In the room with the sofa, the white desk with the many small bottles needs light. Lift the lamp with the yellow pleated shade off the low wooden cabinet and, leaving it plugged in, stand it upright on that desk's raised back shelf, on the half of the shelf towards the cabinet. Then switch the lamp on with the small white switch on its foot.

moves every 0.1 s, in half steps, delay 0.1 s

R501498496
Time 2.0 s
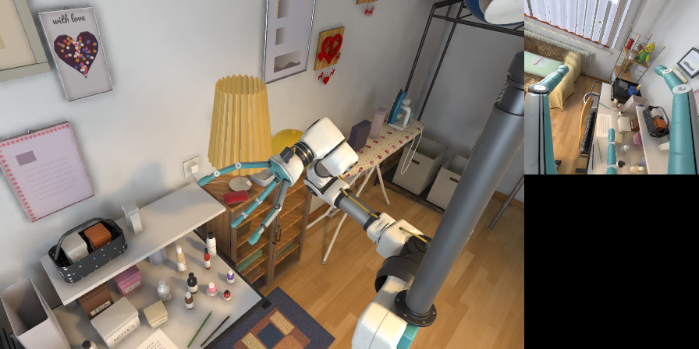C538 R487636380426540446446513583175t500404700i583548700m417548700e560681469

R501494496
R501486496e512486505
R501474493e517470508
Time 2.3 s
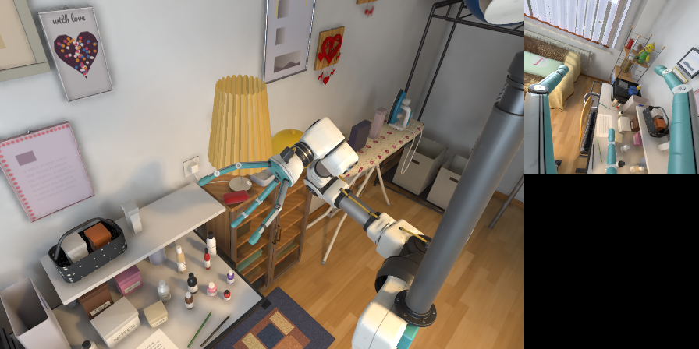C538 R487635380426540446446513583175t500404700i583548700m417548700e560680469

R501460493e520456507
R503450494e517448502
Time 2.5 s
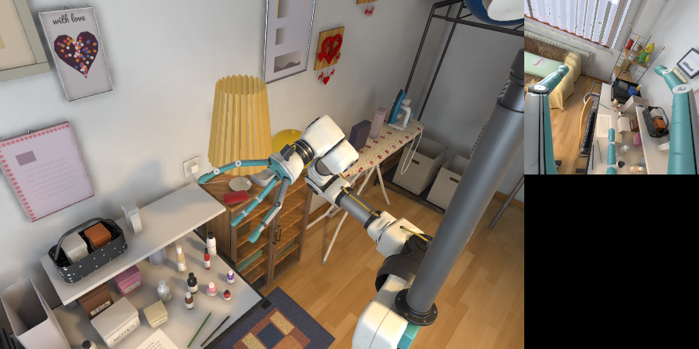C538 R487633380426540446446513583175t500404700i583548700m417548700e562676469

R500442497e516444501
R500444497e516444501
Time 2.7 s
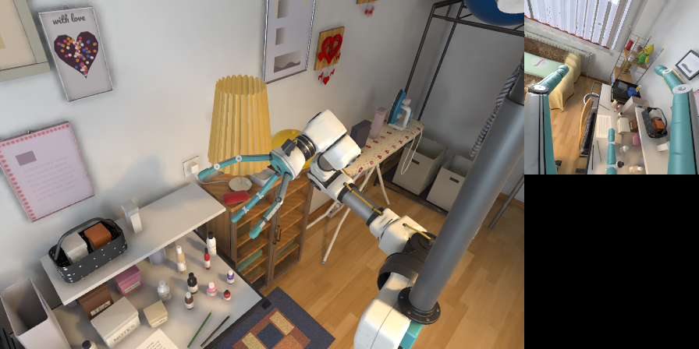C538 R487628380426540446446513583175t500404700i583548700m417548700e563670469

R498446496e516446503
R500448497e514448505
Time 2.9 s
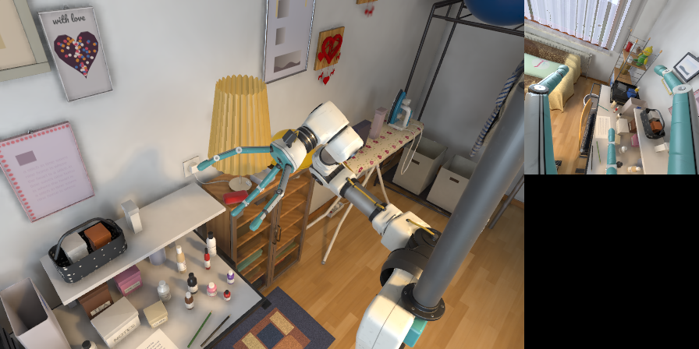C538 R487623380426540446446513583175t500404700i583548700m417548700e564665469

R500448497e513450504
R500452497e510454504
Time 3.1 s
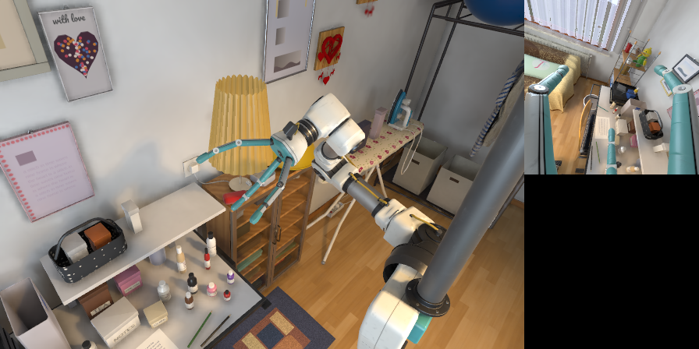C538 R487618380426540446446513583175t500404700i583548700m417548700e565660469

R498452496e510454504
R498446496e510448504
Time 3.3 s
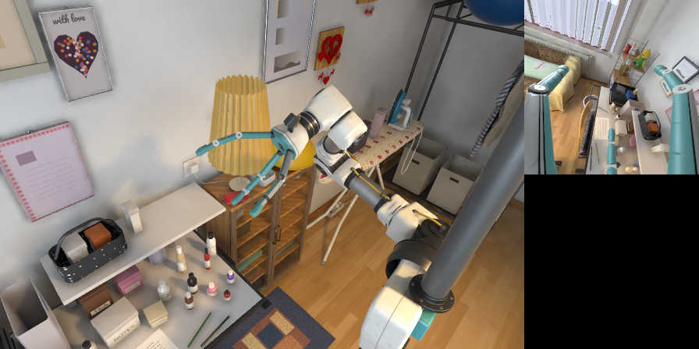C538 R487614380426540446446513583175t500404700i583548700m417548700e566655469

R500446494e510446504
R501446496e507448504
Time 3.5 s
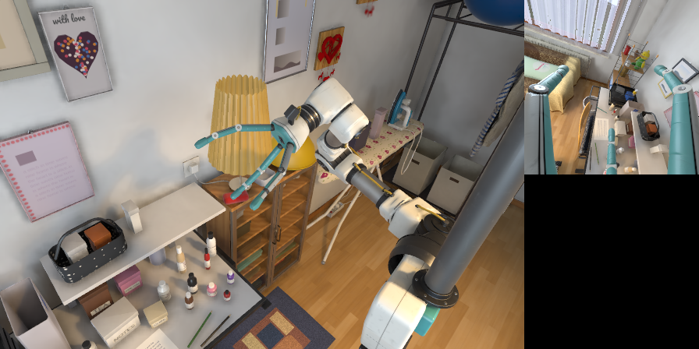C538 R487609380426540446446513583175t500404700i583548700m417548700e566650470

R501448496e509450505
R500446497e509450505
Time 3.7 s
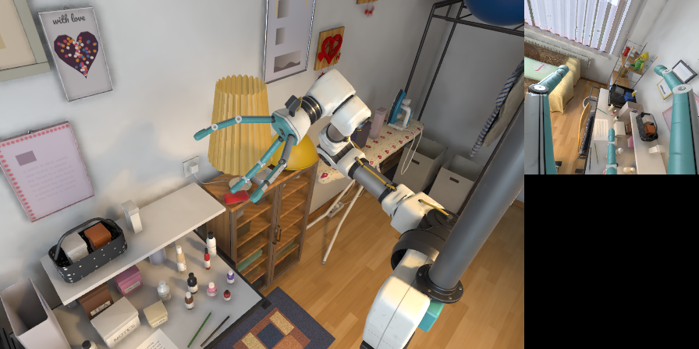C538 R487603380426540446446513583175t500404700i583548700m417548700e567645470

R498446496e509448505
R500444494e509446505
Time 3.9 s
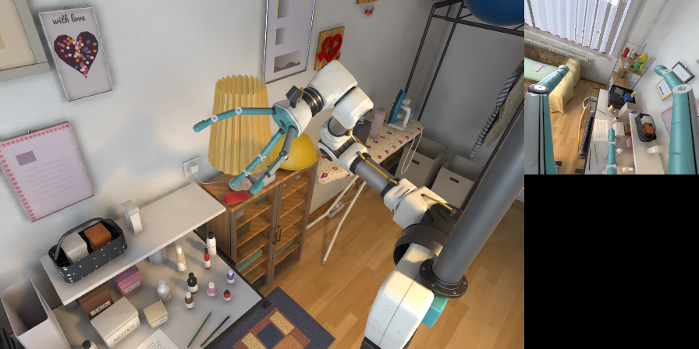C538 R487600380426540446446513583175t500404700i583548700m417548700e567640470

R500446494e510446507
R501454496e512452508
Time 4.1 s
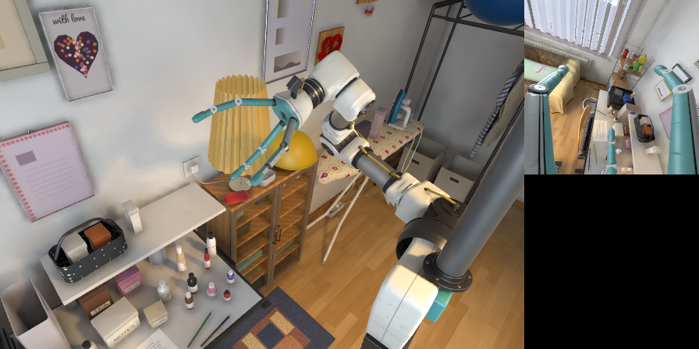C538 R487595380426540446446513583175t500404700i583548700m417548700e568635470

R500466497e512464508
R500480497e510480507
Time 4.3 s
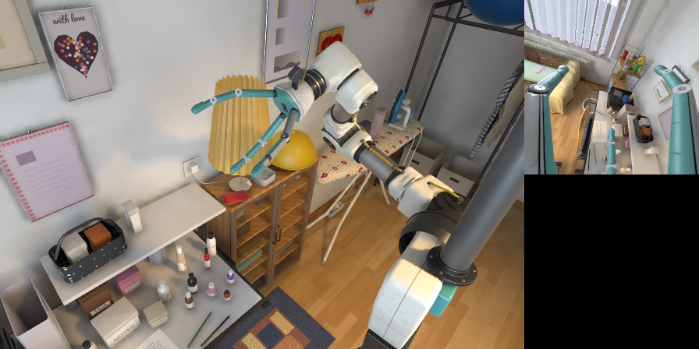C538 R487591380426540446446513583175t500404700i583548700m417548700e568631471

hold
hold
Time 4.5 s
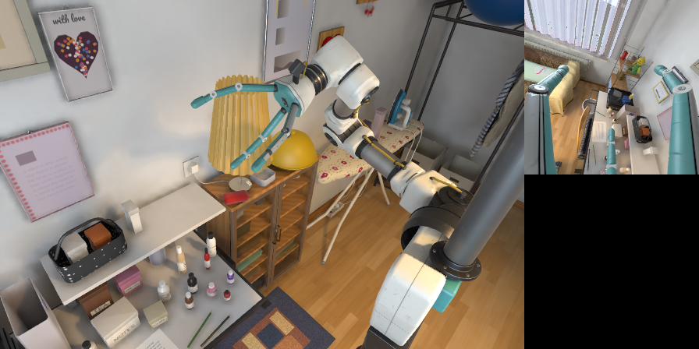C538 R487589380426540446446513583175t500404700i583548700m417548700e569630471

hold
hold
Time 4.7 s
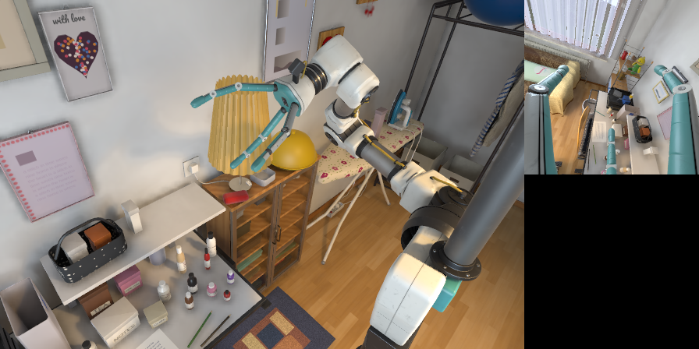C538 R487589380426540446446513583175t500404700i583548700m417548700e569630471

hold
R497506494517500499500
R495516493533500500500
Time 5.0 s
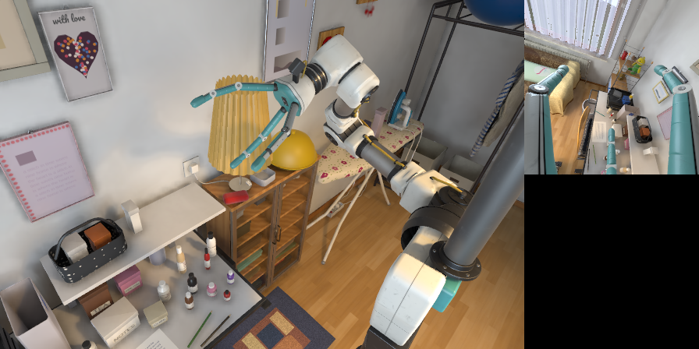C538 R487589380426540446446512583175t500404700i583548700m417548700e569629471

R493524493544500499500
R491528495547500499500
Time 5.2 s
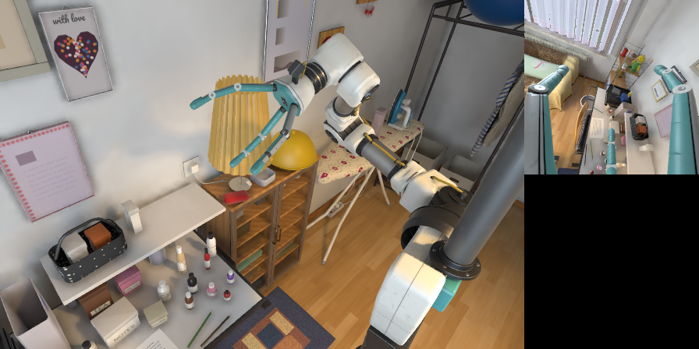C538 R486591381426546451446503584175t500404700i583548700m417548700e568624470

R486532501547500499500
R485534505547500499500
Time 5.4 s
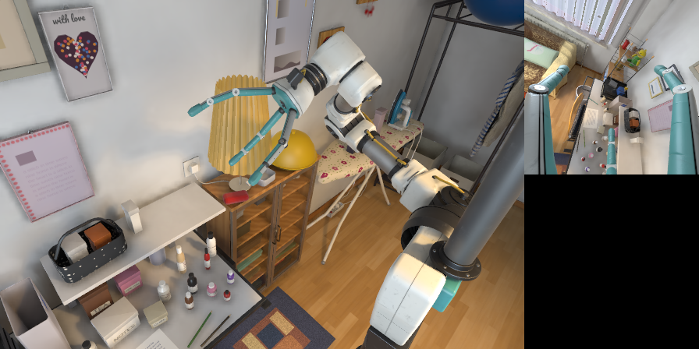C538 R485595381426553458446491584175t500404700i583548700m417548700e568619468

R482536508547500499500
R481536509547500499500
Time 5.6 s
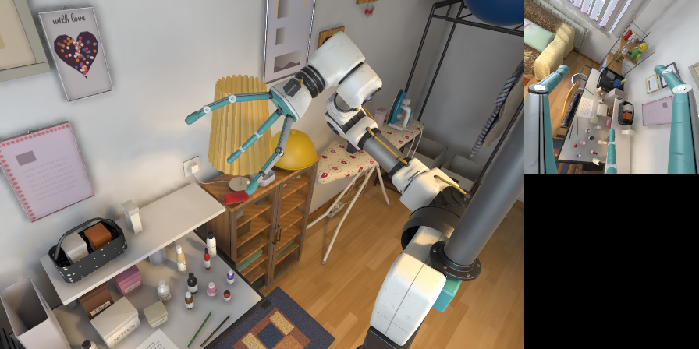C538 R483599383427560468446476580175t500404700i583548700m417548700e567616467

R481536512547500496500
R480536517545500498500
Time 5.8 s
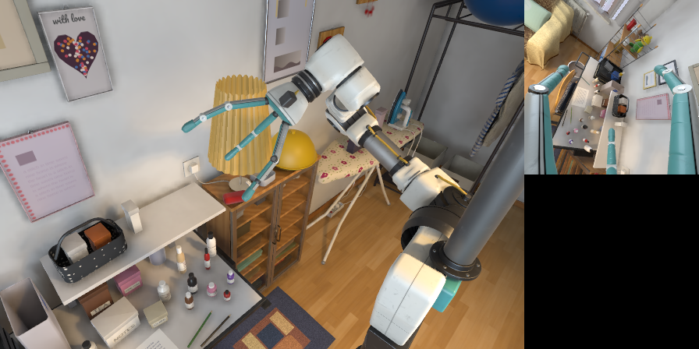C538 R482602384427563475445467577175t500404700i583548700m417548700e567613465

R480536519545500498500
R480536522547498499500
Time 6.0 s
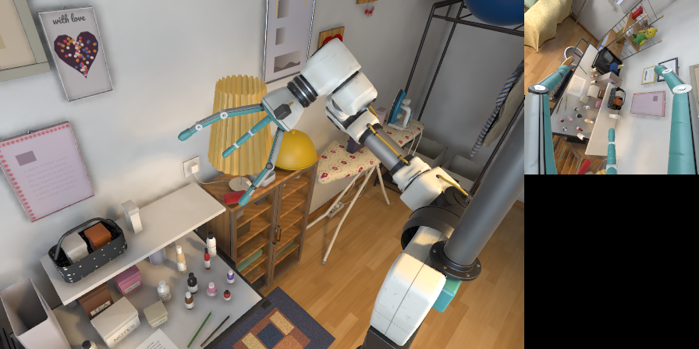C538 R480606387427567484445458572175t500404700i583548700m417548700e566610464

R481534524548498498500
R482534526547498496500
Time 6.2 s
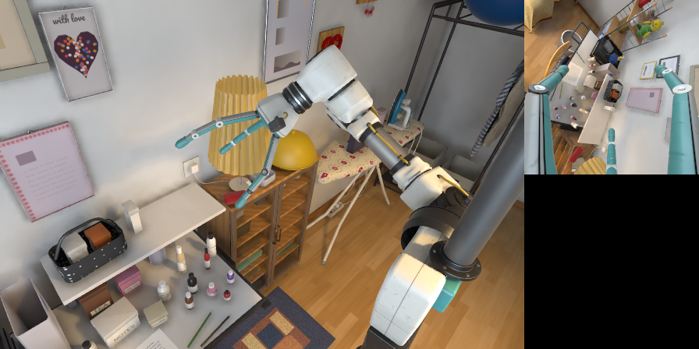C538 R478611391428569496444445562175t500404700i583548700m417548700e566608463

R483534528547498496500
R483532531545496498500
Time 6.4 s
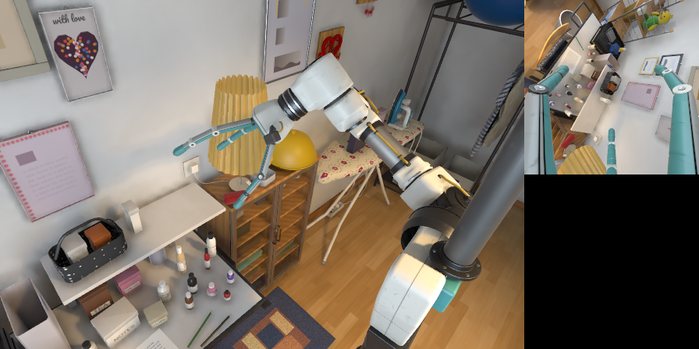C538 R477613394429570503443440556175t500404700i583548700m417548700e565606461

R486530530545494498500
R489530533545494495500
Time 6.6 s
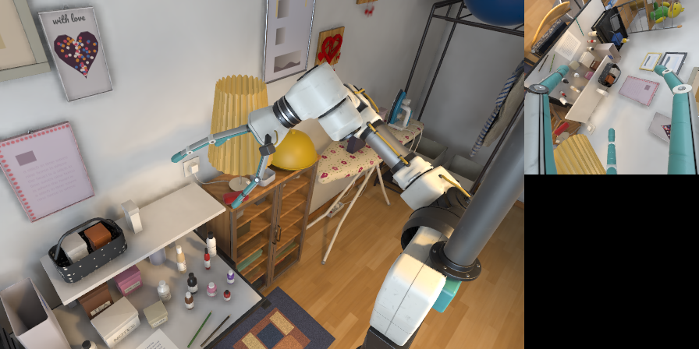C538 R475616397429570512442433546175t500404700i583548700m417548700e565605461

R489528533545494495500
R490526534546492493500
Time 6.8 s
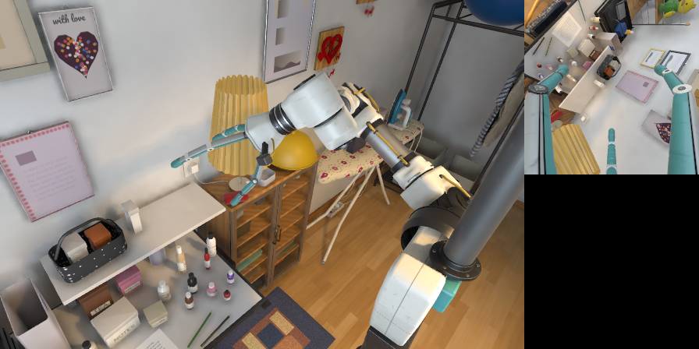C538 R474620402430568522439427532175t500404700i583548700m417548700e565604460

R492524536545490492500
R496522537545490492500
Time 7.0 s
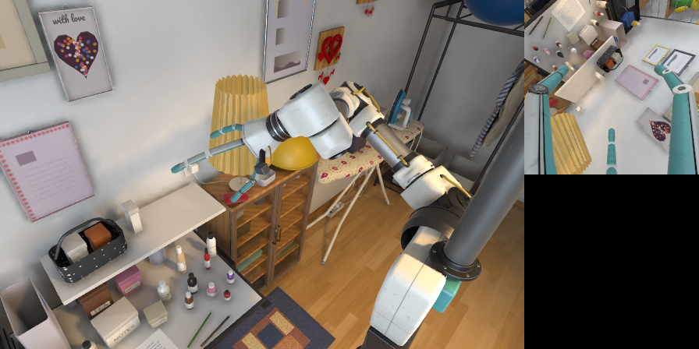C538 R473621405431566528438425522175t500404700i583548700m417548700e566603460

R498522538543490491500e522480506
R501520538543488491500e534462504
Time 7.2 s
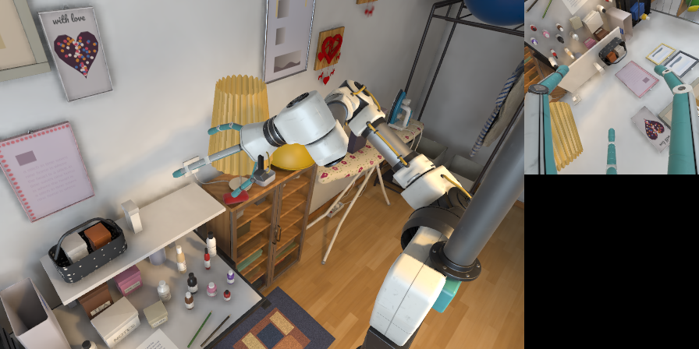C538 R473623410431564535435425510175t500404700i583548700m417548700e567602460

R502516540542488489500e536462505
R505516539542486487500e530476508
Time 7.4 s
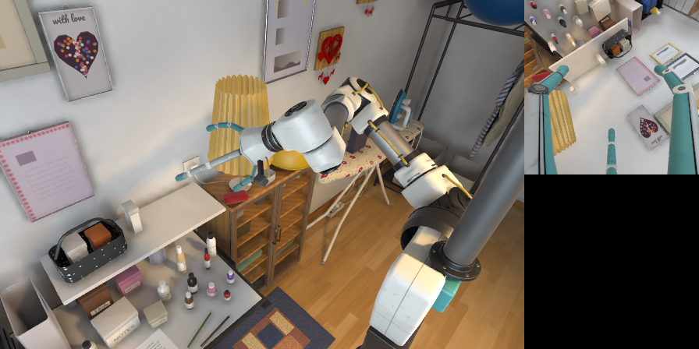C538 R473625414432561541433426497175t500404700i583548700m417548700e570597460

R508516542540486485500
R509516543540486482500
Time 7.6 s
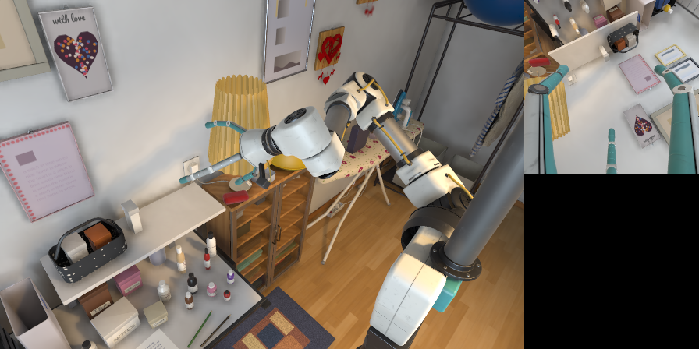C538 R473626418432558546430430485175t500404700i583548700m417548700e572596461

R512514543540486482500
R515510543539484481500
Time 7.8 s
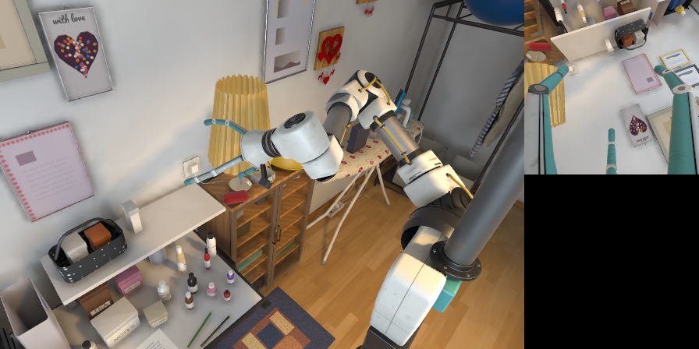C538 R474628423433555550427437473175t500404700i583548700m417548700e574596462

R518508546537484480500
R521508546536484478500
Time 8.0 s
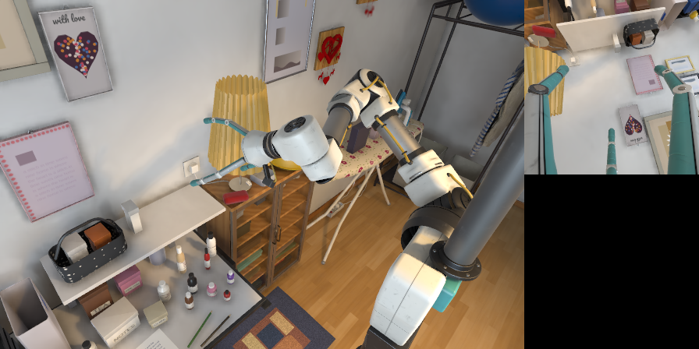C538 R476629429434553554425448459175t500404700i583548700m417548700e577595464

R524508548536484476500
R527506548534484474500e549492520
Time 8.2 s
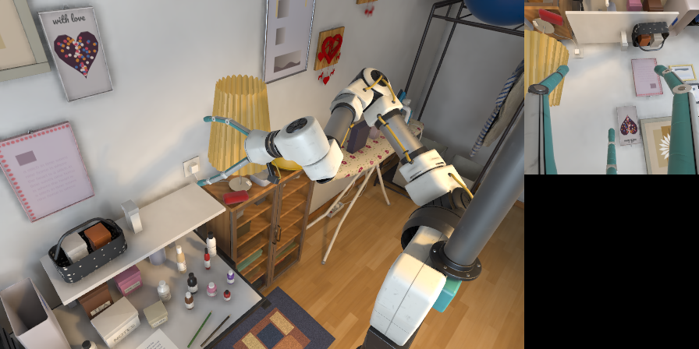C538 R478630432435552556424455453175t500404700i583548700m417548700e580595465

R529504548534482474500e555490520
R534500549533482473500
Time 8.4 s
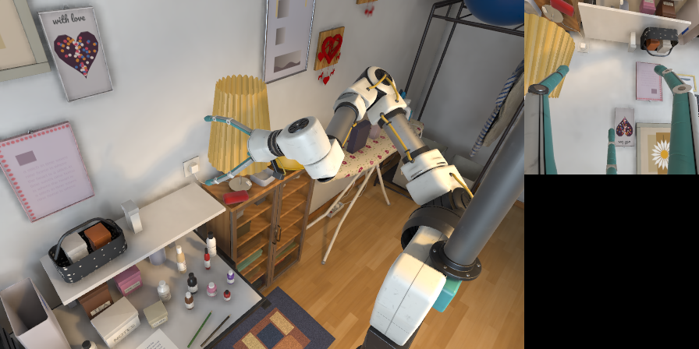C538 R481630439436550558424470442175t500404700i583548700m417548700e585594467

R538498550531482472500
R542496552530482470500
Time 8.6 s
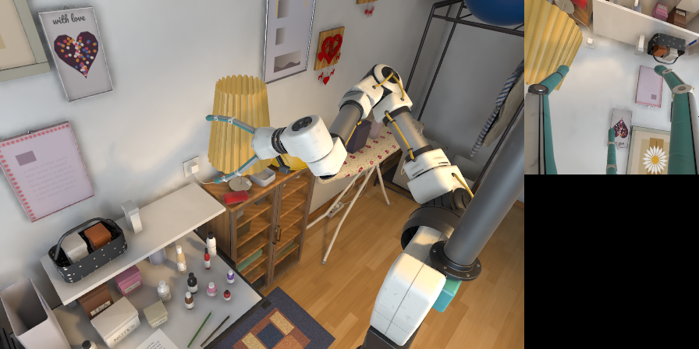C538 R483631442437550559425480437175t500404700i583548700m417548700e590593469

R545494552528482469500
R548492551527482467500
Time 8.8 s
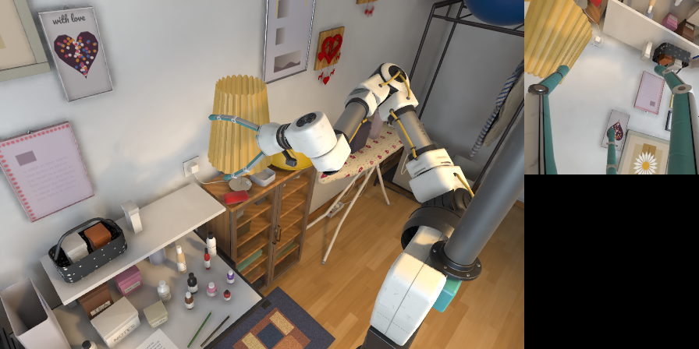C538 R487630448438551560428493431175t500404700i583548700m417548700e596593471

R551488551527482467500
R555486552525482466500e583498516
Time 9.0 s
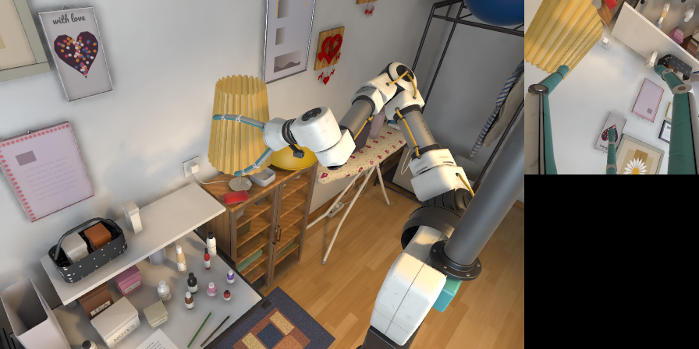C538 R492630453440552561432506427175t500404700i583548700m417548700e603593472

R559482554525482466500
R564480555522480466500
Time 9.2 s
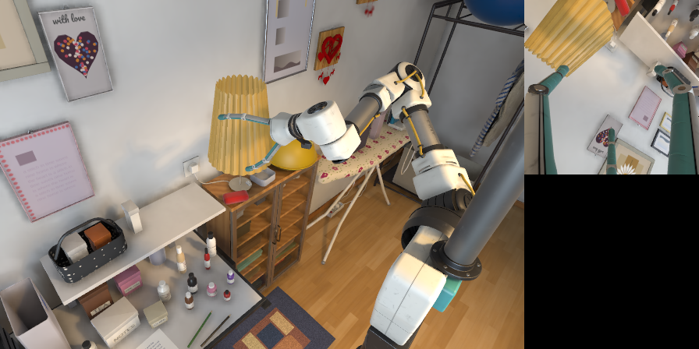C538 R497629458441553561438519424175t500404700i583548700m417548700e610593473

R568476553521480465500
R572472554519480464500
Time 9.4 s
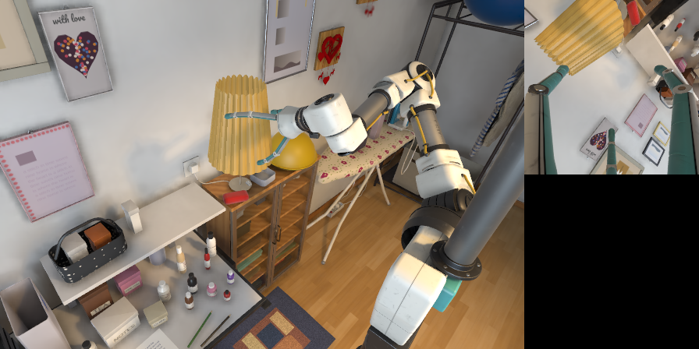C538 R503627463443555561445530422175t500404700i583548700m417548700e618594475

R576468553518478462500
R580466551517478464500e598514499
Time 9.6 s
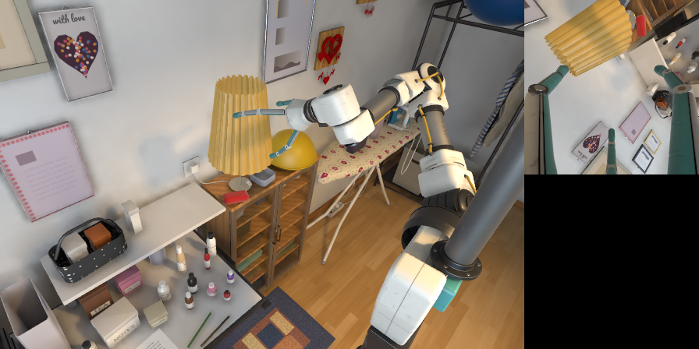C538 R510625469446557561454541421175t500404700i583548700m417548700e626595475

R585460549514476464500
R589458548512476463500
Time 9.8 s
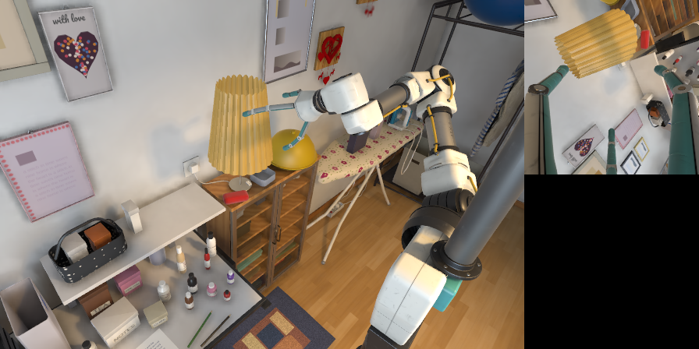C538 R517622474448561560465549420175t500404700i583548700m417548700e635596475

R592454545511476461500
R591454542508476461500
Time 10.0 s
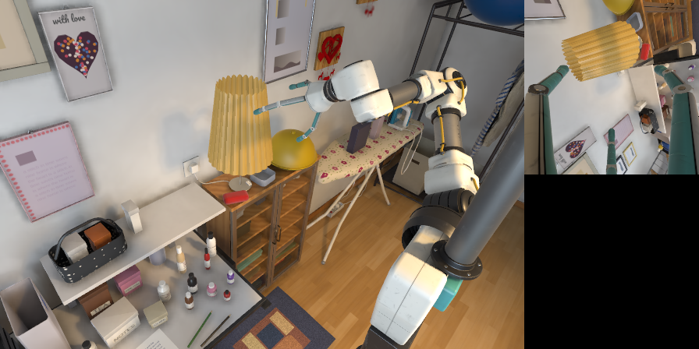C538 R526619478450564558478555420175t500404700i583548700m417548700e642597474

R594452536505474462500
R594452531502474462500e560514487
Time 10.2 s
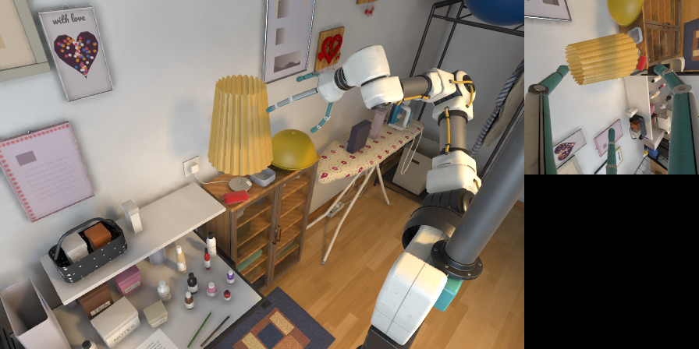C538 R534615483454569556491559420175t500404700i583548700m417548700e648599473

R593452525501474463500e552508485
R589454521498474463500
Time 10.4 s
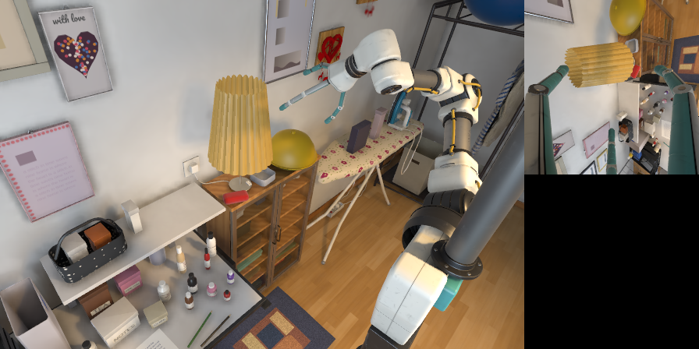C538 R543611485457574553505560420175t500404700i583548700m417548700e652599472

R581456514497474465500
R571460511494476468500
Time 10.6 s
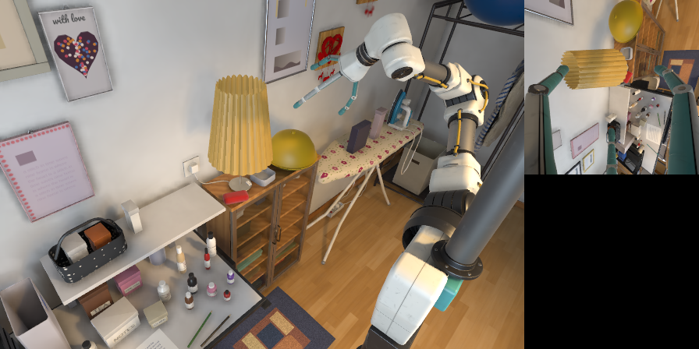C538 R552608487462579549518558421175t500404700i583548700m417548700e654599471

R545472503496484478500
R521486498
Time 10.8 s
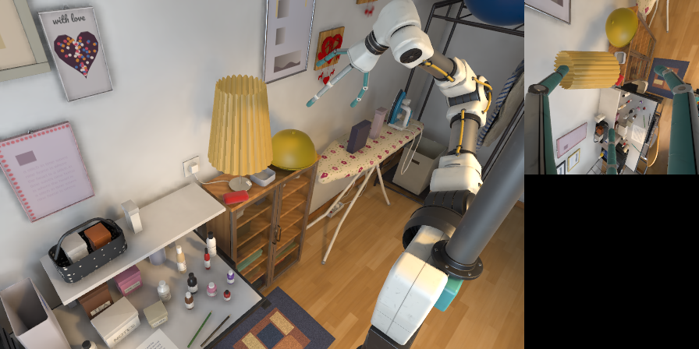C538 R558605488466583544530554421175t500404700i583548700m417548700e655598470

hold
R500496494
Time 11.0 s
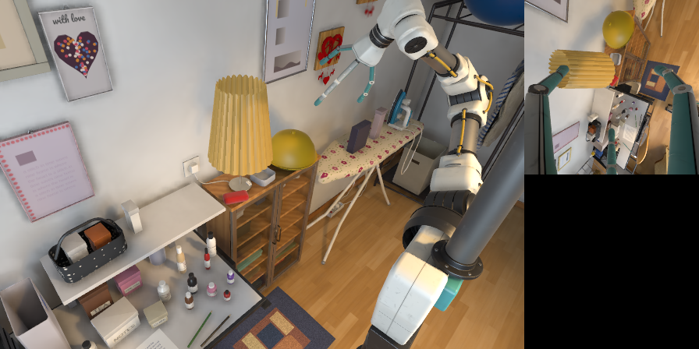C538 R560604488467584543532553422175t500404700i583548700m417548700e655598470

hold
hold
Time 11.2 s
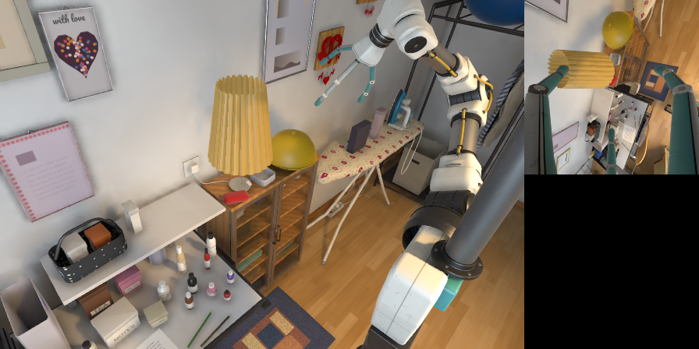C538 R560604488468584543532553422175t500404700i583548700m417548700e655598470

hold
R500496494
R500496492
hold
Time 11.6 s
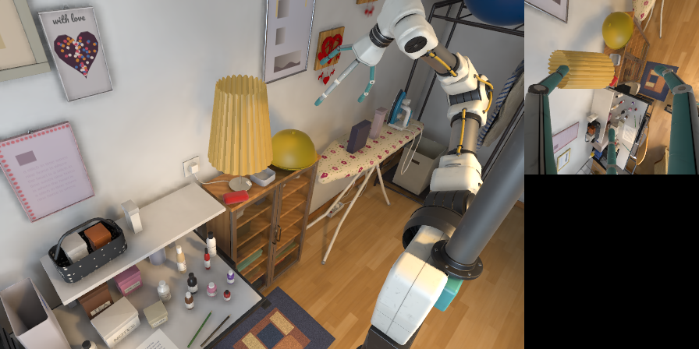C538 R560604488468584543532553422175t500404700i583548700m417548700e654598470

R500496494
hold
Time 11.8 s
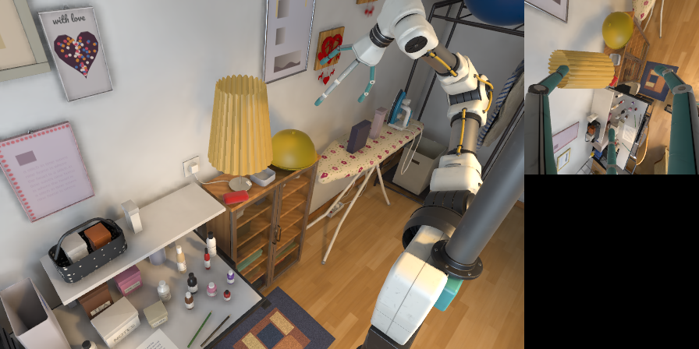C538 R560604488468584543532553422175t500404700i583548700m417548700e654598470

hold
hold
B501499501
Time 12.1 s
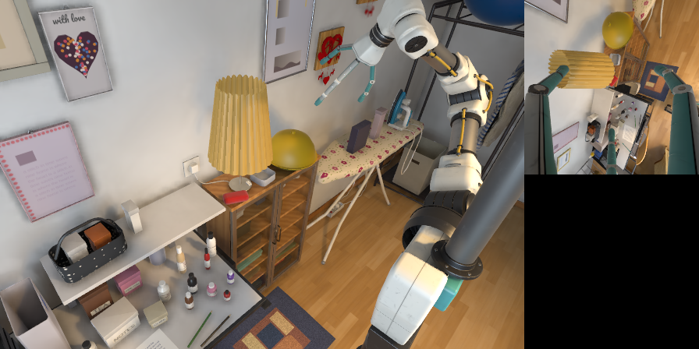C538 R560604488468584543532553422175t500404700i583548700m417548700e654598470

B503494506
B508486513
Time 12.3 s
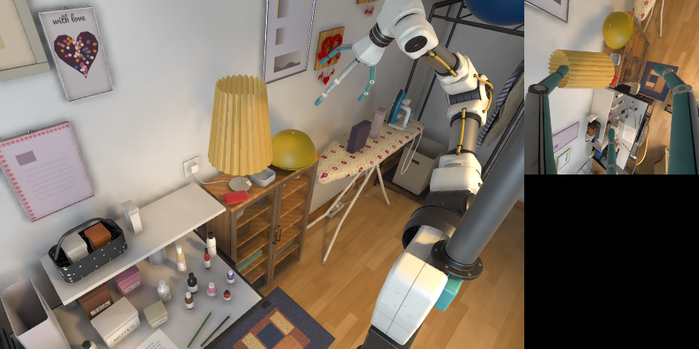C538 R559603488467584543533553422175t500404700i583548700m417548700e654598471

B513477521
B518468528
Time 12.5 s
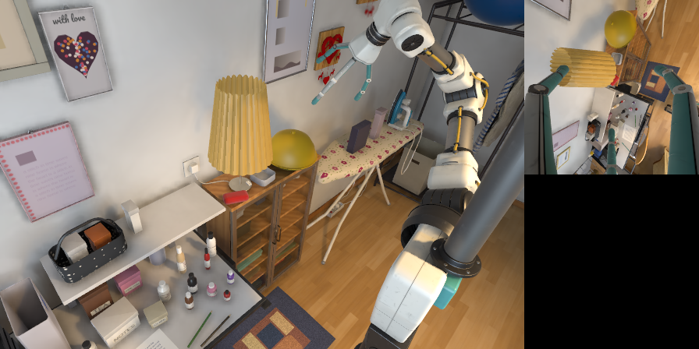C538 R554603493466584542536553423175t500404700i583548700m417548700e652598478

B522461535
B527456541
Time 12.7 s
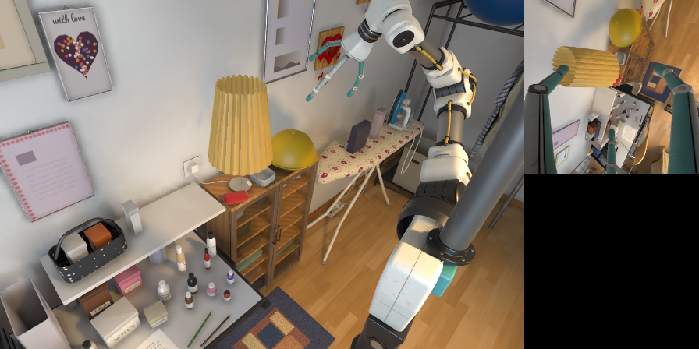C538 R551603499464584541539553425175t500404700i583548700m417548700e648599491

B530452546
B533448550
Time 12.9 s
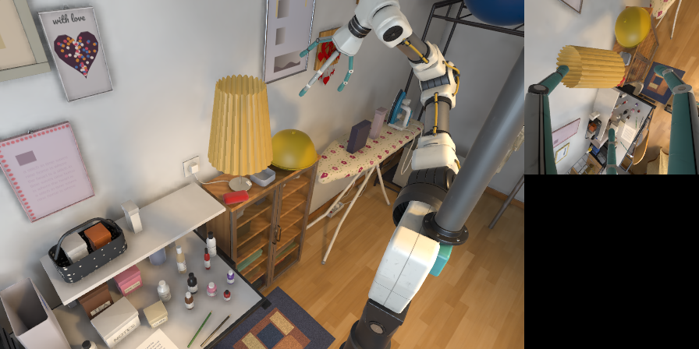C538 R544604509461584538544553428175t500404700i583548700m417548700e640599506

B535445553
B536442555
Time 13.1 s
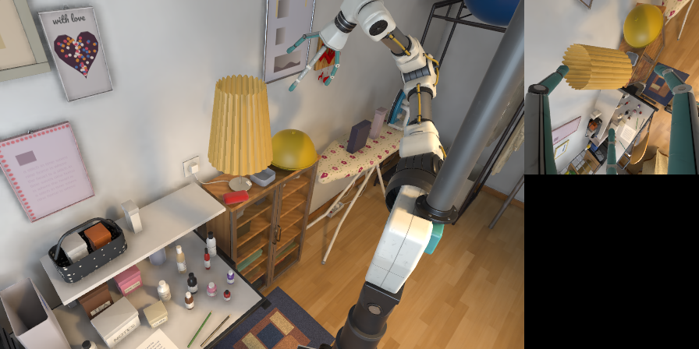C538 R534604519458584535550553431175t500404700i583548700m417548700e630599523

B537441556
B537442556
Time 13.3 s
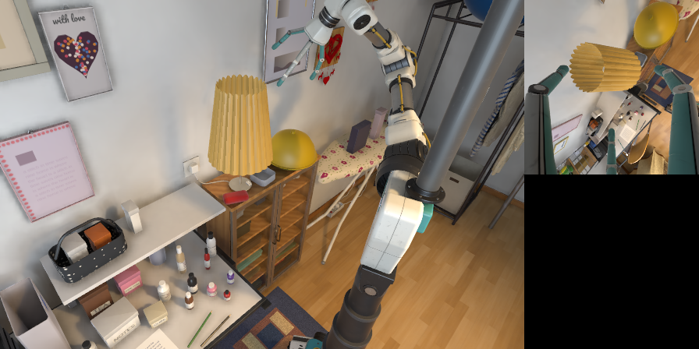C538 R522604529456584531555553436175t500404700i583548700m417548700e618598541

B535444554
B533447550
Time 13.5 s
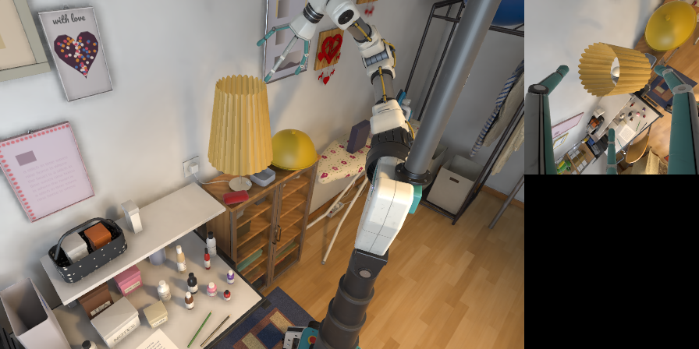C538 R510604537453584527561553440175t500404700i583548700m417548700e605598557

B530451546
B527456542
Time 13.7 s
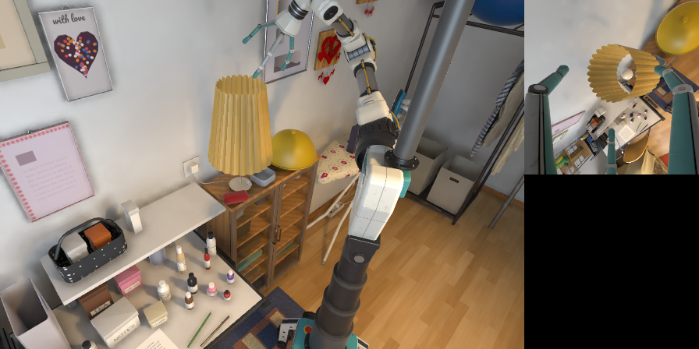C538 R500604543451584524565553445175t500404700i583548700m417548700e592597569

B523462536
B519469530
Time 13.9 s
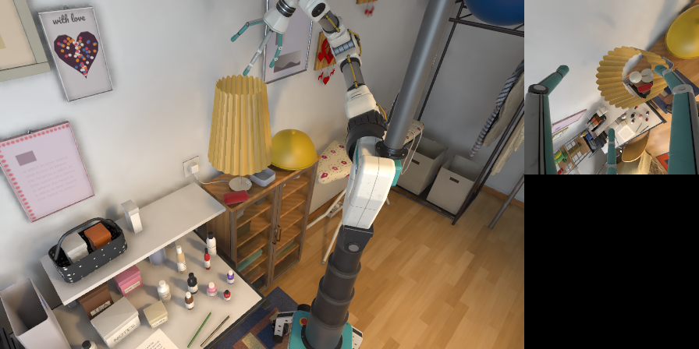C538 R491604548450584521568553449175t500404700i583548700m417548700e581597579

B514476523
B509484515
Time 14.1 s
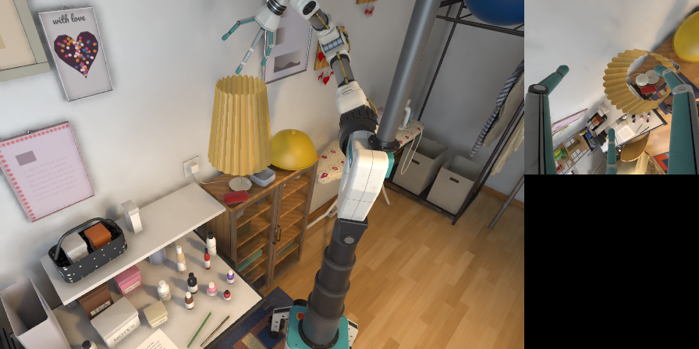C538 R484604551449584519570553452175t500404700i583548700m417548700e574597584

B504493506
hold
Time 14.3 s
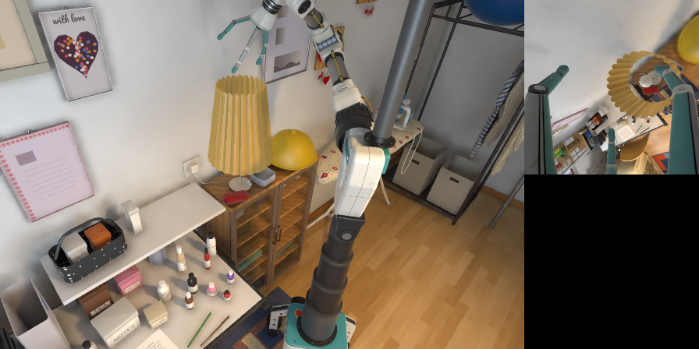C538 R483604551449584518570553452175t500404700i583548700m417548700e572596586

hold
hold
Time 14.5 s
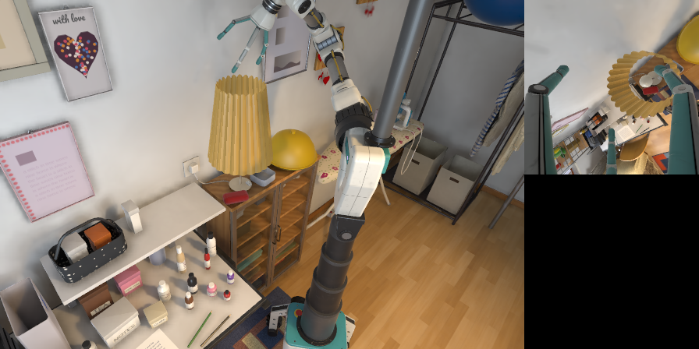C538 R484604550449584519570553452175t500404700i583548700m417548700e572596586

hold
hold
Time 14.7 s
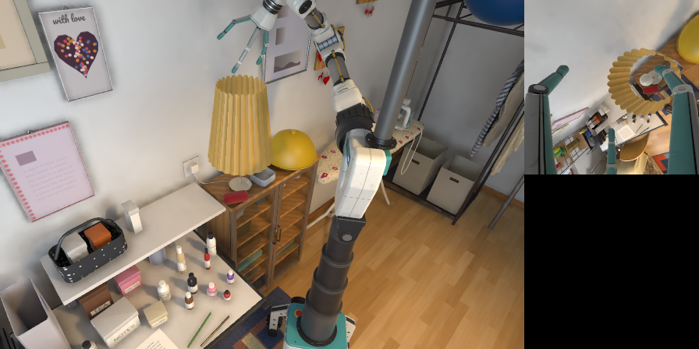C538 R483603549449584519570553452175t500404700i583548700m417548700e572597586

hold
hold
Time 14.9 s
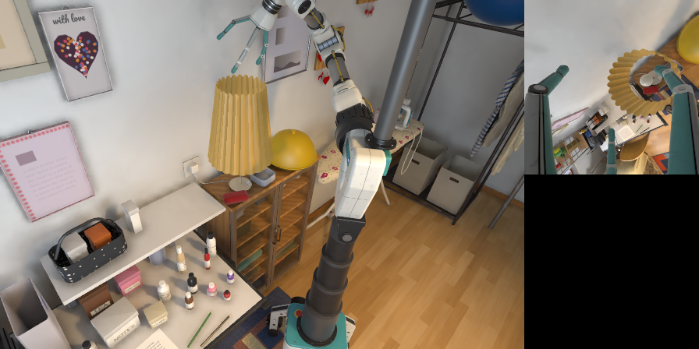C538 R483604550449584519570553452175t500404700i583548700m417548700e573598587

hold
hold
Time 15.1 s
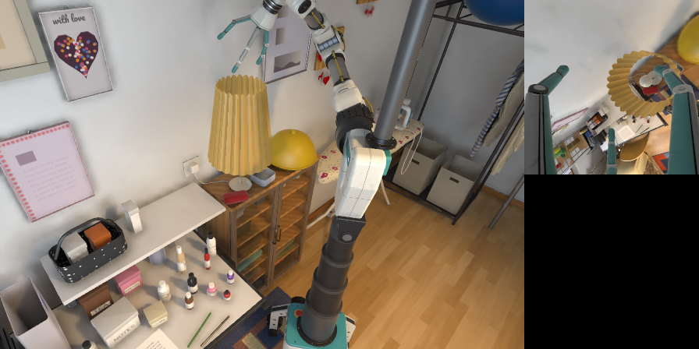C538 R484604551449584518570553452175t500404700i583548700m417548700e573598587

hold
Rt500499499i501501499m499501499
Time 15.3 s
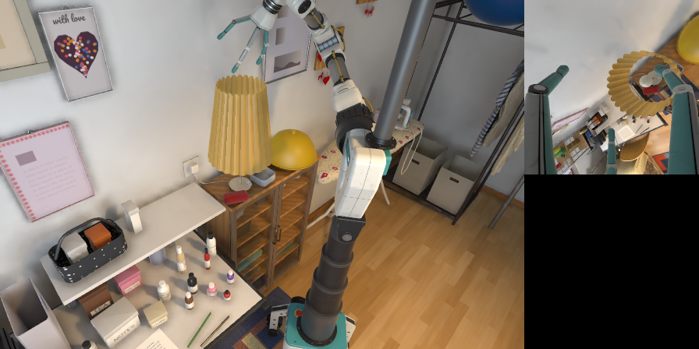C538 R484604550449584519570553452175t500404700i583548700m417548700e573598587

Rt500493496i506504496m494504496
R503498497t500483491i515508491m485508491
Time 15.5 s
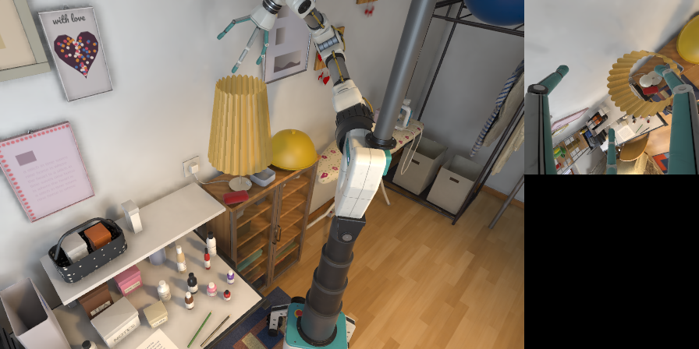C538 R484604550449584519570553452175t500402698i585549698m415549698e573598587

Rt500476487i520512486m480512486
Rt500479487i518510486m482510486
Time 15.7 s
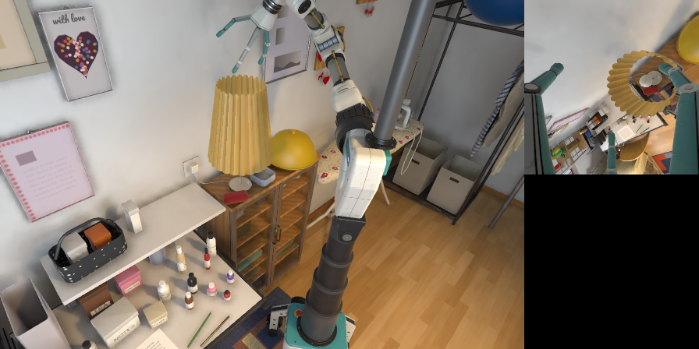C538 R484604550449584519570553452175t500387691i597556691m403556691e573598587

Rt500488492
Ri505503496m495503496
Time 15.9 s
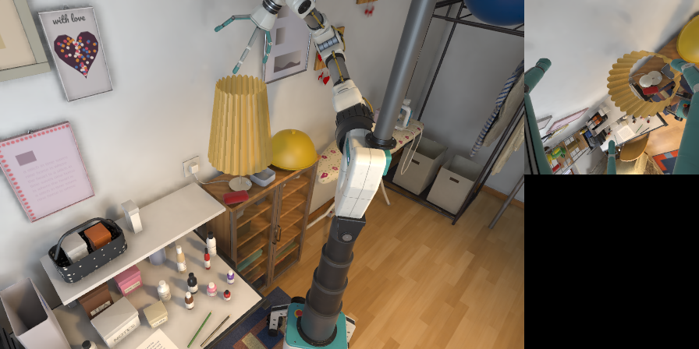C538 R484604551449584519570553452175t500376683i606561683m394561683e573598587

hold
hold
R501514499497500489500
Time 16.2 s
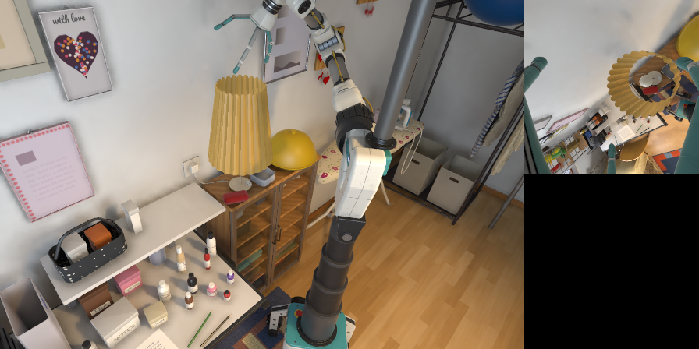C538 R484604550449584518570553452175t500375683i608562682m392562682e573598587

R501532501492500476500
R500546503488500468500
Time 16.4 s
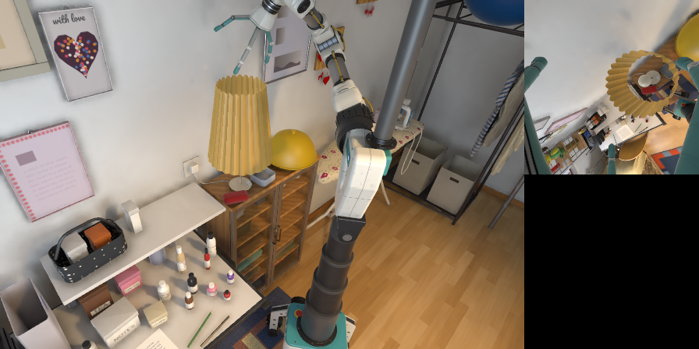C538 R484607551454587517573548451175t500375683i608562682m392562682e571598586

R499550504487500464500
R500552503487500464500e486498495
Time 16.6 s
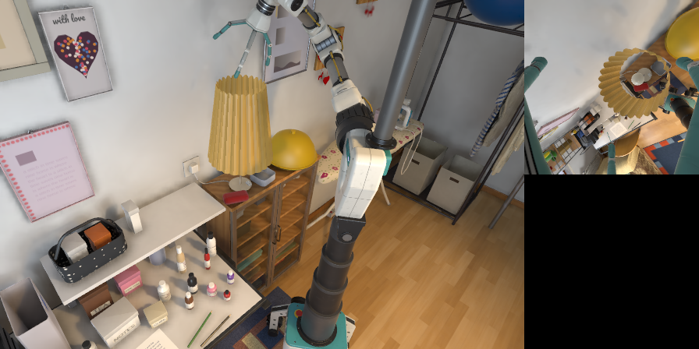C538 R484612551464592513578537449175t500375683i608562682m392562682e569598586

R500550503488500465500e491490492
R500550503488498465500e494486492
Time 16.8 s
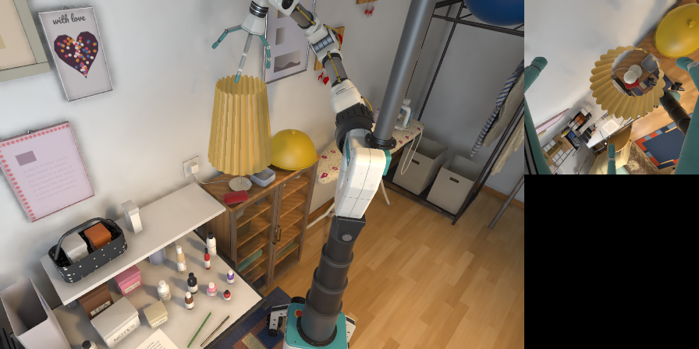C538 R485617551475596509581526448175t500375683i608562682m392562682e568596585

R500550503487498467500e488488492
R499550504487500467500e483494492
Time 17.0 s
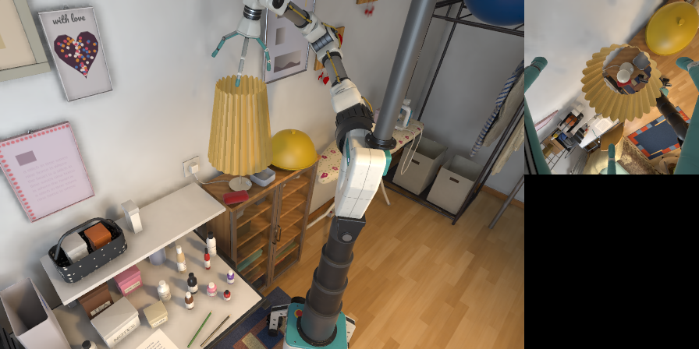C538 R485623552488599504584512448175t500375683i608562682m392562682e566595584

R499546504490500469500e483496492
R501528501493500481500e488498495
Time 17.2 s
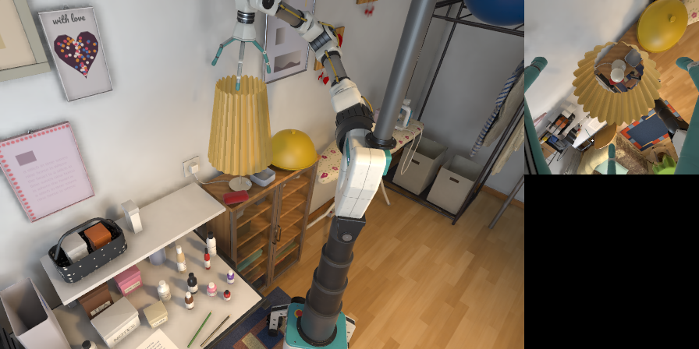C538 R486627552496600501585504447175t500375683i608562682m392562682e564594583

R503510497
hold
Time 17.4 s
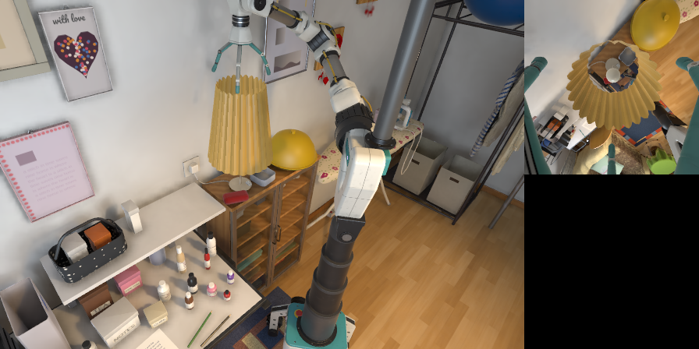C538 R486629552500600500585500447175t500375683i608562682m392562682e564593582

hold
R503498497
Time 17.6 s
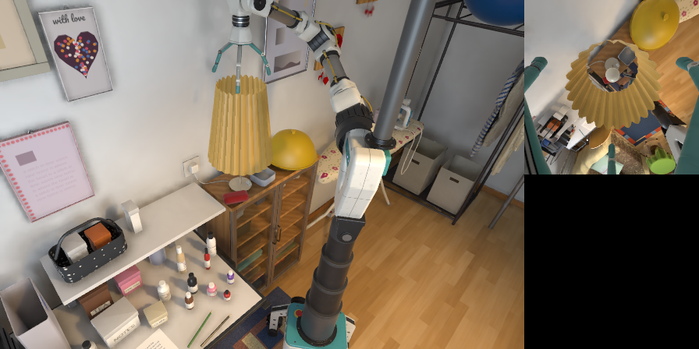C538 R486628552500600500585500447175t500375683i608562682m392562682e564593582

hold
hold
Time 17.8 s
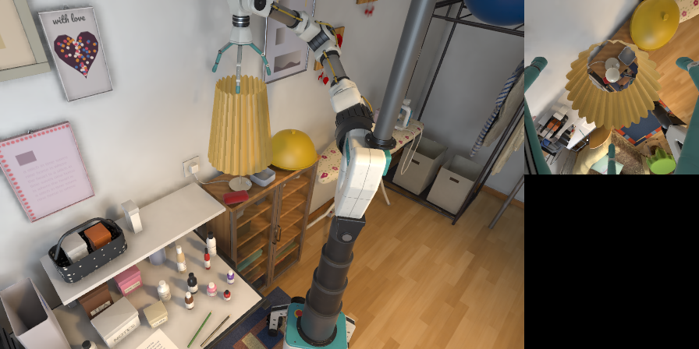C538 R486629552500600500585500447175t500375683i608562682m392562682e564593582

R503498497
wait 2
R503522497t500501500i499499500m501499500
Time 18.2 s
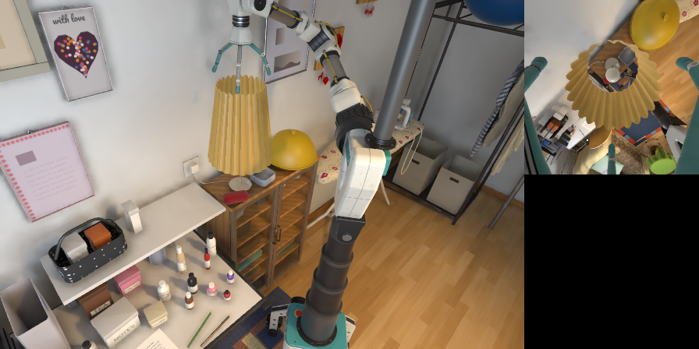C538 R486629552500600500585500447175t500375683i608562682m392562682e564593582

R503544497t500508504i490494506m510494506
R503556497t500503501i498499501m502499501
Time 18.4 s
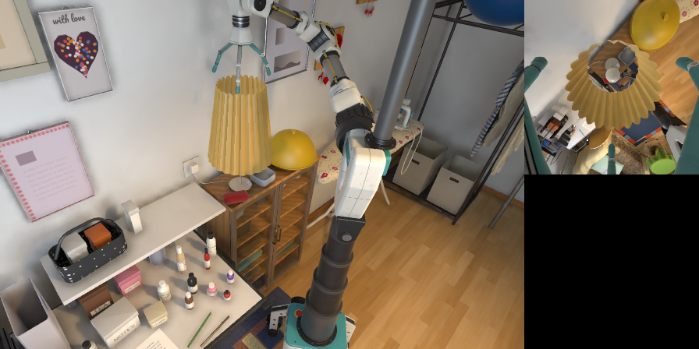C538 R486631552500600500585500447175t500376683i607562683m393562683e564595584

R503550497t500506503i493496504m507496504
R503532497t500499499i502501498m498501498
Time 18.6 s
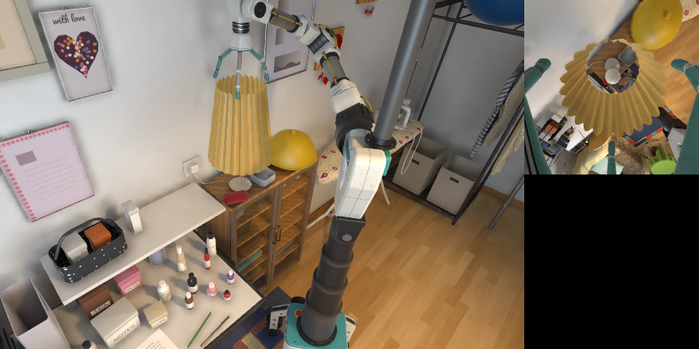C538 R486636553500600500585500447175t500380685i602559685m398559685e565598585

hold
hold
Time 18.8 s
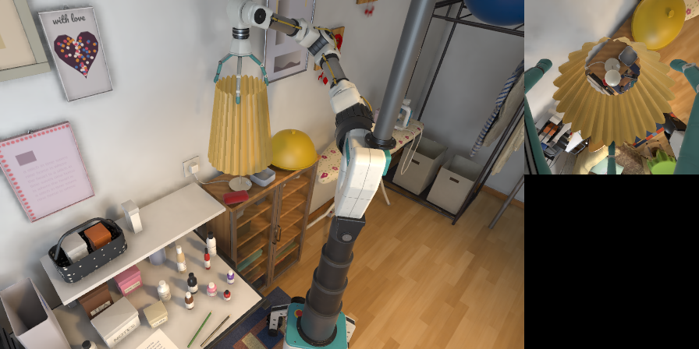C538 R486639553500600500585500447175t500381685i601559685m399559685e565599586

Rt500503501i496498503m503498503
Rt500506503m505497504
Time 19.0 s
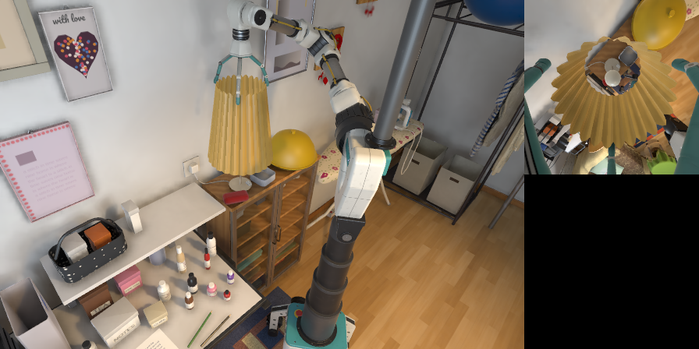C538 R486639553500600500585500447175t500380685i603560684m397560684e565599586

Ri496497504
Rt500505504i496498504m505497504
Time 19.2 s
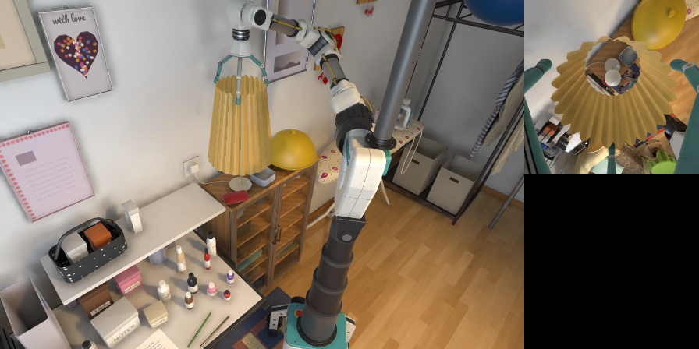C538 R486639553500600500585500447175t500384687i599557687m401557687e565599586

Rt500504504i496498504m504498504
Rt500505504i495497504
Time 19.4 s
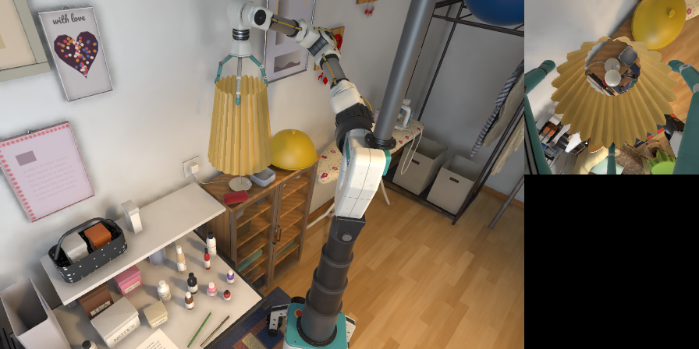C538 R486639553500600500585500447175t500387689i598556689m403556689e565599586

Rt500506504i495497504m504498504
Rt500506504i495497504m505497504
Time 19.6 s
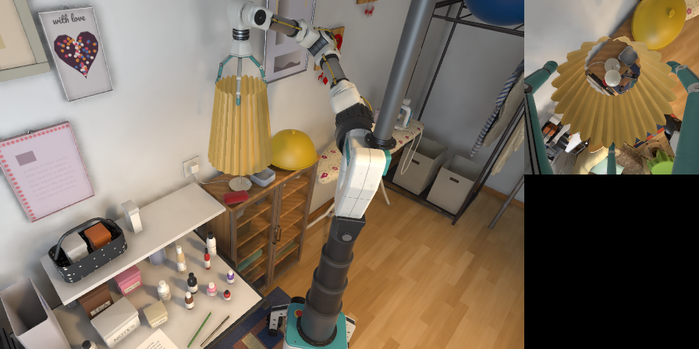C538 R486639553500600500585500447175t500391692i594554692m405555692e565599586

Rt500505503i496498503m506497504
Rt500505503i495497503m506496504
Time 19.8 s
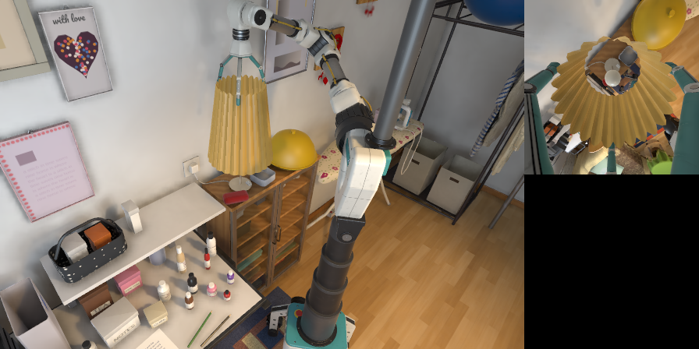C538 R486639553500600500585500447175t500395695i591553695m409553695e565599586

Rt500505503i495497503m505497503
Rt500504503i499500500m501499500
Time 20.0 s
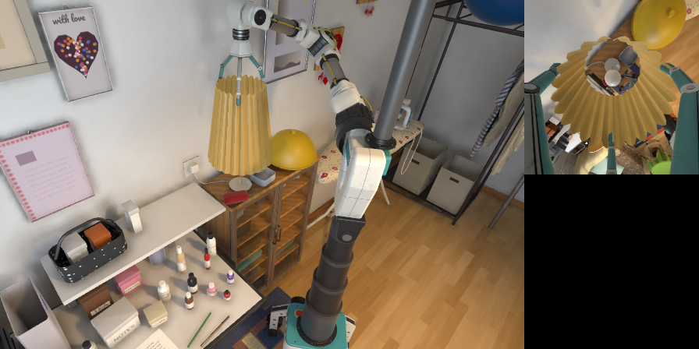C538 R486639553500600500585500447175t500397696i590552695m410552695e565599586

Rt500501500i498499501m503498501
Rt500512503i483491506m518490507
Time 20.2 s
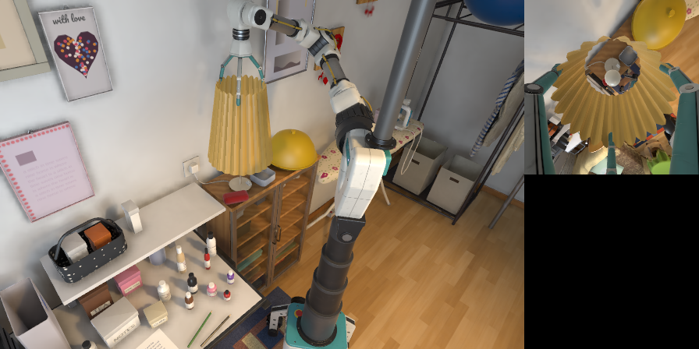C538 R486639553500600500585500447175t500398697i590552695m410552695e565599586

Rt500524506i466480510m535480510
Rt500533507i454473510m548473510
Rt500531507i454473510m547473510
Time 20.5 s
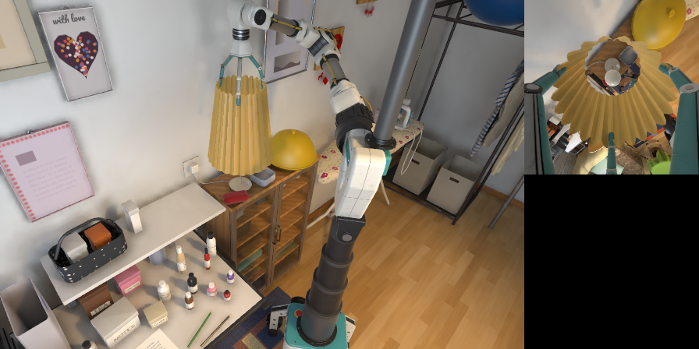C538 R486639553500600500585500447175t500402697i589551696m411551696e565599586

Ri454473510
Rm546473510
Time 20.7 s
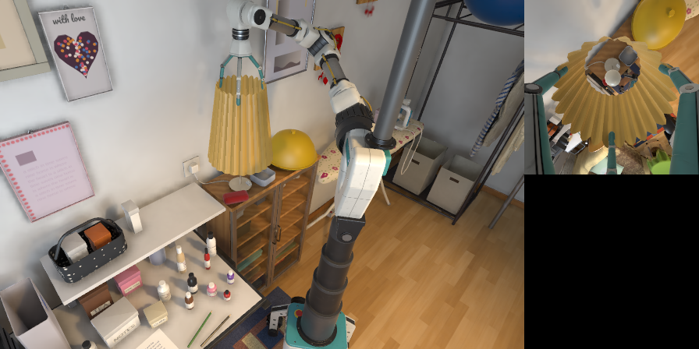C538 R486639553500600500585500447175t500403697i589552696m412552696e565599586

Ri455474510
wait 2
R504482496
R504462496e500484492
R507436493e499472486
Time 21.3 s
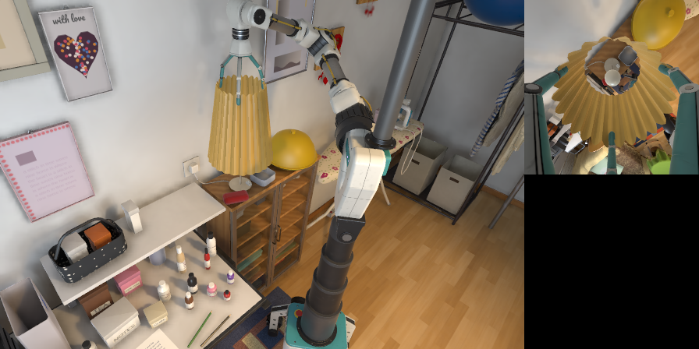C538 R486638553500600499585499447175t500403697i588552696m412552696e565598585

R511414485e496462480
R515404481t500528507i454475510m547474510e495464479
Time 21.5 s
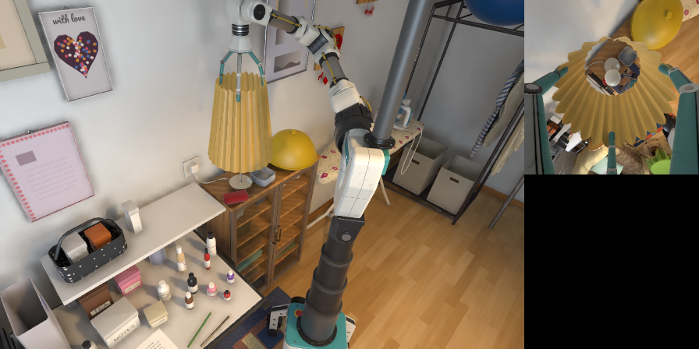C538 R486632553500600500585500447175t500403697i589551696m412552696e565595584

R513416482e500464479
R509442487e502476486
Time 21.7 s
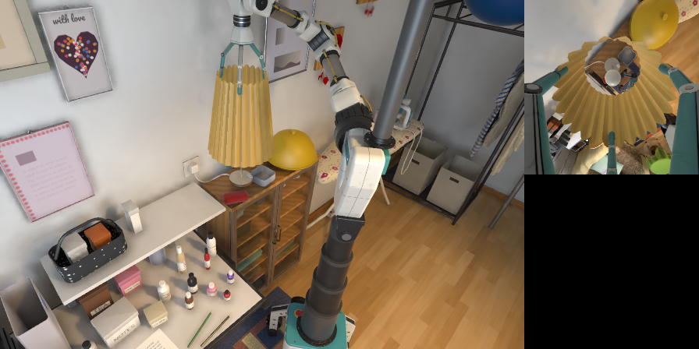C538 R487624551500600500585500447175t500403697i589552696m412552696e564591581

Re504488493
hold
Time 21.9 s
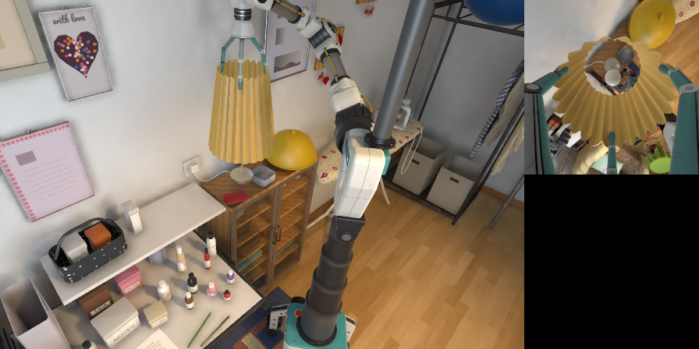C538 R487622551500600500585500447175t500403697i588552696m412552696e564590580

hold
Ri453476510m547474510
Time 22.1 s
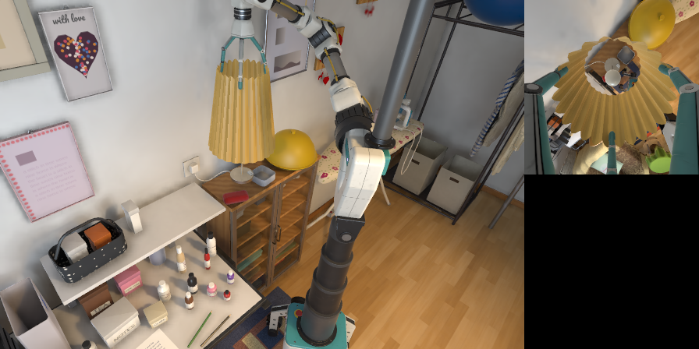C538 R487622551500600500585500447175t500403697i589552696m412552696e564590580

hold
hold
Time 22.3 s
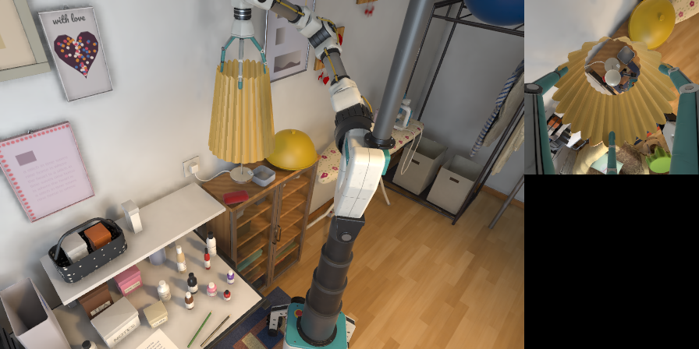C538 R487622551500600500585500447175t500403697i588552696m412552696e564589580

hold
R505486494
hold
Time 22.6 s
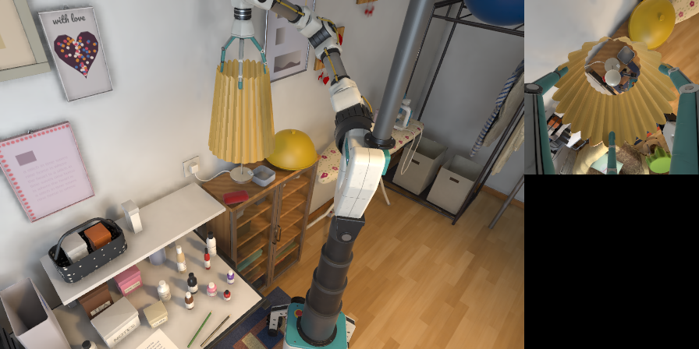C538 R487622551500600500585500447175t500403697i588552696m412552696e565589580

hold
R493488483i453477510m548475510
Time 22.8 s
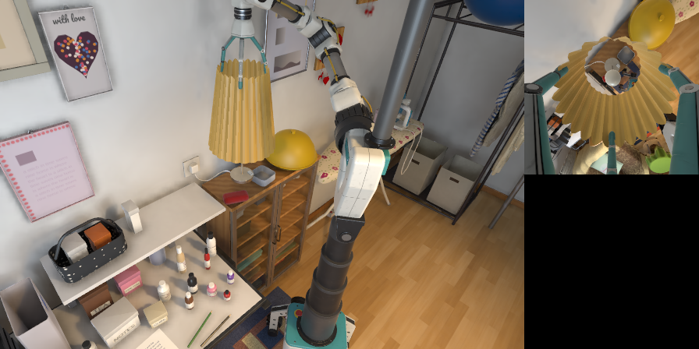C538 R488622551500600500585500447175t500403697i588552696m412552696e565589580

R480488471
R461488454
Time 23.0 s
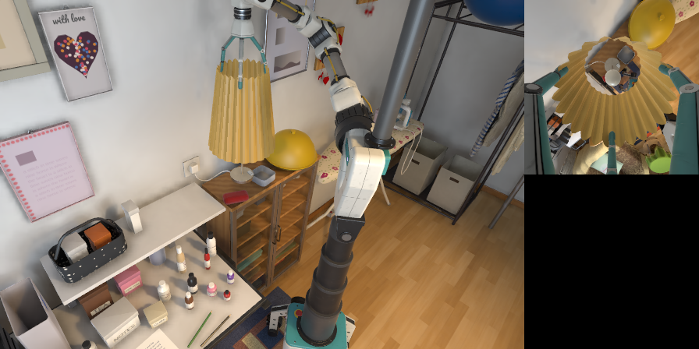C538 R485622549500600500585500447175t500404697i589552696m412552696e563588579

R447488439500500500500e456478468
R435488428e444474458
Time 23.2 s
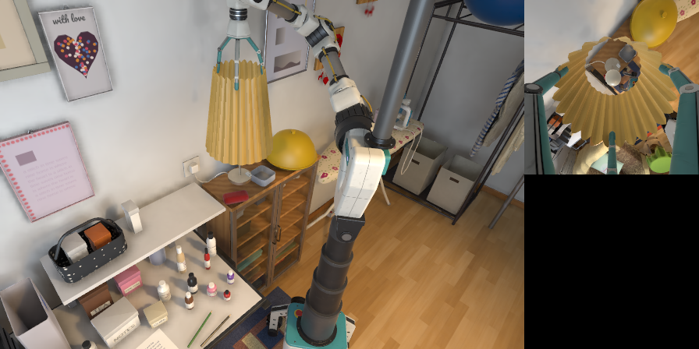C538 R480622543501600500585500447175t500404697i589552696m412552696e558586576

R427488420e438472449
R422488416e433476443
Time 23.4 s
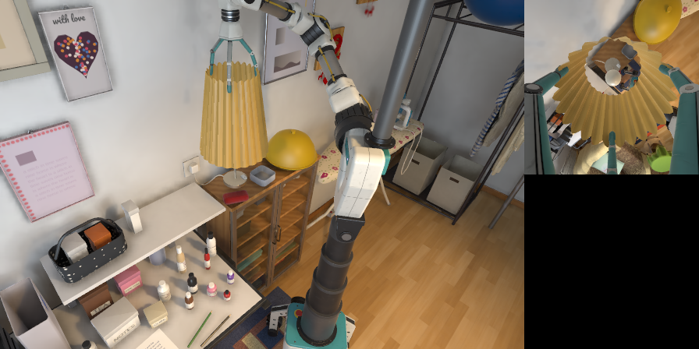C538 R475622538501600500585499447175t500404698i589552696m412552696e552583571

R421488415e432480438
R421488415499500504500t501526506i452477510m548475510e430484434
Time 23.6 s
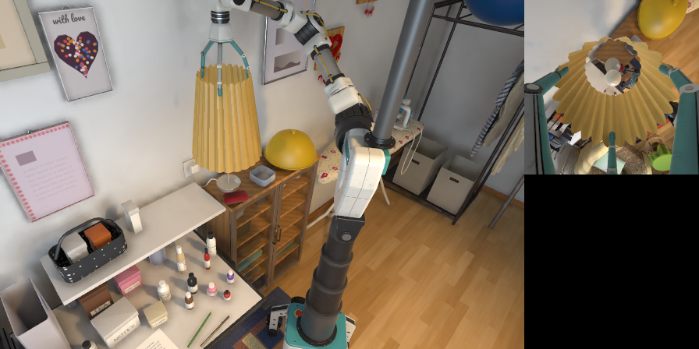C538 R467622531501600500585499447175t500404698i588552696m412552696e545581564

R421488418e430488431
R421486418e430492426
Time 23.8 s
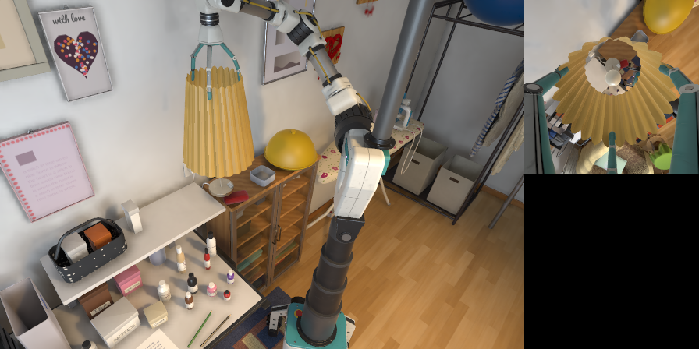C538 R459622524501600500585499447175t500404697i588553696m412552696e539579557

R421486418e428496419
R421488415e428500413
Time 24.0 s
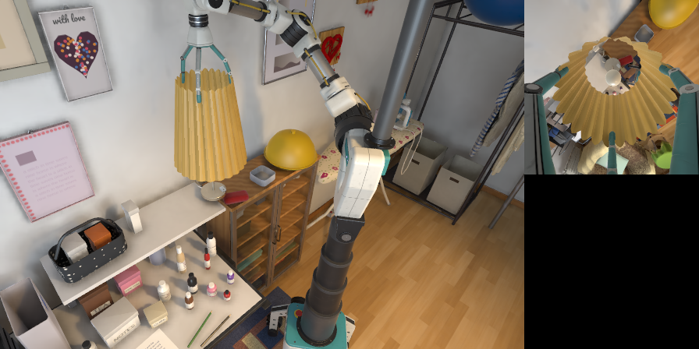C538 R452622517501600500585499447175t500404697i588553696m412552696e531578549

R422488416e430506410
R431488424t501526506i451477510m549476510e439510412
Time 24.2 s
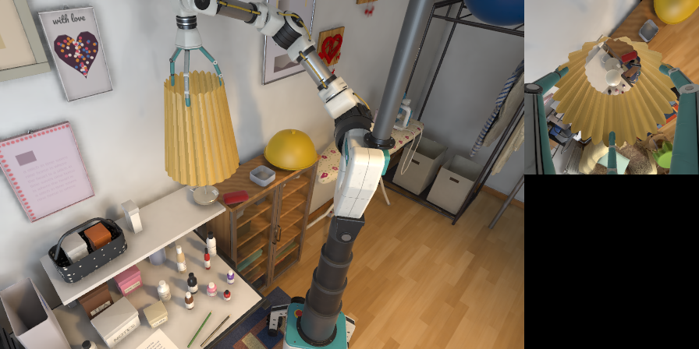C538 R444622509502600501585499447175t500404697i588553696m412552696e525578540

R440488435e448514418
R456492450e460514437
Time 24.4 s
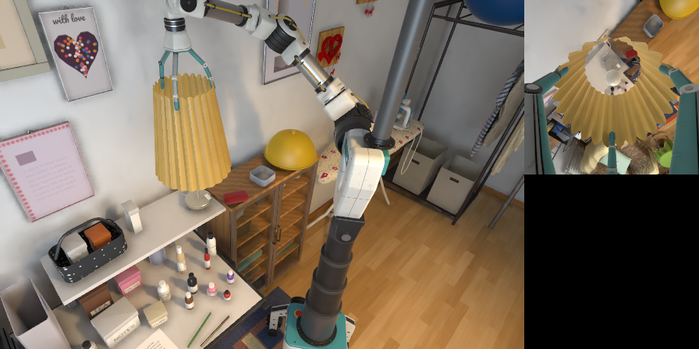C538 R438622503501600501585499447175t500404697i588553696m412552696e519579532

R471500463e471514458
R485508478e484512485
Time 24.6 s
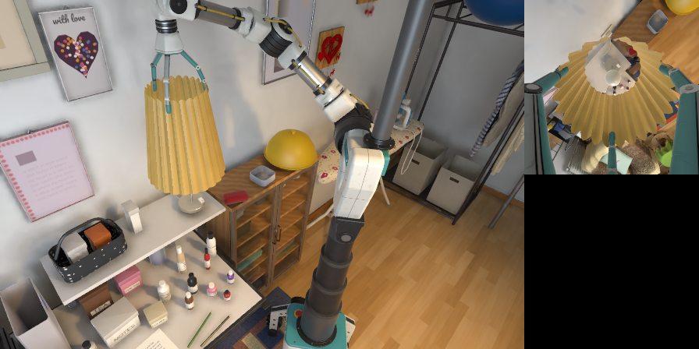C538 R434622499501600500585500447175t500404697i588553696m412552696e517580527

R497514489e492512503
R503514494e495510512
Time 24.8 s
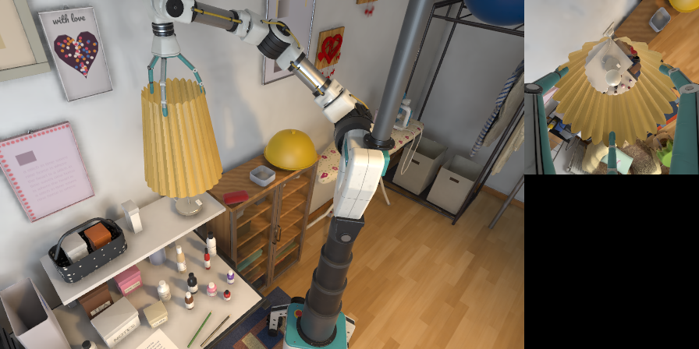C538 R433625499501600501585500447175t500404697i588553696m412552696e516581527

R506510497e499508513
R504502496t501525506i450477510m550477510e497506506
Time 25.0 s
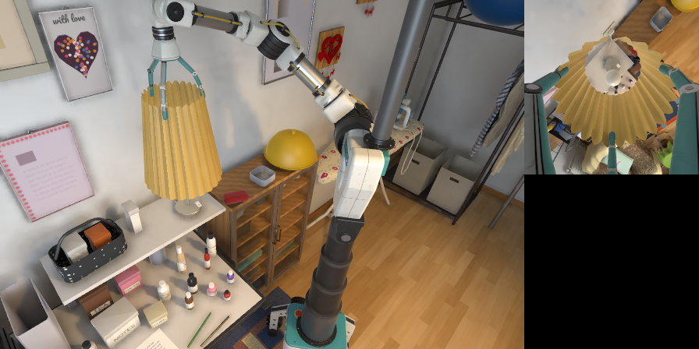C538 R433627499500600501585500447175t500404697i588553696m412553696e516582528

Re497504503
R504494493
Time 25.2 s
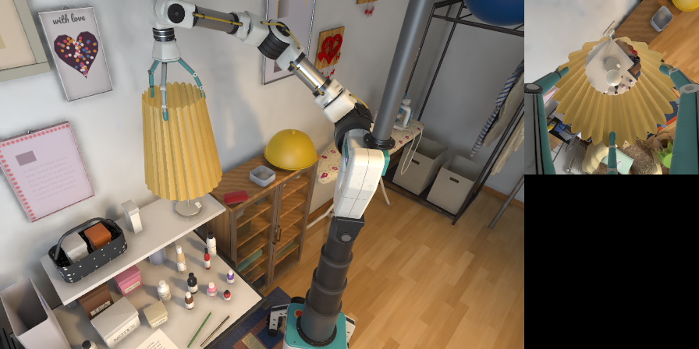C538 R433627499500600501585500447175t500404697i588553696m413553696e516582529

hold
hold
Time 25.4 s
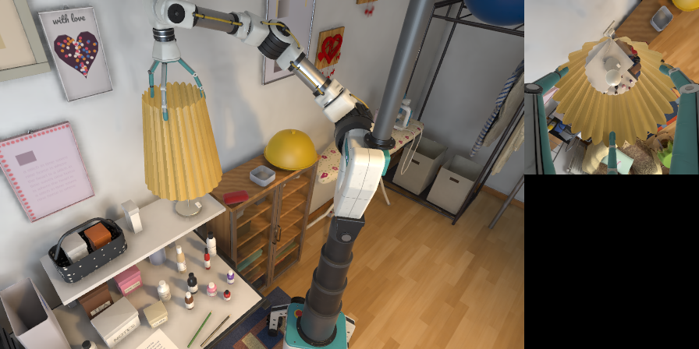C538 R433627499500600501585500447175t500404697i588553696m413553696e516582528

R504502496t501519505i462483510m537482510
Rt500506502i488495505m512494505
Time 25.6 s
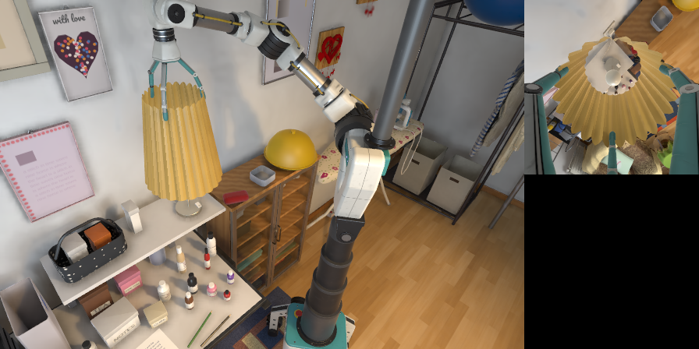C538 R433627499500600501585500447175t500404697i589553695m413553696e516582529

Rt500499500i501500500m499500500
Rt500499500i501500499m499500499
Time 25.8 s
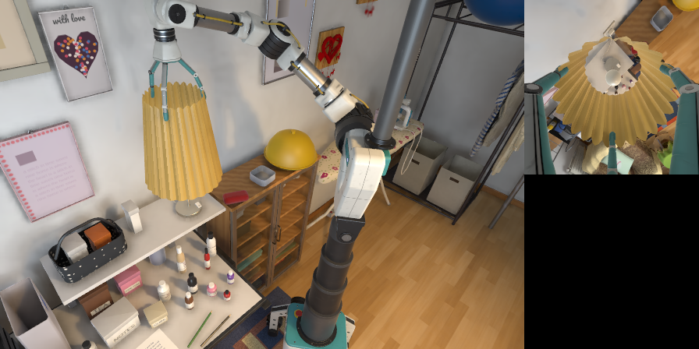C538 R433627499500600501585500447175t500403697i590554695m411553696e516582529

Rt500499501i501501499m499501499
Rt500499500i500501498m498501498
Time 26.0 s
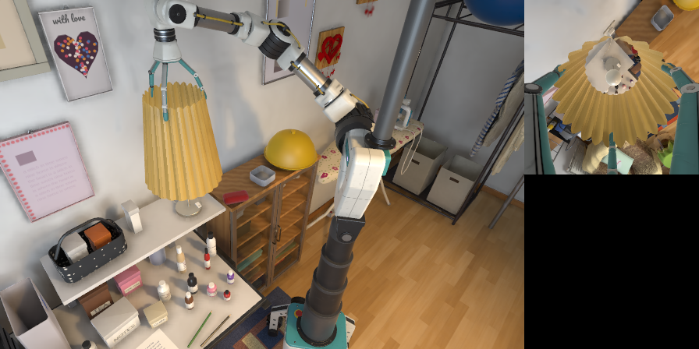C538 R433627499500600500585500447175t500401697i592554694m411554695e516582529

Rt500495499i503502497m495502496
Rt500485492i509504491m490504492
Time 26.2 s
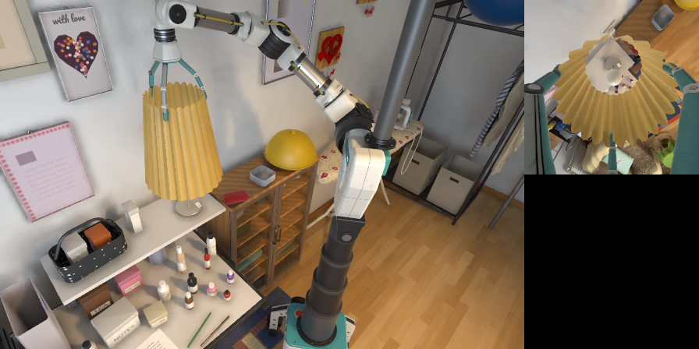C538 R433628499500600500585500447175t500399697i593555692m409555694e516582529

Rt500480487i516508487m486507490
Rt500484489i517508487m486507491
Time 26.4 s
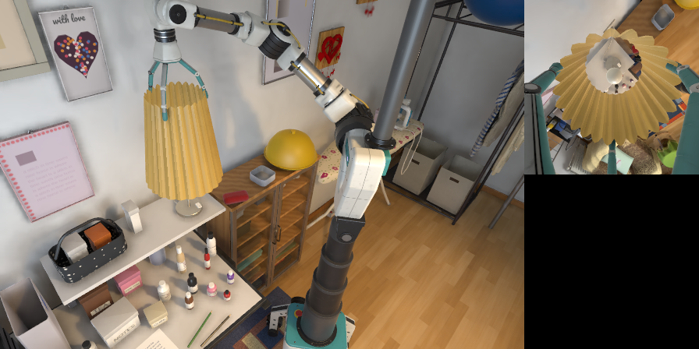C538 R433628498499600500585500447175t500387690i601559685m401558688e516582530

R503498497501500499500t500493495i509504495
Ri505502498m497501498
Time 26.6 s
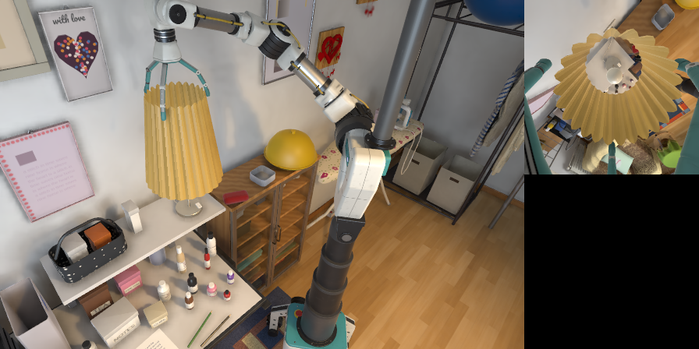C538 R433628498500600500585500447175t500379684i606561683m393562683e516582529

R503496497i501501499m502498500
R503482497500500503500i498499501m504497501
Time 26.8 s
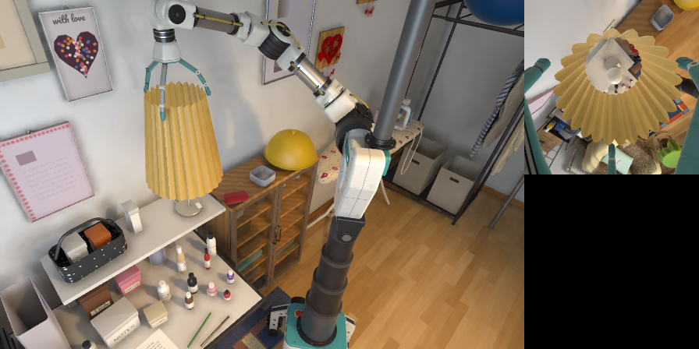C538 R433628498500600500585500447175t500379685i607562682m394562683e516582529

R506462497500500506500i496498502
R506442497499500507500e509482481
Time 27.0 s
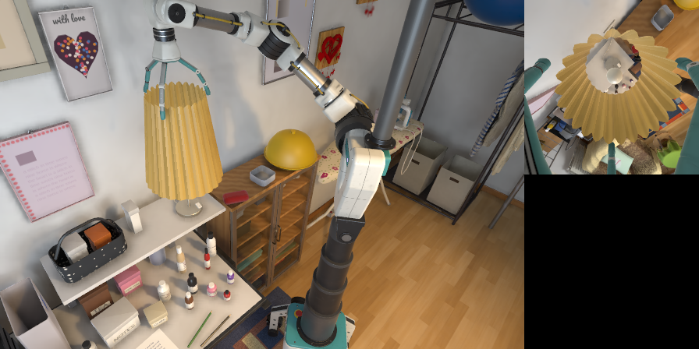C538 R433625498499600500585501447175t500380685i605561683m397559684e516581529

R506434497500500508500
R504438496m499501500
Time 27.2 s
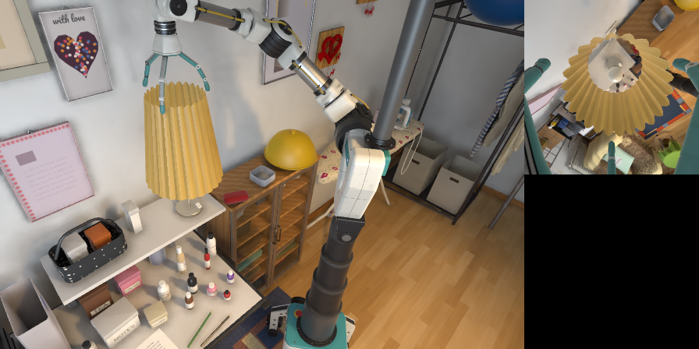C538 R433619499496600500585503447175t500380685i604560684m398559684e517579527

R504448496500500506500
R503468497
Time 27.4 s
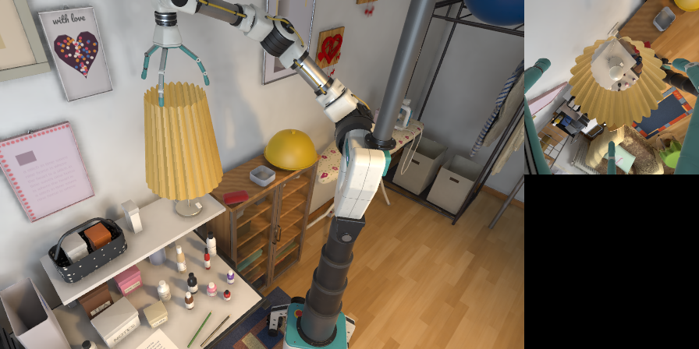C538 R433614498494600500585505447175t500380685i604560684m396560684e518578524

R503484497
hold
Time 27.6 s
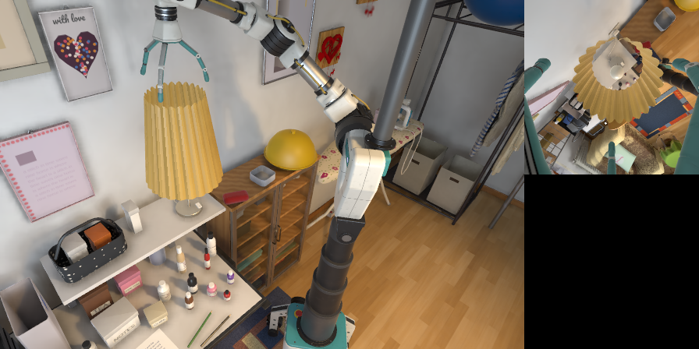C538 R433613498494600499585505447175t500380685i604560684m396560684e518578524

hold
hold
hold
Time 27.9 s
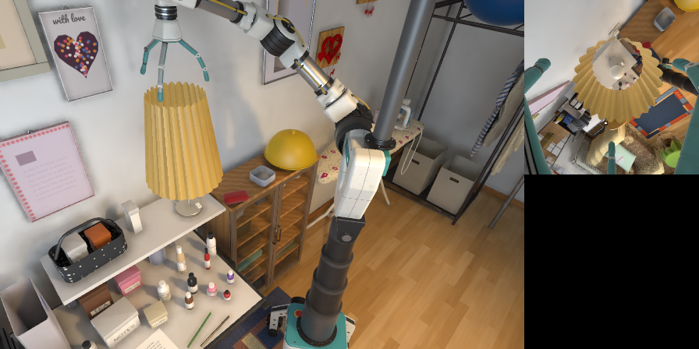C538 R433613498494600500585505447175t500380685i604560684m396560684e518578524

R504498498
R503498500
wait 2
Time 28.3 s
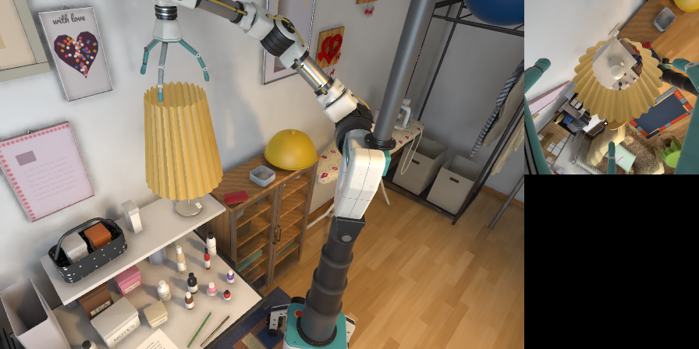C538 R433613499494600500585505447175t500380685i604560684m396560684e518578524

hold
Rt500502501m501499500
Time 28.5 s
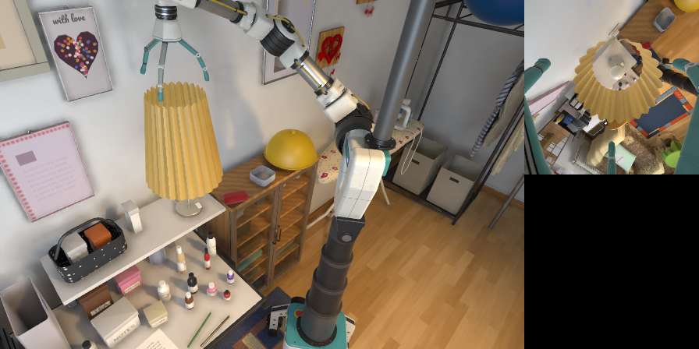C538 R433613499494600500585505447175t500380685i604560684m396560684e518578524

Rt500528516i486493510m513492510
Rt500574528i452476526m546473526
Rt500616523i424463529m583451528
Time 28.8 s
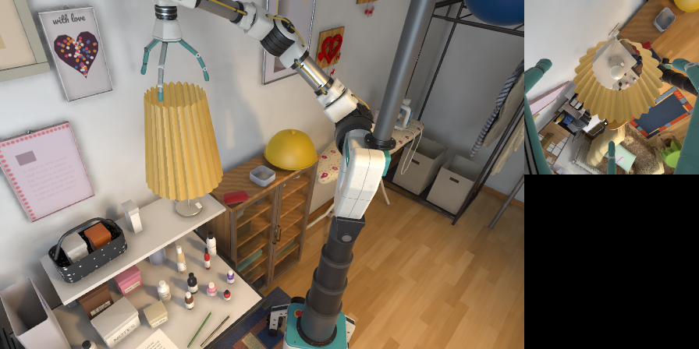C538 R433613499494600500585505447175t500411702i589552695m410552695e518578524

Rt500637494i408453517m589448517
Rt500625461i441470506m554468505
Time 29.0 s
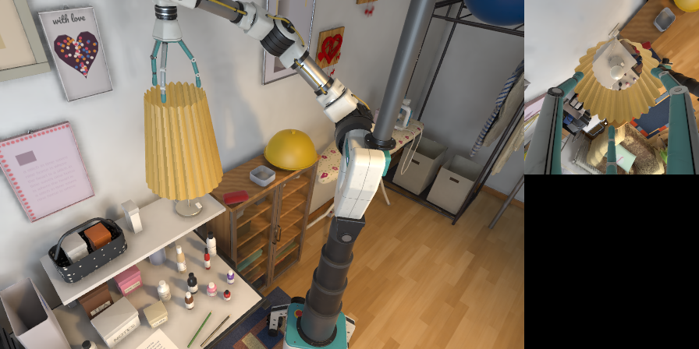C538 R433613499494600500585505447076t500476715i548532712m455525713e518578524

Rt500574465i473486500
Rt500528481i491495499m507495499
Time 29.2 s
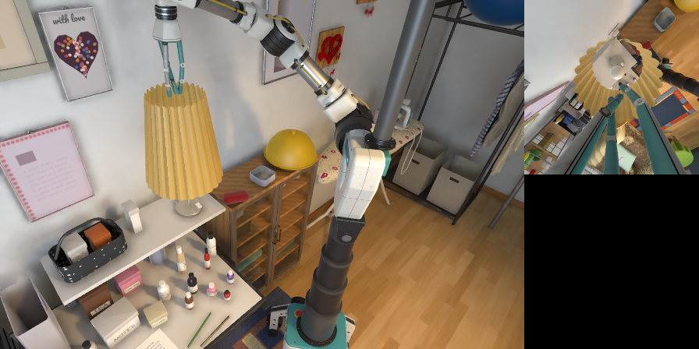C538 R433613499494600500585505447041t500560688i506511714m492504713e518578524

Rt500496502i495496495m505497496
Rt500471516i498495480m503499480
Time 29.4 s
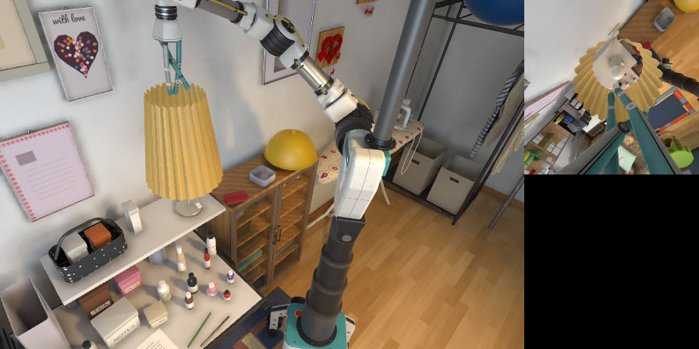C538 R433613499494600500585505447043t500571679i502508713m495500712e518578524

Rt500445521i506497454m496505453
Rt500441515i512501441m489510442
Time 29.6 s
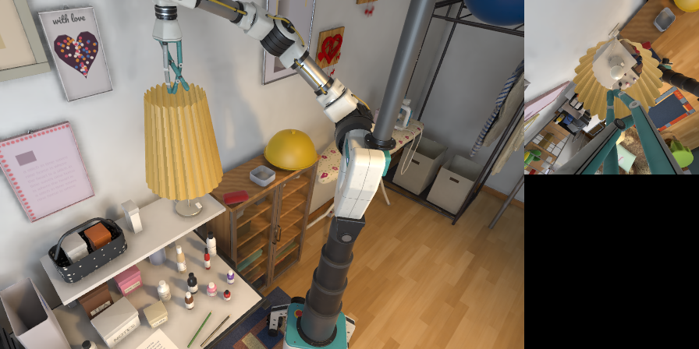C538 R433613499494600500585505447030t500555689i500507703m499496701e518578524

Rt500458506i513501454m488511461
Rm495508482
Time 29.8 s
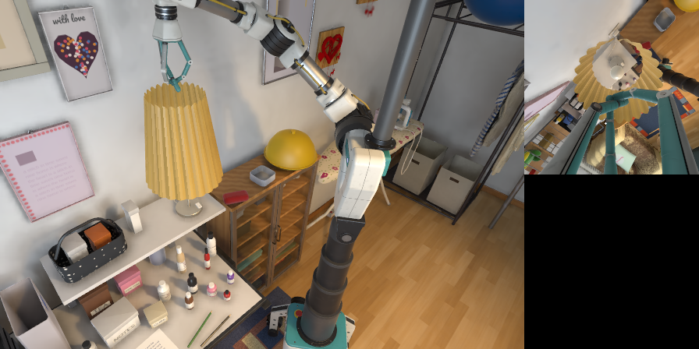C538 R433613499494600500585505447017t500522695i511504663m489502661e518578524

Rt500489501i503502491m496504494
Ri501501497m498501494
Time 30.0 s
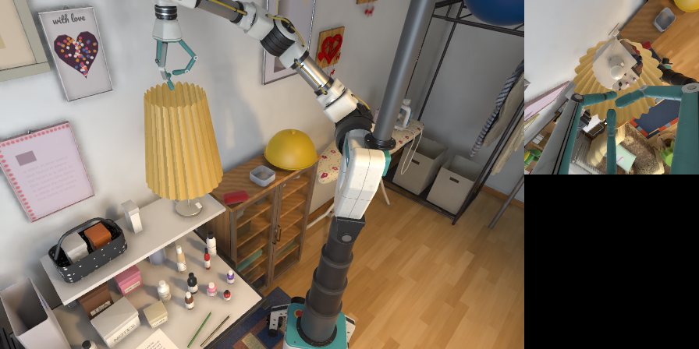C538 R433613499494600500585505447008t500503699i513507648m488507652e518578524

R506498500t500498500
R525498514499496501500
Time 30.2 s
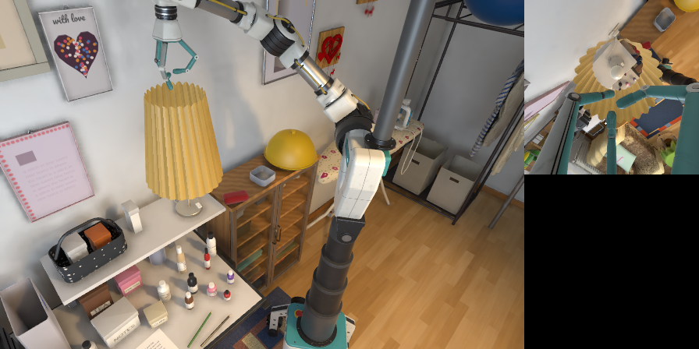C538 R433613499494600500585505447008t500500699i513508646m486508647e518578524

R550498531496494504500e545488584
R582496555493490507500e574488626
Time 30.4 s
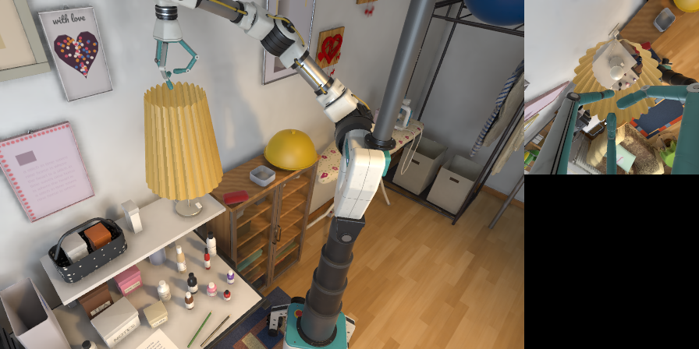C538 R435613500494600499585505448008t500500699i513508646m486508646e521577531

R604496570492488509500e591496641
R613496578490486508500e596510638
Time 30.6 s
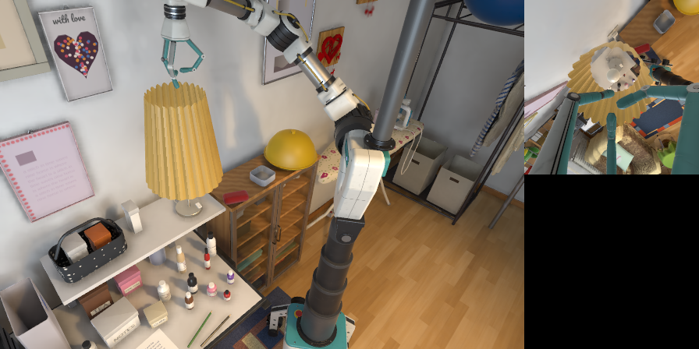C538 R442613505491600497587506451008t500500699i513508646m486508646e530575544

R612500576490486508500e597522628
R604520567489484509500e597540625
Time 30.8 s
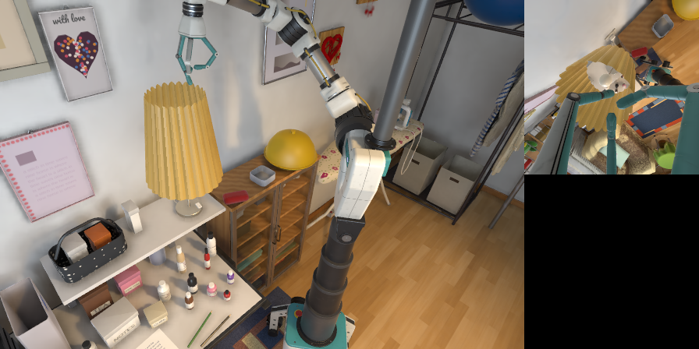C538 R452612513488599494589508454008t500500699i513508646m486508646e539577556

R595546556489482512500e598560624
R574582537491480516500e588578617
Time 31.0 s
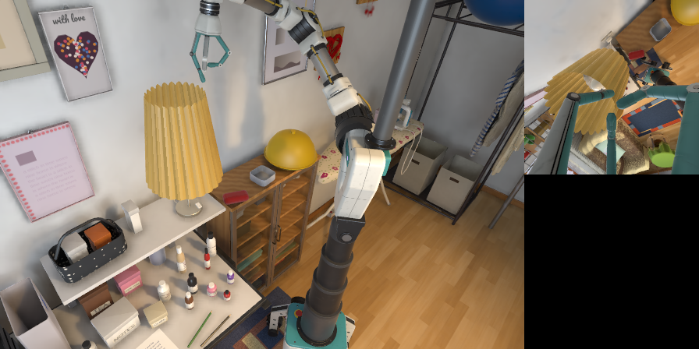C538 R461615519485598490590510459008t500500699i513508646m486508646e549581567

R553608521490480520500e578592605
R537624509490480520500e571602594
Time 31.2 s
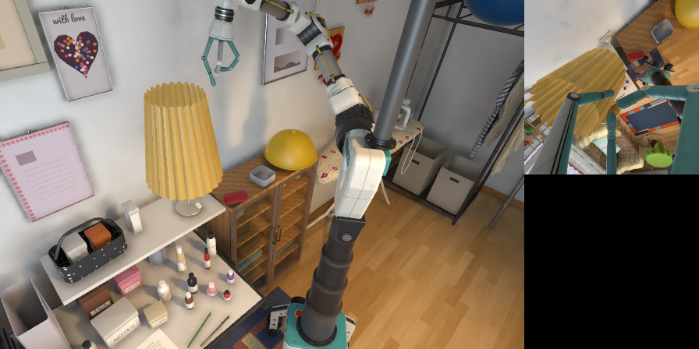C538 R467622523480597486592514464008t500500699i513508646m486508646e556589577

R530630506488482522500e571608583
R527632506490482523500e573612574
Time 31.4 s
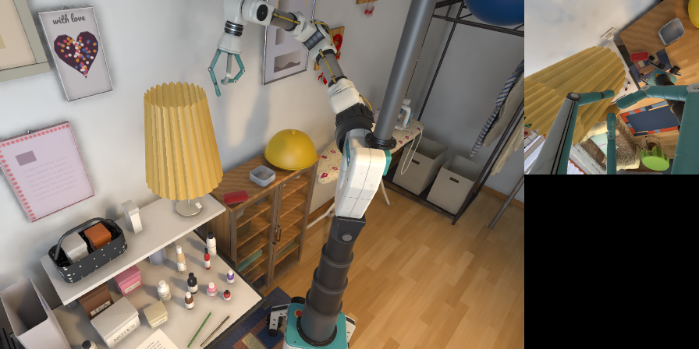C538 R470634523475595481593519469008t500500699i513508646m486508646e562598584

R527632506490480523500e578614565
R526632507490480526500e582616555
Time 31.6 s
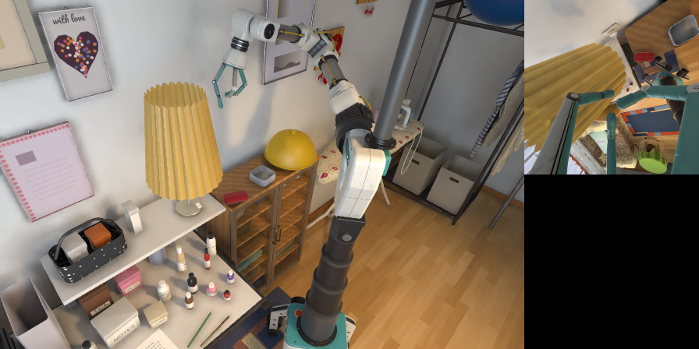C538 R471646524469592477593525474008t500500699i513508646m486508646e568608590

R520632505491482527500
R517632505493482529500
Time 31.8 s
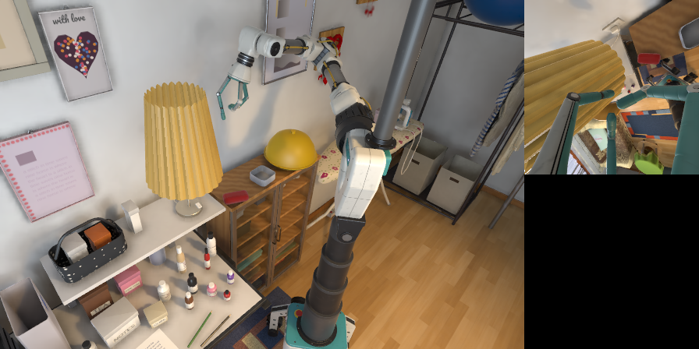C538 R473661525462588471592534480008t500500699i513508646m486508646e575618595

R514634502493482529500
R513634504493482532500
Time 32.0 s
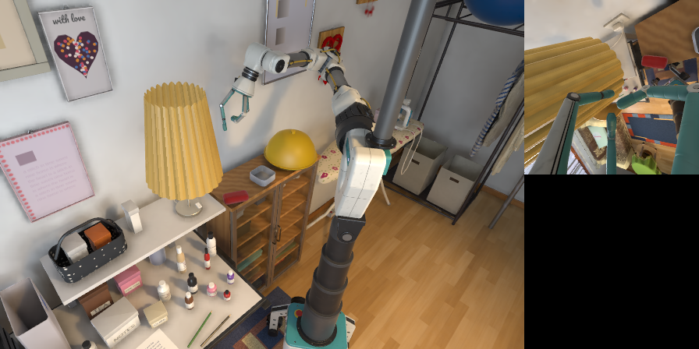C538 R474670525457585468590539483008t500500699i513508646m486508646e582627597

R513634504493482532500
R513634504493482532500
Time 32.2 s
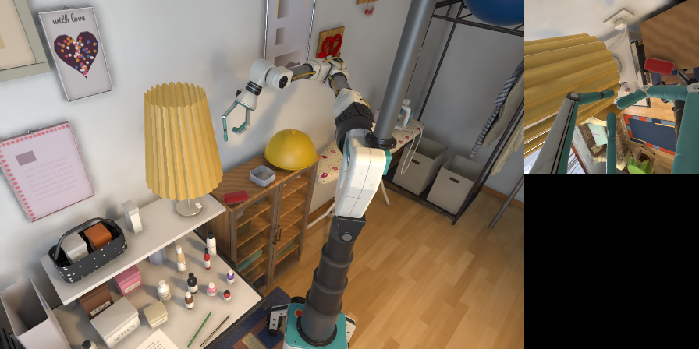C538 R474682525452579463587547487008t500500699i513508646m486508646e590636598

R509632502495482533500
R501628496499480534500
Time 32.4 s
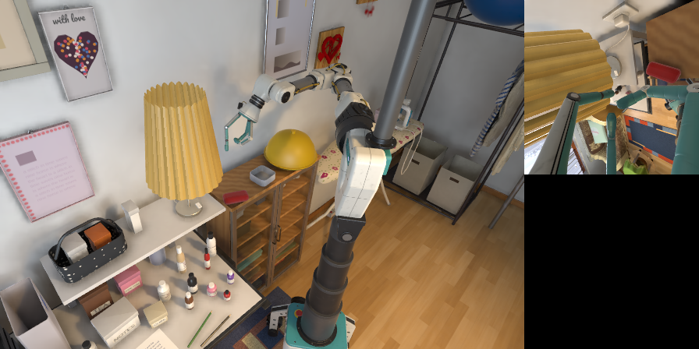C538 R475697526445572457582557492008t500500699i513508646m486508646e596641598

R492622490502480537500
R486604485506480535500
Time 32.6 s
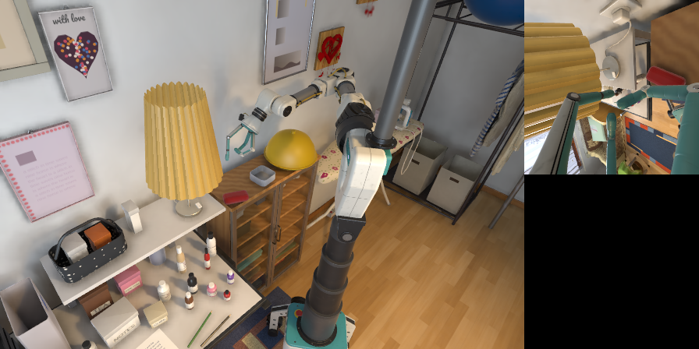C538 R474705525442568455577564496008t500500699i513508646m486508646e598643597

R481588483507482534500
R482566481509484529500
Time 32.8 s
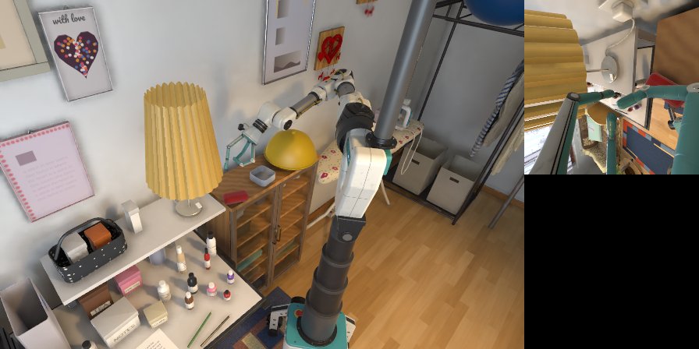C538 R472715524438562452570572502008t500500699i513508646m486508646e595644598

R488548481505488521500
R493532483504490514500
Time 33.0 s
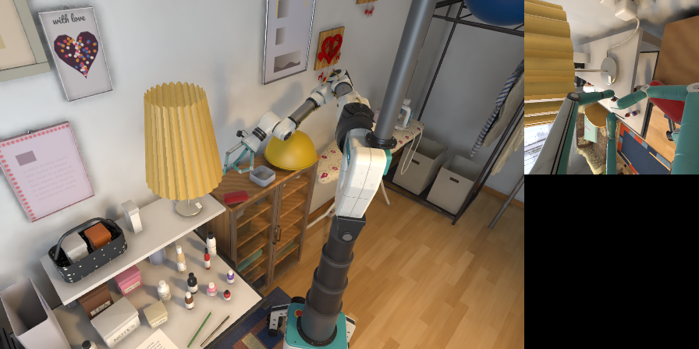C538 R470720523435558451563577507008t500500699i513508646m486508646e592645598

R491520486503492511500
R491518486503494511500
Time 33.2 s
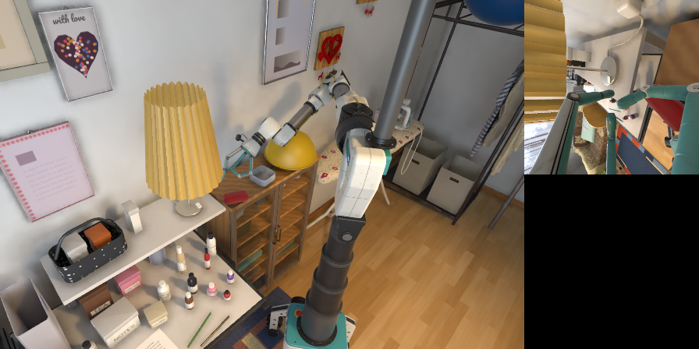C538 R470723522434556450560579509008t500500699i513508646m486508646e590646598

R492520488505494510500
R494522486503494508500
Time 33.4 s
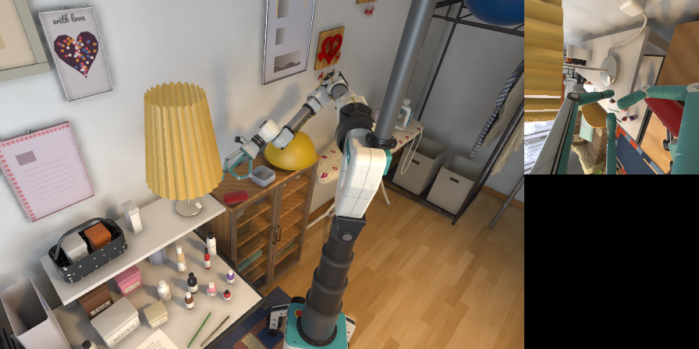C538 R468725521433555449558581511008t500500699i513508646m486508646e589648598

R492520488502492510500
R481524483505492512500
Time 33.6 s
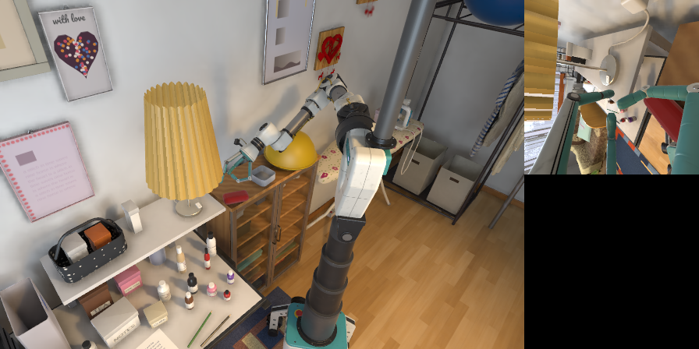C538 R468727519433554448555582514008t500500699i513508646m486508646e588652597

R463530469509488517500
R444526455514488518500
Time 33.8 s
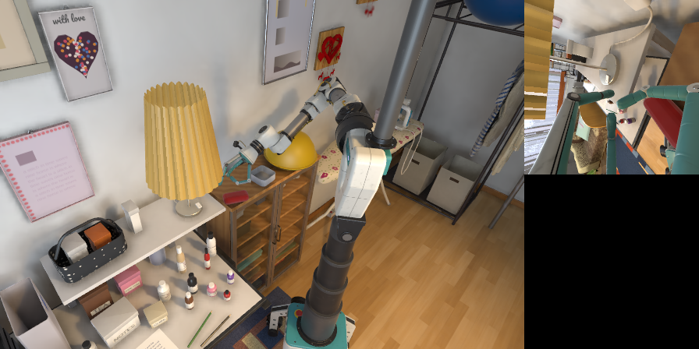C538 R466730518433552447551584517008t500500699i513508646m486508646e586657596

R432518447515488516500
R436510448513490512500
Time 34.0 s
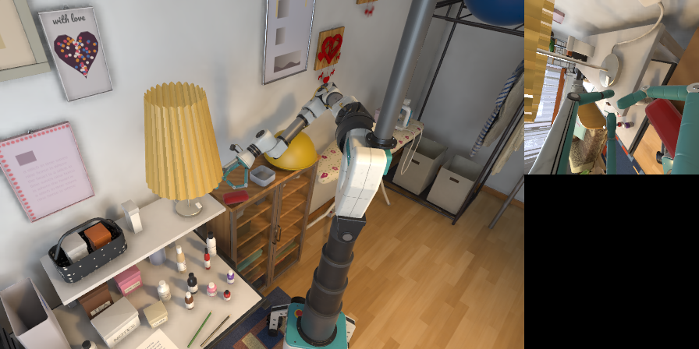C538 R461732514432550446546586522008t500500699i513508646m486508646e580663595

R445506453513490509500
R464504465510494507500
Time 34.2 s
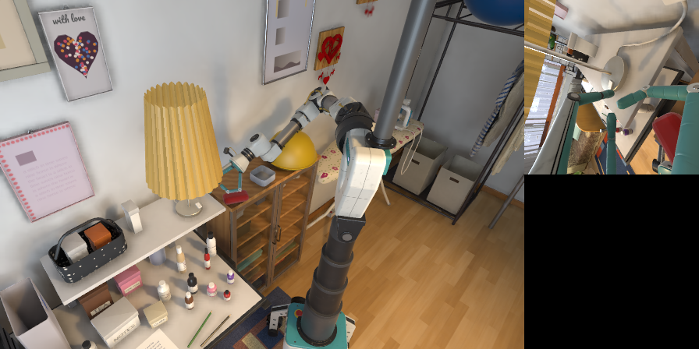C538 R453734508432550446541587528008t500500699i513508646m486508646e573665594

R481500480
hold
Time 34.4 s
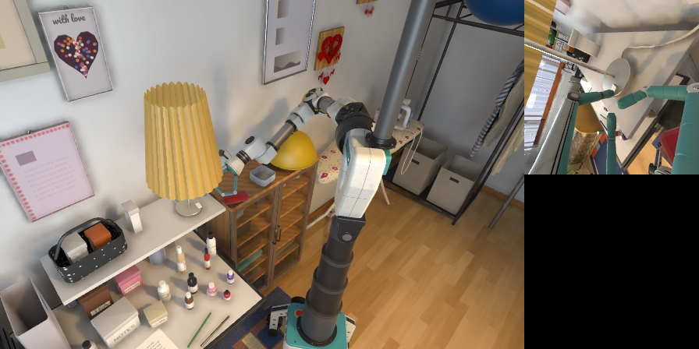C538 R451734507432550446540587531008t500500699i513508646m486508646e570665593

R501496499
hold
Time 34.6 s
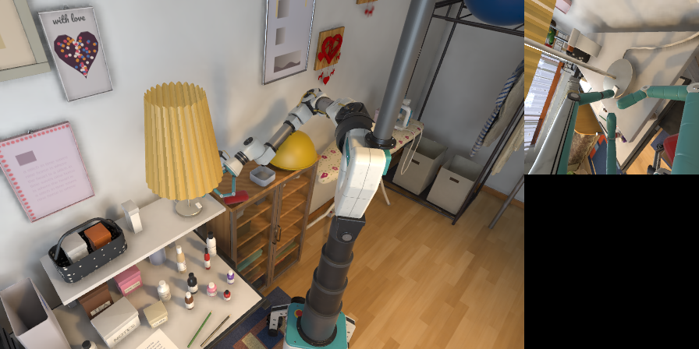C538 R451734506432550447539587531008t500500699i513508646m486508646e569665593

hold
hold
hold
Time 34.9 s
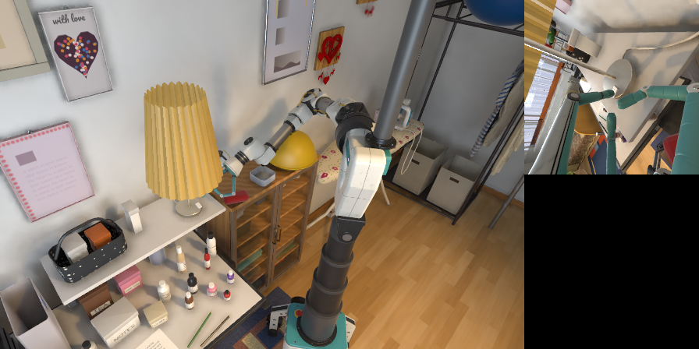C538 R451734506432550447539587531008t500500699i513508646m486508646e569665593

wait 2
R487502488
R472508477
R465514471
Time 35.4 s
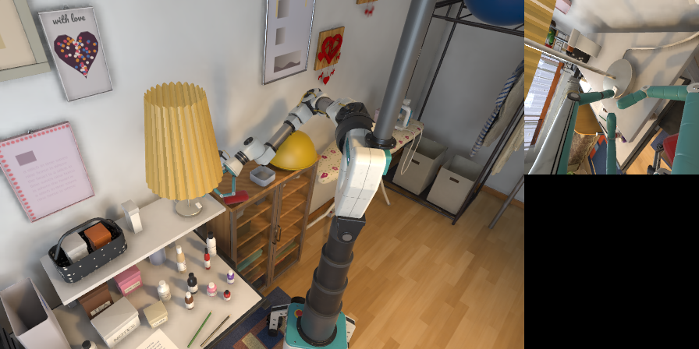C538 R450734506432550447539587531008t500500699i513508646m486508646e567666592

R469518472
R482518481
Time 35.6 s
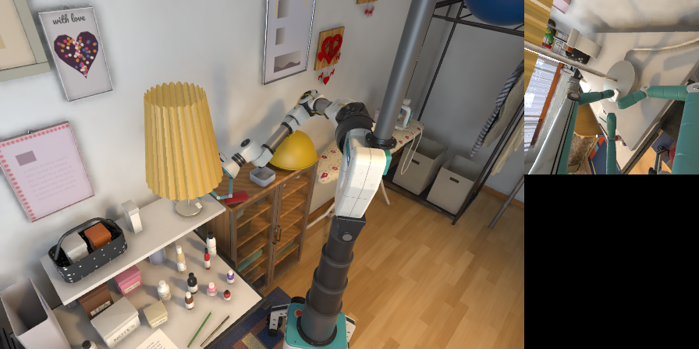C538 R446736503432550447539587531008t500500699i513508646m486508646e563668590

R494520489
R501520496
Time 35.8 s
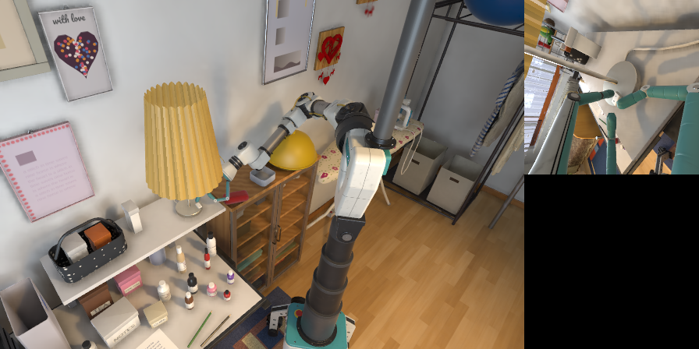C538 R444738502432550447539587531008t500500699i513508646m486508646e562670589

R503518497
R503512497
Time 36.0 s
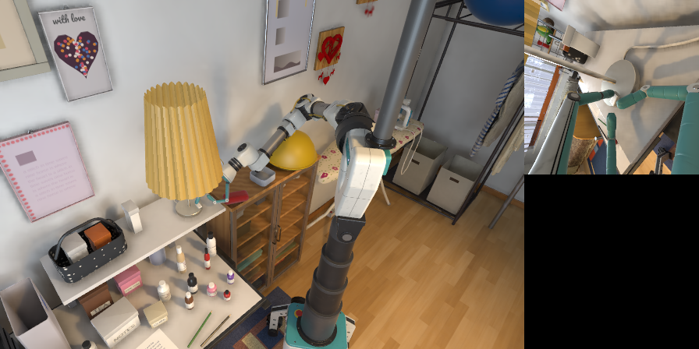C538 R444740502432550447539587531009t500499700i513508646m486508646e563672589

Rt500502500
hold
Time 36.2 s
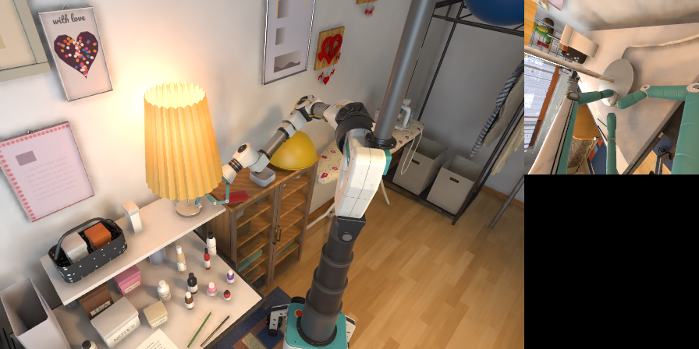C538 R444741502432550447539587531009t500498700i513508646m486508646e563673589

Rt500503499
R501500496t500504499
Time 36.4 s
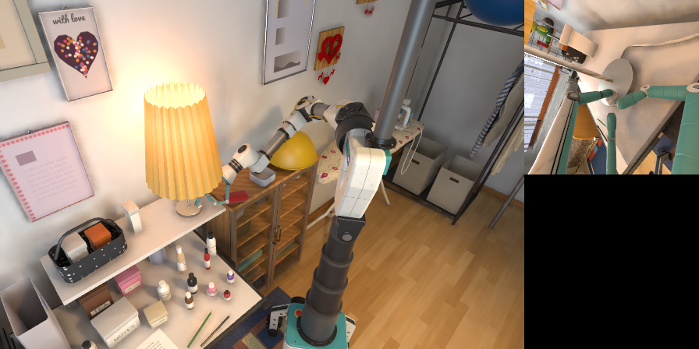C538 R444741502432550447539587531009t500498700i513508646m486508646e563673589

R501496496
R506482500t500505499
R513464506
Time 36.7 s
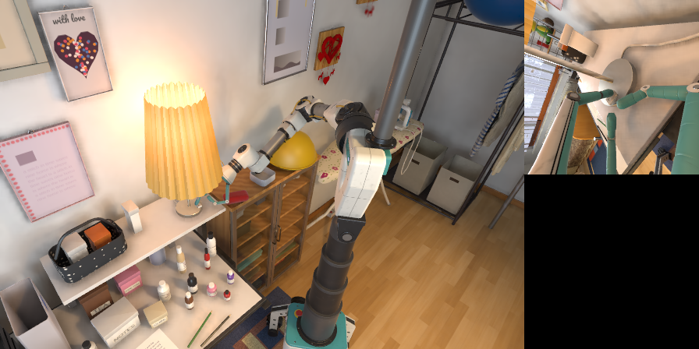C538 R444740502432550447539587531008t500500700i513508646m486508646e563672589

R529456518499500499500t500503499
R548458533494502497500t500499500
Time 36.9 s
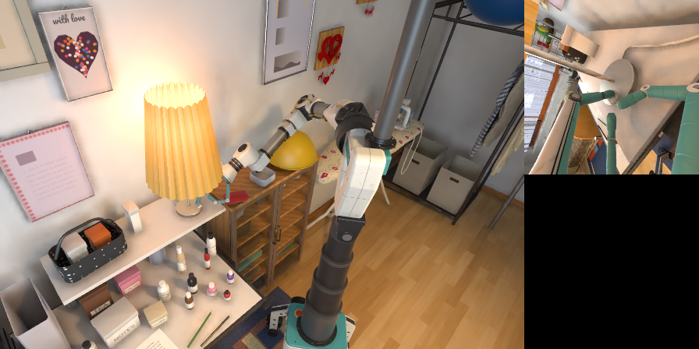C538 R445738503432550447539587531009t500502699i513508646m486508646e565668591

R571472550491504495500t500498500
R584480562491506492500
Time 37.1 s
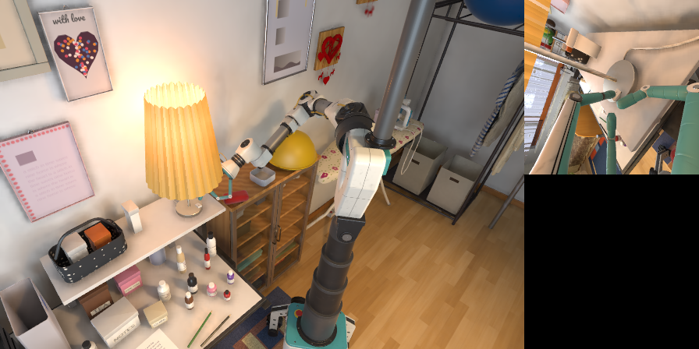C538 R450734506432550446541587529009t500502699i513508646m486508646e571665593

R583484564491508492500t500499500
R574484556493506493500
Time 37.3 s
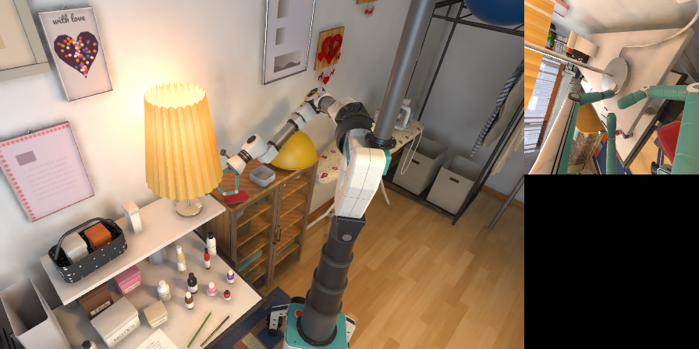C538 R458733512432550447544586525008t500501699i513508646m486508646e581662595

R568484553491506492500
R568472562491510486500
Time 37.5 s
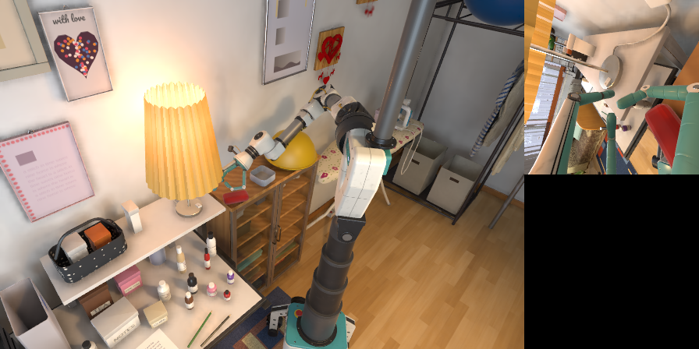C538 R465732518432550447546586522008t500500699i513508646m486508646e588659596

R573462571489512479500
R573452574489514476500
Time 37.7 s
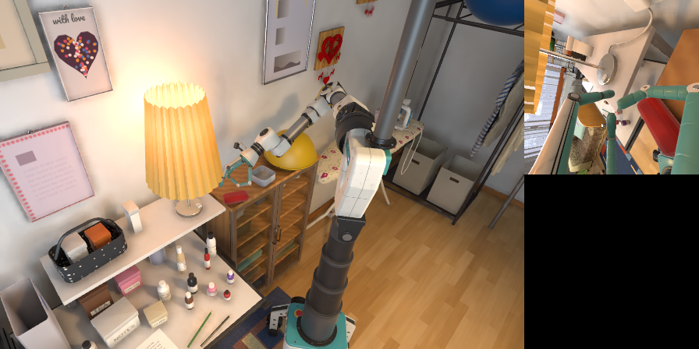C538 R473729526433553448553583517008t500500699i513508646m486508646e595651597

R569452573489514476500e551364497
R558460561491514481500
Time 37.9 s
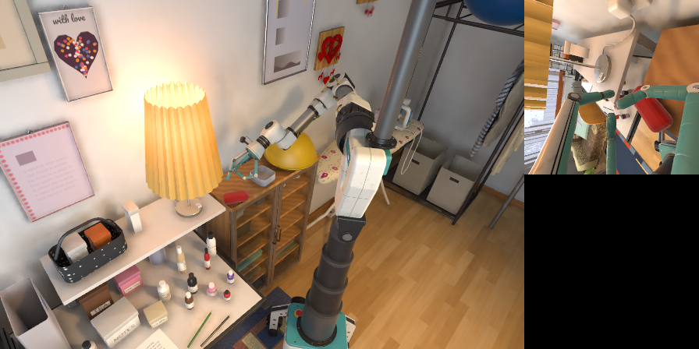C538 R478726531434555448558581513008t500500699i513508646m486508646e600639597

R546470547492510485500
R527480524497506492500
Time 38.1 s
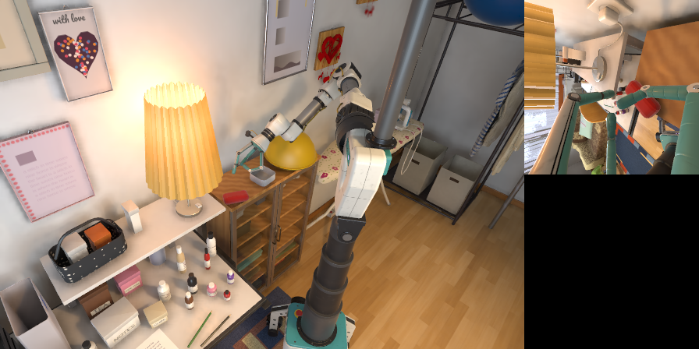C538 R483723537436557450563577508008t500500699i513508646m486508646e603630596

R512490511
hold
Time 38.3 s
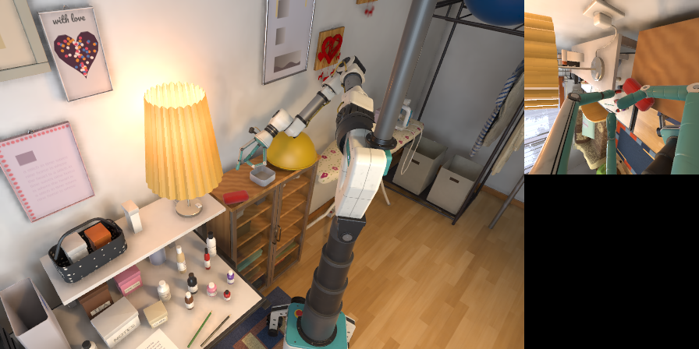C538 R485721539436558450565576506008t500500699i513508646m486508646e604627596

hold
hold
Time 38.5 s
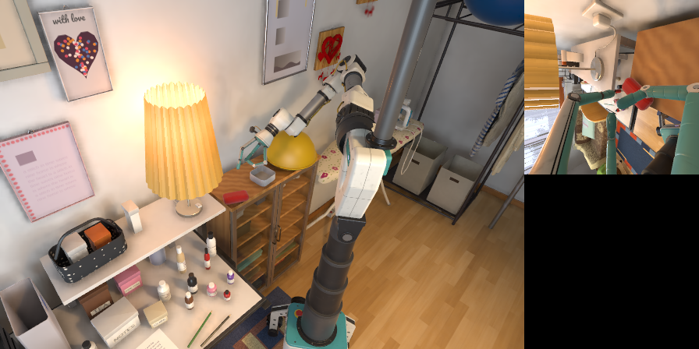C538 R485721539436559450565576506008t500500699i513508646m486508646e604627596

Rt500493503i502501507m498501507
Rt500468508i515509531m485509531
Rt500438507i542524549m459524549
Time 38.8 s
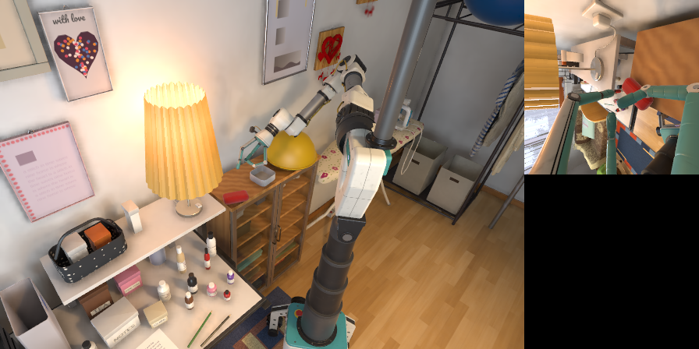C538 R485721539436559450565576506021t500490703i517510657m482510657e604627596

Rt500423499i560534543m441535543
Rt500436492i551529521m449530521
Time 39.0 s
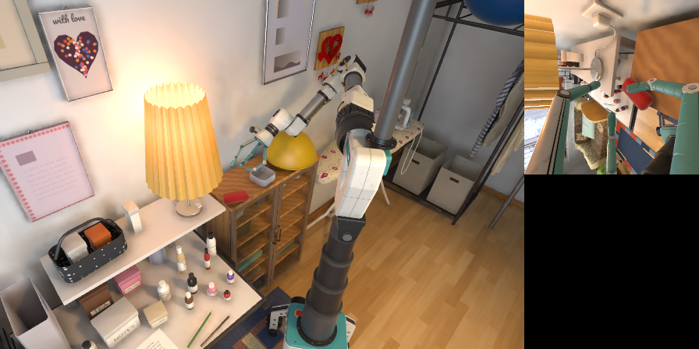C538 R485721539436559450565576506112t500439707i555532696m446531696e604627596

hold
Rt500487496i509506500m490505500
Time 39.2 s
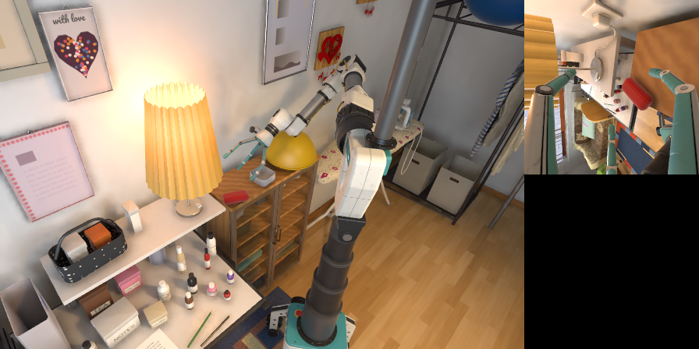C538 R485721539436559450565576506175t500404700i581547700m418547700e604627596

Ri503502500m497501500
hold
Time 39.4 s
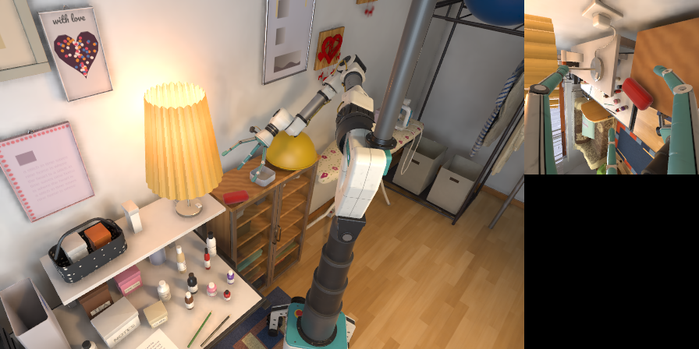C538 R485721539436559450565576506175t500404700i583548700m416548700e604627596

hold
hold
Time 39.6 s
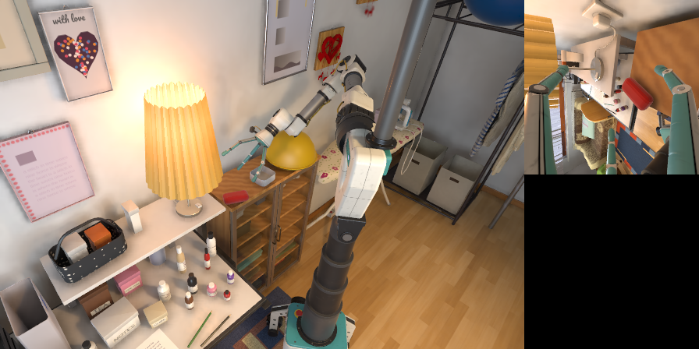C538 R485721539436559450565576506175t500403700i584549700m416548700e604627596

hold
hold
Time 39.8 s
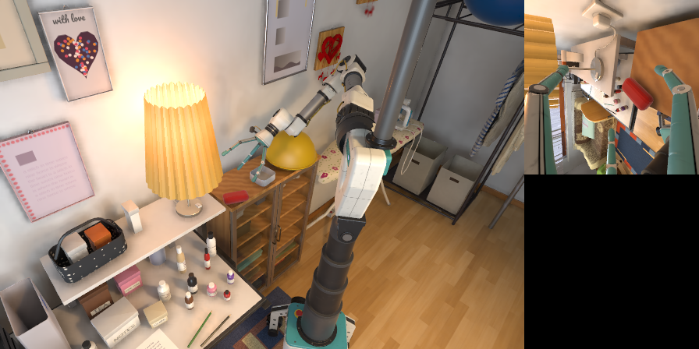C538 R485721539436559450565576506175t500403700i584549700m416548700e604627596

hold
hold
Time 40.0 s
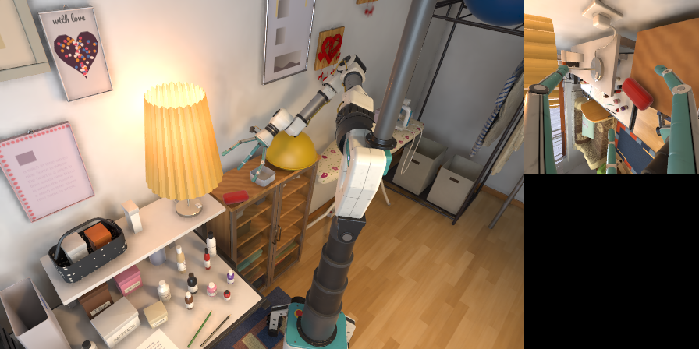C538 R485721539436559450565576506175t500403700i584549700m416548700e604627596

done
